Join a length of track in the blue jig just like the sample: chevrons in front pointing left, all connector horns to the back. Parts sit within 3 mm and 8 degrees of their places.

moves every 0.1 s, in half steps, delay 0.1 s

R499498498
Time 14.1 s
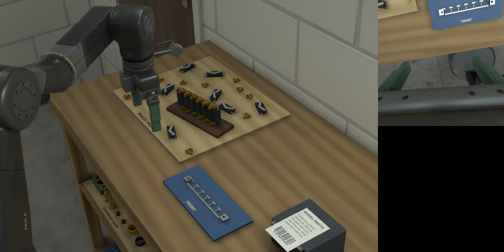C536 R464684513500600500542500409110e418615433

B500502500
B502508501
B503516502
R500500500 B505524503
B506532504
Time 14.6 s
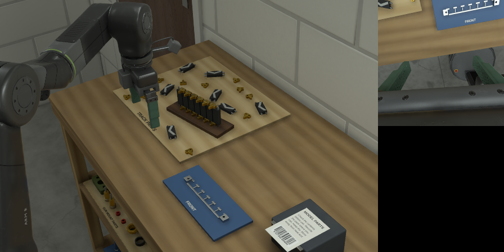C536 R462684518500600500543500410110e418615437

B508539504
B509545505
B510551506
B511556507
B512560507
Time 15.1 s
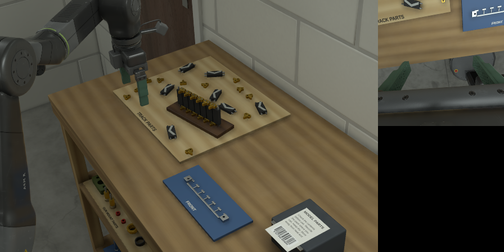C536 R455684540500600500544500410110e411615459

B512564507
B513567508
B513568508
B513569508
B513569508
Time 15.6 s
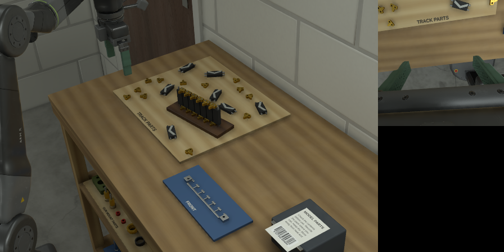C536 R440684581500600500547500412110e400615495

B514567508
B513565507
B512562507
B511558507
B511554507
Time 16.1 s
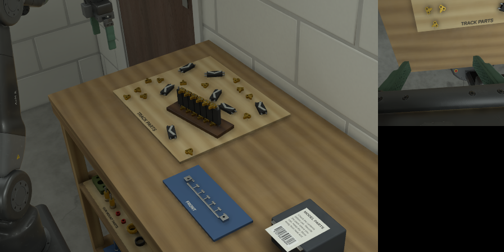C536 R425684618500600500550500413110e387615531

B510549506
B508542505
B506535504
B505528503
B504521502
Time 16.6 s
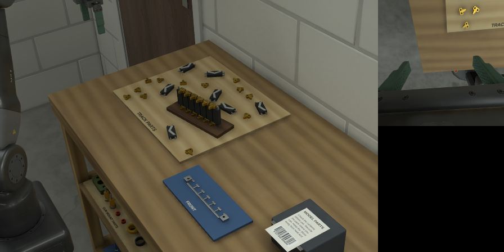C536 R414684642500600500551500414110e378615556

B503513501
hold
hold
hold
hold
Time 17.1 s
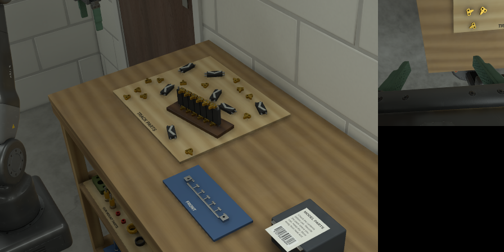C536 R413684646500600500552500414110e375615562

hold
E492499
E468496
E435491
E405486
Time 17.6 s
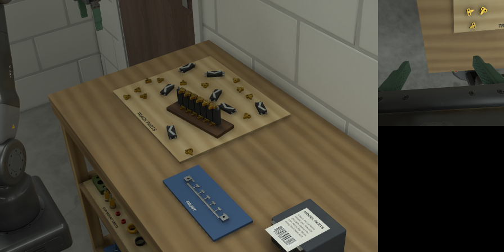C536 R412684646500600500552500414110e375615562

E388484
E388484
E407487
E440492
hold
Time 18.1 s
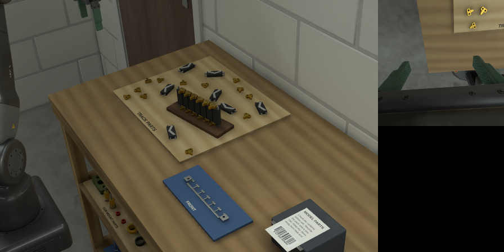C536 R412684646500600500552500414110e375615562

hold
hold
hold
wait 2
R508498486500500500460
R516498472500500500460
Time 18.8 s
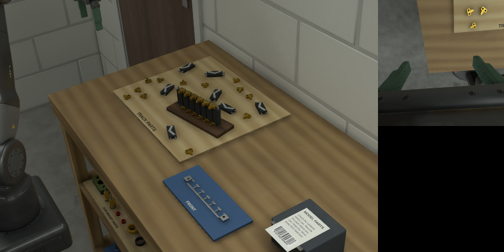C536 R412684646500600500552500414110e375615562

R532496453500500500460
R547498433
R562498412500500500460
R571498396500500500460
R576498389500500500477
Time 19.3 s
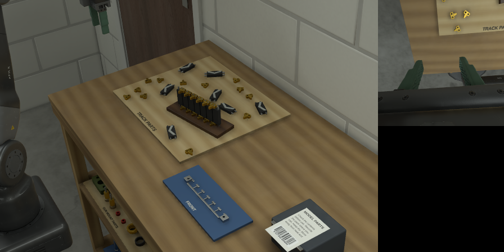C536 R423684632500600500552500414055e377612553

R577498387
R579500388
R579506388
R579522388
R579538388
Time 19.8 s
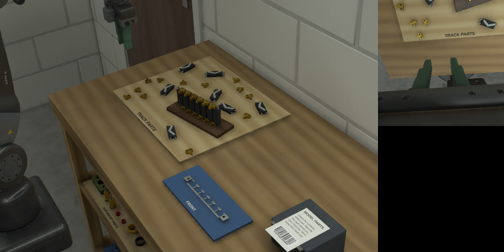C536 R445685602499600500552501414032e380608539

R579560388
R579580388
R579592388
R578598390499502497500
R575600397
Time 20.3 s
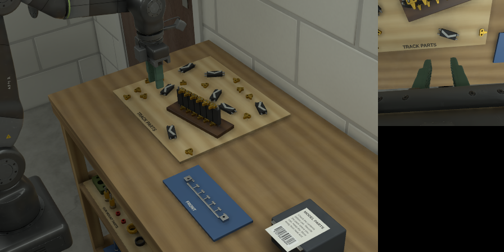C536 R467703572499600500552501414032e390609535

R567596405
R552584425
R538568447
R521548472
R507528488
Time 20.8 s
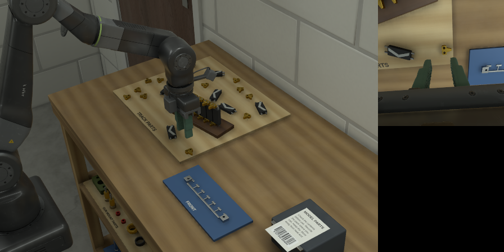C536 R483727549500600500551500414032e408616535

R499512497
hold
hold
hold
R498498499
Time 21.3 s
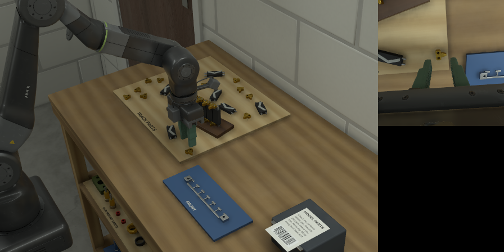C536 R485731548500600500551500414032e411617536

hold
R496496498
hold
R498498499
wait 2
R500514500
R500528500
R500532500
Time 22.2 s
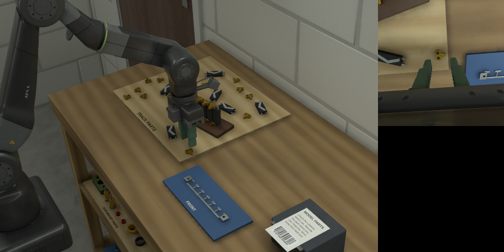C536 R485732548500600500551500414032e411617536

R500528500
R498522499
R498516499
R497510501
R497504501
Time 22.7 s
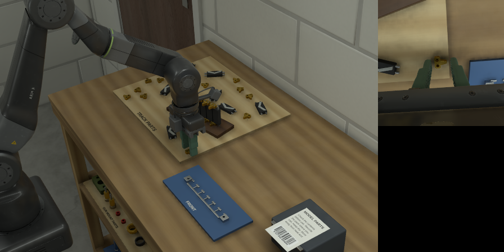C536 R485739548500600500551500414032e415620538

R498500499
hold
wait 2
R497500501500500500480
hold
R498498499
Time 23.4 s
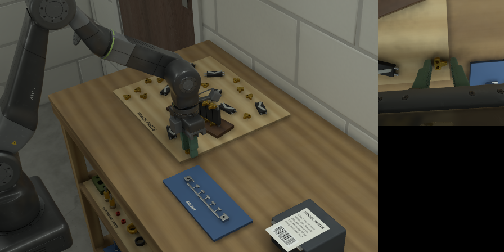C536 R485740548500600500551500414032e416620538

hold
hold
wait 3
R497488497500498500500
R500476491500494500500
R506464476500482500500
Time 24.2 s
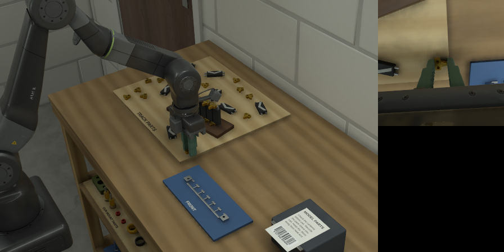C536 R485739548500600500552500414022e415620538

R512458457500468500500
R521466431500448500500
R526482409500432500500
R531494394500422500500
R532496387500416500500
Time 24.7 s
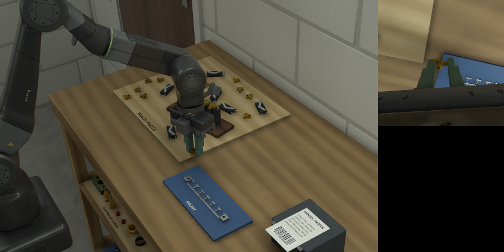C536 R490731533500600500580500440022e415618530

R532498385500412500500
R532498385498412499500
R532500392499416497500
R528498401499424497500
R522500420498438499500
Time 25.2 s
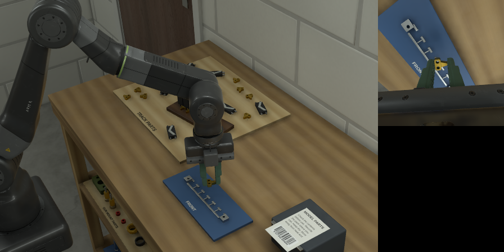C536 R500731502500600501599500516022e423622518

R516504444498454499500
R506512470500474500500
R501514487500490500500
R499510497
hold
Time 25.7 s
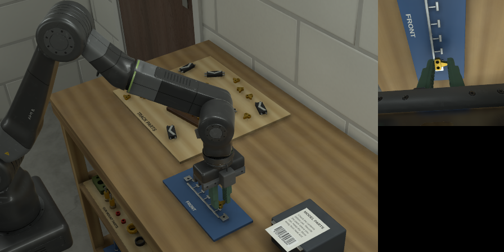C536 R504733488499600500586500550022e428626511

hold
hold
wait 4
R497512501500498500500
R499524502
R499524502
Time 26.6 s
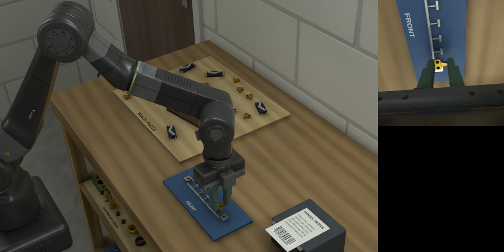C536 R504735488499600500586500551022e429626511

R496516500
R492508499
R491500496
R496502498
R500500500
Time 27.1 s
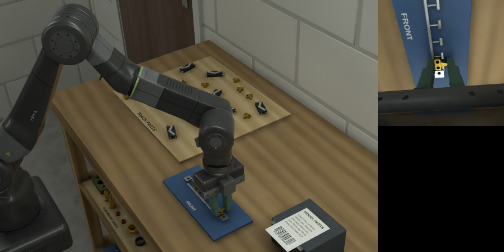C536 R504739488500600500586500551022e431628511

R498500506
R494498508
hold
R496498500
hold
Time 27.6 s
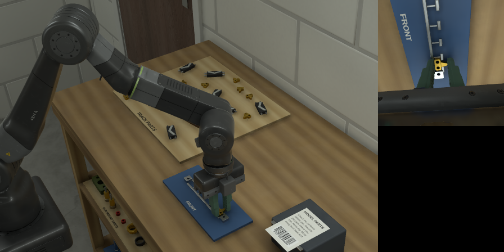C536 R504739489500600500586500551022e431628512

hold
hold
R497498501500500500510
hold
hold
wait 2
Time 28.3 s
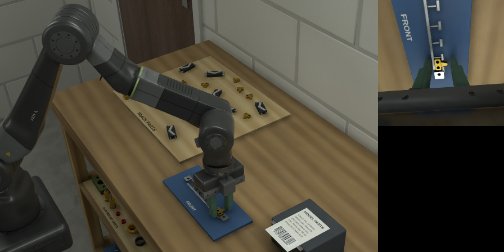C536 R503739489499600500586500551032e431628511

hold
R497490503
R494478508
R489460526501504498500
R480448546501506498500
R468452573500510500500
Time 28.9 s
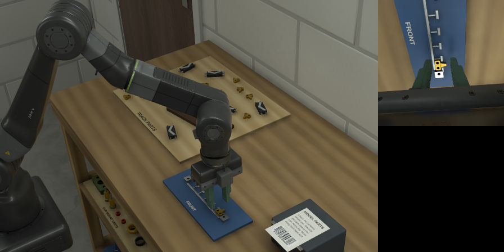C536 R502733493500600500587500549032e428625513

R457468599499512502500
R452484616500514500500
R448494624500516500500
R447498627500516500500
R446498629500516500500
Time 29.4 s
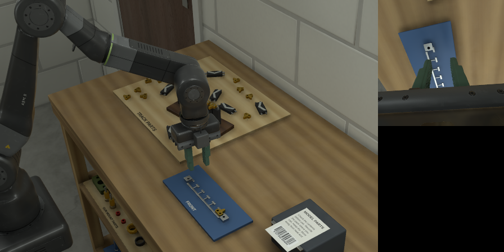C536 R490728522500600500592500538032e414617524

R445498627502516501500
R447498627502516501500
R447500627502516501500
R447500627500516500500
R447498627500516500500
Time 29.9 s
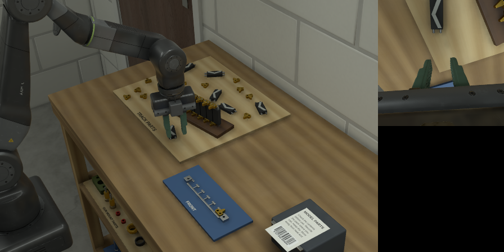C536 R475728557500600499597500523032e404614536

R448498630502516501500
R449498628502516501500
R447500627502516501500
R449500628503516499500
R449500628502516501500
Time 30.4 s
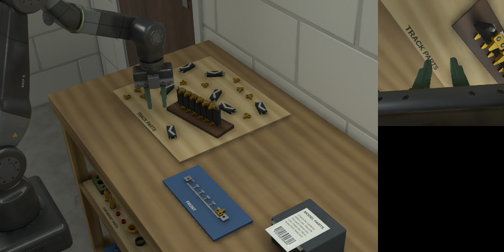C536 R460728592500600499600500508032e398615549

R452498621502514501500
R457500610502514501500
R464502587502512501500
R476504561502508501500
R487510534
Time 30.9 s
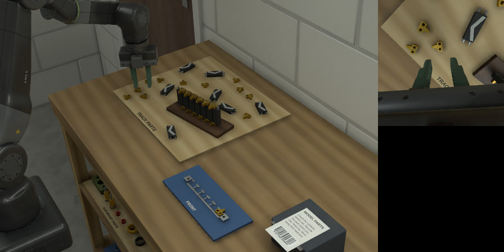C536 R448728621500600499600500495032e394620563

R494514513
R497510501
hold
hold
R501498498
R501500498
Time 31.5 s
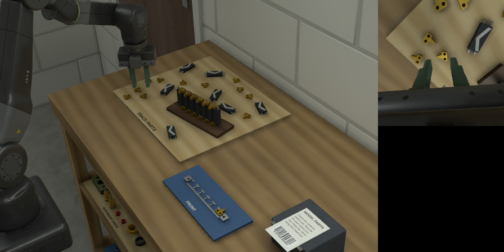C536 R447731624500600500600500495032e394622567

R499512497
R500524496
R500530496
R499528497
R499522497
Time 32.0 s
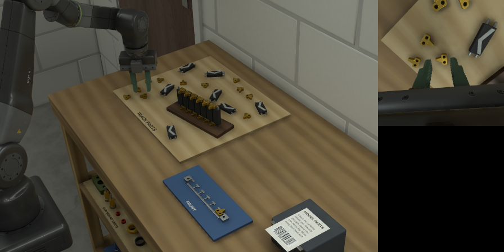C536 R447735624500600500600500495032e395623569

R499516497
R499508497
R500504500
hold
hold
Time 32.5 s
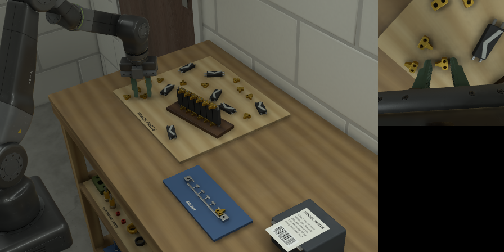C536 R447740624500600500600500495032e397625570

R499498497
hold
hold
hold
R500498496
R501498494
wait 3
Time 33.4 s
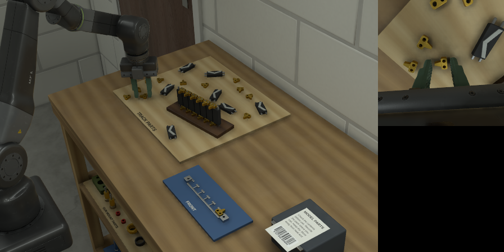C536 R447740623500600500600500495032e397624570

R499498497500500500480
hold
hold
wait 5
R499490497
R501480492500504500500
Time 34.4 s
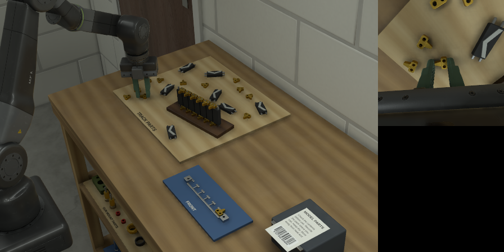C536 R447740623500600500600500495022e397624570

R509468474501514498500
R518464453500526500500
R527474427500540500500
R537488405500552500500
R542494388500562500500
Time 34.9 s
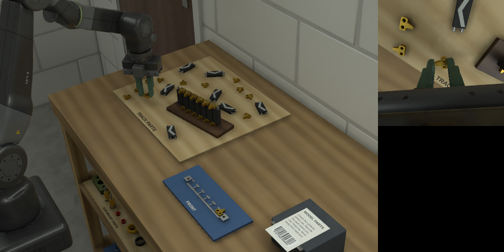C536 R453733611500600501596500470022e396620562

R546498378498568499500
R547498377498568499500
R548498375500568500500
R548498375500570500500
R548500375498570499500
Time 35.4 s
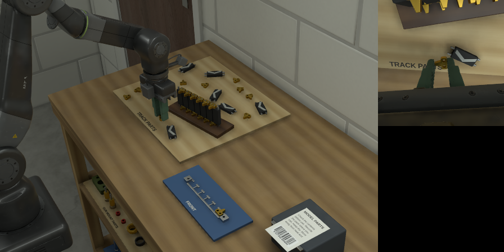C536 R466732578500600501559501419022e401616548

R548498375498570499500
R548498375498570499500
R547498377498570499500
R547500377498570499500
R550500376500570500500
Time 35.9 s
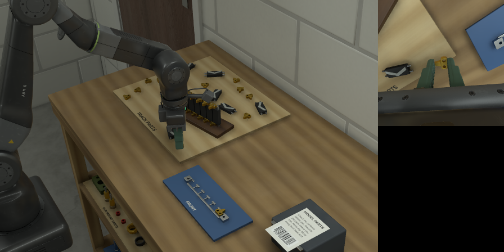C536 R480732544500600500495500400022e407615535

R550498376500570500500
R547498377498570499500
R546498378498568499500
R545500387498564499500
R540500398498558499500
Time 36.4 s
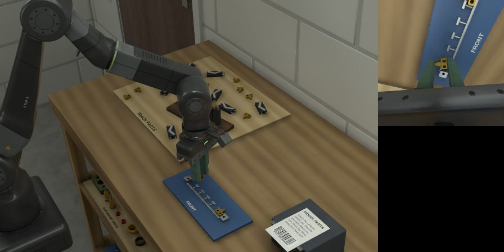C536 R494732510500600501435501424022e418619522

R531502420498544499500
R520506443500532500500
R511510470500518500500
R503514488498506499500
R501508498498502499500
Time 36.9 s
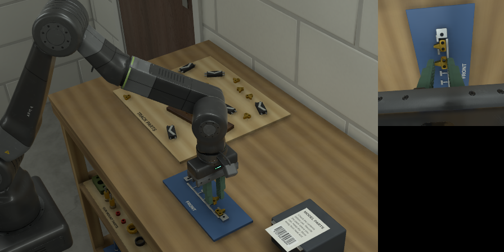C536 R500735494500600501414500449022e426624514

hold
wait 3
R497498503
R496498505
hold
hold
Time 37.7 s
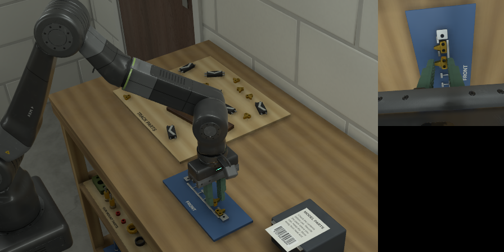C536 R501736494500600500414500450022e427625514

hold
R497504501
R498510499
R498514499
R496514500
R492508499
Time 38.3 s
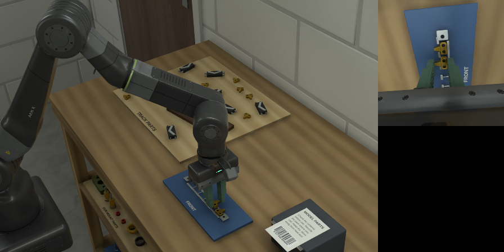C536 R501738494500600500414500449022e428625514

R491500496
R494500498
R497500501
R496500505
R494498508
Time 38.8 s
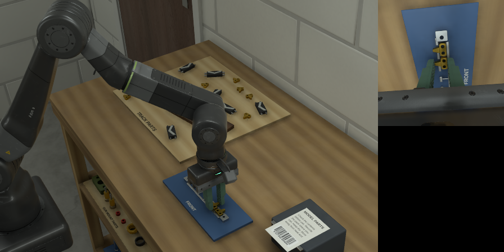C536 R500739494500600500414501449022e428625514

R496498505
R495500502
R496500500
hold
hold
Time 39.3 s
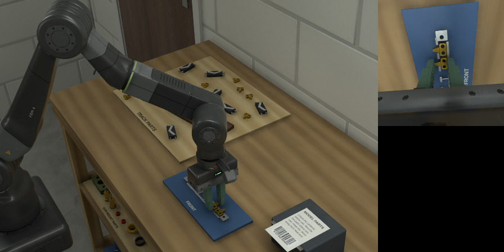C536 R500739494500600500414500449022e428625514

R497492501
R497484501
R497484501
hold
hold
hold
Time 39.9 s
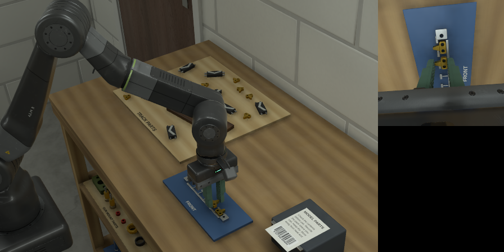C536 R500737494500600500414500449022e427625514

R497498501500498500500
R496500500500496500500
R496506500
R497510501
R503506503
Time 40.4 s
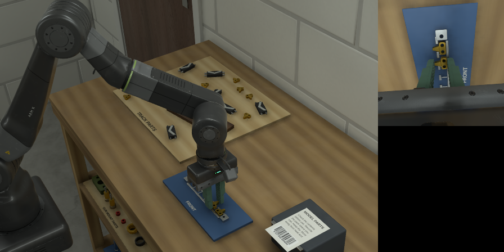C536 R500738494500600500415500448022e427625514

R504500506
R498502504
R496502500
R497500497
R499500493
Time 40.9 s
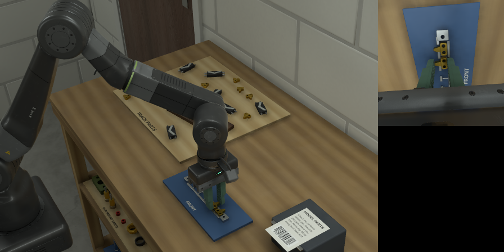C536 R500739494500600500415500448022e428626514

R499502497
R497500503
R494500504
R495498502
hold
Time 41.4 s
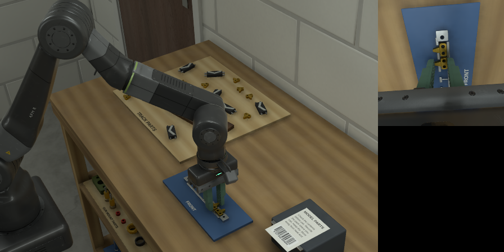C536 R500739494500600500415500448022e428626514

hold
R496498500500500500510
hold
hold
R497498501
hold
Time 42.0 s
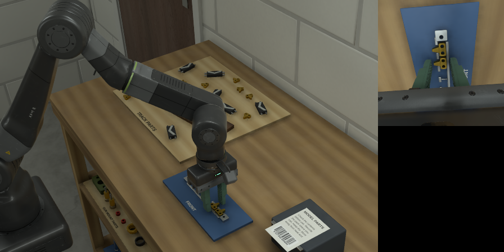C536 R500739494500600500415500448032e428626514

hold
hold
R497488503
R497476507500498500500
R497458523500490500500
R499442543500480500500
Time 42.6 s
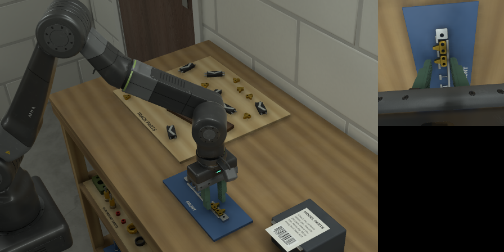C536 R500737495500600500415500448032e427625514

R497430573501470498500
R497428597500460500500
R496440618500450500500
R496458629500444500500
R494478635500442500500
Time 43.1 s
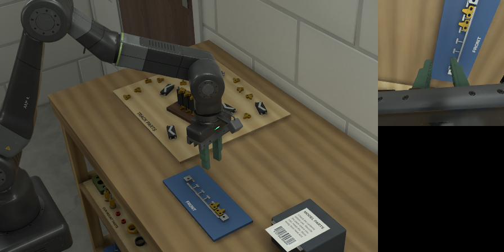C536 R500720516500600500436500423032e418619523

R496492635500442500500
R496498634502442501500
R496498634502442501500
R496498634501444498500
R496500634501444498500
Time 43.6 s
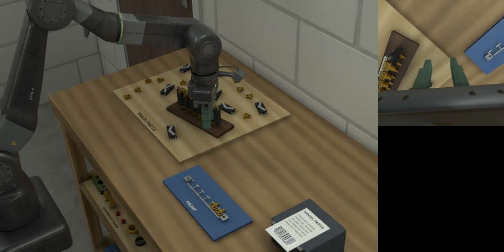C536 R499717553500600500487500401032e416620538

R496500634502442501500
R496500634502442501500
R496498634502442501500
R496498634500442500500
R496500634500444500500
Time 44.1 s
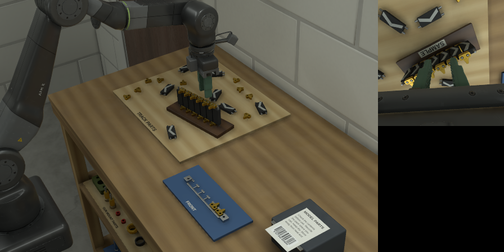C536 R498718591500600500541500409032e418627555

R497504632503444499500
R497516623503446499500
R496530609500452500500
R497544586500462500500
R500550561503474499500
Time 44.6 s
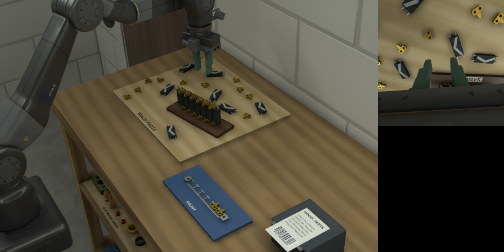C536 R497720623500600500578500438032e422642575

R499540532503486499500
R499524513502494501500
R499510502
hold
hold
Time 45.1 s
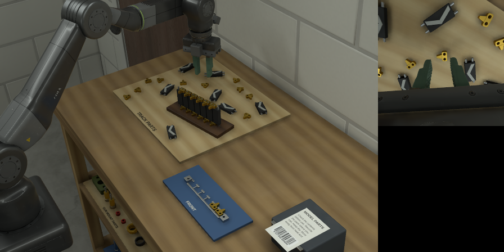C536 R496731635500600500588500453032e424650581

hold
hold
hold
R500498496
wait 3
R499512497
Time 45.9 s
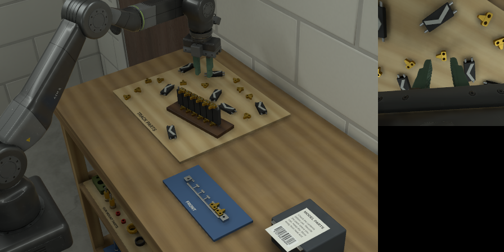C536 R497731635500600500588500452032e424649581

R498526495500502500500
R498530495
R499526497
R498520499
R498516499
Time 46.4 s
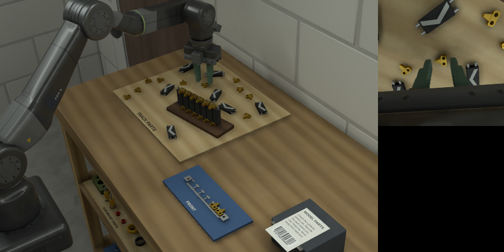C536 R497737634500600500587500452032e425651582

R499510497
R499506497
hold
hold
hold
R499498497501500498480
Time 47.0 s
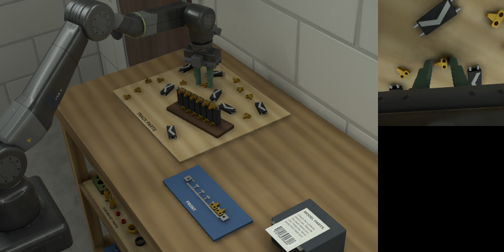C536 R496740634500600500587500452032e426652582

hold
R498498499500500500500
hold
hold
R499498497
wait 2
R500488496500502500500
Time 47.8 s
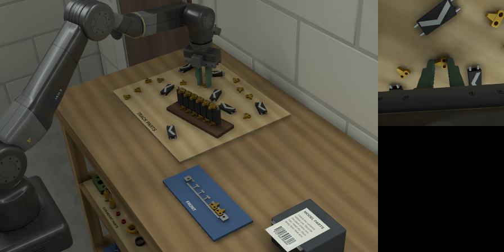C536 R496740634500600500587500452022e425651582

R500474491500504500500
R499454471500512500500
R497436446500524500500
R498420414500538500500
R498416388500548500500
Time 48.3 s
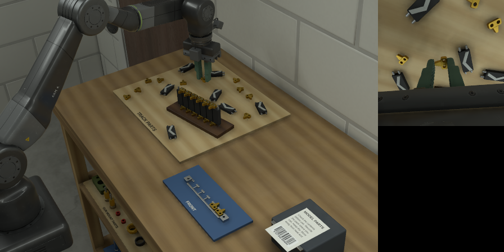C536 R496729626500600500580500440022e423645577

R498430368500556500500
R498452359499562502500
R499474358499564502500
R499488358500562500500
R498496359498562499500
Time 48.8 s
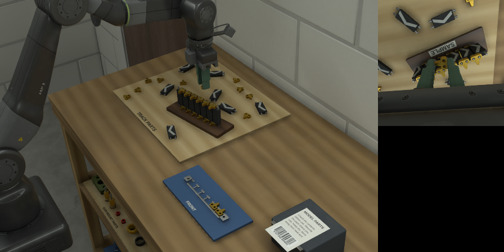C536 R497715589500600501536501407022e417627555

R498498359498564499500
R499500358499564502500
R497498357499562502500
R498498359498562499500
R498500359498562499500
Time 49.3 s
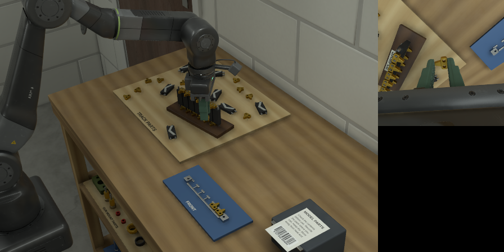C536 R497715550500600501476501403022e414619537

R498508359498562499500
R497522361498562499500
R496542368500560500500
R497560377500554500500
R498568403498544499500
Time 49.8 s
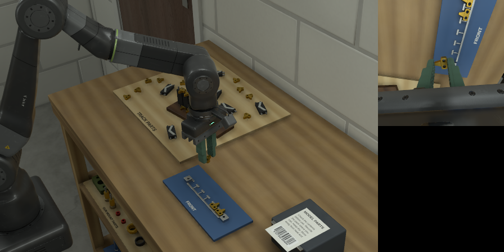C536 R497722513500600501426501432022e416618523

R497564431498532499500
R497548462498518499500
R498528484
R499512497
R498502499500500500500
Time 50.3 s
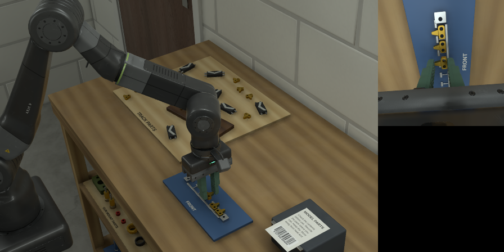C536 R497735499500600500414500449022e423622516

R497498501
hold
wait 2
R497498503
hold
R497496503
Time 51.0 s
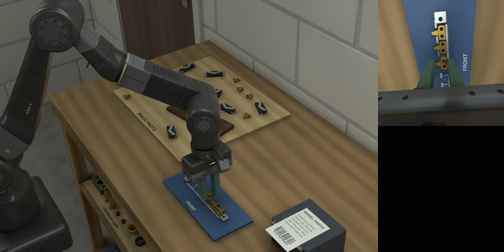C536 R497736499500600500414500449022e424623516

hold
R497498501
hold
R497502501
R500508500
R500514500
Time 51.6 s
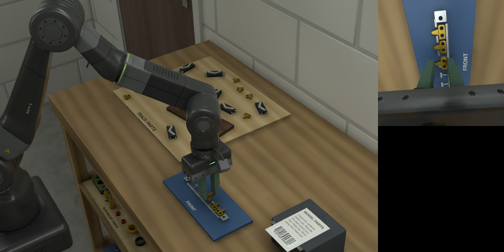C536 R497736500500600500414500449022e424623517

R499514502
R496510500
R491502496
R491502496
R498502499
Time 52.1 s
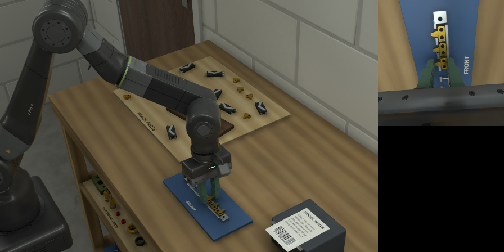C536 R497739499501600500414501449022e425624516

R498502504
R495498507
R493498506
R495498502
R496500500
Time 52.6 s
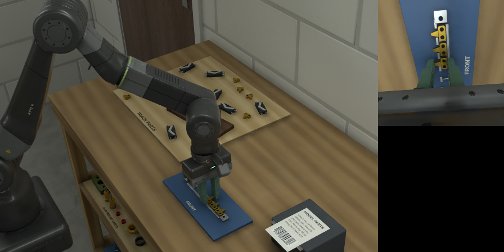C536 R497739500501600500414500449022e425624517

hold
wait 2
R497498503500500500510
hold
hold
R497498501
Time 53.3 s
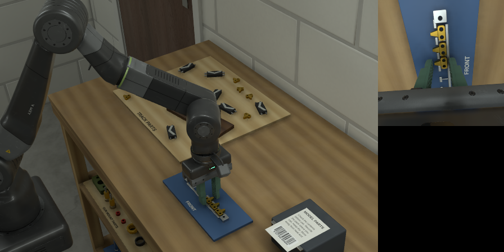C536 R497739500500600500414500449032e426624517

hold
hold
hold
R497490503
R495478507500498500500
R486462522500490500500
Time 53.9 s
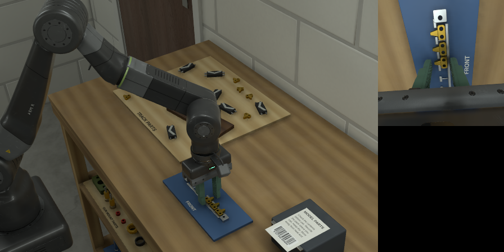C536 R497739500500600500414500449032e425624517

R477450542500480500500
R464454567500470500500
R455466589500460500500
R445482607500452500500
R441492616500448500500
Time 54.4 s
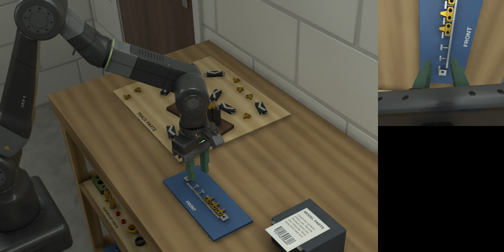C536 R490728514500600500428500431032e414617522

R439498620500446500500
R439500620502444501500
R437498619502444501500
R439498620502446501500
R439500620502446501500
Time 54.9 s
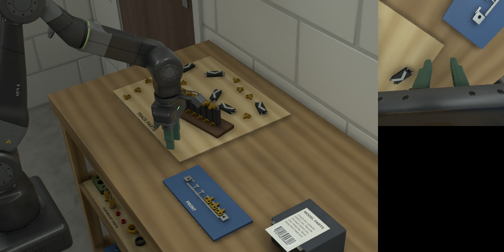C536 R473728546500600499471500404032e401612533

R439500620502444501500
R439498620500444500500
R439498620500446500500
R441500620502446501500
R441500620502446501500
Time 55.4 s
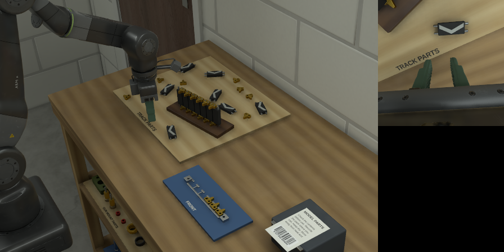C536 R456727579501600499523499403032e393612543

R441500620502446501500
R442500619502446501500
R445500611502448501500
R450500600502454501500
R461502579502464501500
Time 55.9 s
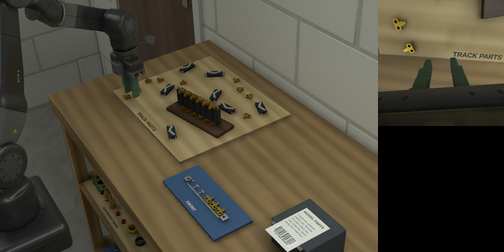C536 R440728611500600499568499427032e388615556

R473506556502474501500
R485512529502486501500
R493514510500494500500
R499508502
R500502500
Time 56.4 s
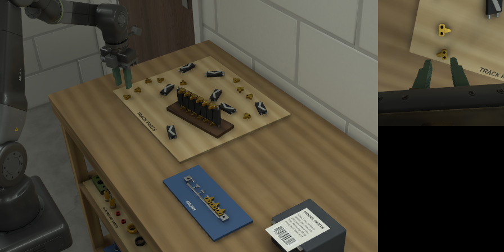C536 R433730624500600499582499443032e387618565

hold
hold
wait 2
R501498494
hold
hold
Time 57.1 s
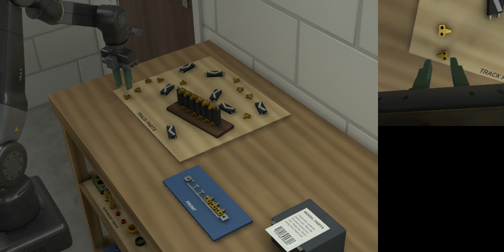C536 R433731624500600500582499443032e387618565

hold
R501512498
R502526496
R502530496
R499528497
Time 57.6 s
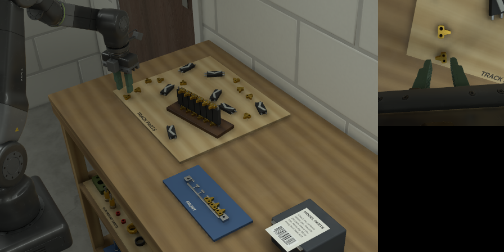C536 R434734624500600500582500443032e388619566

R499522497
R499516497
R501510498
hold
R499500497
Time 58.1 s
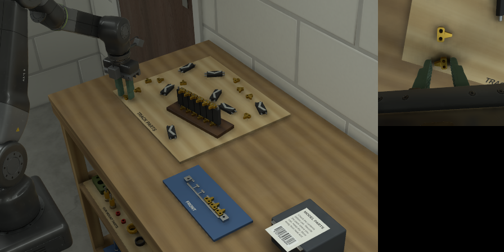C536 R434740624500600500582500443032e389621569

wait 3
R499498497502502501480
hold
R499498497500500500500
hold
hold
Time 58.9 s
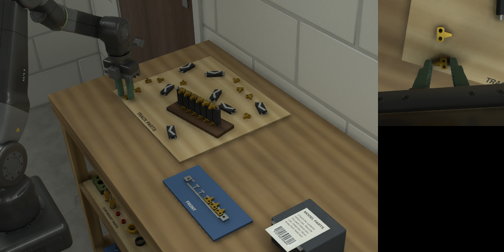C536 R434740624500600500582500442026e389621569

hold
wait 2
R502490496
R504478491500504500500
R513468471500514500500
R522464449500524500500
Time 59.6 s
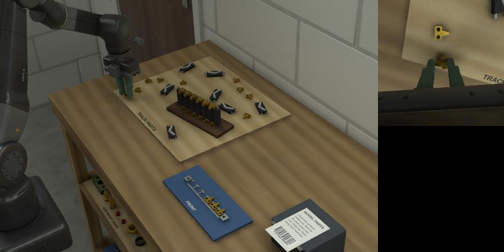C536 R434737623500600500580500440022e389620568

R536474422500534500500
R548486399500546500500
R556494382500554500500
R559498375500558500500
R561500374498560499500
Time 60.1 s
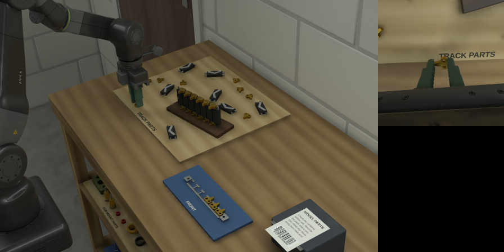C536 R447732598499600501550501413022e391615554

R561500374498560499500
R561498374499560497500
R560498371499560497500
R562498372498560499500
R561500374498560499500
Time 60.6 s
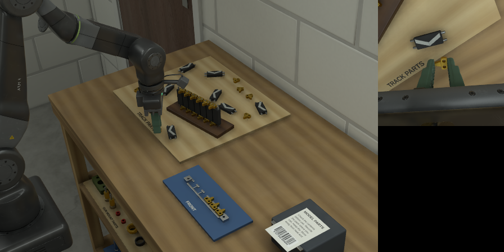C536 R464732563500600501495501400022e398613541

R561500374498560499500
R561498374498560499500
R561500374498560499500
R563500375498560499500
R561498380498556499500
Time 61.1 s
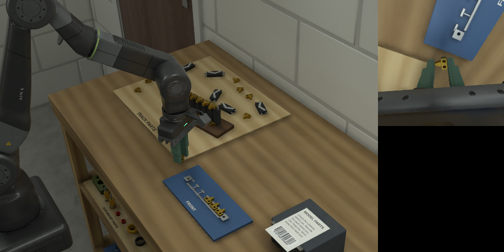C536 R481732529500600500441500419022e408615529

R554498391498552499500
R542502414500542500500
R529506438500530500500
R515512465498516499500
R506514485498506499500
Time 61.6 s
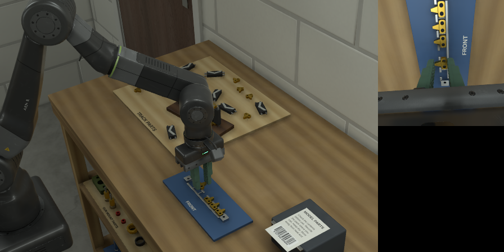C536 R493733506499600501415500447022e419620519

R501510498
hold
R497498501
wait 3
R497498503
R496498505
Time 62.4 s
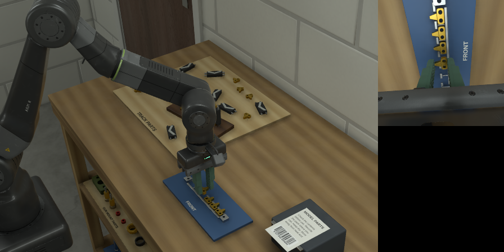C536 R494735504500600500414500449022e422621519

hold
hold
hold
R498506499
R498512499
R499514502
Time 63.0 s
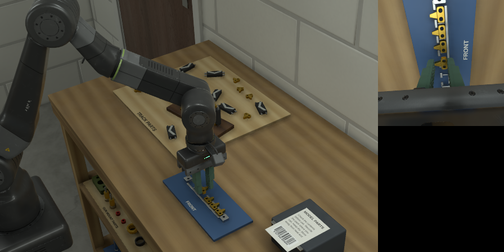C536 R494736505500600500414500449022e422621519

R497512501
R493506497
R491502496
R494502498
R498502499
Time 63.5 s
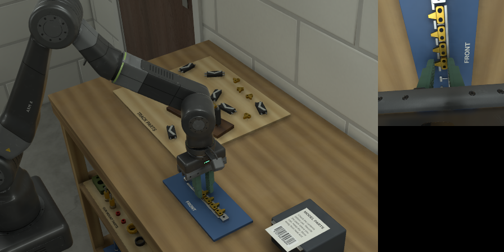C536 R494739505500600500414500449022e423622519

R496500505
R494498508
R496498505
R496500500
hold
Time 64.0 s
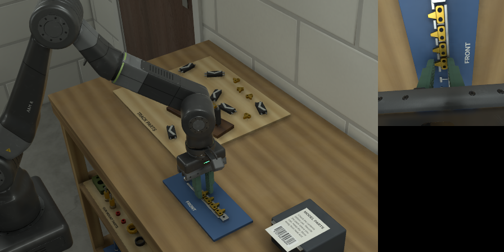C536 R494739505500600499414500449022e423622519

hold
hold
R495498502500500500510
hold
hold
R497498501
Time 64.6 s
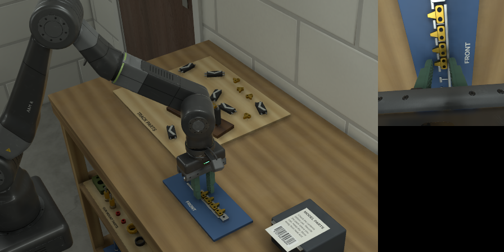C536 R494739505500600500414500449032e423622519

hold
hold
hold
R497488503
R497474507
R495452526501494498500
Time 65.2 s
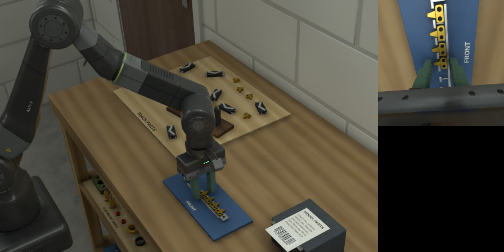C536 R494739505500600500414500449032e423622519

R493436551500488500500
R490426583500482500500
R487428610500474500500
R485444629500470500500
R483466639500468500500
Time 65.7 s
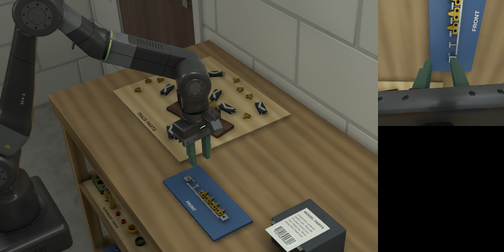C536 R492722523500600500422500438032e412616525

R483484643500468500500
R483494643502468501500
R486500642502468501500
R484502641502466501500
R484500641500466500500
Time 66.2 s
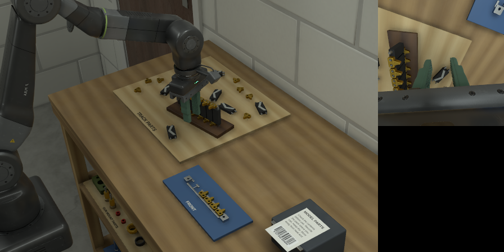C536 R488717561500600500444500417032e408617539

R486498642501468498500
R484500641502468501500
R485500640502468501500
R487500640502468501500
R485502640503468499500
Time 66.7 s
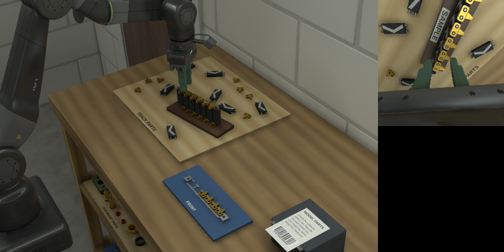C536 R483718601500600499473499404032e410623557

R486514633503468499500
R488526623500470500500
R490544598500478500500
R493554571502484501500
R497544538503490499500
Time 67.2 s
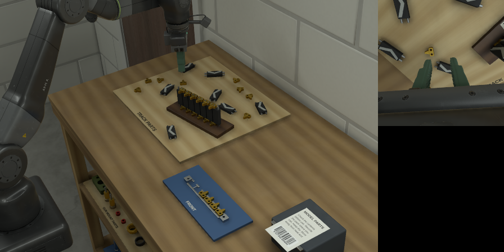C536 R479724635500600499500499400032e412637578

R498528514
R497512501
hold
hold
hold
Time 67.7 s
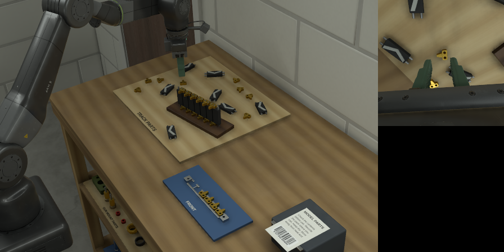C536 R479731641500600500505500400032e414642582

hold
hold
R502498494
hold
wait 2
R499510497
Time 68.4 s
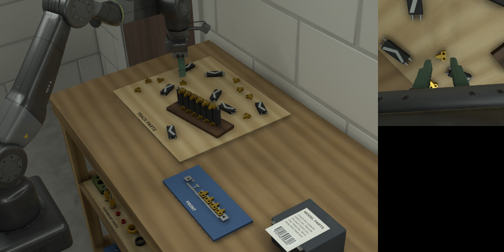C536 R479731641500600500504500400032e414642582

R499524497
R499530497
R499528497
R499522497
R499516497
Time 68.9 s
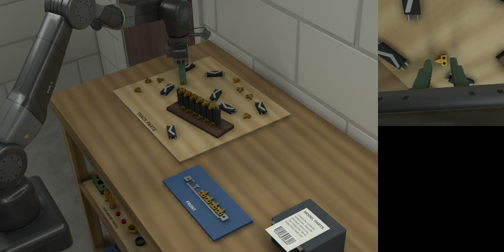C536 R479737641501600500504500400032e415643583

R499508497
R499504497
hold
hold
hold
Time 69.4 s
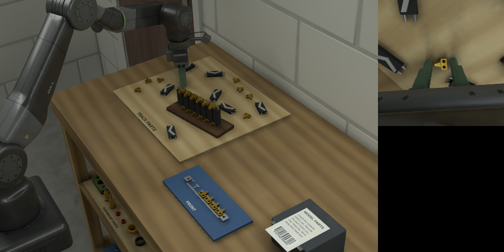C536 R479740640501600500504500400032e415644584

R501498498500500500480
hold
hold
hold
hold
hold
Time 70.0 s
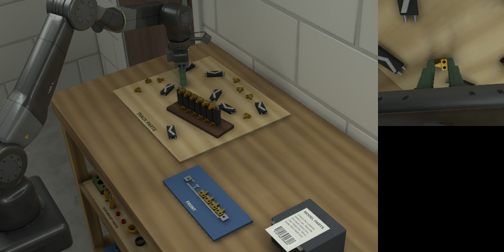C536 R479740640500600500504500400022e415645584

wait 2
R498488495
R498476490500502500500
R501456472500506500500
R504438450500512500500
R505422417502518501500
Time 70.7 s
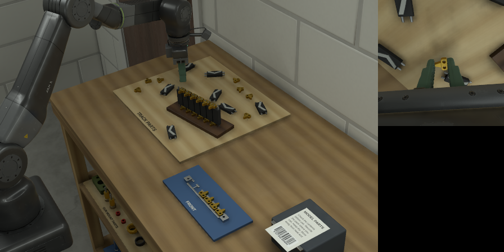C536 R480733637501600500501500400022e414641581

R508418392500524500500
R509430375499530502500
R509450364499532502500
R510470361500532500500
R510486361498534499500
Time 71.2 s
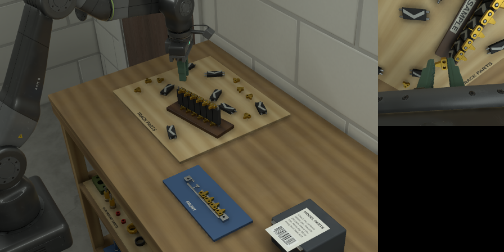C536 R482716605500600501476501403022e410625561

R510496361497534501500
R510500361499532502500
R509500360500532500500
R508498362498532499500
R510498362498534499500
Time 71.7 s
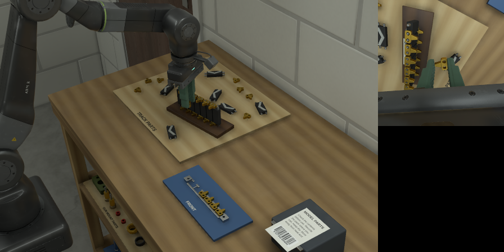C536 R486715567500600501447501415022e407617542

R510500362498534499500
R510510362498532499500
R509524364498532499500
R508544371500530500500
R508560381500528500500
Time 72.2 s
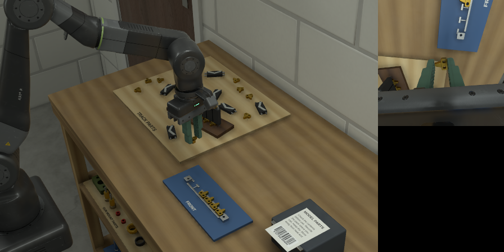C536 R489719529500600501423501436022e408614528

R508568406498522499500
R505564433498516499500
R503548464498508499500
R499528487498504499500
R499510497
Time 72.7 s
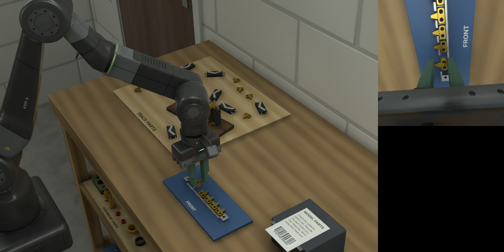C536 R491734510500600500414500449022e418619521

R497502501
hold
R497498501
hold
hold
R497498503
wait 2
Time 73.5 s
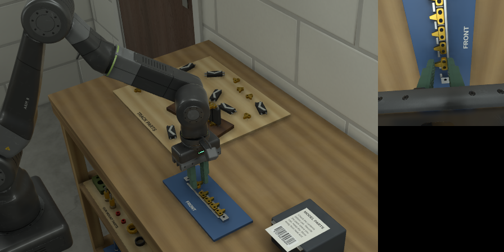C536 R491735510500600500414500449022e419620521

hold
R499506502
R499512502
R499514502
R498512499
R493508497
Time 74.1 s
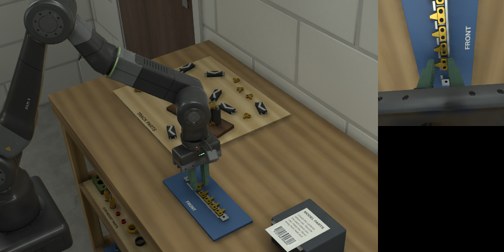C536 R491737510500600500414500449022e420620521

R491502496
R494502498
R499500502
R498500506
R494498508
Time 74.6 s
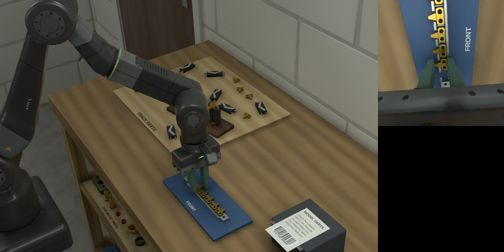C536 R491739510500600500414500449022e421621521

R494498504
R495500502
R496500500
hold
hold
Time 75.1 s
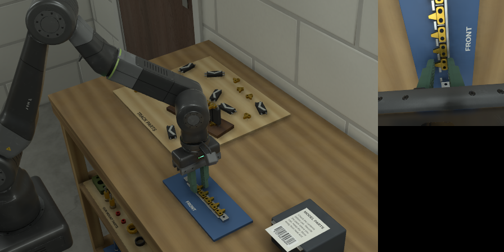C536 R491739510500600500414500449022e421621521

R495500502500500500510
hold
hold
R497498503
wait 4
R497490501
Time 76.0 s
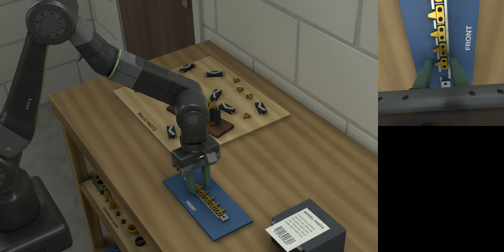C536 R491739510500600500414500449032e421621522

R495476507500496500500
R487460525500488500500
R479450548500480500500
R468454578500468500500
R461468601500458500500
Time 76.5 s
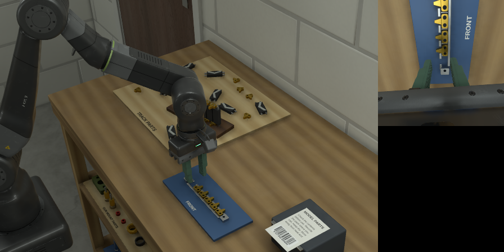C536 R488732516500600500418500442032e415617523

R453484617500450500500
R449494626502446501500
R449498628502444501500
R450500629500442500500
R450500631500442500500
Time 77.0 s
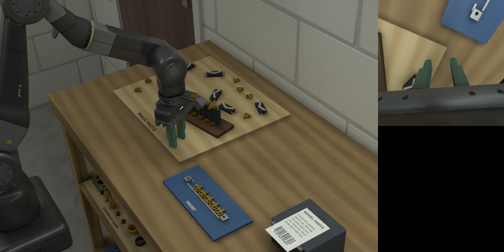C536 R476728547500600500454500411032e403613534

R450500631502444501500
R450498629502444501500
R450500629502444501500
R450500631502444501500
R450500631502444501500
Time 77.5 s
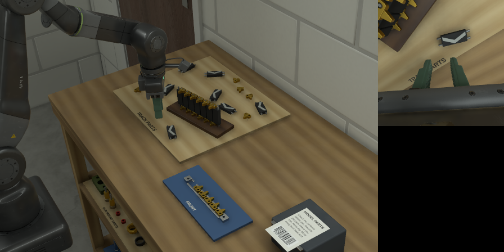C536 R462728583500600499506499400032e397614546

R450500631502444501500
R452500630502444501500
R454500622502446501500
R458500611502450501500
R466502588500462500500
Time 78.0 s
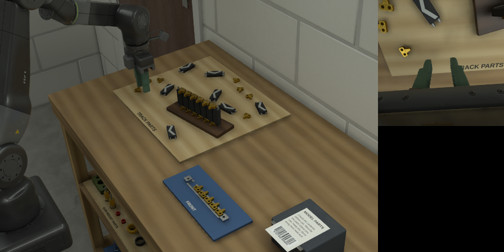C536 R448728618500600500556500417032e393619562

R477506562500474500500
R487510534502484501500
R494514513
R497510501
hold
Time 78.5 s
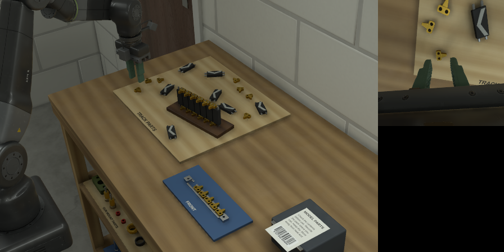C536 R443730633500600500573500432032e393624572

hold
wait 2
R500498496
R501498494
hold
hold
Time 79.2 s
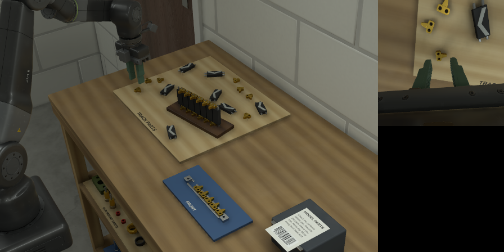C536 R443731633500600500573500432032e393624572

hold
R499512497500498500500
R499526497
R499530497
R499526497
R499522497
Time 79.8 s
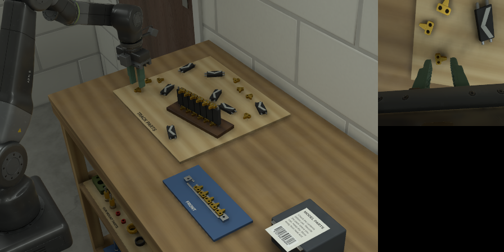C536 R443735633500600500574500432032e394625573

R499516497
R499508497
R501504498
hold
hold
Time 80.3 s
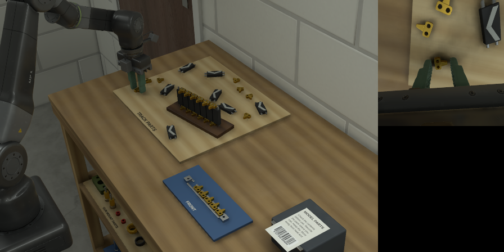C536 R443740633500600500574500432032e395627575

R499498497
hold
R499498497501498498480
hold
R499498497500500500500
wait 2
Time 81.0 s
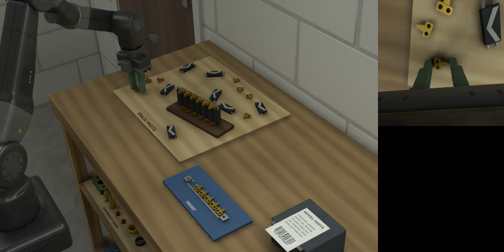C536 R443740633500600500574500433022e394627575

hold
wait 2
R500490496
R502480490500498500500
R509468474500492500500
R516462453500486500500
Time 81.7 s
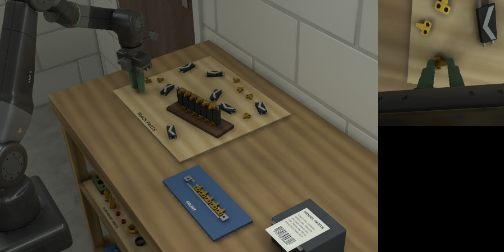C536 R443737632500600500575500434022e394626574

R526472426500478500500
R533488403500472500500
R541496387500466500500
R544498378500462500500
R544498373500462500500
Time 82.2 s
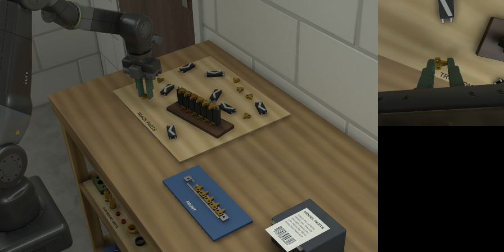C536 R453733608500600500589500455022e396619561

R544498373498462499500
R544498373498460499500
R546498374498460499500
R546498374498462499500
R544500373498462499500
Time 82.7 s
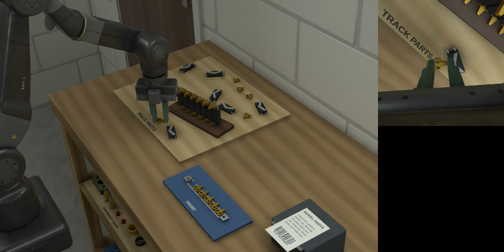C536 R464732577500600500599500487022e400615546

R546498374500460500500
R546498374500460500500
R546498374499460497500
R545500376499462497500
R542500383498464499500
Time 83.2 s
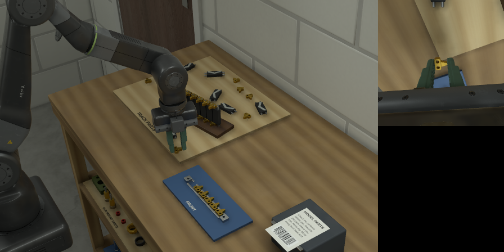C536 R479732539500600501596500528022e407615533

R539500395498468499500
R531500418498474499500
R521506442498482499500
R511512470498490499500
R503514488
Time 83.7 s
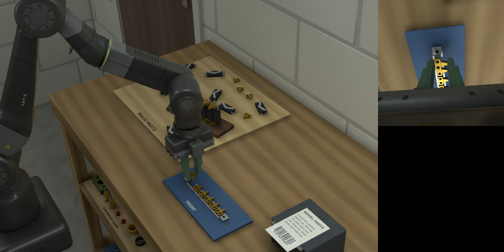C536 R487734516500600500587500550022e415617524

R499508497
R498502499
hold
R497498501500498500500
hold
hold
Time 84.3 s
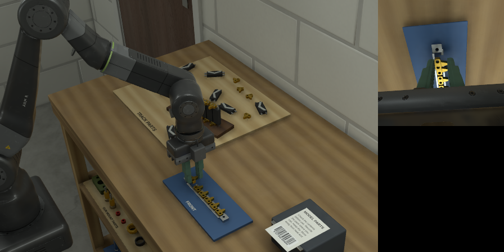C536 R488735515500600500586500551022e416618523

hold
hold
R497500501
R497500503
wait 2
R497498501
hold
R497502501
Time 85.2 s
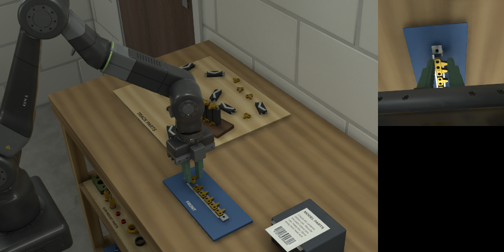C536 R488736516500600500586500551022e416618523

R499508502
R499512502
R497514501
R494510499
R491502496
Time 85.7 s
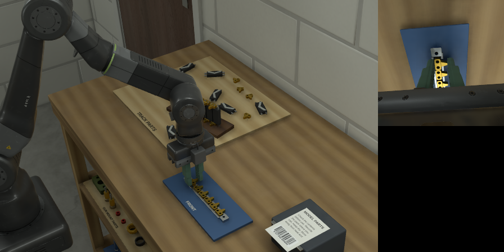C536 R487739516500600500586500551022e418619524

R493498497
R496500500
R500500500
R502500494
hold
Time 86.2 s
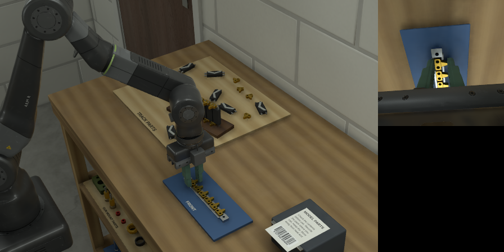C536 R487739516500600500586500551022e418619524

R496500498
R496500500
hold
hold
R496500500500500500510
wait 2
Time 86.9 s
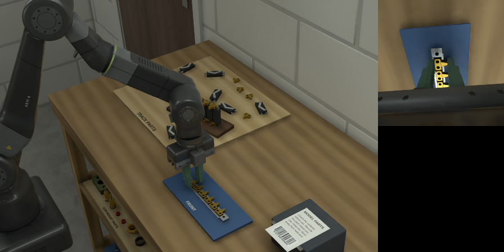C536 R487739516500600500586500551022e418619524

hold
hold
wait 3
R498488504500502500500
R499474508500504500500
R501454529502512501500
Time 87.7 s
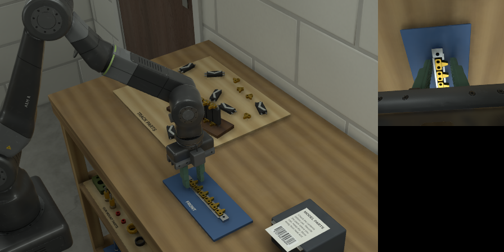C536 R487739516500600500586500551032e418619524

R503436554504524502500
R506422586506538502500
R510416611508548501500
R512430632510556502500
R513450641511562500500
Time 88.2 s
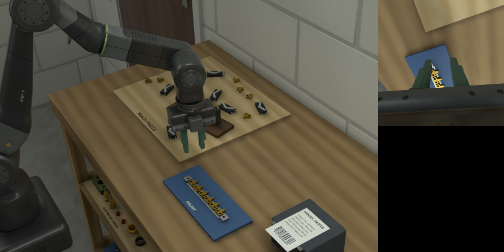C536 R489721534499600504597500525032e410615528

R514474643511564500500
R515490642512564498500
R517498642512566497500
R517498642512566497500
R517500642511564494500
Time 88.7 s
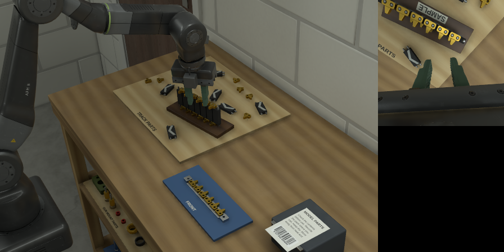C536 R493714573505599513594499465032e409617541

R519500641509564493500
R519500641510564491500
R520500640508564491500
R518504639507564490500
R519510637507564490500
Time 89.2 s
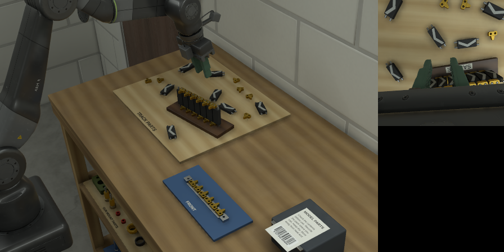C536 R498714612520597513557500418032e412625559

R518526630505562489500
R517544616502556490500
R512560593501544492500
R509562565503532493500
R505546535502520494500
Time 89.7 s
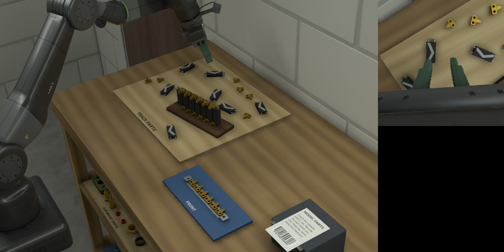C536 R502723646532595501507499400032e416646584

R503528514
R502512501
hold
hold
hold
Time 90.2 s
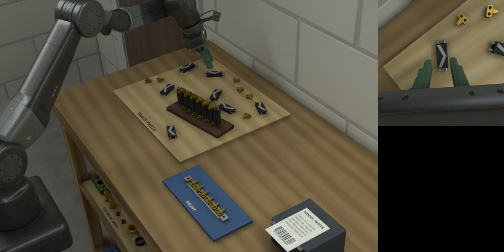C536 R503731651534594499498500400032e418653589

hold
R499498497500502500500
R499504497
R502518496
R502528496
R500528496
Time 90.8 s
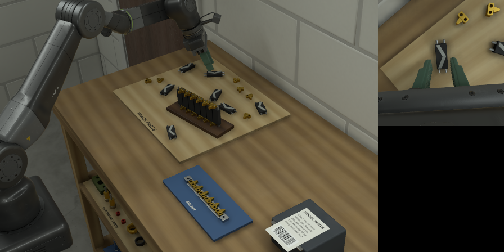C536 R503733651534594499497500400032e418653590

R499524497
R499520497
R499514497
R499506497
hold
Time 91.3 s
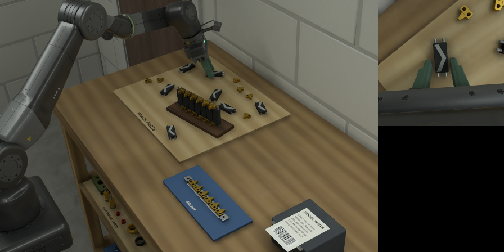C536 R503739650534594499497500400032e419656591

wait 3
R499498497
R500498496
hold
R500496496
hold
hold
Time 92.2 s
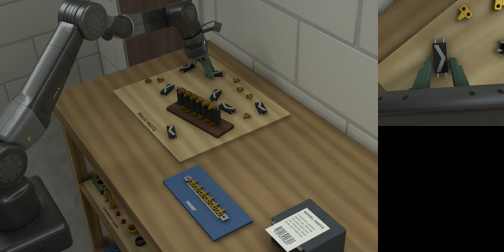C536 R503739650534594499497500400032e419655591

R499500497500500500481
hold
hold
hold
hold
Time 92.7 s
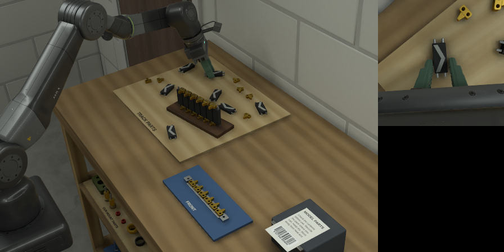C536 R503740650534594499497500400022e419655591

hold
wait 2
R500486496
R498474488501504503500
R497452466503514508500
R495434441503524514500
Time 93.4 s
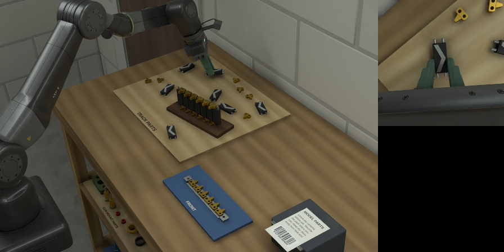C536 R503736648533594498495500400022e419654590

R492414409505538524500
R487406383506550531500
R487414365512558533500
R485432358515562535500
R485454358521562533500
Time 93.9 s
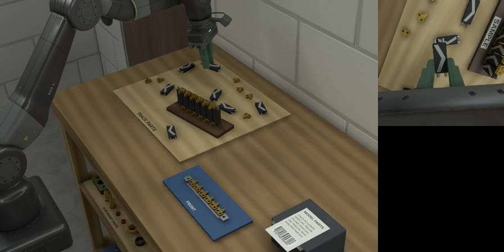C536 R501714620507600498453501412022e420639574

R488474362524562530500
R490486363527564527500
R492494363531562524500
R493494366533562519500
R496494368535562515500
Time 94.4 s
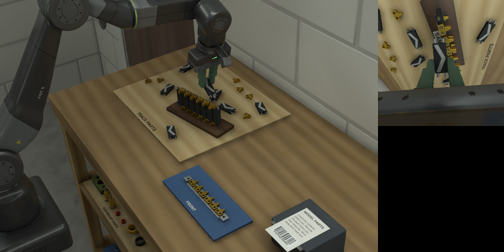C536 R499709582487596526411501454022e421625546

R499494367536562511500
R501494367538562508500
R504492366537562501500
R504492365537562496500
R504492365536562492500
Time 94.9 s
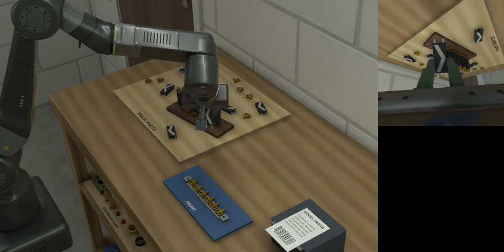C536 R500708546508579561401500512022e414617521

R507494363536562487500
R509500360533562484500
R508512357530562480500
R508532362527558477500
R508552372524554475500
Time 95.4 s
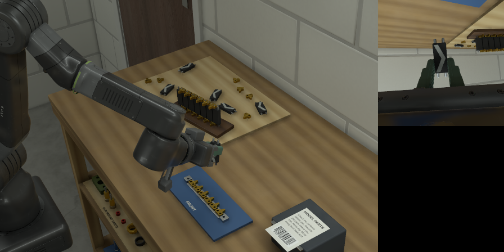C536 R503709507556552565425500566022e407615502

R506562396516544479500
R502562425511534485500
R500546459506520492500
R500528485502508494500
R499512497
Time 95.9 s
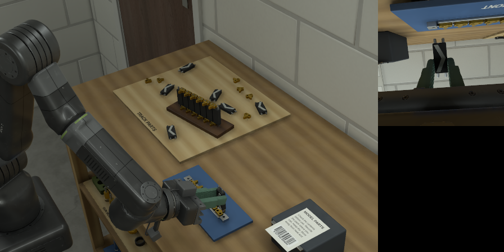C536 R504724485581535548449500586022e414623485

hold
hold
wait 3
R498500506
hold
hold
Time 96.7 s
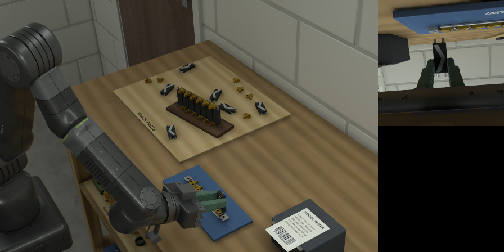C536 R504725485581534548449500586022e416624483

hold
R497504501
R497510501
R497512501
R499508502
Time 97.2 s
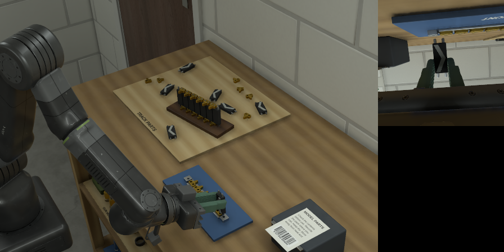C536 R504727485581534548449500586022e416624483

R500506500
hold
R497502501
R497502503
R497506503
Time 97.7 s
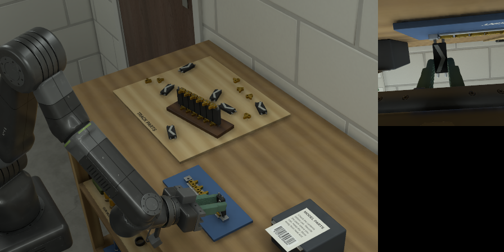C536 R504728485581534548449500586022e417625482

R499508502
R497506501
R497500501
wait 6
R498498499502500501510
hold
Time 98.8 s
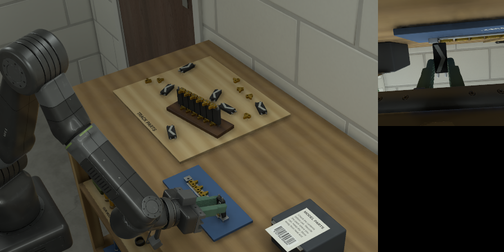C536 R504730485581534548449500586022e418626481

hold
hold
hold
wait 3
R494498499
R488494497
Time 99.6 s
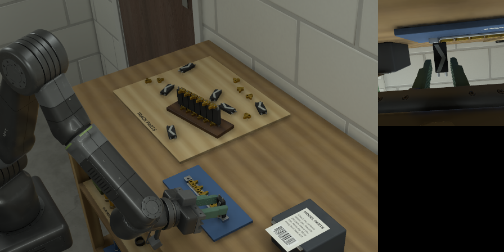C536 R504730485581534548449499586032e418626481

R482490492
R477484488
R480474491
R487462501497498501500
R494446524495492507500
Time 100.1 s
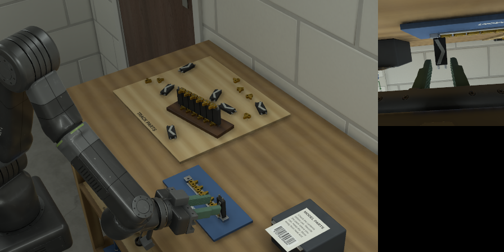C536 R500726482581534548449499586032e414624482

R502438546492482514500
R504444576484472521500
R504460600477462527500
R506480621471454531500
R507496630465450531500
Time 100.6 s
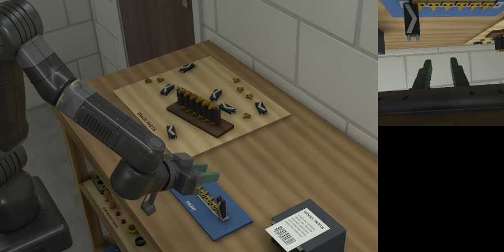C536 R499712498563551558432500574032e405615498

R506504631459448528500
R504506631458448526500
R506506627456448520500
R507506625454448515500
R508506623452446510500
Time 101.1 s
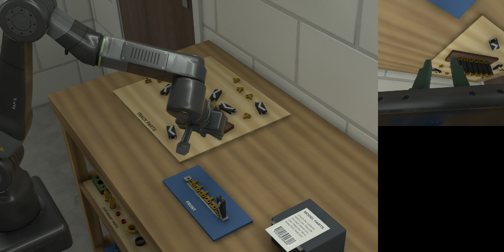C536 R502713533518584551406500533032e412616517

R510504622452446505500
R514502619452448501500
R516502618451448496500
R518506619454448491500
R518512619455448487500
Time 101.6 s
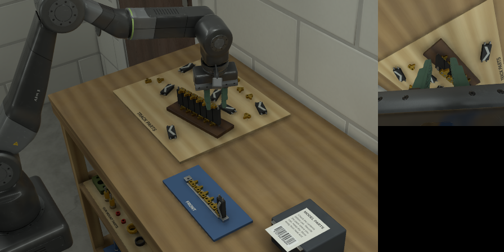C536 R505714567498599510401500483032e421624542

R519528611458452482500
R522546601465456480500
R518556580472466484500
R513556556481474488500
R507542529491486492500
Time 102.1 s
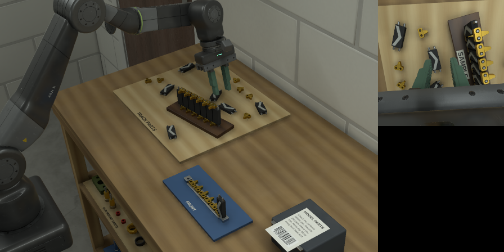C536 R510724596516596476418500443032e425638567

R502526510498494495500
R500512500501498498500
hold
hold
hold
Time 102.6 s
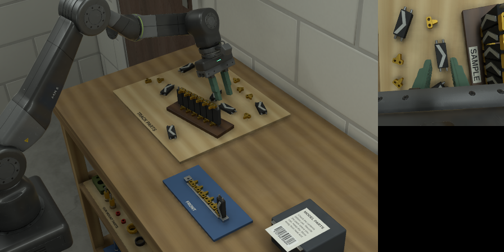C536 R511731600521594473422500438032e426642571

hold
R499498497
R500498496
hold
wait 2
R499510497500496500500
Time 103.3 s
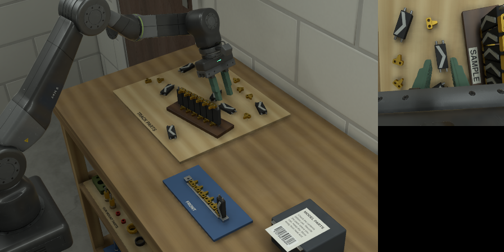C536 R512731600521594473422500438032e426642571

R497524497500492500500
R497530497500492500500
R497528497
R499522497500498500500
R498516499
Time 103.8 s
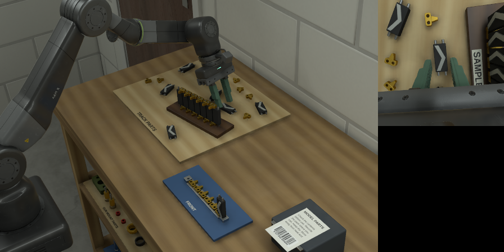C536 R511737600523594474425500434032e426643572

R498510499
R498506499
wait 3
R499498497500500500481
hold
hold
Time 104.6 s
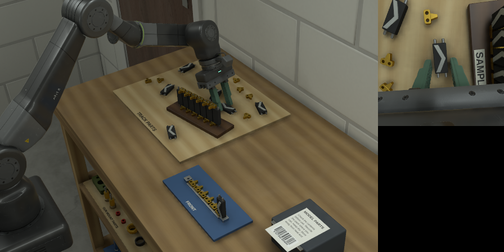C536 R511740600523594474425500434032e427644572

R498498499
hold
hold
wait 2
R498488499
R499478497
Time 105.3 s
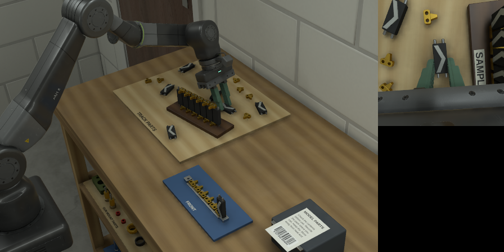C536 R511740600523594474425500434022e427644572

R499458497
R497440492502502501500
R493422477508510506500
R487412455515522511500
R480416430525534517500
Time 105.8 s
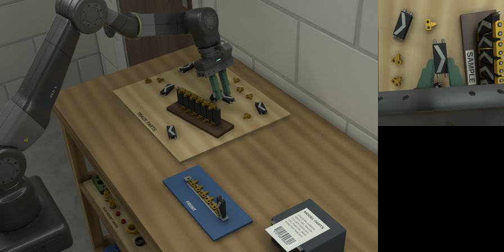C536 R511727598520595476423500436022e424639568

R476430411534544521500
R473448392543554521500
R470466382549560517500
R474480380554560512500
R477490381556560507500
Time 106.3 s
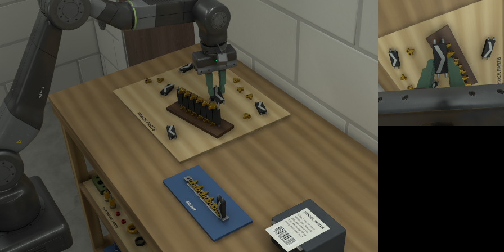C536 R505710572499600507403501476022e420624544

R479494382555560500500
R482494381553560493500
R485492380552562486500
R486492376552562481500
R487502374548560475500
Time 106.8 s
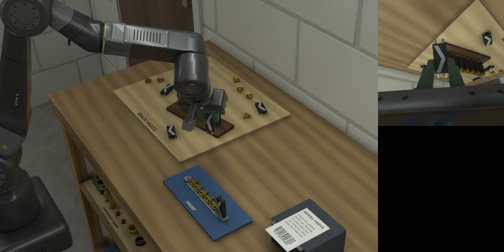C536 R500708539520582553406501534022e408614519

R490516373543560471500
R492534379539556467500
R492550388532550466500
R493558410523540473500
R495554437513530480500
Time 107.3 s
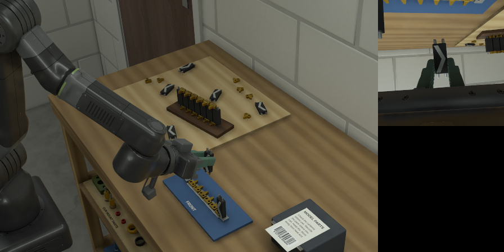C536 R498715505569546556437500578022e405614499

R497540466508518486500
R499524487
R499510497501502498500
hold
hold
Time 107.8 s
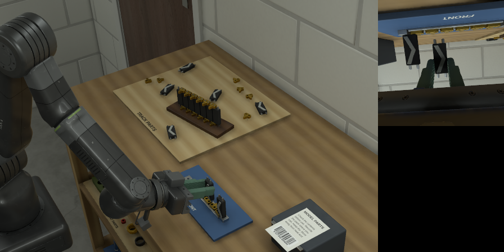C536 R498725496581534548449500586022e413621488

hold
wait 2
R498498504
R498500506
hold
hold
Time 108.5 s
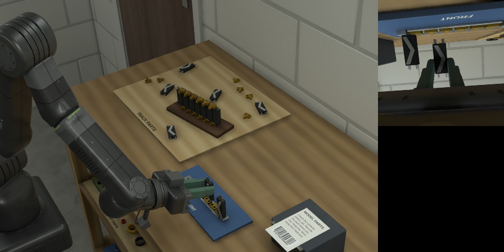C536 R498725496581534547450500586022e413620488

R499498502
hold
R499502502
R497508501
R497510501
R497510501
R498508499
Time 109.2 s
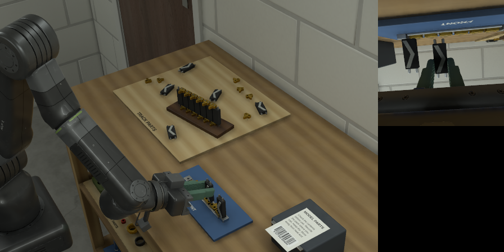C536 R497727496581534547450500586022e414621488

R501504498
R500502500
R497502503
R497504503
R497508501
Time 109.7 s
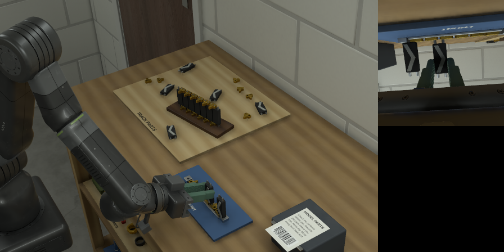C536 R498728496581534547450500586022e415622487

hold
R499502502
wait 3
R498498499500500500510
hold
hold
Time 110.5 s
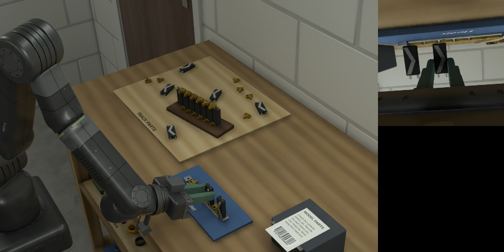C536 R498730496581534547450500586022e416623486

hold
hold
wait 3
R494498499
R488494497
R480490491
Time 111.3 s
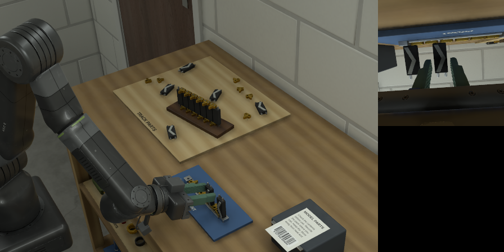C536 R497730496581534547450500586032e416623486

R477484488
R481470494500498500500
R489456506499498502500
R497442527497496507500
R503436554492492514500
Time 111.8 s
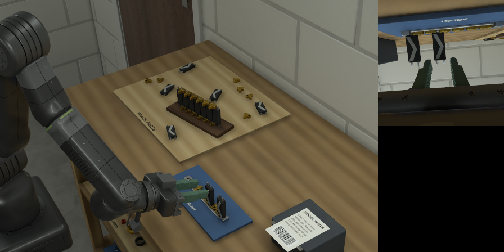C536 R493723494581535548449500586032e409618489

R509446585486488522500
R513462610481484529500
R515482626478482532500
R513498635474482535500
R513506636472482534500
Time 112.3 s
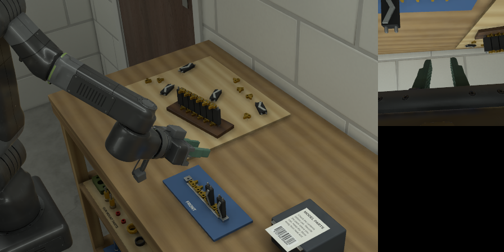C536 R495711518564558550439499579032e395610510

R513506636470480533500
R512506634469480532500
R512506632468480530500
R512506632468480528500
R513506630467482527500
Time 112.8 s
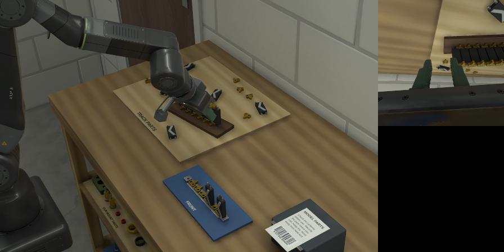C536 R499713556533586538425500566032e401612527

R514504628465482526500
R514502628465480526500
R512504627465480524500
R513512626464480522500
R514528619465482520500
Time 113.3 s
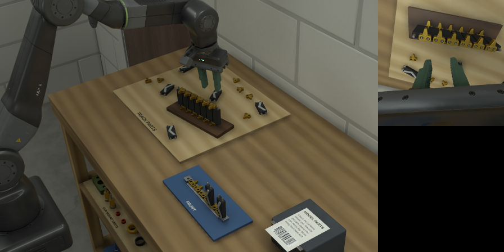C536 R503715592505599509414500551032e418626552

R514544609467482516500
R512556584473486512500
R509560560482490507500
R506546531491494505500
R502528512
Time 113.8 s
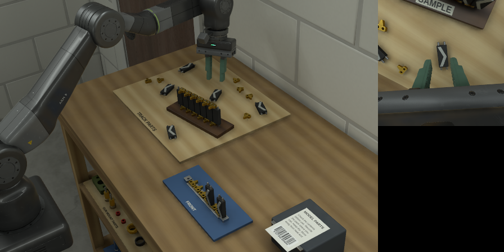C536 R506727619493598481408501538032e433657580

R500512500500500500500
hold
hold
hold
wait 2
R500498496
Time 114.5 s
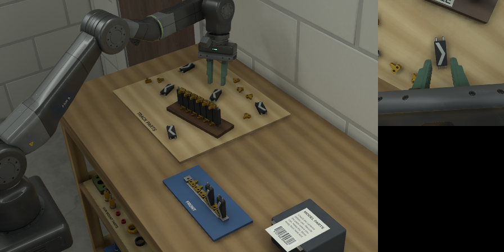C536 R506731620492597479407500538032e434662582

hold
hold
hold
R497510497500498500500
R494524498
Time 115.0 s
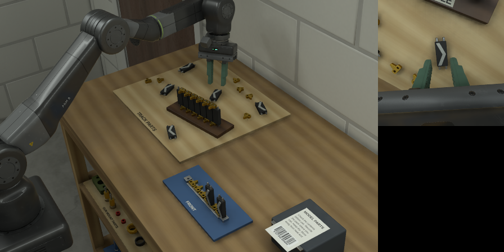C536 R506731620492597479407500537032e434662582

R496530498
R498528499
R499522497
R499516497
R499510497
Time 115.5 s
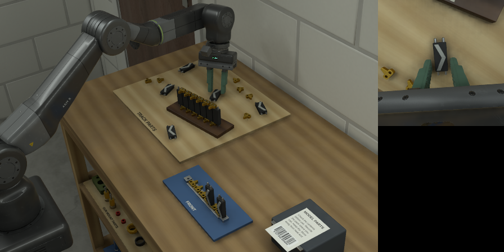C536 R506739620492597479407500537032e434663583

R498504499
R498500499
hold
hold
R499500497500500500481
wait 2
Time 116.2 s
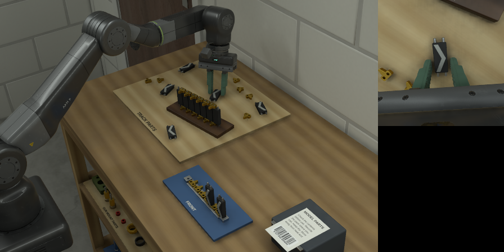C536 R506740620492597479407500537032e435663583

hold
hold
hold
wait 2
R499488497
R496474494503502499500
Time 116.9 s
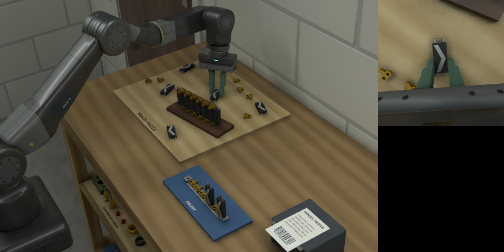C536 R506740620492597479407500537022e435663583

R494454484508504497500
R491436470513506495500
R488416453519508491500
R484406441524510489500
R479412432528514486500
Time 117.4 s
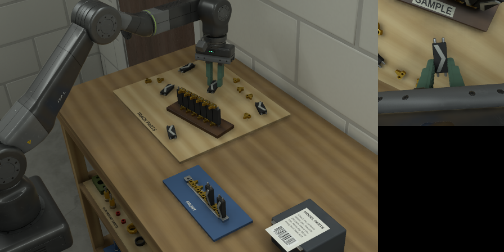C536 R504726614495599488409500541022e429648574

R479428428531514485500
R479450428531514483500
R480470426530514482500
R480484426528516481500
R480492426528516480500
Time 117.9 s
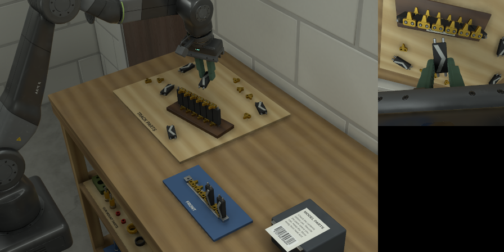C536 R499710594510598517415500552022e413622550

R481494424528514480500
R481494424527514479500
R483494425527514479500
R483494425526514476500
R481494424526516476500
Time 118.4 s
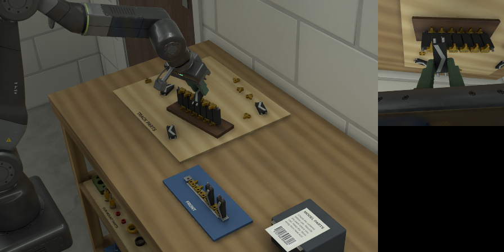C536 R495708574532586539423500564022e397611532

R479494423526516476500
R482492422524514475500
R482492420522514475500
R482492422522514475500
R481494424522514475500
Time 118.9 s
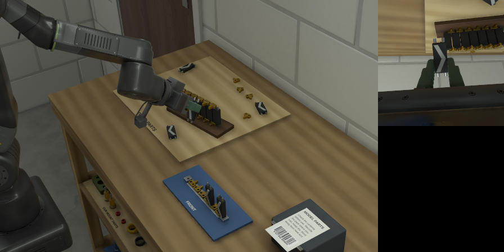C536 R490707552557565551433500575022e386607521

R482502422523514473500
R482514422521514472500
R484534426519512471500
R486550433516512472500
R490560443512510477500
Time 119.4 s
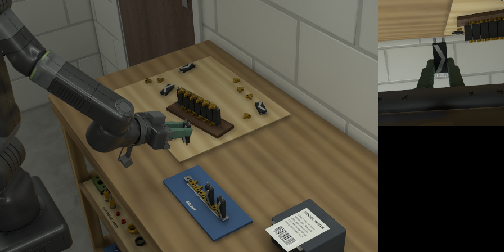C536 R485710531577537552444499583022e391608510

R492558459507508483500
R494546478504504491500
R494528493502502494500
R496512500
hold
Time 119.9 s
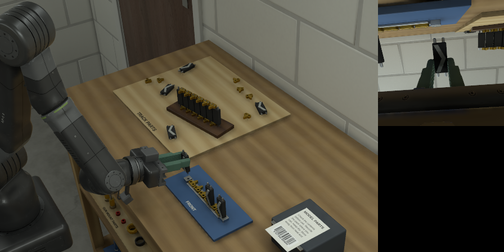C536 R483723521584522549450500586022e412618495

hold
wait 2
R498500504
R499500506
hold
hold
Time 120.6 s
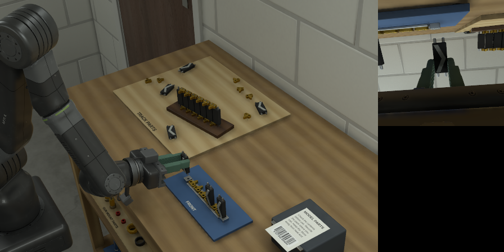C536 R483724521584522549449500586022e413619495

hold
R497508501
R498516499
R498516499
R497512501
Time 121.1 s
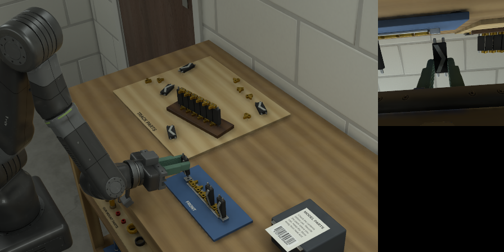C536 R483726521584522549449500586022e415620493

R497508501
R497508501
R497508501
R497510501
hold
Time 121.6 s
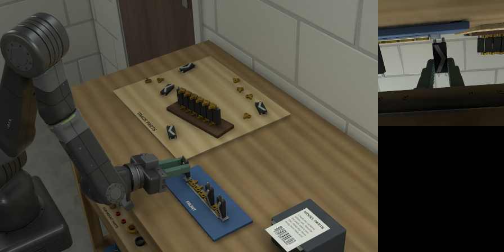C536 R483729521584521549449500586022e418623491

hold
hold
R497500501500500500510
hold
hold
hold
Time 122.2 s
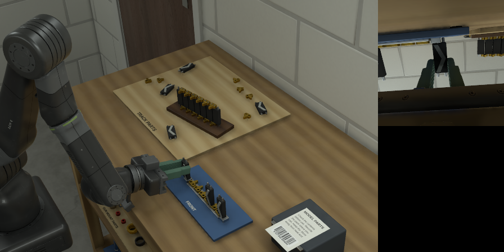C536 R483729521584522549449500586022e419623491

hold
hold
hold
hold
R497498501
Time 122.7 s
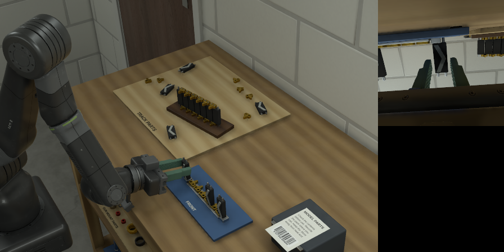C536 R483730521584522549449500586032e419623491

R494496498
R489496495
R480492491
R476488490
R480474491499498502500
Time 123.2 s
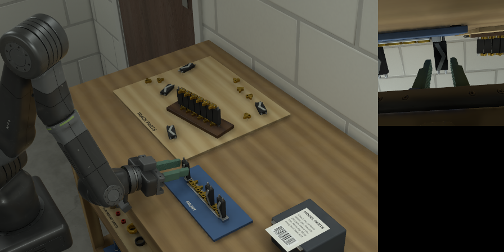C536 R481729520584522549449500586032e417622490

R488462497498496504500
R494450504494486508500
R498448510488474519500
R500464515477458527500
R502482516466446533500
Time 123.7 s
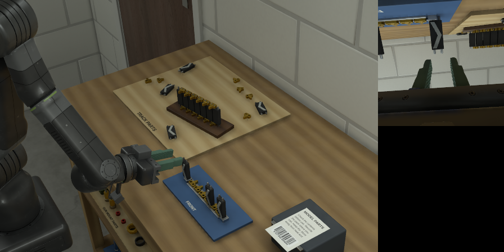C536 R478718519576531557440500580032e400612499

R502500512455436537500
R500510511448430534500
R499514506442428527500
R500512504437428520500
R502510501434428511500
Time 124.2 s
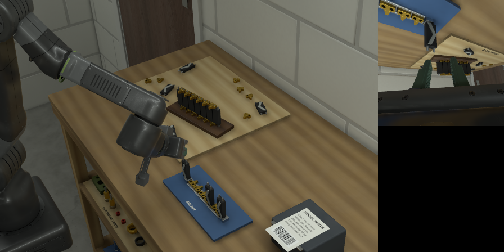C536 R479718522522574564405501531032e400611510

R505508498436428503500
R509506495441430496500
R511504494446436488500
R509502495458450486500
R506500496472466488500
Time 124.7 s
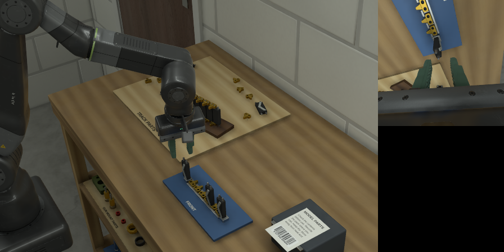C536 R481720521495599515406501466032e405613521

R505506498483480493500
R501510498493492497500
R498508499
R497502501501500498500
hold
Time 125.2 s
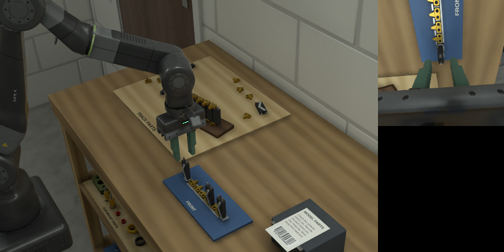C536 R483721521500600500414500449032e405613524

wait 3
R496498498
hold
hold
R498500499
hold
hold
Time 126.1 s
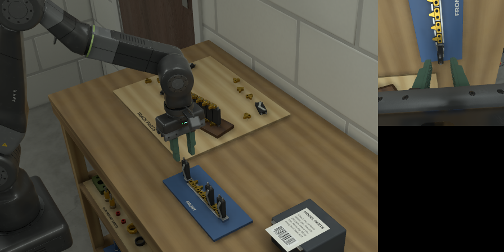C536 R483721521500600500414500450032e404613524

R498512499
R498526499
R498530499
R498528499
R498522499
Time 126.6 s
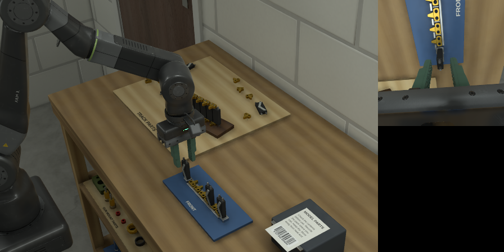C536 R483727520500600500414500449032e407614524

R497516501
hold
hold
hold
R498498499500500500474
hold
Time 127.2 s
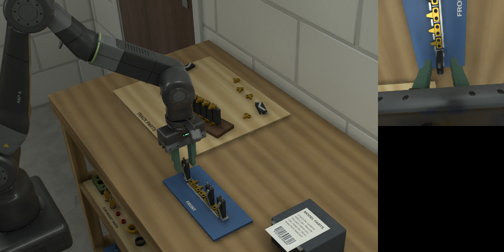C536 R483730520500600500414500449032e409615525

hold
hold
hold
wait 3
R499490502
R501478498
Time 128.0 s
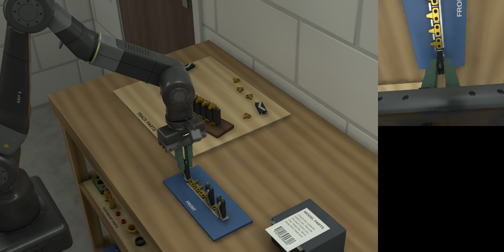C536 R483730520500600500414500449012e409615525

R506456485
R515438470
R528430445
R542432422
R551446407
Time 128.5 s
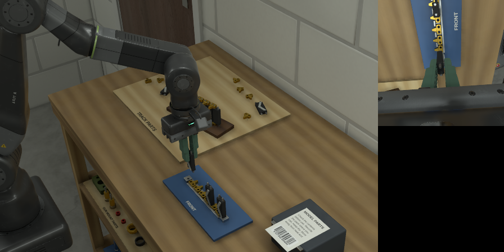C536 R488715511500600501414500449012e406613521

R554464406
R545484421
R532500442
R516512468
R505514489
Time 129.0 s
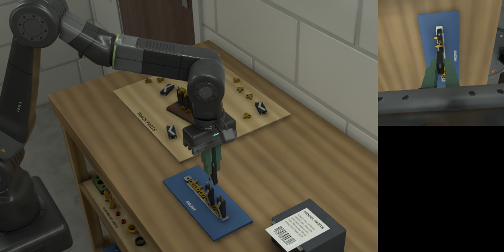C536 R500710491500600501414500449012e416618514

R499508497
hold
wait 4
R497498503
hold
hold
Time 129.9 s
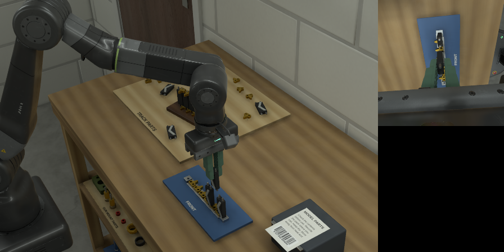C536 R501712490500600500414500450012e418619513

hold
R497506501499498502500
R497516503
R497530503499500502500
R496538500
R497544501
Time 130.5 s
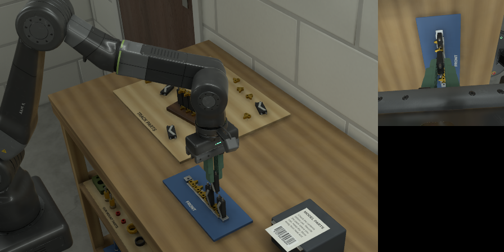C536 R501716490499600500414499449012e419620513

R497542501
R497536501
R497526501
R497516501
R497508501
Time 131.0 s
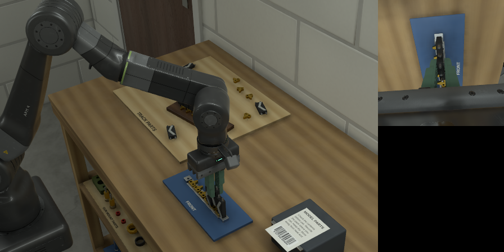C536 R501726490498600500414499449012e424623513

R498504499
R498504499
R496502500
R496502505
R497506503
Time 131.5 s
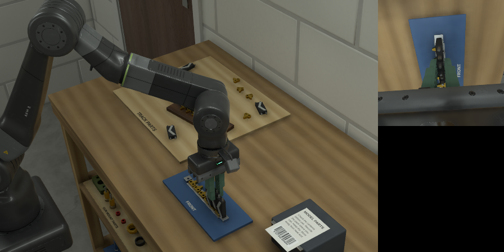C536 R501728490499600500414499449012e424623513

R497510501
R497510501500500500500
hold
hold
R497498501500500500520
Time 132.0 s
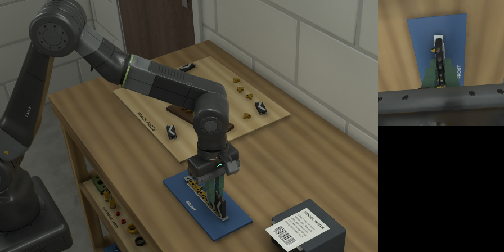C536 R501730490498600500414498449012e425623513

hold
hold
hold
hold
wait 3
R497488501
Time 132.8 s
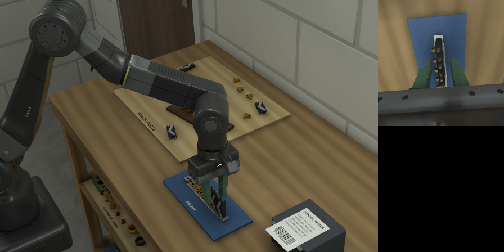C536 R501730490498600500414498449032e425623513

R497476501
R496458505
R494448513
R487452534500504500500
R480468557498508499500
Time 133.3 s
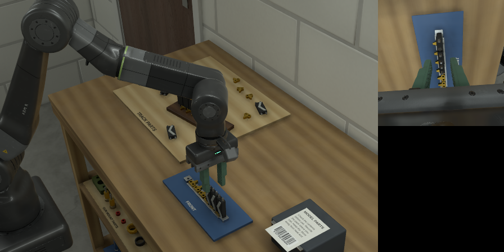C536 R500721492499600500414499449032e421621513

R469482587499510497500
R460494611501512498500
R454498626500516500500
R454500631498516499500
R453498632498516499500
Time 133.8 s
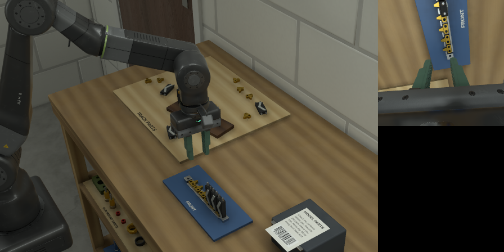C536 R490718520499600499408499460032e410615523

R453498634501516498500
R453498634501516498500
R452502632500516500500
R456516627500516500500
R461532616500514500500
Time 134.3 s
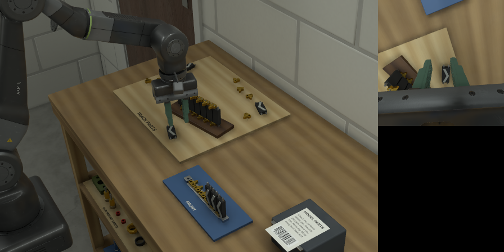C536 R477718556500600497403500475032e401613535

R468546593500512500500
R476554566500508500500
R486546537501504498500
R494530515503502499500
R498512504
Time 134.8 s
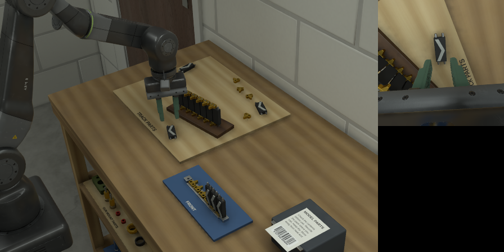C536 R471730576501600496402500483032e403616546

hold
R498500499500500500500
hold
R499502497
R499512497
R499524497
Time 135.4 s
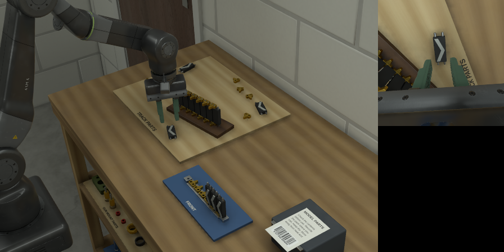C536 R471732576501600496401500483032e404617547

R499528497
R499528497
R498522499
R498516499
R498508499
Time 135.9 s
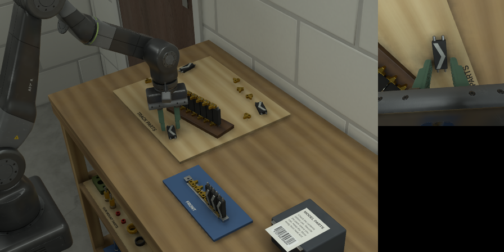C536 R471739575501600496401500483032e407619549

R498504499
R498502499
hold
hold
hold
hold
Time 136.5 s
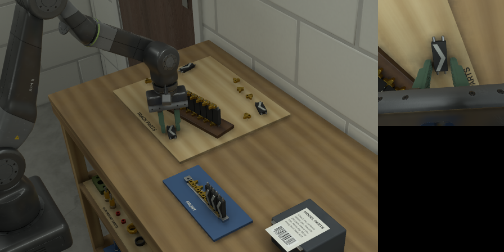C536 R471740576501600497401500483032e408619550

R499498497
hold
R499500497
R499500497
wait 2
R498498499500500500481
hold
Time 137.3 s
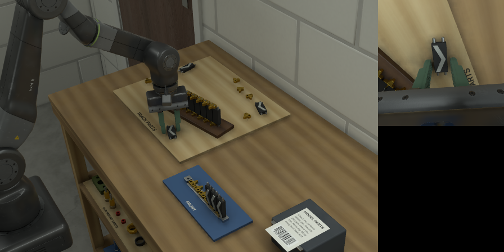C536 R471741575501600496401500483032e408619550

hold
hold
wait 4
R499490497502502501500
R500478491504504500500
R503462477515512500500
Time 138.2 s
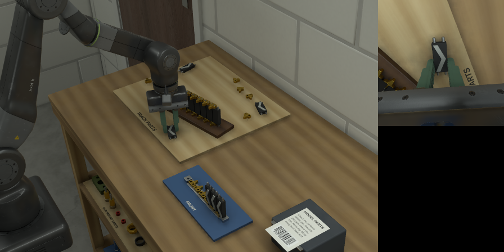C536 R471740575500600497401500483022e408619550

R505450463527520503500
R512452442543532501500
R520462424555542498500
R525474408564550493500
R530484402569554486500
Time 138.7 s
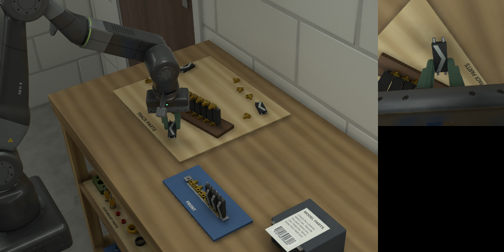C536 R474729563503596528400501508022e402613533

R532488396570556478500
R535486393567556470500
R538484388565556461500
R539482386561556455500
R538480388551552452500
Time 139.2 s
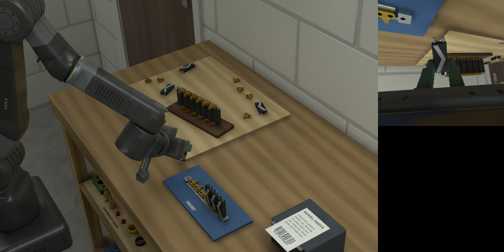C536 R484726534547556568418500557022e406614509

R532482396542548453500
R523488418530538461500
R515496441520528469500
R508506471511516481500
R502512490
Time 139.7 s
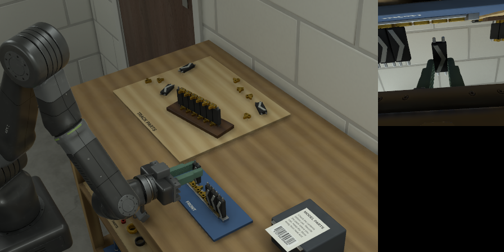C536 R492722508585508553447500585022e420626484

R498510499
hold
R499500502502500501500
hold
hold
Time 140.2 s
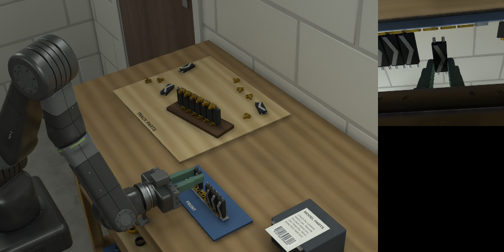C536 R492724507586504551449500586022e423629481

hold
hold
R498498504
R498498506
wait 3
R497506501
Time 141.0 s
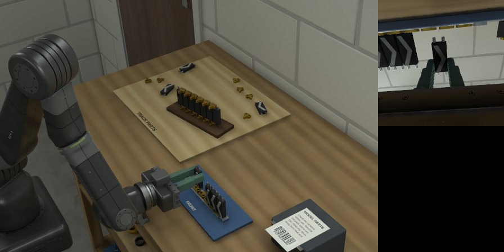C536 R492724507586504551449500586022e423629481

R496514500
R497514501
R497510501
R497506501498500499500
R498504499
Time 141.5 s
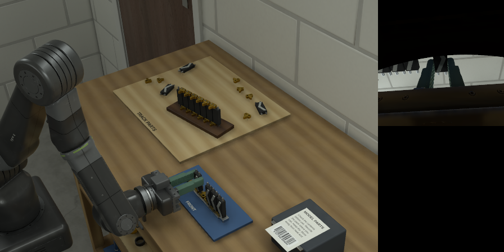C536 R492727507586504551449500586022e425632480

R499504502
R497506503
R497508503
R497508501
hold
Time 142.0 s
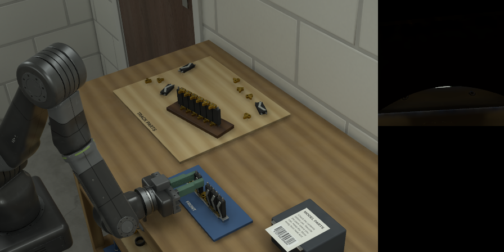C536 R492729507586504551449500586022e426633479

hold
R498500499500500500510
hold
hold
R497500501
hold
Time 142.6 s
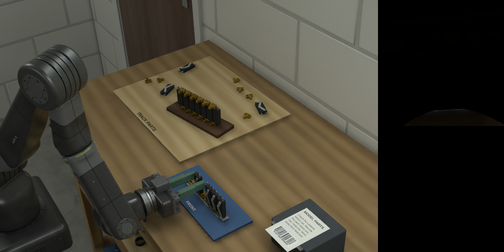C536 R492729507586503551449500586032e427634478

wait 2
R494498499
R489498495
R481496489
R475492487
R478478490
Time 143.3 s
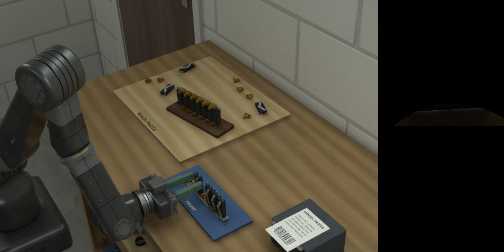C536 R490729506586503551449500586032e426633477

R486462496
R493442501
R497428507499496502500
R496430529495484507500
R496444555490472513500
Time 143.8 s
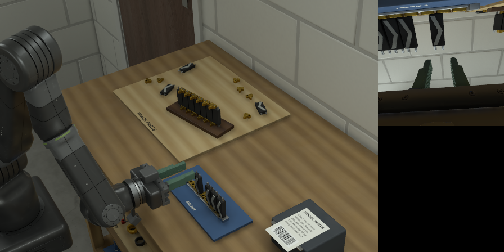C536 R486717505585504552448500586032e414623483

R492468588481454518500
R487488614473438523500
R486502631465426524500
R482508641460420522500
R478510641456418516500
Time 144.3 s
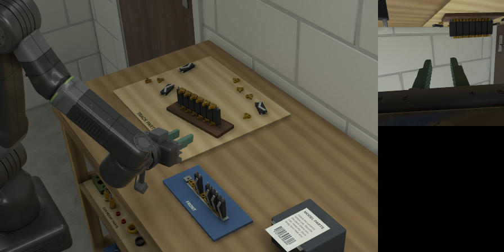C536 R484709530550531581414502551032e404614503

R478510636453418508500
R480510631452416501500
R482510627452416495500
R484508626455418487500
R489506626459418480500
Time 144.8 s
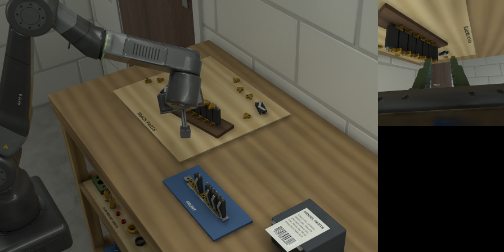C536 R478712567483569570404503474032e412616525

R492506623461418474500
R495506622466418468500
R499504622473420462500
R503504623478420460500
R506502627484420456500
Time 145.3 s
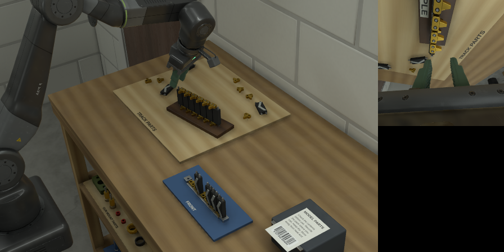C536 R477714601470593519452503412032e416625553

R509502630492418453500
R510504633499418452500
R512512634506420452500
R511528629512424457500
R509544620516432463500
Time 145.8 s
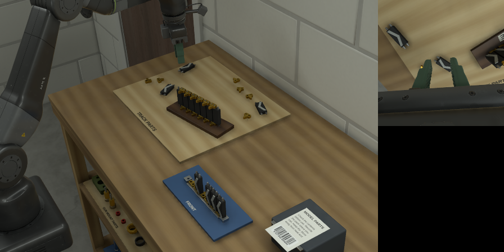C536 R479715634503600502521501402032e409634576

R507556595517446470500
R505558568515460480500
R505544535511478490500
R502528512506492496500
R501512498
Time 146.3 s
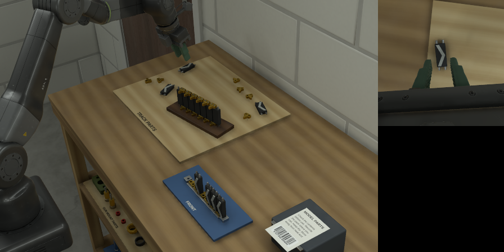C536 R480729662525594522568499427032e407641585

hold
R502500496502500501500
hold
hold
hold
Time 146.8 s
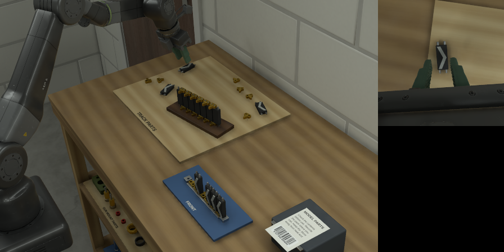C536 R480731663525594523569500428032e407641586

hold
R500496496
R500496491
hold
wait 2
R499512497
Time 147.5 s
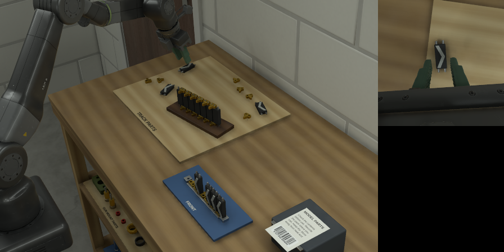C536 R481731662525594523569500428032e407641585

R499524497
R499530497
R501526498
R499520497
R499514497
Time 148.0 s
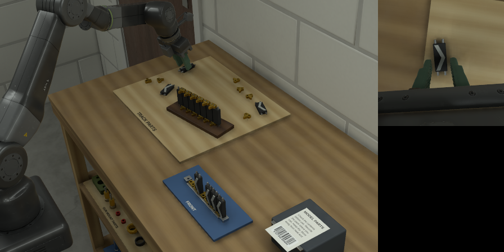C536 R481737662525594523569500428032e408643587

R499510497
hold
R499500497
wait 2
R501498498500500500481
hold
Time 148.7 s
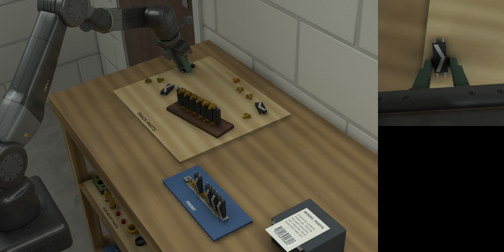C536 R480740662525594523569500428032e409644587

hold
hold
hold
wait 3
R498488495500502500500
R498474488499506502500
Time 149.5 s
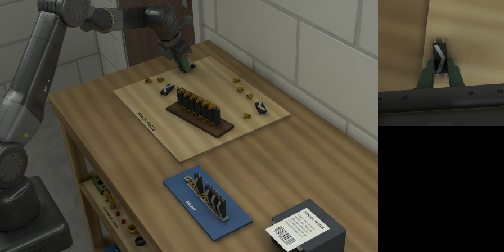C536 R481740662525594523569500428022e409644587

R496454468495518507500
R497436442490534513500
R495416411489554521500
R491406385486572531500
R489412369488582538500
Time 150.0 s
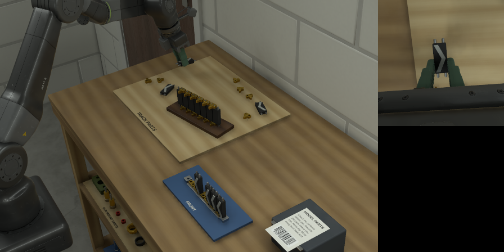C536 R480726650520597512548501412022e407637581

R487430364492588543500
R485452363501592544500
R487470365507592544500
R488484368515590541500
R490492372521590537500
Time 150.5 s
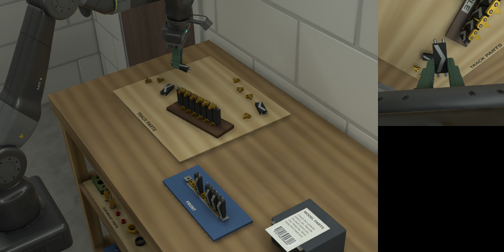C536 R477710618489599504476501403022e411626561

R493494375529590534500
R496494378534590528500
R500492380537590520500
R504492380539590515500
R508492377541590507500
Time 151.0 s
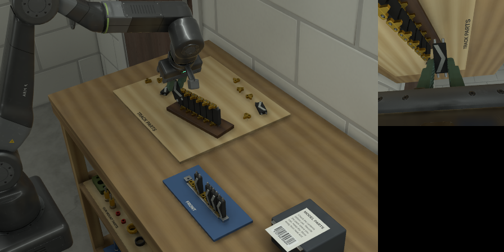C536 R476708580481584551407501464022e406615533

R511494374541590500500
R513500370541588492500
R515512369538588484500
R515532371535586480500
R513550379529578478500
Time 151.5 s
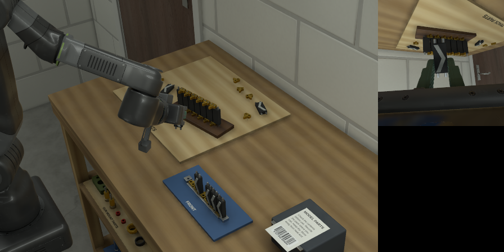C536 R480708549532559574408501540022e392608515

R511562400520564480500
R508562427512546483500
R505546459507526490500
R502526481502512494500
R499510497
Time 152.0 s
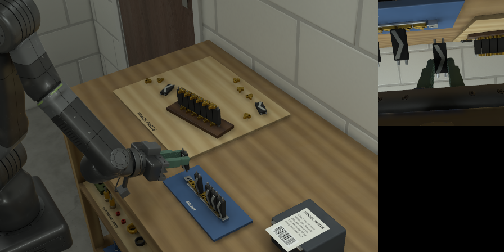C536 R483723521580535549448500585022e405614501

R499502502
R499500502500500500500
hold
hold
R498504504
R497510503
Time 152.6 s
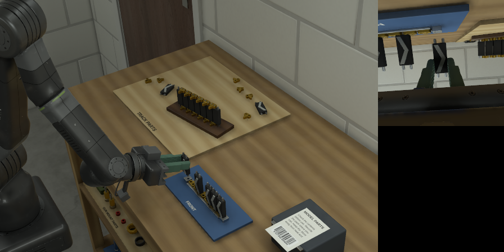C536 R483725520581534547449500586022e407615499

R497512501
R497510501503500499500
R499508502
R499508502500500500500
R499508502
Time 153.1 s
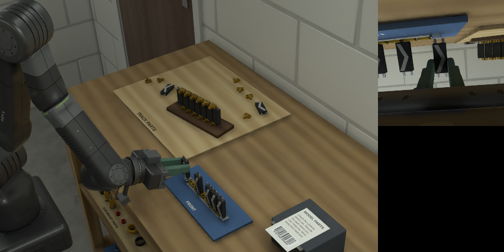C536 R483728520581534548449499586022e410617497

R499512502
hold
hold
R499506502
R500502500
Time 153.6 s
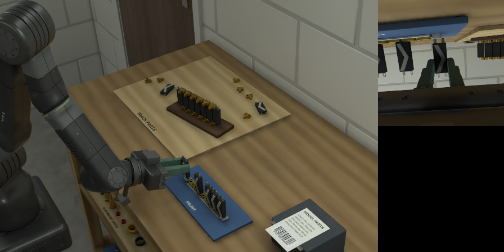C536 R483728520582532548449500586022e411618496

R502500501
hold
R499502502
R498502504
R497502503
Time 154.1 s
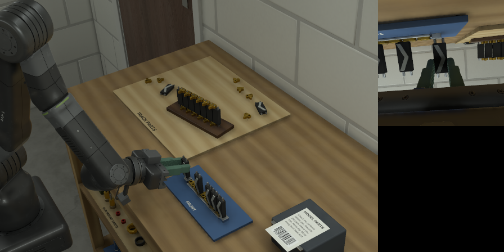C536 R483728520581534548449499586022e410617497

R496502500
R496504498
R498504499
R500508500
R499512502
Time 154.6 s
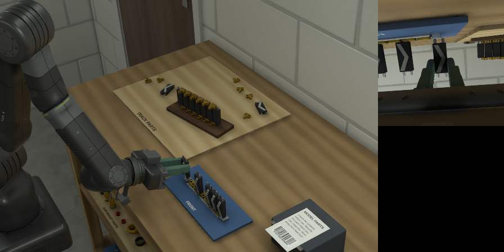C536 R483728520581533548449499586022e411617497

hold
hold
R499506502
R499500502
hold
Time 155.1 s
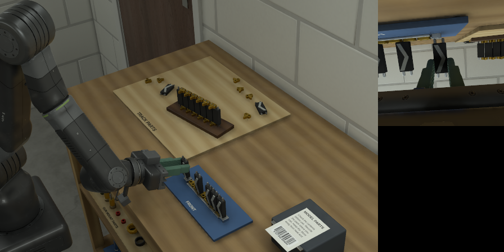C536 R483728520581532548449500586022e411618496

R499500502
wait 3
R499502502
hold
R499504502
hold
hold
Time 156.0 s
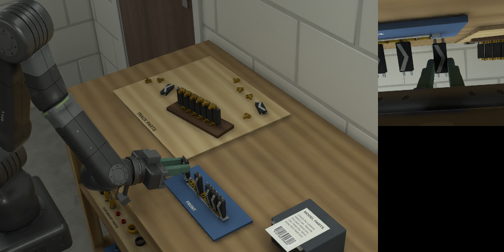C536 R483728520581534548449500586022e410617497

R500504500
hold
R499504502
R497504503
R498504504
R500504504
hold
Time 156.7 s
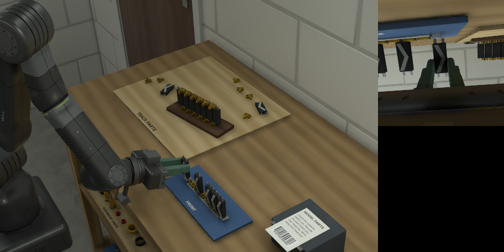C536 R483728520581533548449500586022e411617497

R503504503
hold
R504504502
hold
R503504499
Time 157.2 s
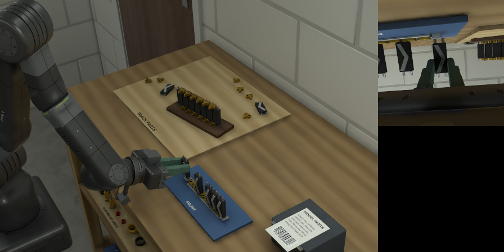C536 R483728520581534548449499586022e410617497

hold
hold
R501502498
R499504497
R498504499
R497504501
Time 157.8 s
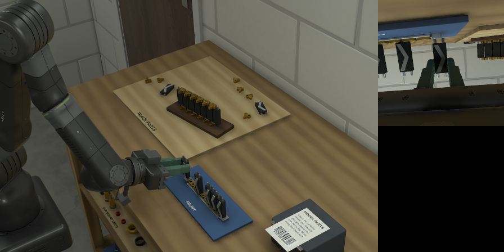C536 R483728520581533549449499586022e411617497

R496504500
R495504502
R496504505
hold
R496504505
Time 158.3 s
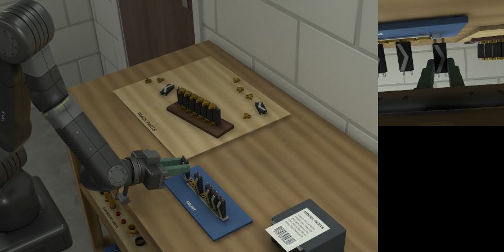C536 R483728520582533548450500586022e411617497

R495504507
R499504508
hold
R501504507
hold
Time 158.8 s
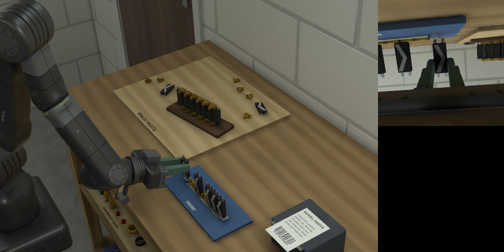C536 R483728521581534548449500586022e411617497

R498502504
R499504502
hold
R499504502500502500500
R499502502
R499504502
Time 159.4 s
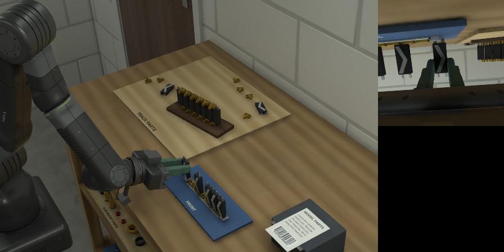C536 R483729521581534547450500587022e411618497

R499506502
R497506501
R497506501499500502500
R499508502
R499510502
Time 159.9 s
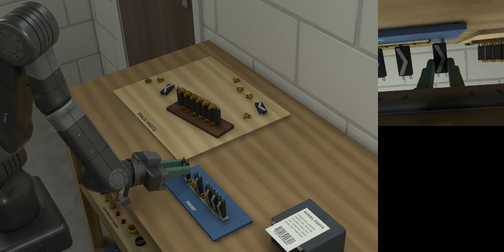C536 R483730521582533547450500587022e413619496

R499510502499502502500
R499510502500502500500
R499508502500500500500
hold
R501506503500500500500
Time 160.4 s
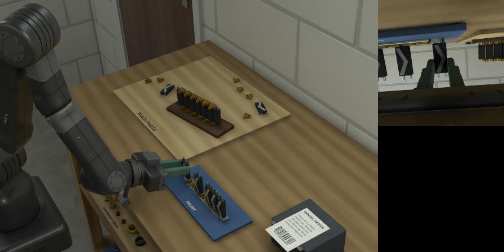C536 R483730521583531547451500587022e414619495

hold
R501504503
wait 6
R501502503
hold
R499504502
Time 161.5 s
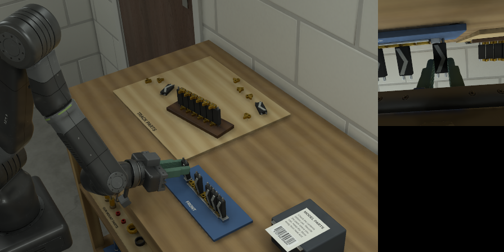C536 R483730521583531547451500587022e414619495

hold
R499506502
hold
R501508503
R501510503500500500500
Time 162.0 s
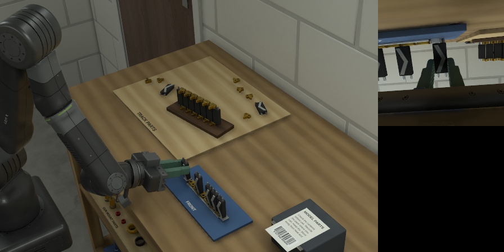C536 R483730521583531547451500587022e414620495

R501508503
R502508501
R501500503500500500500
hold
hold
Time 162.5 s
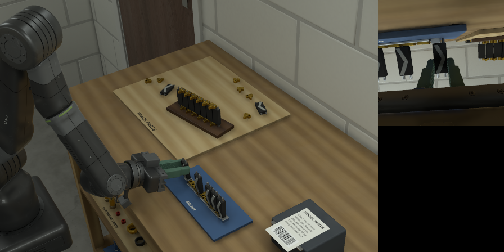C536 R483730521583529547451500587022e415620494

hold
hold
R499500502500500500510
hold
hold
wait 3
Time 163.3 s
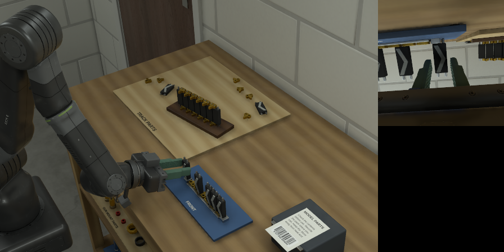C536 R483730521583530547451500587032e415620495

hold
hold
hold
hold
R498500504
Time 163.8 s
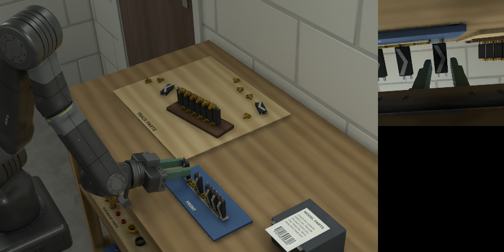C536 R483730521583530547451500587032e415620495

R498500506
hold
hold
hold
R494498499
R489496495
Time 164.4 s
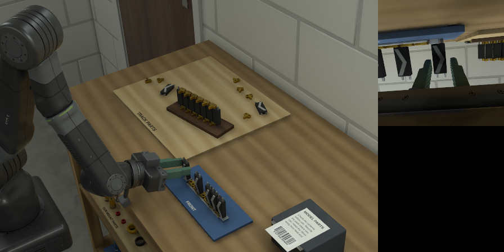C536 R483730522583530547451500587032e415620495

R482492492
R476486490
R480472491
R488460497499496502500
R493452506494486508500
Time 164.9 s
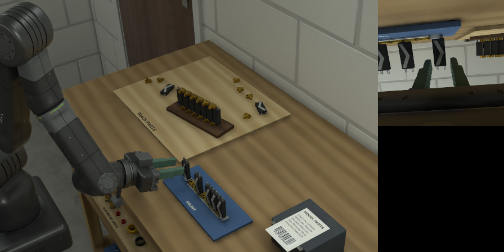C536 R479726519583530547451500587032e409617495

R498450510488474517500
R501464513480458526500
R503484514470444533500
R502500512459434534500
R500510509449430532500
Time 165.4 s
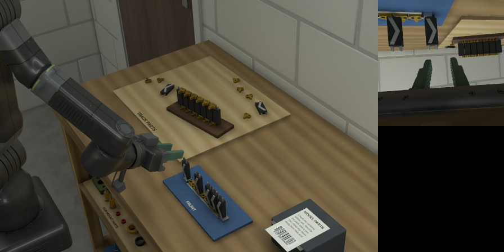C536 R478716521558551563426500568032e394609507

R499512506444428528500
R501512503441426520500
R503510499439424510500
R506508496440426502500
R511504496443430495500
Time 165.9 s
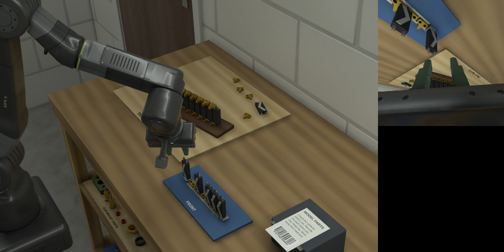C536 R479719522503589545400501504032e403612515

R513502495448436488500
R511502496460450487500
R506502496472464488500
R503504497486480492500
R500508500493492495500
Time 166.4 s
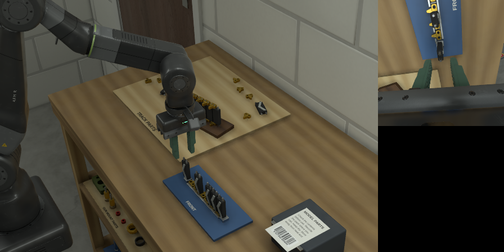C536 R483720522498600503412500452032e405613524

R500508500
R498502499500500500500
hold
hold
R498512499500502500500
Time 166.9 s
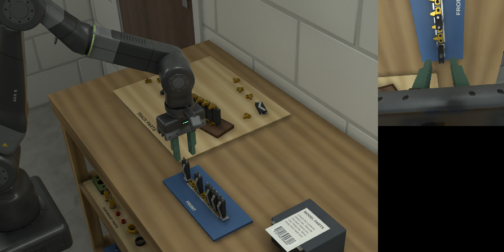C536 R483721521500600500414500449032e405613524

R496526498500504500500
R496530498500504500500
R498528499
R500522500
R497516501
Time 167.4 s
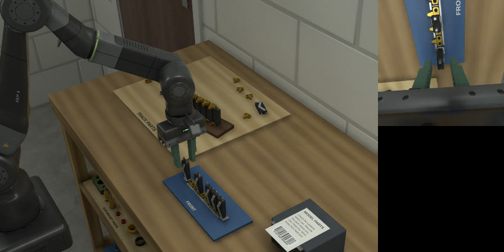C536 R483727521500600500413500451032e408614525

R497508501
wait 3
R498498499500500500474
hold
hold
R497500501
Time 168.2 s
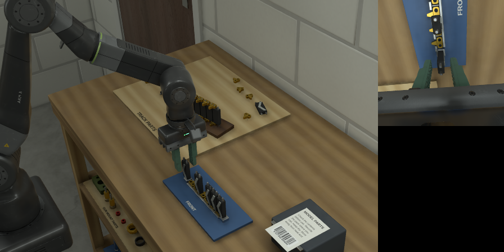C536 R483730521500600500413500451032e409615525

hold
hold
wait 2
R497490501
R497476501
R498454499
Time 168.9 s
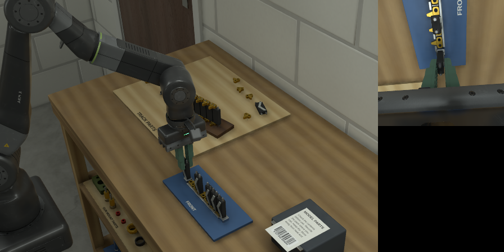C536 R483729521500600500413500451012e409615525

R499438497
R506428485
R516430468
R528448445500498500500
R538468427
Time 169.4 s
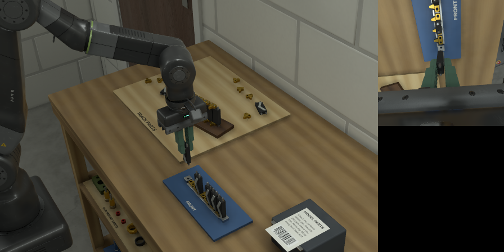C536 R484715519500600500413500451012e403612522

R539488430500498500500
R531500444
R517510466
R506514485
R499510497
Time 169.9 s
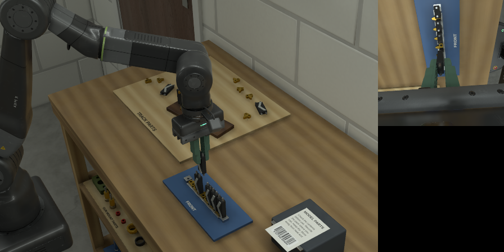C536 R494710502500600501414500450012e410615517

hold
hold
hold
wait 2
R497508501500498500500
R497518501
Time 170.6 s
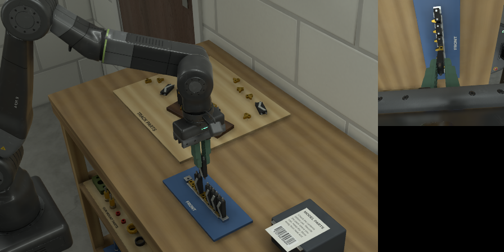C536 R494712501500600500414500450012e411615517

R497530501
R497538501
R497544501
R497542501
R497534501
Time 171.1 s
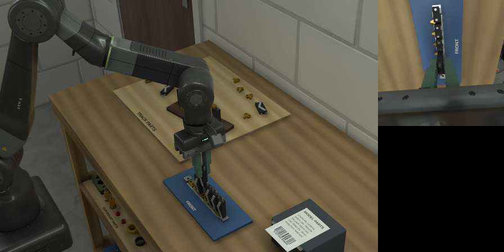C536 R494720501500600500414500449012e415617517

R497528501
R497518501
R497508501
R497504501
R498502499
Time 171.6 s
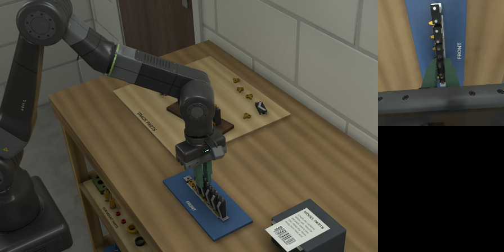C536 R494728501500600500414500449012e418619517

R497502501
R497502503
R497504503
R497506501
R498504499
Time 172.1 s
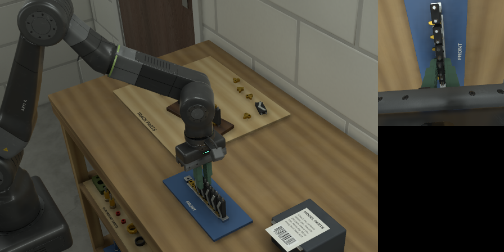C536 R494729502500600500414500449012e418619517

hold
hold
R497500501500500500520
hold
hold
hold
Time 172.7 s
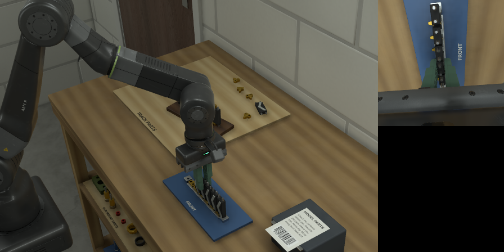C536 R494730501500600501414500449012e419619517

hold
hold
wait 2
R498488499
R497476501
R496456505
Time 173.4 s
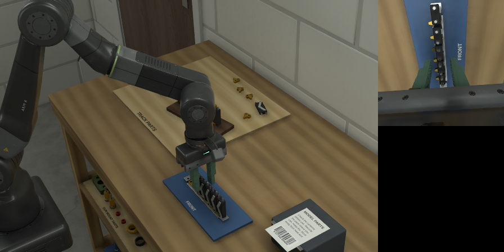C536 R494729501500600501414500449032e419619517

R495442511498502499500
R493442532496508498500
R489454556496512498500
R482472586494518498500
R478486610493522497500
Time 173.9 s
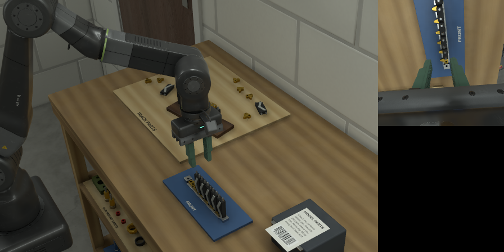C536 R492716511501600498411500455032e411615520

R475496629491526496500
R472498634491528496500
R472498634491528496500
R472500634490528498500
R474500635492528499500
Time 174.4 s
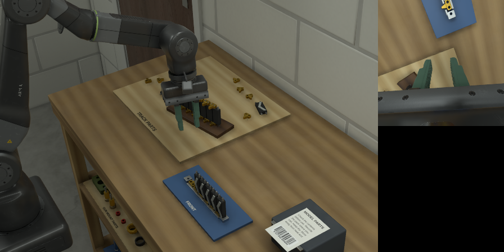C536 R485715546503599488402500479032e404614533

R474498635492528499500
R472498634491528500500
R471498636491528500500
R472500634491528500500
R470500633491528500500
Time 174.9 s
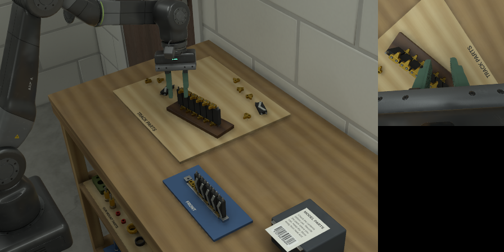C536 R478715584499598478400500505032e405619551

R470502633491528500500
R473506632490528502500
R474524626492528503500
R476542616492524503500
R480554592495518502500
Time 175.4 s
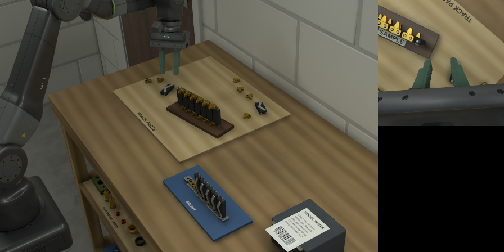C536 R470718620491595470405500531032e410634575

R485560565497514501500
R492546534499508502500
R497528512500504500500
R499512502
hold
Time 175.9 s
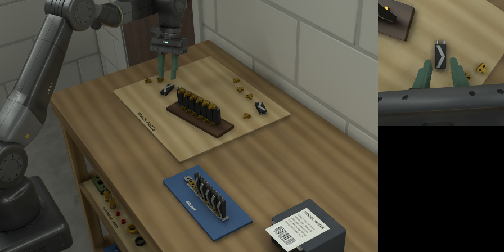C536 R467730633487594468408501540032e413647588

hold
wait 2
R500498496
R501496494
R501496494
hold
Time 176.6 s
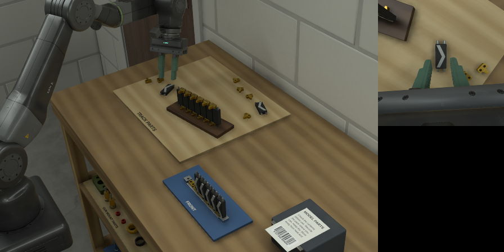C536 R467730632487594468408501540032e413647588

hold
R499512497
R499526497
R501532498
R501528498
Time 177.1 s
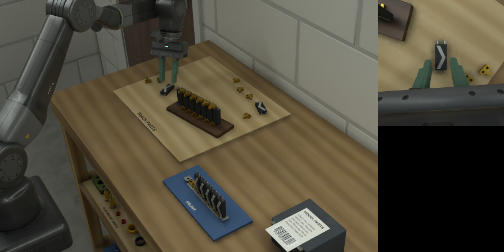C536 R467733632487594468408501540032e413648589

R499522497
R499516497
R499510497
R499504497
hold
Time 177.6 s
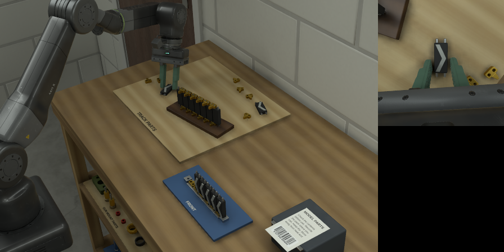C536 R467740632487594468408501540032e414650590

hold
R499498497500498500481
hold
hold
hold
hold
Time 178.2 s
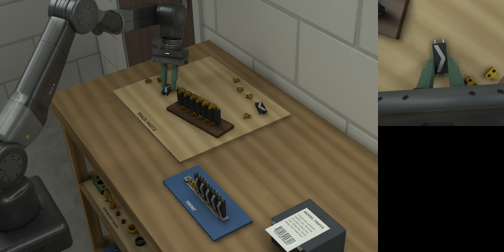C536 R467740632487594468408501539022e414650590

hold
R500488496502502501500
R501476494
R501456483505502498500
R503438469511504494500
R504424451519508491500
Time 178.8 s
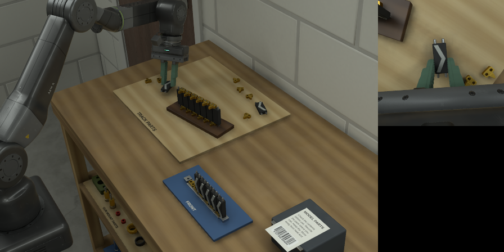C536 R468735631487595470408500540022e413647587

R506424437522510490500
R507438429525512487500
R509458423528514486500
R508476421529514484500
R508490421527512483500
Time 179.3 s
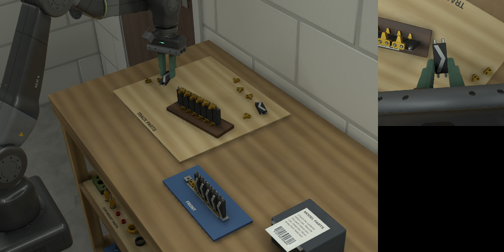C536 R469719616495599490412500548022e405625565

R507496423526512481500
R510498422526514481500
R510496422526514481500
R508496421526512481500
R508496421524512480500
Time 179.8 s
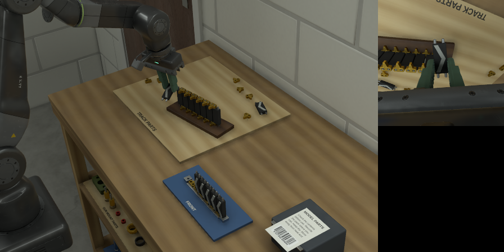C536 R473717593513597518420500560022e395613543

R511494420524514480500
R511494420523514477500
R509494419523512477500
R509494419523512477500
R511494420523514477500
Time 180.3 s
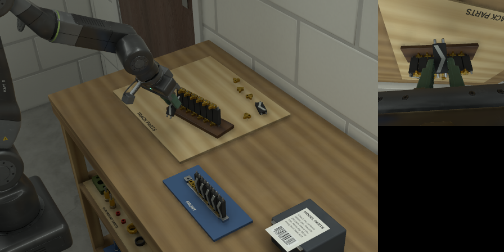C536 R476716571535586537427500569022e385607529

R511496420521514476500
R509496419519512476500
R509494419519512476500
R509492419519512476500
R511492420520512474500
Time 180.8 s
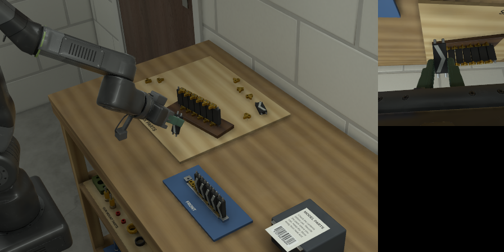C536 R479715548558567547437500577022e381606520

R511494420520512474500
R512504422517512475500
R510520428515512476500
R508538442511510479500
R505548459507506483500
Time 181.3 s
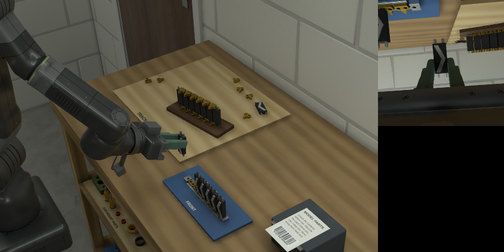C536 R482716527576543549446499584022e392609509

R503542477504504491500
R499526493
R497512501
hold
hold
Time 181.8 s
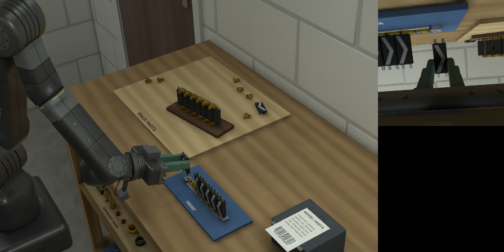C536 R483725520581535547450500586022e406615499

hold
hold
R499498502501500498500
R498500506
hold
hold
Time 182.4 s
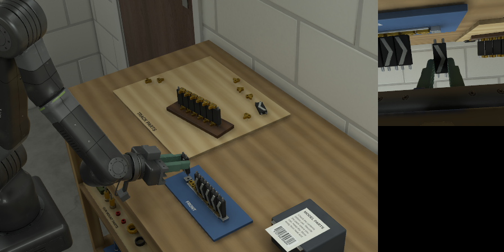C536 R483725521581534548449500586022e407615499

R497500503
R497506503
R499510502
R499510502
R497508501
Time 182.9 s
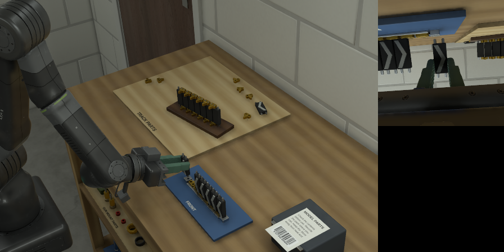C536 R483727521581534548449500586022e409616498

R497508501
R497508501
R499508502
R497508501
hold
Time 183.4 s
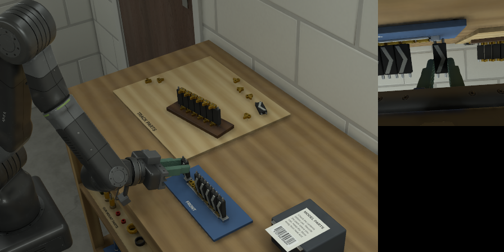C536 R483729521581534548450500586022e412618497

R497500501
hold
hold
R497500501499500502510
hold
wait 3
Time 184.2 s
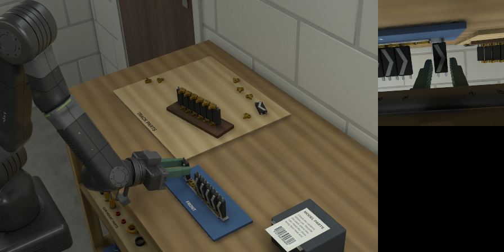C536 R483730521581534548449500586032e412618497

hold
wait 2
R496498500
R489494495
R482490492
R476484490
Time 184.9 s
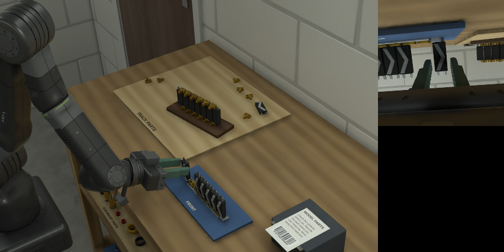C536 R482729520581535548449500586032e411617497

R480472491500498500500
R486462496499496502500
R495454502494488508500
R499452508489474515500
R501466513481460524500
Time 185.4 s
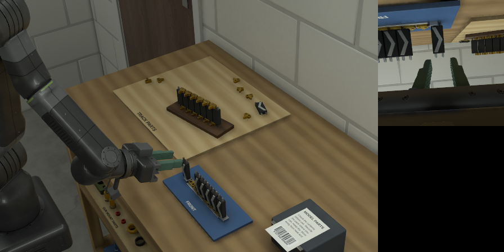C536 R478720519576539552443500582032e398612501

R501486513471446531500
R501500513460436533500
R500510511452430531500
R501512507447426527500
R501510503444426519500
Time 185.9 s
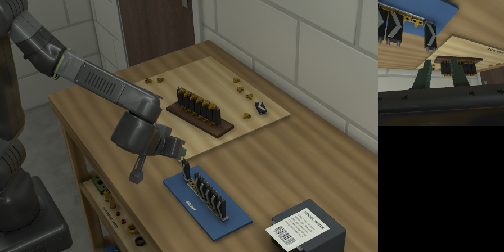C536 R478718522526575561408501538032e396610510

R503508499441426509500
R506506496441426500500
R511504496444430493500
R512502497450438489500
R511500496462452488500
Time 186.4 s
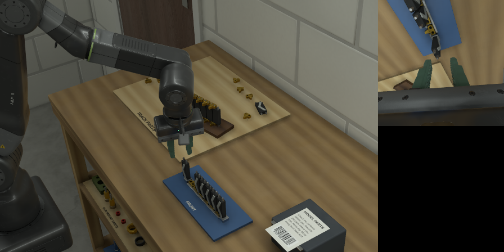C536 R481719521495598518404500471032e405613520

R508502497474464489500
R503506497486480492500
R501510498495492496500
R498506499
R497502501500500500500
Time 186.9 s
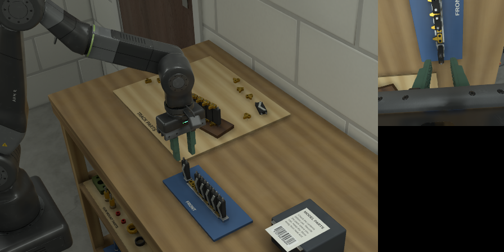C536 R483721521500600500414500449032e404613524

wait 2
R498498499
hold
R498498499
R497498497
hold
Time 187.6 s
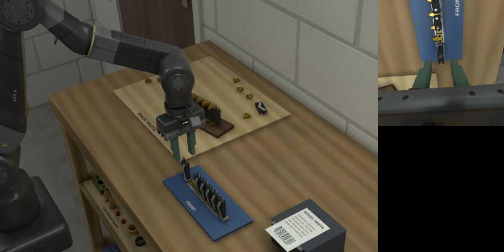C536 R483721521500600500414500449032e405613524

hold
hold
R497512501
R497526501500498500500
R497530501
R499528502
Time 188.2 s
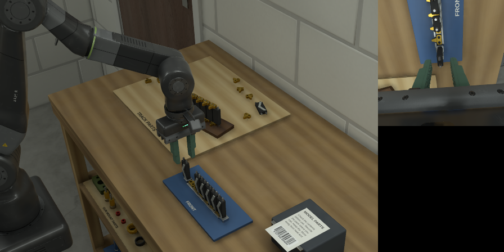C536 R483724520500600500414500449032e406613524

R499522502
R498516499
hold
hold
hold
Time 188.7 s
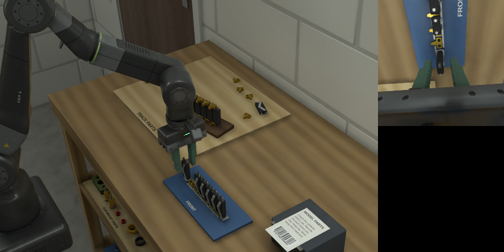C536 R483730521500600500414500448032e409615525

R497500501500500500474
hold
hold
hold
hold
hold
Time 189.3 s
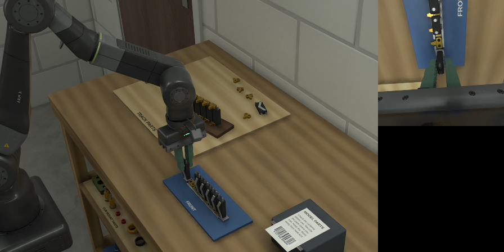C536 R483730521500600500414500448012e409615525

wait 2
R498490499
R501480498
R505474489
R513474475
R520482465
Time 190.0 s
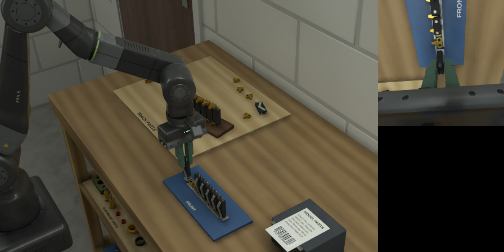C536 R483726520500600500414500448012e408614524

R521494461498502499500
R514504473
R505508489
hold
R498500499
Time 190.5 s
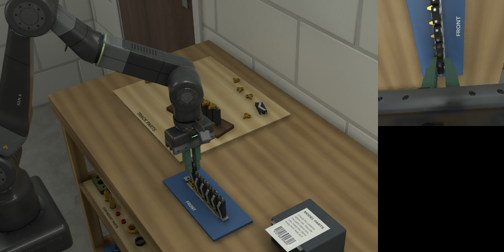C536 R488725512500600500414500449012e411616522

hold
R497498501
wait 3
R497498501
hold
hold
R497504501
R497508503501500503500
R497510503
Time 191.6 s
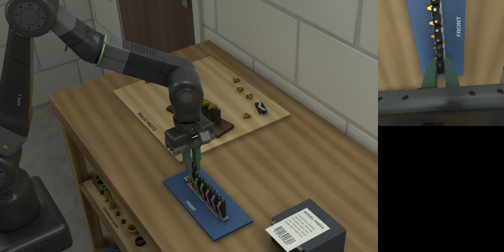C536 R488726512500600500414500449012e411616522

R498508499
R496506498
R498504499
R497502501
R497504503
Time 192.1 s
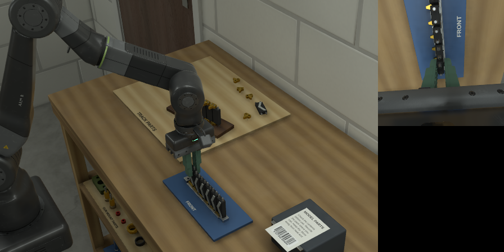C536 R488728512499600500414499449012e413616522

R497508503
R497510501
R497512501
hold
hold
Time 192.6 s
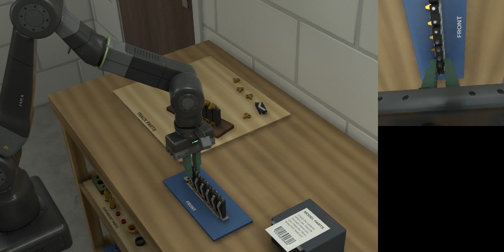C536 R488730512499600500414499449012e413617522

hold
R497500501500500500520
hold
hold
hold
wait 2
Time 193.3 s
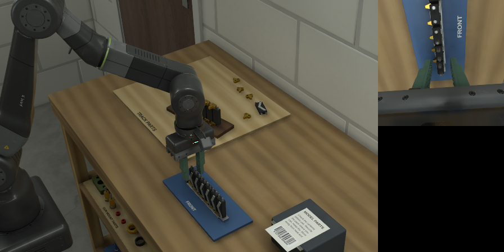C536 R488730512499600500414499449032e414617522

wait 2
R497484501
R497470501
R498458499501500498500
R498454499
R497468501499500497500
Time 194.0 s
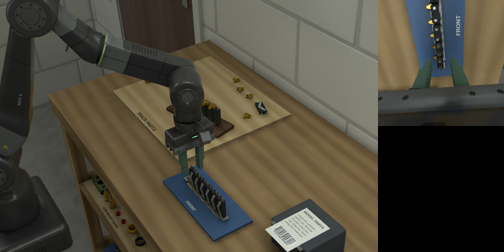C536 R488725512499600500414499449032e411615522

R497488501
hold
hold
hold
R497492501e503492499
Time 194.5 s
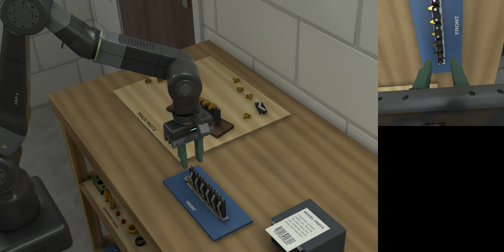C536 R488720512500600500414500449032e408614521

R497478501e503480499
R498464499e500466500
R498454499e498460499
R497448501e496458498
R497452501e498458499
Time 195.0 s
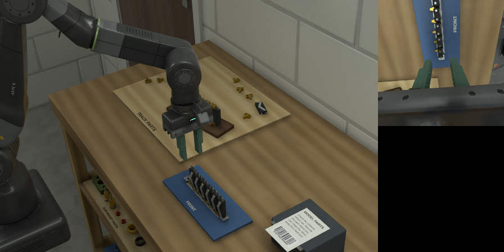C536 R488712512500600500414500449032e408608521

R497454501e500458500
R498458499e503460499
R500460500e503460499
R499460502e503460499
R497458501e500460500
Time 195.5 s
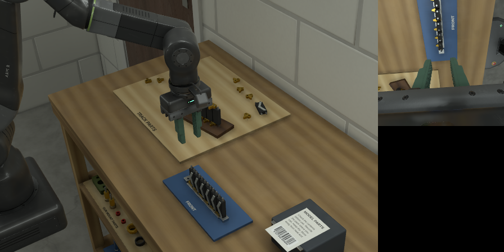C536 R488701512500600500414500449032e408596521

R497458501e500460500
R497460501e500460500
R497464501e503462499
R498474499e506466501
hold
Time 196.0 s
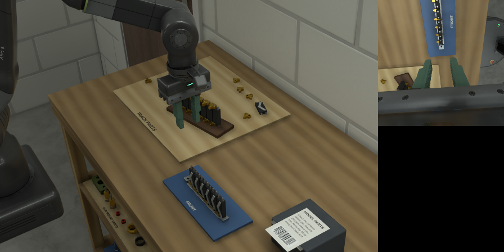C536 R488690513500600500414500449032e408585521

hold
hold
hold
hold
R503498512
R513498530498502499500
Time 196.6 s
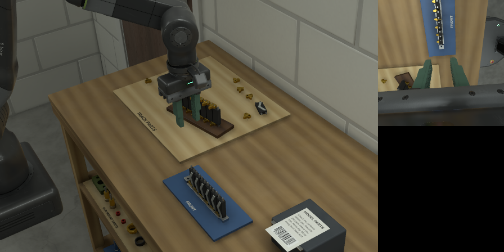C536 R488689512500600500414500449032e409583521

R529498554496506498500
R543498576494510498500
R557498599493512495500
R567500616493514495500
R571504622493514497500
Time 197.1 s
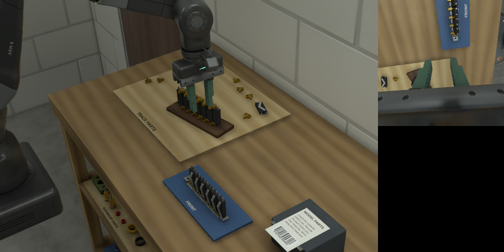C536 R498689529502600496411500455032e415587529

R571512622493514497500
R571530622492514494500
R569552622492514494500
R569576622493514497500
R570594620493512497500
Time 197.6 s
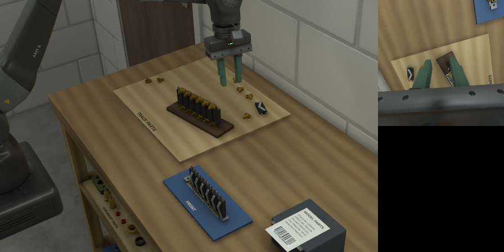C536 R515694560504599488406500467032e432603549

R567604616493512497500
R562604608493512497500
R550592585494510498500
R537576560497506497500
R521550533499504497500
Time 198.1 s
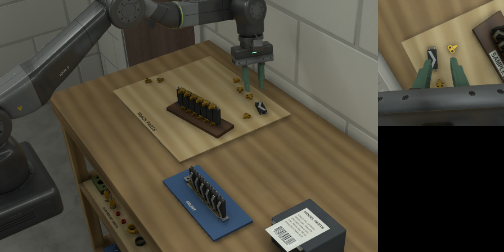C536 R534722594503598479402499479032e449642572

R508530512
R502512501
hold
hold
hold
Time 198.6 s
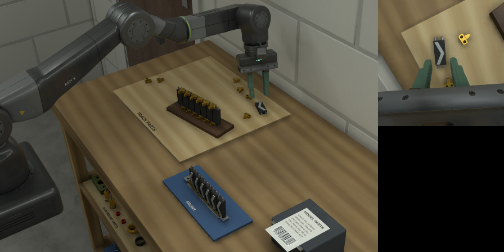C536 R537731599504598478402500481032e452655575

hold
R499498497
R500498496
hold
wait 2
R496514498
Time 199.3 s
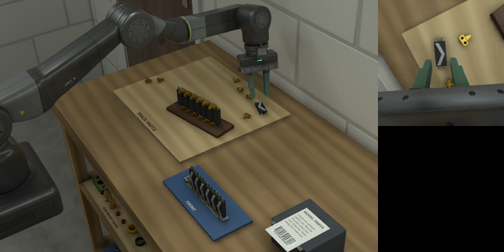C536 R538731598504598478402500481032e452655575

R498528499498500499500
R498532499
R498526499
R497522497
R499516497
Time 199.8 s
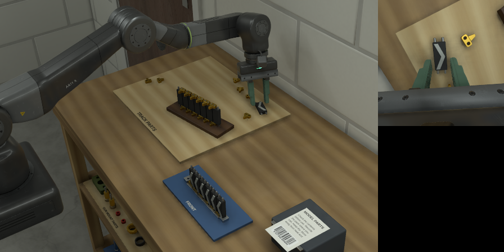C536 R538738598504597478402500481032e452658576

R498508499
R498504499
hold
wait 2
R496498498500500500481
hold
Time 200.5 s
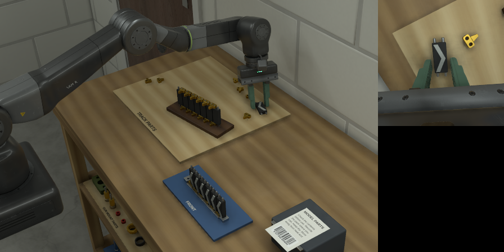C536 R538740598504597478402500481032e453660576

R498498499
hold
hold
hold
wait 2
R496488498502502501500
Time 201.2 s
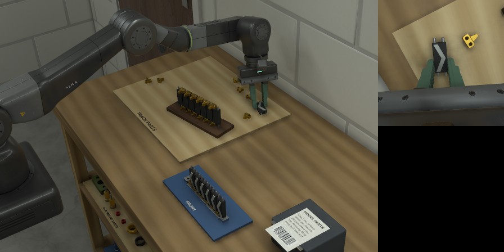C536 R538740598504597478402500481022e453660576

R493476495
R487454485508506501500
R474436474517512501500
R462422457525520502500
R451422446533526504500
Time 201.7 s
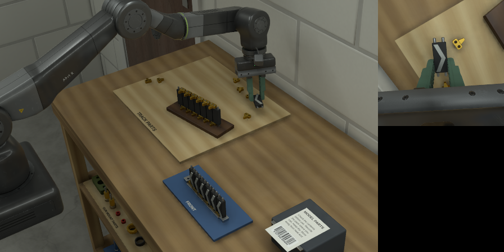C536 R534729594502599487401500488022e451646572

R446436439539530502500
R443454436542532499500
R442474433543534497500
R444488432542534494500
R446494433541532492500
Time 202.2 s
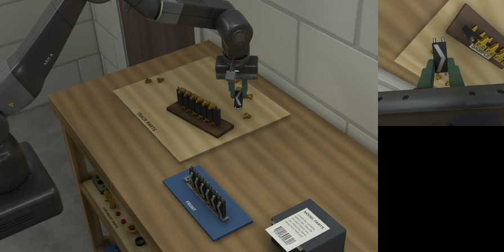C536 R520717577505597524402500518022e440612550

R447494431540532489500
R447494431539532486500
R448492429538532484500
R448492429537532481500
R448492429537532479500
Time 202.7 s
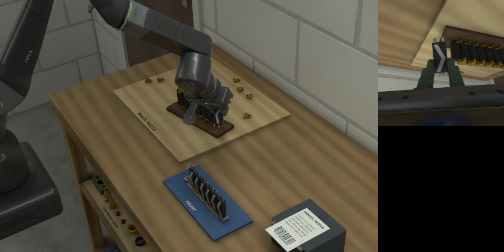C536 R506715558529580553412501547022e430596530

R450492428536532477500
R451490426535532474500
R451488426532532470500
R452490425531532470500
R455502428527530468500
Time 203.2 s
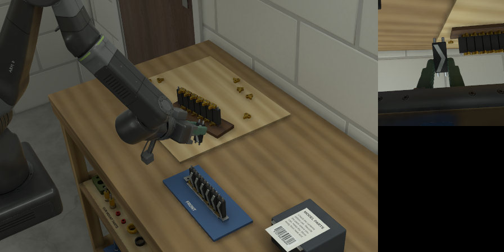C536 R492713537563550560431500572022e426593507

R460516432522528468500
R467534444517524475500
R474546460512516481500
R485542480506508487500
R492528494502504494500
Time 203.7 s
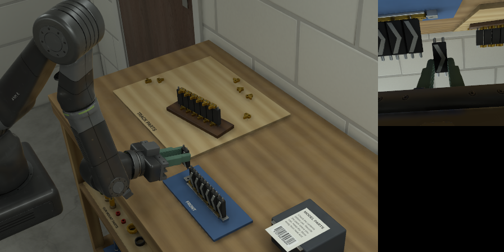C536 R484720522582525551448499585022e439611482

R496512500
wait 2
R499500502
hold
R498500504
R498500504
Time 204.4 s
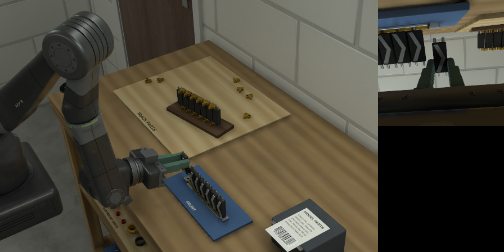C536 R483724521584523550449500586022e442618478

R498500504
hold
hold
R497508501
R497516501
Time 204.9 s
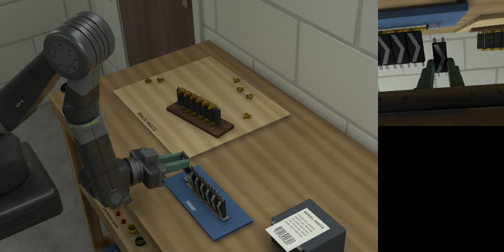C536 R483724521584523550449500586022e443618478

R498516499
R497510501
R497508501
R499506502
R499508502
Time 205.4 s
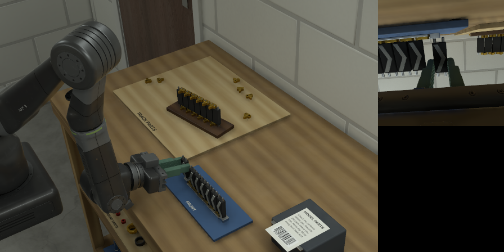C536 R483728521584523550449500586022e445622477

R497510501
R497504501
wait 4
R496498500
hold
hold
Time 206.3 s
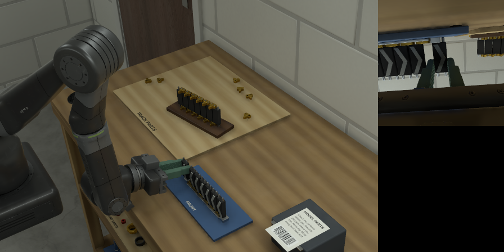C536 R483729521584523550449500586022e446624476

R496498500500500500510
hold
hold
hold
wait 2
R499498502
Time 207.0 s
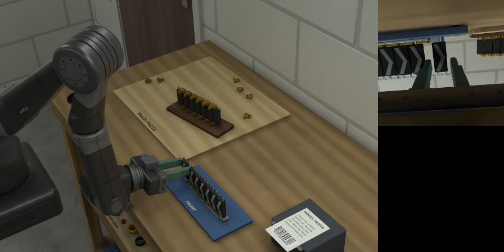C536 R483729521584523550449500586032e446624476

hold
hold
hold
R493498497
R487496494
R480492491
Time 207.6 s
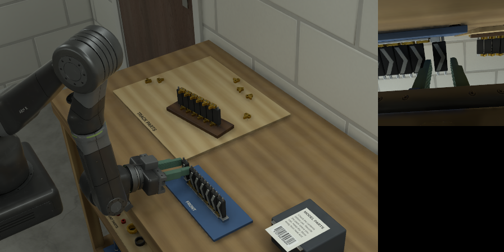C536 R482729521584523550449500586032e446624476

R476486490
R480474491500498500500
R486462496498496504500
R495450502493486510500
R498448510488474519500
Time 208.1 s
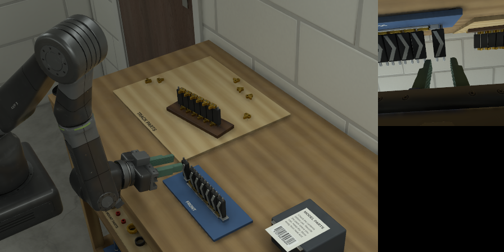C536 R478722518582525552447499585032e440617474

R500464515477458527500
R499484517468444534500
R501500513456436535500
R500510509448430534500
R501512507440428528500
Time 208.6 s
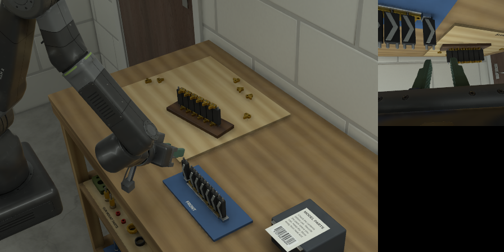C536 R478716522540561569414500550032e423594495

R503510503437426520500
R504510502436426511500
R507510499436426503500
R508506497440430493500
R510504498446436488500
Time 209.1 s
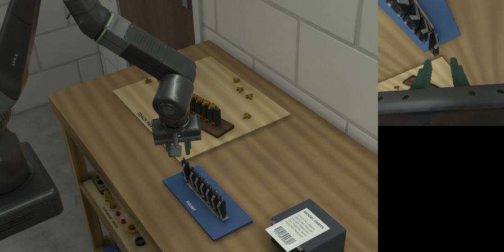C536 R480719521496595531401501484032e424591516

R510504498457448488500
R507504499470462489500
R503508499483480493500
R498510499493492495500
hold
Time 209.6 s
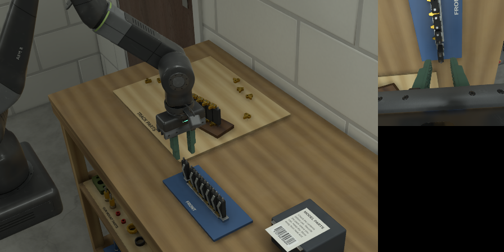C536 R483720521499600500413500450032e423591527

hold
hold
R498514499500496500500
R498528499500494500500
R498532499
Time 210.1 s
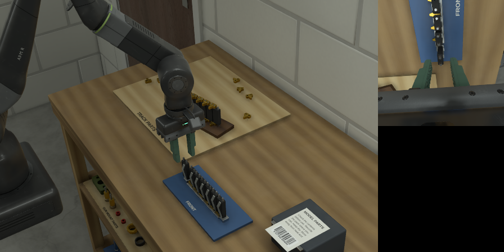C536 R483722521500600500414500448032e424592527

R497528501
R496522500
R496516500
hold
hold
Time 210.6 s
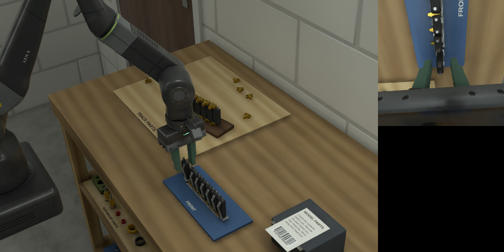C536 R482730521500600500415500447032e429595528

hold
R498498499500500500474
hold
hold
hold
hold
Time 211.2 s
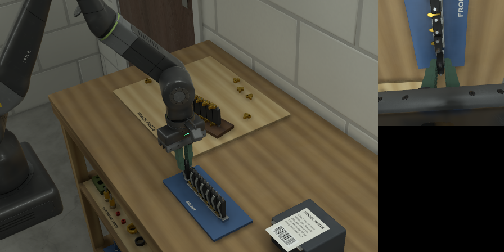C536 R483730521500600500415500447012e429596528

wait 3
R497490501
R498482499
R504478491500502500500
R510478482500504500500
R509488484
R503498493500502500500
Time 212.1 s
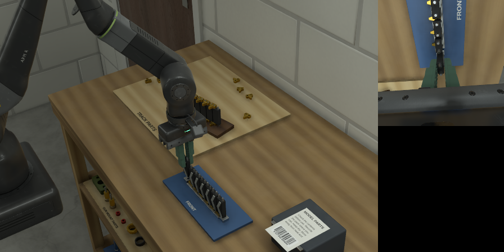C536 R484726519500600500414500448012e427594527

R499500497
hold
hold
hold
R497504501
R497510501499500502500
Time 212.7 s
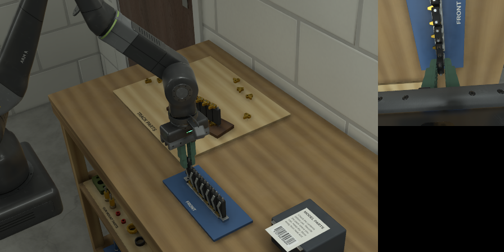C536 R485726518500600500414500449012e428594526

R497510501
R497506501
R496504498
R496504498
R497502501
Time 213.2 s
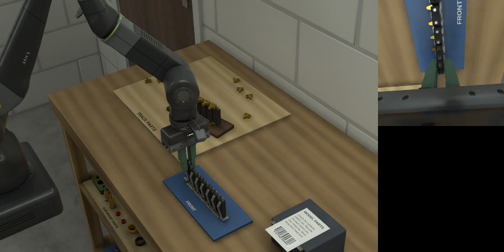C536 R485728518499600500414499449012e430596526

R497502503
R497506501
R497508501
hold
R498500499
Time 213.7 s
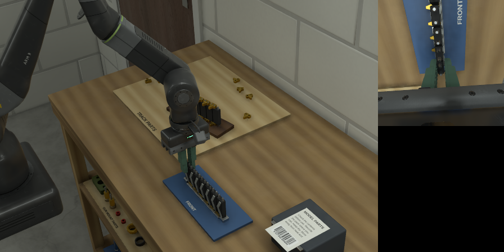C536 R485730518499600500414499449012e430596527

hold
hold
R497500501500500500520
hold
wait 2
R498498499
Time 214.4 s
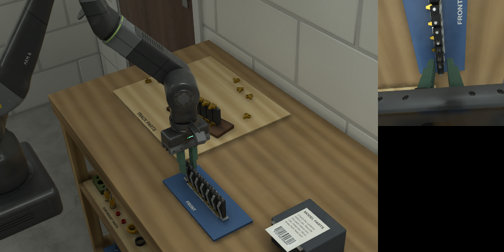C536 R485730518499600500414499449030e431597527

hold
hold
hold
R497490501
R497478501
R499460502
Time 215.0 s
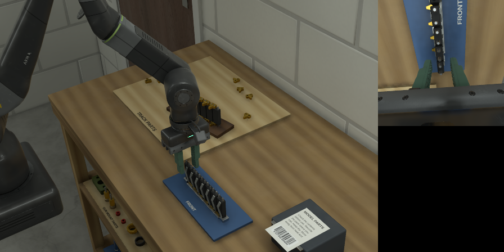C536 R485728518499600500414499449032e430596526

R501446507500498500500
R510444522
R522452540500498500500
R537470564500496500500
R550484585500492500500
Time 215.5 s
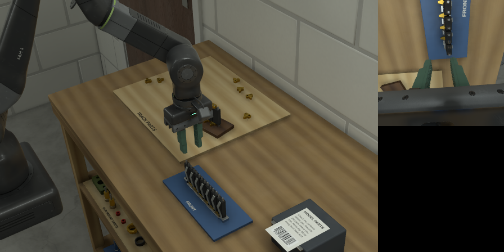C536 R488716524499600500415499448032e424592528

R559494600500492500500
R566498609501492498500
R567500612501492498500
R567500612501492498500
R568504610501492498500
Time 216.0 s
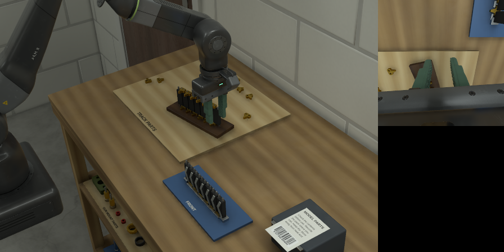C536 R506715553499600499419499441032e431600541

R568510610501492498500
R562528603501492498500
R554544591501492498500
R543554571
R530556550503496499500
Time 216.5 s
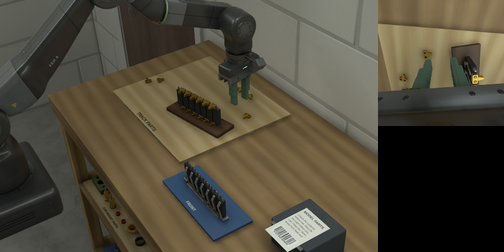C536 R523722581500600499424499435032e443618557

R515542526
R505524509
R500510500
hold
hold
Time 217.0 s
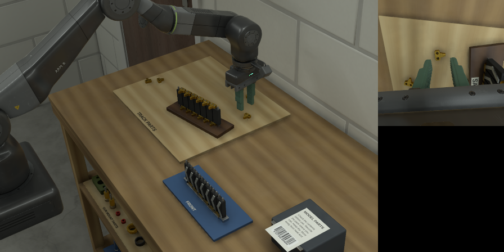C536 R526731586500600500425500434032e447629562

R498498499
hold
hold
hold
R499498497
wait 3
R499512502
R499524502500498500500
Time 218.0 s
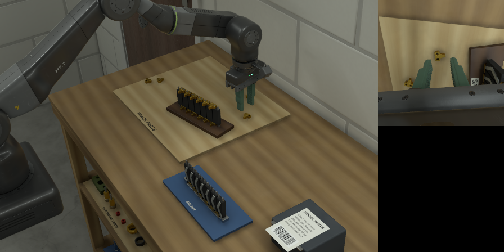C536 R526731586500600500425500434032e448629562

R500530500
R500526500
R498522499
R496516498
R498510499
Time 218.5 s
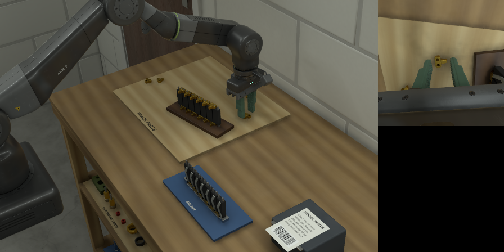C536 R526738586500600500425500434032e449633563

hold
R498500499
hold
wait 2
R498498499500500500480
hold
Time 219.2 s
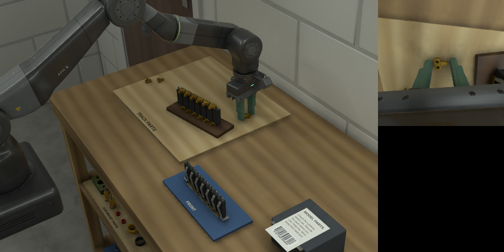C536 R526740586500600500425500434032e450634563

hold
hold
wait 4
R498490499
R497478497500496500500
R494458484500486500500
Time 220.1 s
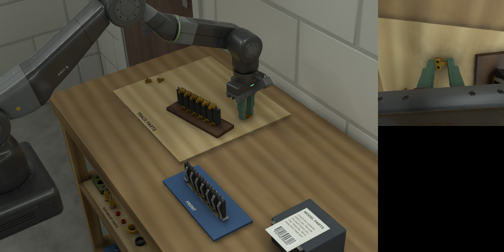C536 R526739586500600500425500434022e450633563

R490442467500472500500
R484428447500456500500
R479422432500442500500
R478430421500430500500
R475448413498422499500
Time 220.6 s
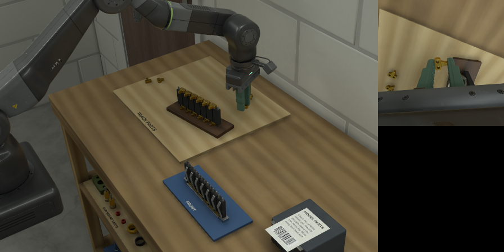C536 R524723576500600501451501413022e444620555

R474470410498418499500
R474484410499418502500
R474494408499418502500
R474498408498418499500
R474498410498418499500
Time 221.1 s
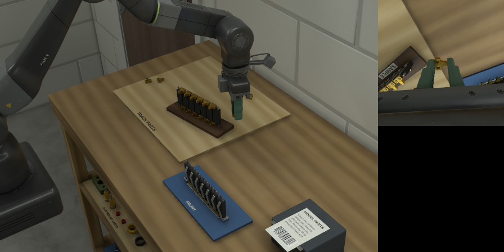C536 R517716551500600500524500403022e439608542

R474498410500418500500
R474498408500418500500
R473498407500418500500
R474498410498418499500
R474498410498418499500
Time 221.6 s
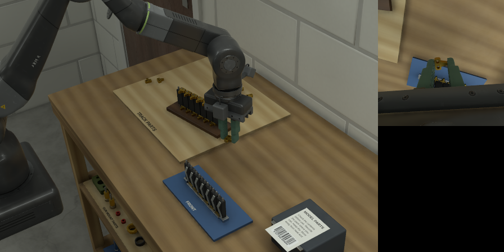C536 R511715526500600501585500448022e436602529

R474496410498418499500
R473498412500418500500
R475498417500424500500
R478498425498432499500
R482500442498446499500
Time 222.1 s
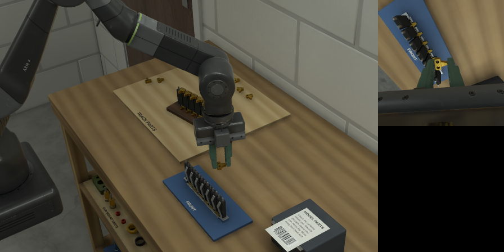C536 R505716501500600501598500521022e434599517

R486506461500462500500
R492512479500478500500
R495514491498490499500
R496508498
R497502501500500500500
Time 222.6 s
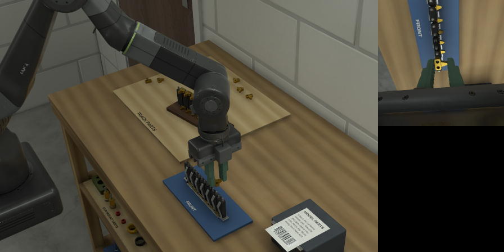C536 R502718491500600500586500551022e434599512

hold
hold
R501502494
R503508488
R503512488
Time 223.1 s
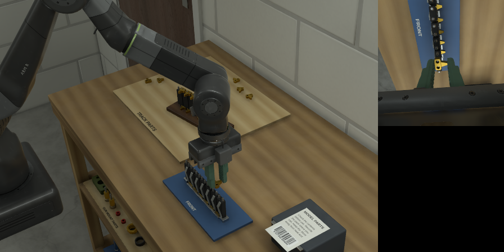C536 R503719491500600500586500551022e435600512

R501512492
R502510496
R500508500
R498506499
hold
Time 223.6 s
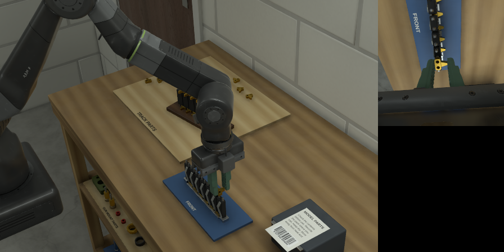C536 R504722488500600500586500551022e438602511

R496504500
R496504505
R497508503
R497510501
hold
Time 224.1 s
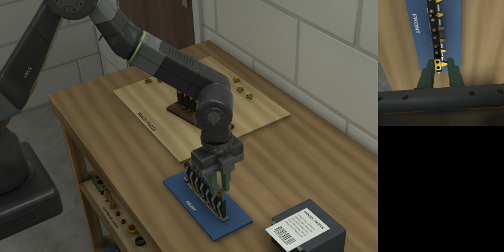C536 R504724489500600500586500551022e438603511

hold
hold
hold
R498498499500500500510
hold
hold
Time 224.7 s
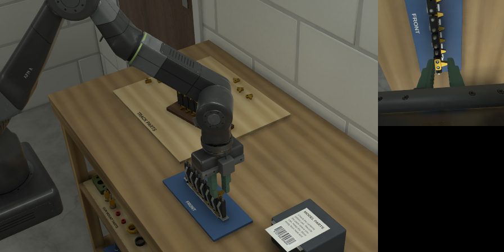C536 R504724488500600500586500551022e439603511

R497498501
hold
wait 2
R497490501
R498478506500502500500
R502466520500508500500
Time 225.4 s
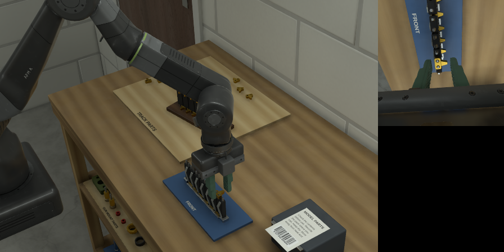C536 R504724488500600500586500551032e438603511

R507464540500516500500
R514474567500528500500
R518486593500540500500
R524496615500548500500
R527498628500554500500
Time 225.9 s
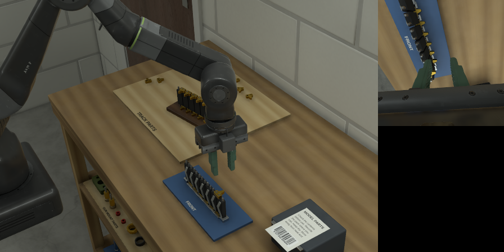C536 R507717503500600500595500532032e436600518

R529498633500556500500
R529498633501556498500
R528500632501556498500
R530498633500556500500
R530498633502556501500
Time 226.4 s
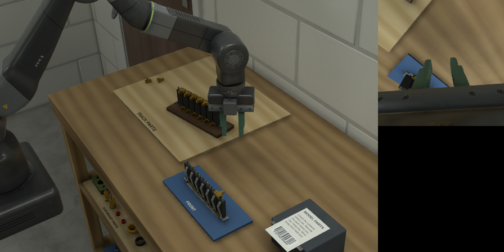C536 R515717539500600499598500480032e439605536

R530498633503556499500
R530498633501556498500
R530500633500558500500
R530500633500558500500
R528504630501556498500
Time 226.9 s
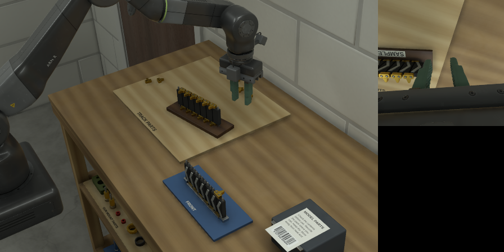C536 R523717576500600499574500433032e443617555

R527518623503552499500
R526532611503548499500
R519548587501538498500
R512554562501526498500
R507542534502516501500
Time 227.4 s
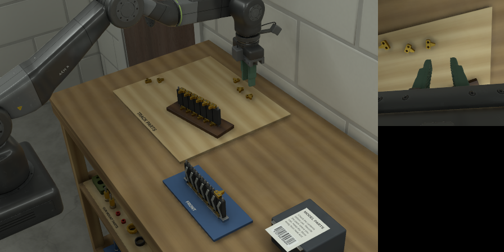C536 R530724608500600499536499407032e448640573

R503526514
R499510502501502498500
hold
hold
hold
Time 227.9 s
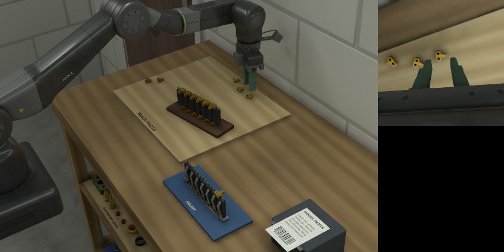C536 R531731613500600500529500404032e449648576

hold
hold
hold
R499500497
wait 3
R496510498
R496524498500502500500
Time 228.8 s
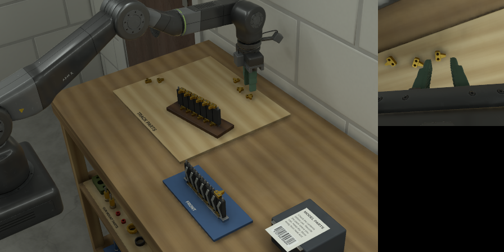C536 R532731612500600500529500404032e449649576

R497530501
R498526499
R498522499
R498516499
R498510499
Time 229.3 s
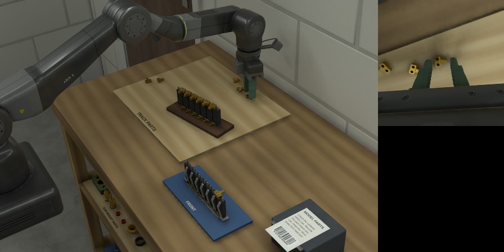C536 R531738612500600500528500404032e450652576

hold
R499500497
hold
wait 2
R498498499500500500480
hold
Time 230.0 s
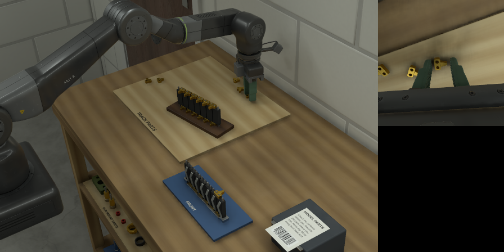C536 R532740612500600500528500404032e450653576

hold
R496498498
hold
hold
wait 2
R497488497
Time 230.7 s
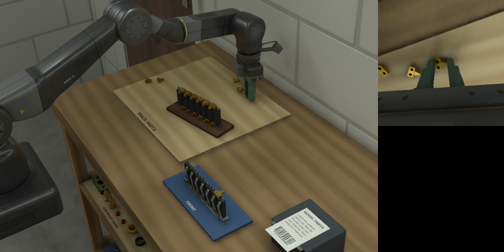C536 R531740612500600500528500404022e450653576

R495476491500496500500
R490452472500488500500
R484434447500478500500
R475420417500464500500
R466420392500452500500
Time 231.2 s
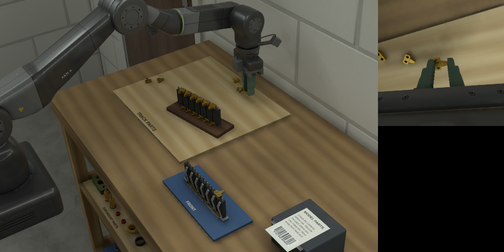C536 R530731607500600500537500407022e448641572

R461434374500444500500
R461454365499440502500
R459474362499438502500
R459490364499438502500
R457498363498438499500
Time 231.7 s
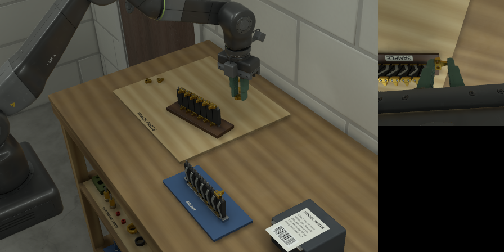C536 R520716573500600501579500438022e440613553

R459498364498438499500
R459498364500438500500
R459498364499438502500
R459498364498438499500
R458498366498438499500
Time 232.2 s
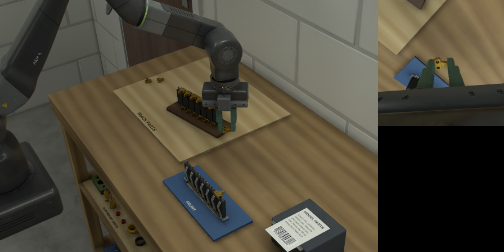C536 R510716535500600501600500492022e435601534

R460498371498440499500
R464498382498446499500
R469502406499456502500
R477504433499468502500
R487510464498482499500
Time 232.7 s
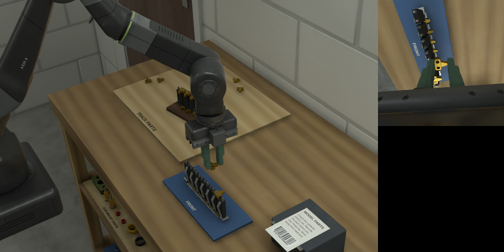C536 R500716502500600501590500543022e432597517

R494514484498492499500
R497510497
hold
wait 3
R497498503
R494498504
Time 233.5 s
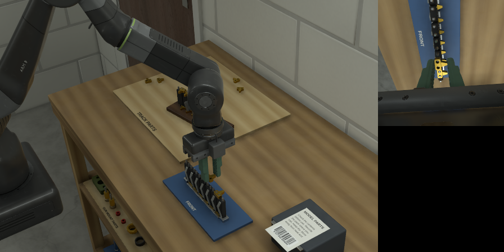C536 R499718496500600500586500551022e433598515

hold
R497498501
hold
R497498501
R499500497
R502506490
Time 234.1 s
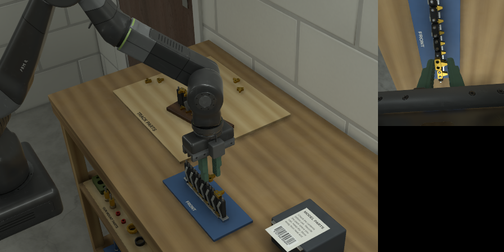C536 R499719497500600500586500551022e433598515

R504510486
R504512491
R502510494
R499510497
R498508499
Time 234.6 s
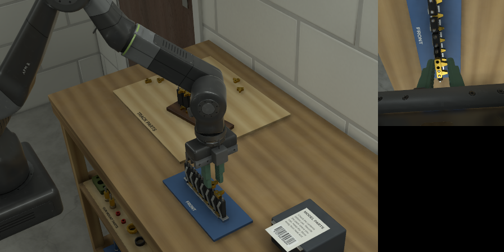C536 R500722494500600500586500551022e435600514

R498504499
hold
R495500502
R497504503
R497506501
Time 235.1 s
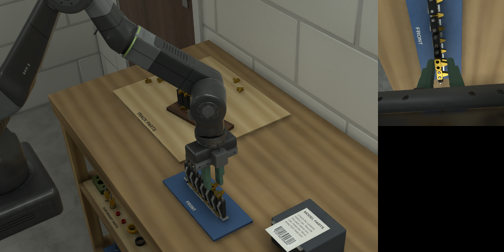C536 R500723494500600500586500551022e436600514

R498506499
hold
R497498501
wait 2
R497498501501500498510
hold
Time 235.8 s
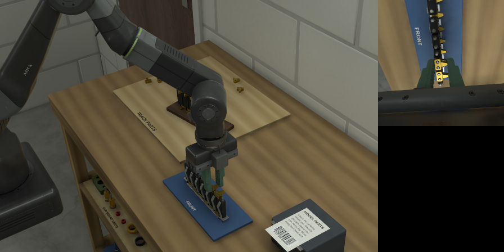C536 R500724494500600500586500551022e437601514

hold
hold
hold
hold
R497488501
R498476506500502500500
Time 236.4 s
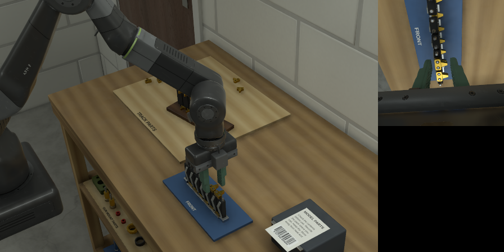C536 R500724494500600500586500551032e436601514

R501466522500510500500
R507464544500522500500
R514474574500536500500
R518488599500550500500
R520496620500560500500
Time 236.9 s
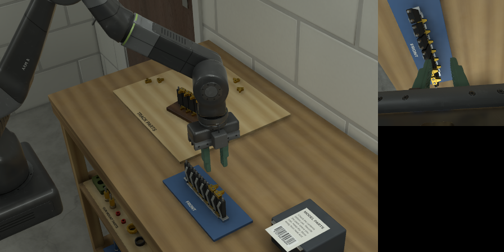C536 R503717507500600500595500531032e433598519

R523498632500566500500
R525498637500570500500
R524498639500572500500
R523498639502572501500
R525498637503570499500
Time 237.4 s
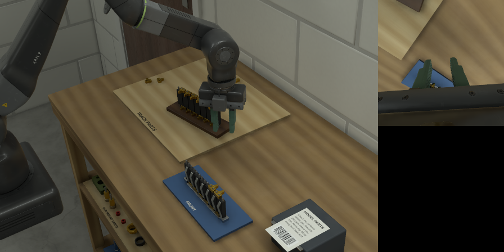C536 R509717543500600499595500468032e435602537

R526500636501570498500
R525500637500572500500
R525498637500572500500
R526498636501570498500
R524500635503570499500
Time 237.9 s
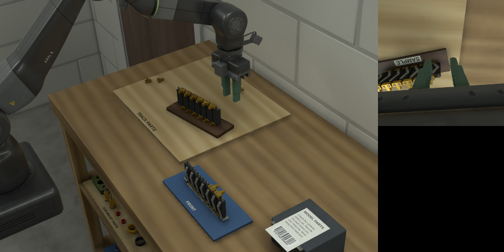C536 R516717578500600499560500420032e438613556

R524504635503570499500
R524516630501568498500
R522530619500562500500
R518546593502548501500
R513556567503536499500
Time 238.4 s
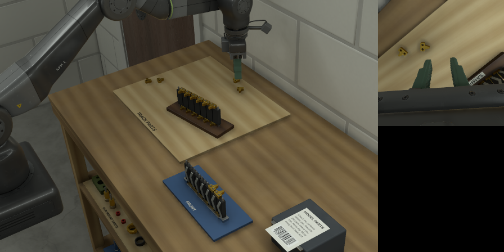C536 R522720614500600499500499400032e443635575

R506544535501520498500
R501526513501508498500
R500510500
hold
hold
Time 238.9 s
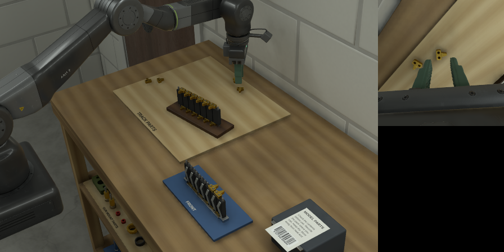C536 R524731624500600500482500402032e445648582

hold
R498498499
hold
R499498497
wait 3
R499512497500502500500
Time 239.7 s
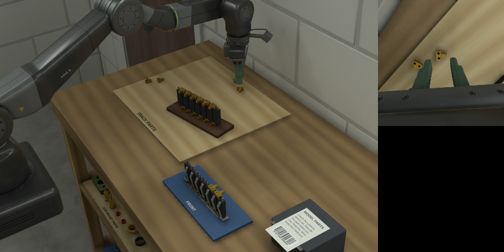C536 R524731624500600500482500402032e445649581

R499526497
R499532497
R499526497
R499522497
R498516499
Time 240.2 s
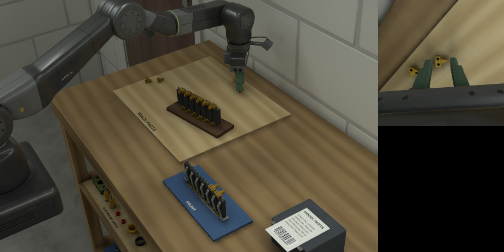C536 R525737624500600500481500402032e446652582

R496508498
R496504498
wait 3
R499498497500500500480
hold
hold
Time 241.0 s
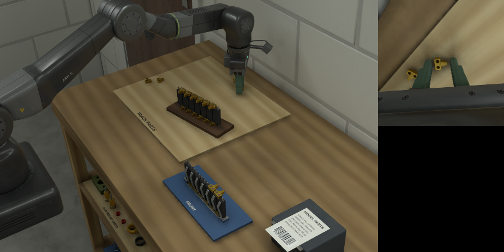C536 R525740624500600500481500402032e446653582

hold
R498498499
hold
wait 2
R497490497
R497478492500498500500
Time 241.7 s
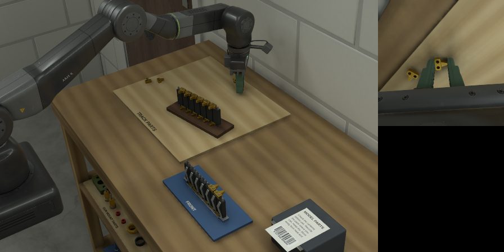C536 R525740624500600500481500402022e446653582

R493458475500488500500
R488440453500476500500
R480424426502462501500
R474420404500448500500
R470430384500438500500
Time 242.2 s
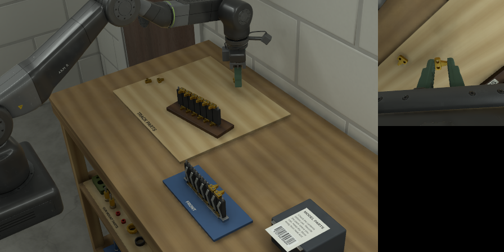C536 R522727614500600500499500400022e444637576

R467448375500432500500
R467470370499430502500
R465486369497430501500
R467496370498430499500
R467498370500428500500
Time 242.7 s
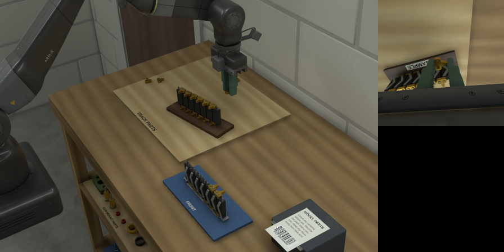C536 R514716580500600500559500419022e437611556

R465498369499428502500
R464498371498430499500
R466498372498430499500
R466498372498428499500
R467498370500428500500
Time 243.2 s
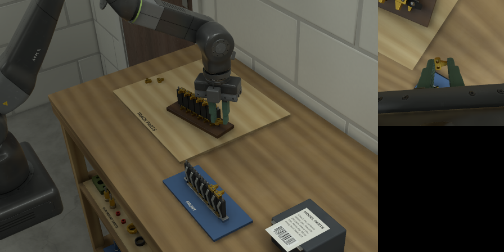C536 R506716544500600500596500473022e432600538

R466498372500430500500
R467498381497434501500
R470498393498440499500
R477502418498452499500
R483506443498466499500
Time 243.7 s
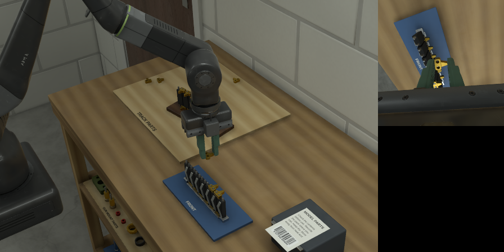C536 R498716511500600501594500535022e429595522

R489512469500482500500
R495514487500492500500
R497508497
hold
hold
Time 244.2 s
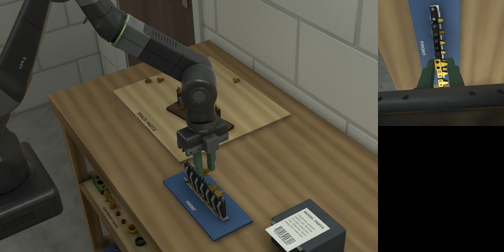C536 R496719502500600500586500551022e430596518

hold
hold
R497498503
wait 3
R501504494
R503510488
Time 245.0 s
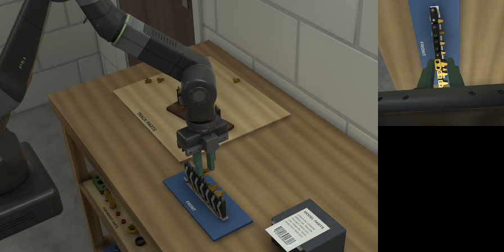C536 R496719502500600500586500551022e430596518

R505512489
R503510493
R500510496
R498508499
R498506499
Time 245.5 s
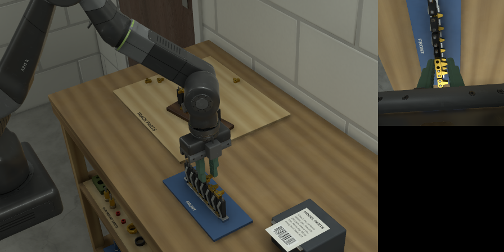C536 R497722500500600500586500551022e433598517

hold
R496500500
R495500502
R497504503
R497506501
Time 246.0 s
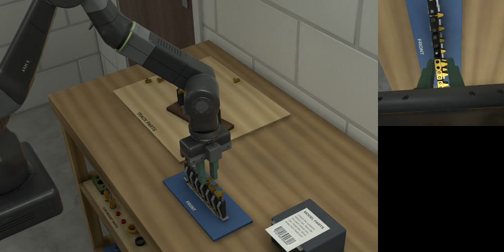C536 R497723500500600500586500551022e434599516

R498504499
hold
R497498501
hold
R497498501500500500510
hold
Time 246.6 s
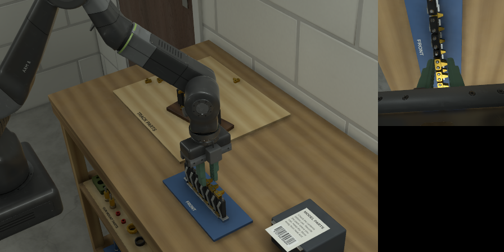C536 R497725500500600500586500551022e435599516

hold
hold
hold
hold
R497488501
R496478505500502500500
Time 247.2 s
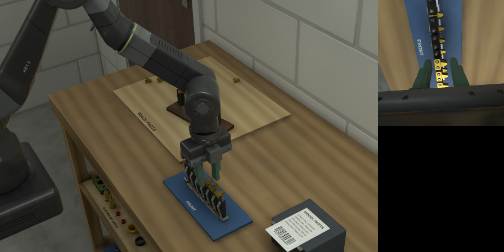C536 R497724500500600500586500551032e435599516

R489468519500506500500
R485464539500512500500
R478472567498522499500
R470486589500530500500
R463494610500538500500
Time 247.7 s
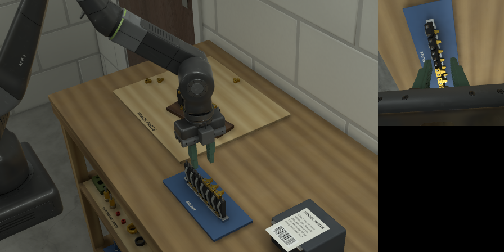C536 R493717511500600500592500539032e429594521

R459498624500542500500
R457498630500544500500
R457498630502544501500
R457498630502544501500
R457498630500544500500
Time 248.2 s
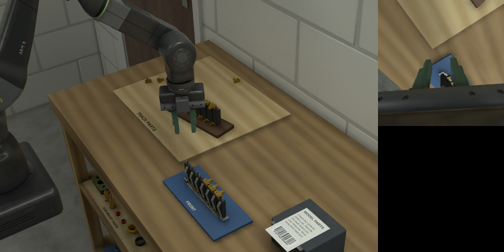C536 R483717545500600500600500500032e420591537

R457500630500546500500
R458500628503546499500
R459498628503544499500
R459498628502544501500
R459500630502544501500
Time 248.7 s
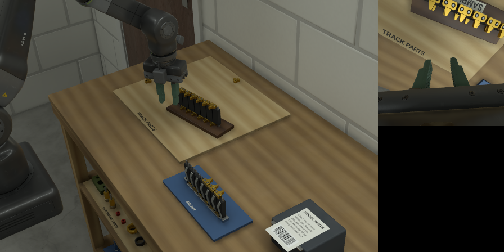C536 R472717577501600500593499463032e412591553

R459500628502544501500
R458498628502544501500
R459498628502546501500
R459500628500546500500
R460504627500544500500
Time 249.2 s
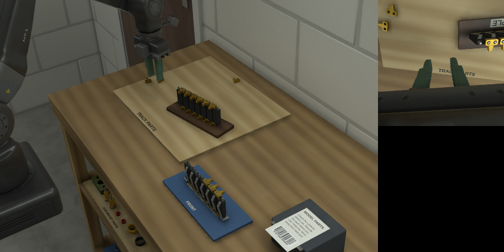C536 R459717616500600499566500425032e406597570

R462518619502540501500
R465534607503538499500
R472548584503530499500
R481552559502520501500
R491542531502512501500
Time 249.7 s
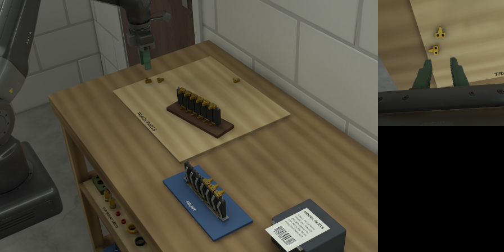C536 R450726645500600499537499407032e402609588

R498526510
R498510499
hold
hold
hold
R501498498500502500500
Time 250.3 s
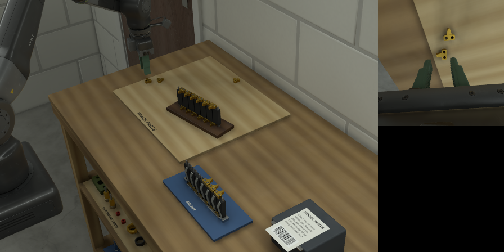C536 R449731648500600500534500406032e403614592

R501500498
R501510498500498500500
R501522498500496500500
R502530496
R502528496
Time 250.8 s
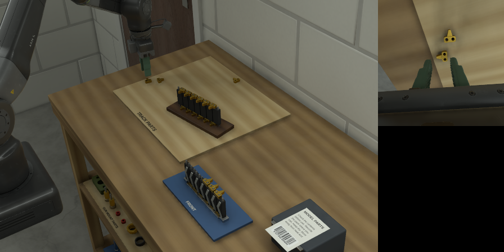C536 R449733648500600500534500406032e403615593

R499520497
R499516497
R499510497
R499504497
hold
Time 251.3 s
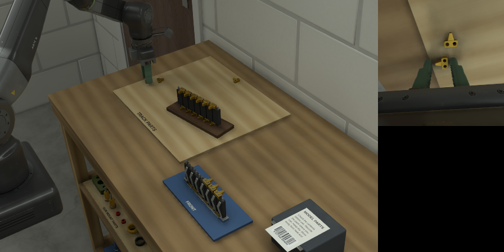C536 R449739648500600499535499406032e404619596

hold
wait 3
R502498494
hold
hold
hold
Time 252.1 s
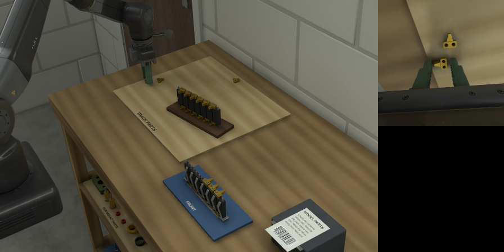C536 R450740647500600500535500406032e405619595

R499498497500500500480
hold
hold
hold
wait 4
R500488496
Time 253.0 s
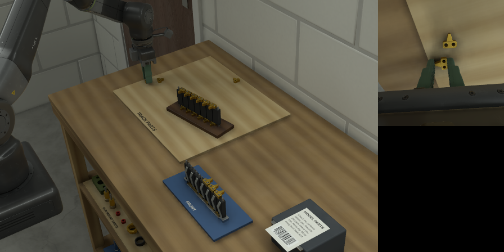C536 R450740647500600499535499406022e405619595

R502474490502502501500
R507452468502508501500
R515434445500514500500
R526422415500522500500
R532420392500528500500
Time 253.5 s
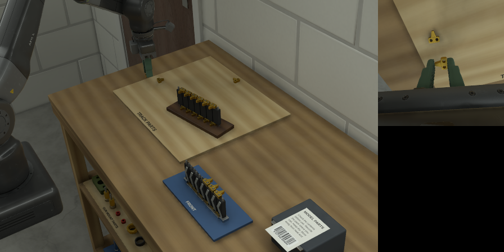C536 R452728639500600500527500404022e404611589

R538434373500534500500
R539454364498536499500
R540476363498538499500
R541490361498538499500
R541498361497538501500
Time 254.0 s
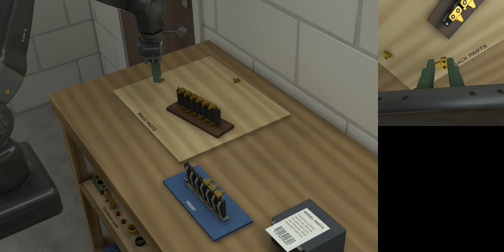C536 R463715604500600501494501400022e406595567

R541500361499538502500
R540500363500538500500
R540498363498538499500
R540498363498536499500
R543500362498536499500
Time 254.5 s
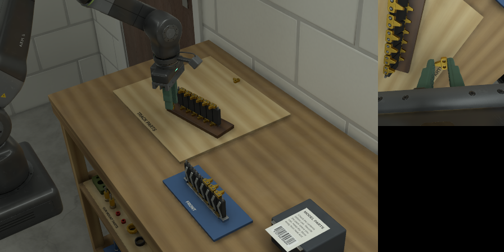C536 R475715566499600501459500409022e413590549

R543500362498538499500
R540500363498538499500
R540500363498538499500
R541500365498538499500
R539500371498536499500
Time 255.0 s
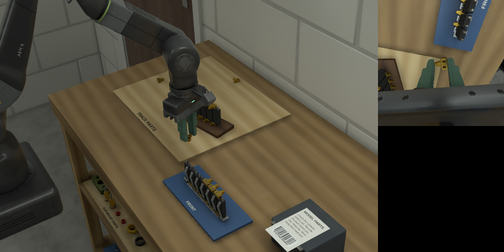C536 R487715529500600501430500429022e421591532

R535500380498532499500
R529502404498526499500
R521504431498518499500
R512510462498510499500
R503514484500504500500
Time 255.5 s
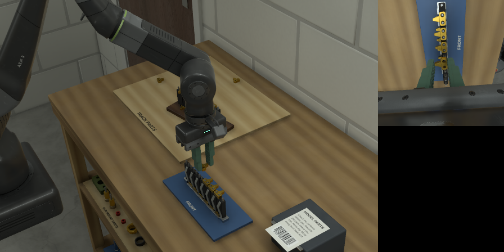C536 R495716503500600500414500448022e429594519

R499510497
hold
hold
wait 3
R497498503
R496498505
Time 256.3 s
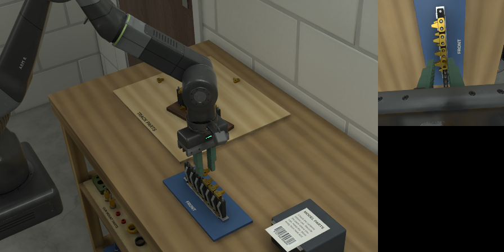C536 R496718502500600500414500449022e431596518

hold
hold
hold
R493504506
R488508512
R487512514
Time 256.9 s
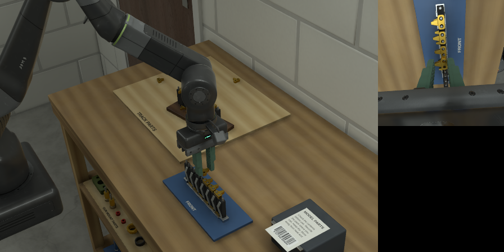C536 R495719503500600500414500449022e431596518

R491512511
R493510506
R497508501
R498506499
R498502499
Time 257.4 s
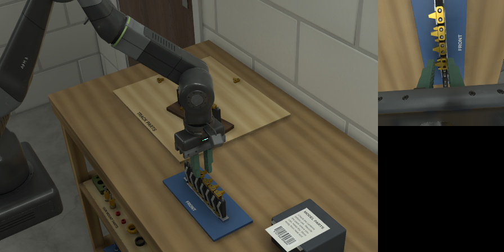C536 R494723505499600500414500449022e432597519

R497500501
R497502503
R497506503
R497506501
R496504498
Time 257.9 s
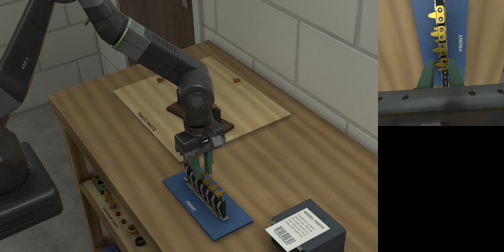C536 R494724505500600500414500449022e432597519

hold
hold
R497498501
R497498501500500500510
hold
hold
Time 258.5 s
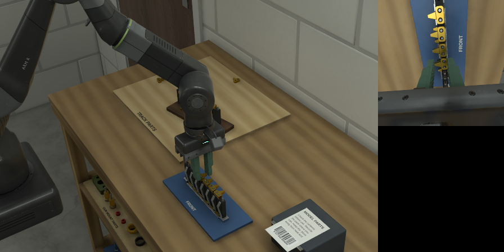C536 R494724505499600500414500449022e433598519

hold
hold
hold
R497488501
R496476505
R492466523
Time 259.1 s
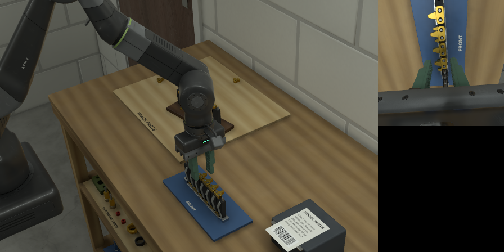C536 R494723505499600500414500449032e432597519

R488464543501502498500
R481474573500504500500
R476486596500504500500
R472496619500504500500
R467498632500504500500
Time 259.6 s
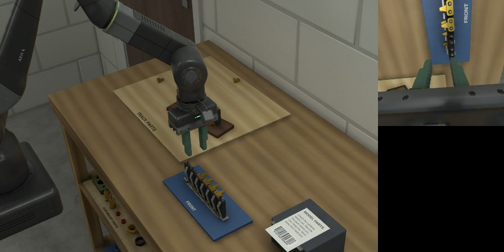C536 R490717523500600500413500451032e425593526

R467498636500504500500
R467498636500506500500
R467498636
R467500636503504499500
R468500634503506499500
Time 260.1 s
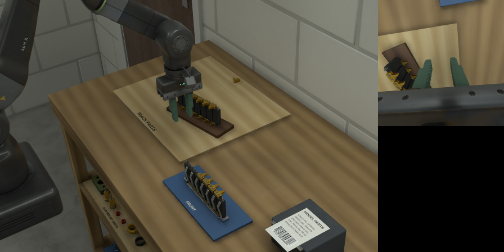C536 R481717560500600499411500455032e418592544

R468500634
R469498637502504501500
R469498637502506501500
R468500634500506500500
R468500634500504500500
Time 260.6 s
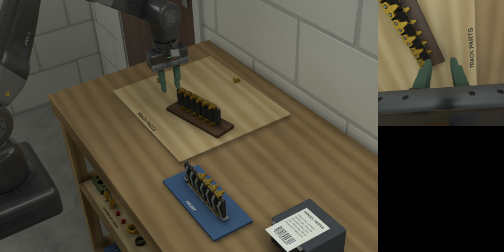C536 R472717598500600500409500460032e413595561

R468500634502504501500
R469502632502504501500
R471516627503504499500
R474532615503504499500
R478546591502504501500
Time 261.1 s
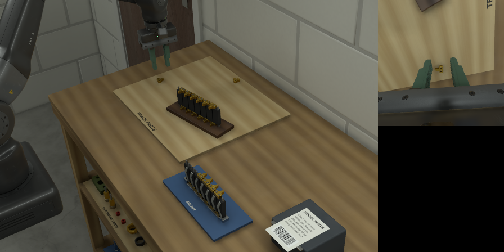C536 R463719634500600499407500463032e408605580

R485554563
R492544534
R497528512
R499510502
hold
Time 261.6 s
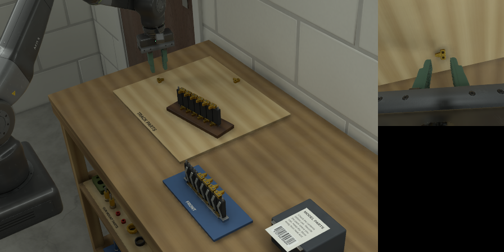C536 R460730647500600500406500465032e409617592

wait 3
R500498496
R501498494
R502498494
hold
hold
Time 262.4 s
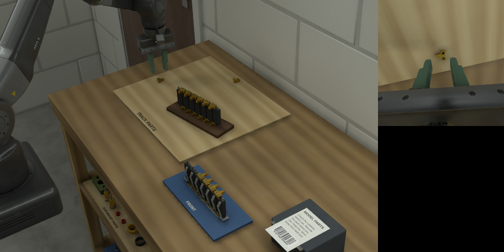C536 R460731647500600500406500465032e409617592

R499512497
R499526497
R499530497
R499526497
R499522497
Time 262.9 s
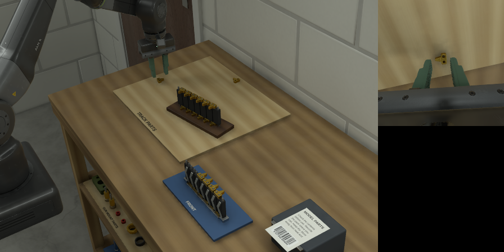C536 R460735647500600500406500465032e410620593

R499516497
R501508498
R499504497
hold
R499498497
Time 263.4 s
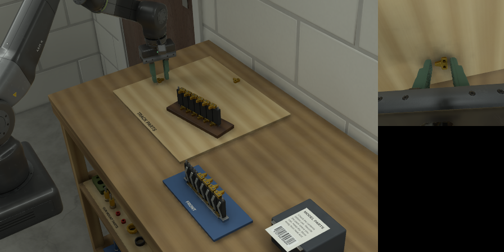C536 R460740647500600500406500465032e411622595

hold
hold
R499498497500500500480
hold
hold
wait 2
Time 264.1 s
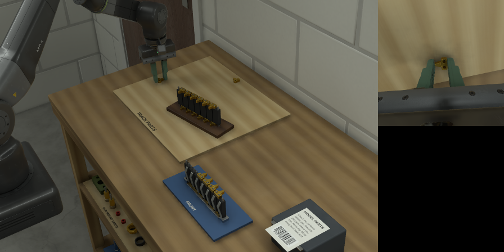C536 R460740646500600500406500465022e411622595

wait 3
R500488496
R502476490
R506458472
R510440452
R516424424500498500500
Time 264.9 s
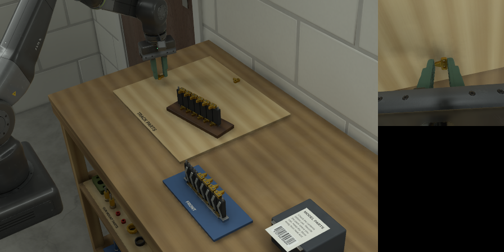C536 R461733643500600500407500464022e410618592

R521420398500496500500
R527432379500496500500
R529450369498496499500
R528472366498494499500
R528486366
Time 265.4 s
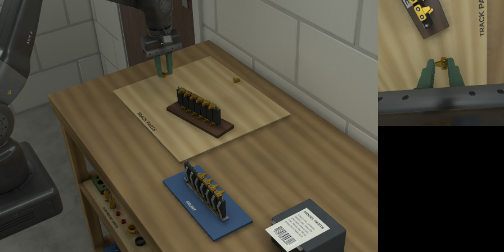C536 R468716613500600500408501461022e410600572

R528496366499496502500
R528498366500494500500
R529498364498494499500
R528498366498496499500
R530500367498496499500
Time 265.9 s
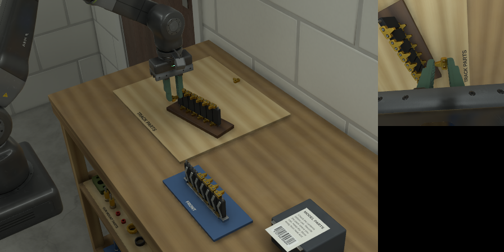C536 R477715576500600500410500457022e414593554

R530500367498496499500
R528498366498496499500
R527498368500494500500
R529498369
R529498369498496499500
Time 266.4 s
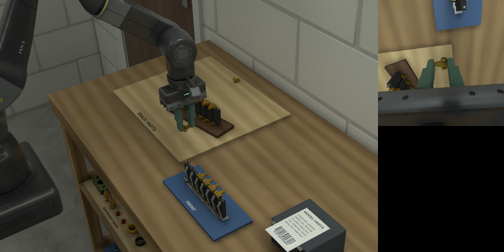C536 R485715540500600501412500453022e419591537

R526498376498496499500
R523500388498496499500
R519502412498496499500
R512506438
R506510466
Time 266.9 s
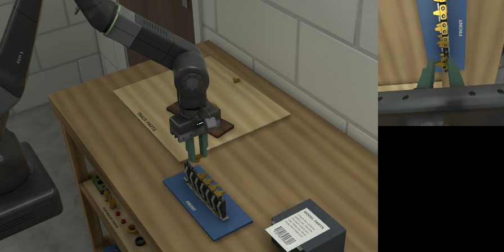C536 R492716510500600501414500450022e426593522

R501514487
R499510497
hold
hold
hold
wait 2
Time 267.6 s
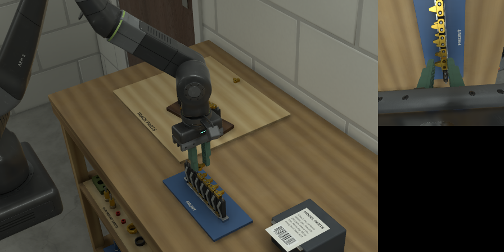C536 R493719507500600500414500450022e428594520

R494498504
hold
R497498503
hold
hold
R492504508500498500500
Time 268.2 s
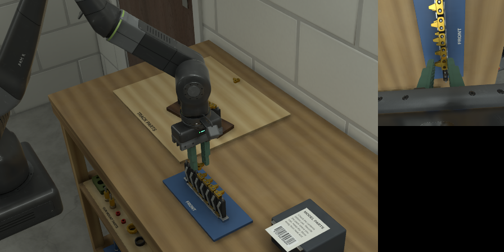C536 R493719507500600500414500450022e428594520

R487508514
R489512515
R493512512
R493510506
R495508502
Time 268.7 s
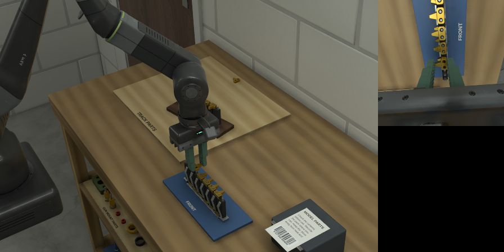C536 R491722510500600500414500449022e429595522

R498506499
hold
R497500501
R497502503
R497504503
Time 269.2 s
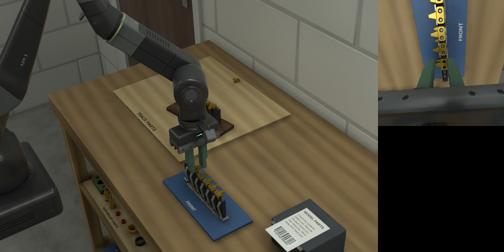C536 R491723510500600500414500449022e430595522

R498506499
R498504499
hold
hold
R496498500500500500510
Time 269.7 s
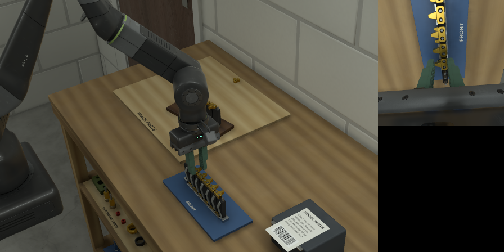C536 R491724510500600500414500449022e431596522

hold
hold
hold
hold
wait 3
R499488502
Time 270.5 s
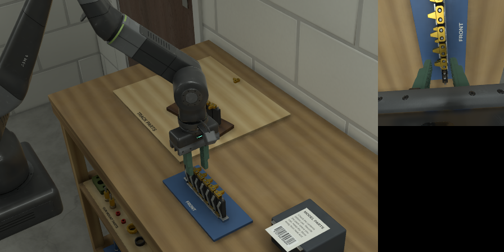C536 R491724510500600500414500449032e431596522

R499478506500498500500
R502468520498492499500
R508464543498484499500
R516472573499472497500
R523488597499462497500
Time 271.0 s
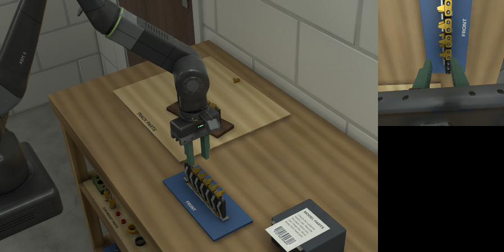C536 R492718515500600499418500443032e427594524

R529496619497454497500
R532498632497450497500
R532498636497450497500
R532500636499448497500
R535498635500448496500
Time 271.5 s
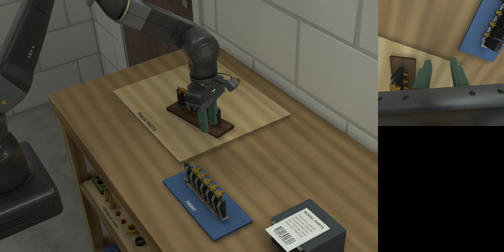C536 R500717548503600497448499414032e428598541

R535498635500448496500
R532498636500448496500
R532498636500448496500
R534498637502448494500
R535500635502448494500
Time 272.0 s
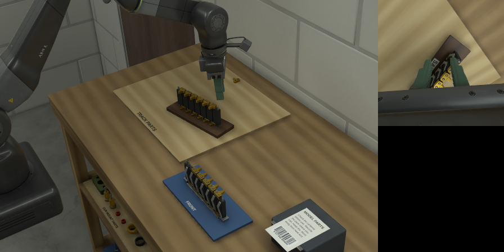C536 R509717586508600499496499400032e432608559

R535500635502450494500
R533502634502450494500
R531516629503450497500
R530532618503454497500
R525548594503464497500
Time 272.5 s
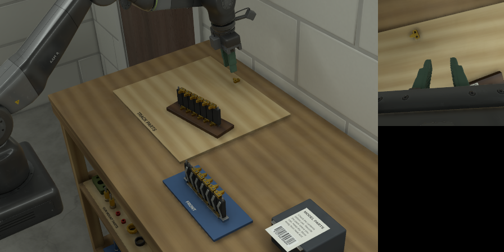C536 R518718623510599505544500410032e436628578

R517554566503476497500
R508544536502486496500
R503528512501494498500
R502510501
hold
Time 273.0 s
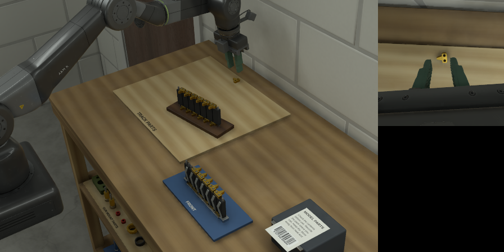C536 R522730640511599508562500421032e440648587

R499500497
hold
hold
hold
R500496496
R501496494
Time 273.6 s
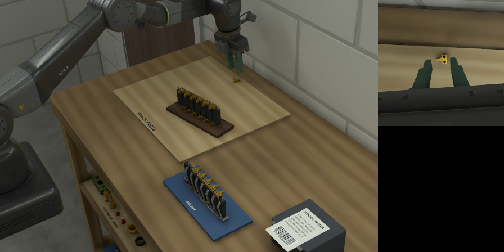C536 R523731640511599508562500421032e440648587

hold
hold
hold
R498512499
R498526499
R498532499
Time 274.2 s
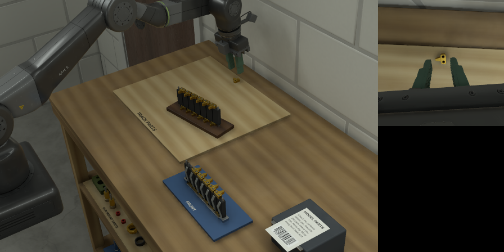C536 R523732639511599508562500421032e440649587

R498526499
R496520498
R499516497
R499510497
R499504497
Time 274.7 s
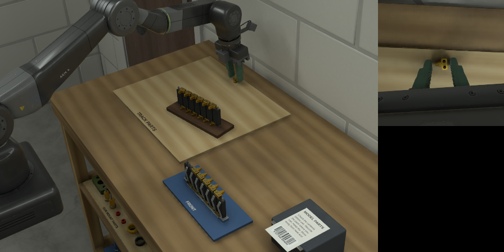C536 R523739639511599508562500421032e441652588

hold
hold
R498498499500500500480
hold
hold
hold
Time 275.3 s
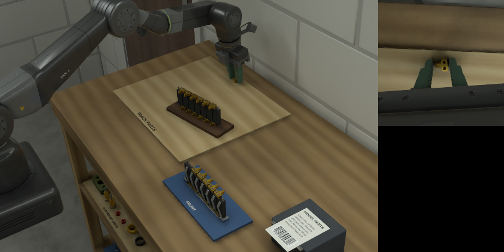C536 R523740640511599508562500421028e441653588

hold
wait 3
R498488495
R496476489500504500500
R492456473500510500500
R487440451500518500500
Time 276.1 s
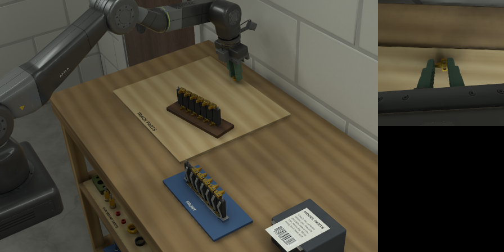C536 R522736638511599508560500420021e441650587

R479422423500530500500
R470418398500538500500
R466430378500544500500
R463450368500550500500
R462472366499552502500
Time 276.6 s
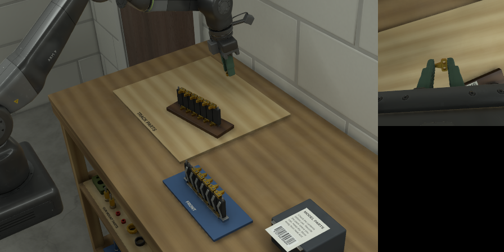C536 R516718612514599505530500405021e434621574

R462488366499552502500
R463496364499552502500
R463498364498552499500
R462498366498552499500
R462498366500552500500
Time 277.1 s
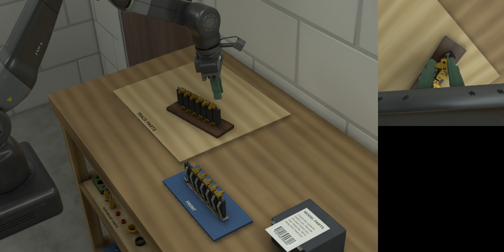C536 R506715575514599498481500402021e428603556

R462498366499552502500
R461500365499552502500
R460500367498552499500
R461498370498550499500
R463498375499548502500
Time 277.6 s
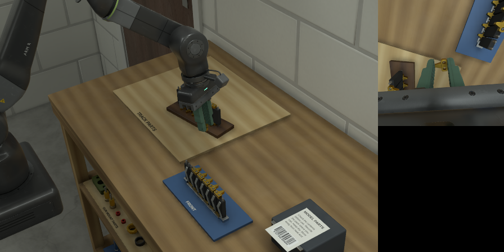C536 R496715538511599491436501423021e424594539

R466500387500544500500
R473502412498536499500
R481504437497524501500
R489510465497514501500
R493516486500506500500
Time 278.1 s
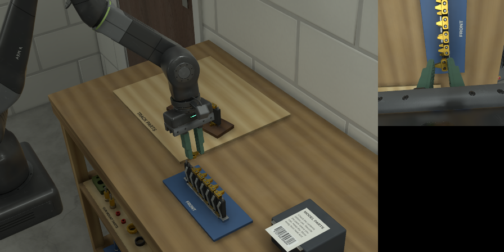C536 R490716514507599488415500448021e422591527

R496510498
hold
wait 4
R497500503
hold
R497498501
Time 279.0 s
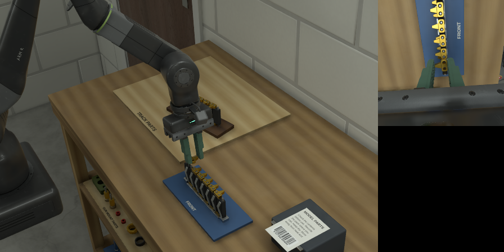C536 R489718513507599488414500449021e424592526

hold
hold
R493504506
R491510511
R491514511
R494514508
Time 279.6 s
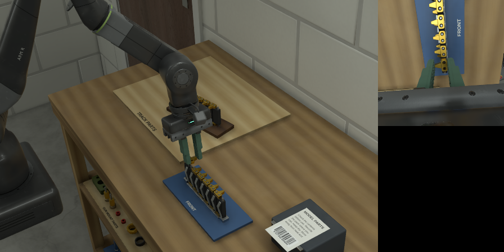C536 R488720515507599488414500449021e424592527

R496512505
R496508500
R496504498
R498502499
R497502501
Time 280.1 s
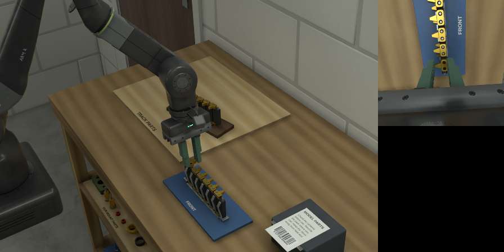C536 R488723515507599488414500449021e426593528

R497502503
R497504501
R498506499
R498504499
hold
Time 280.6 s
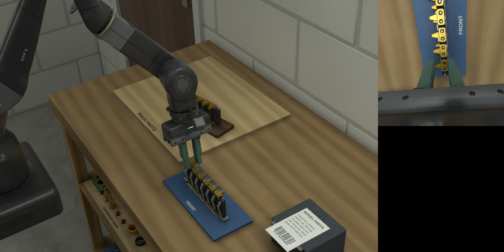C536 R488724515507599488414500449021e427594528

hold
R498498499500500500510
hold
hold
hold
hold
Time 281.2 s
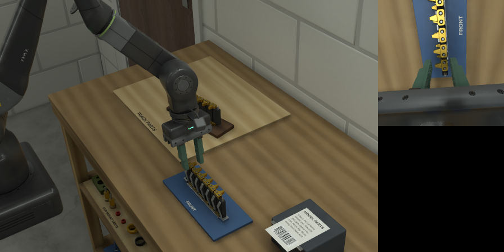C536 R488724515507599488414500449031e427594528

hold
R495490502
R492478503
R481456514
R468438528
R449424541
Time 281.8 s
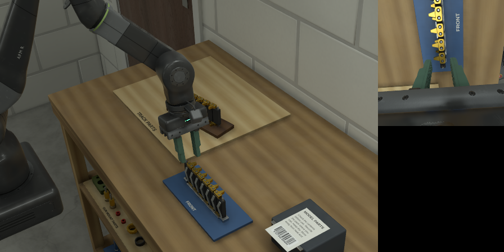C536 R485718517507599488414500449031e422591528

R440420548
R449432541
R466454529
R483482514
R496500505
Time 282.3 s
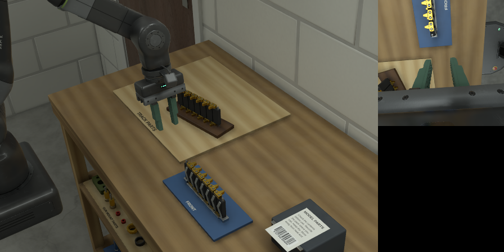C536 R474702527507599488414500449031e402581529

R500506500
hold
hold
hold
hold
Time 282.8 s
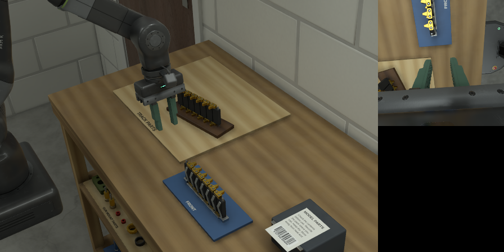C536 R473702527507599488414500449031e402581529

hold
hold
hold
hold
hold
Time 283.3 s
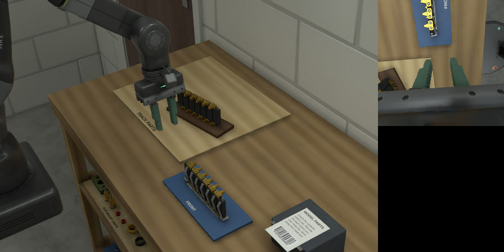C536 R474702527507599488414500449031e402581529

done
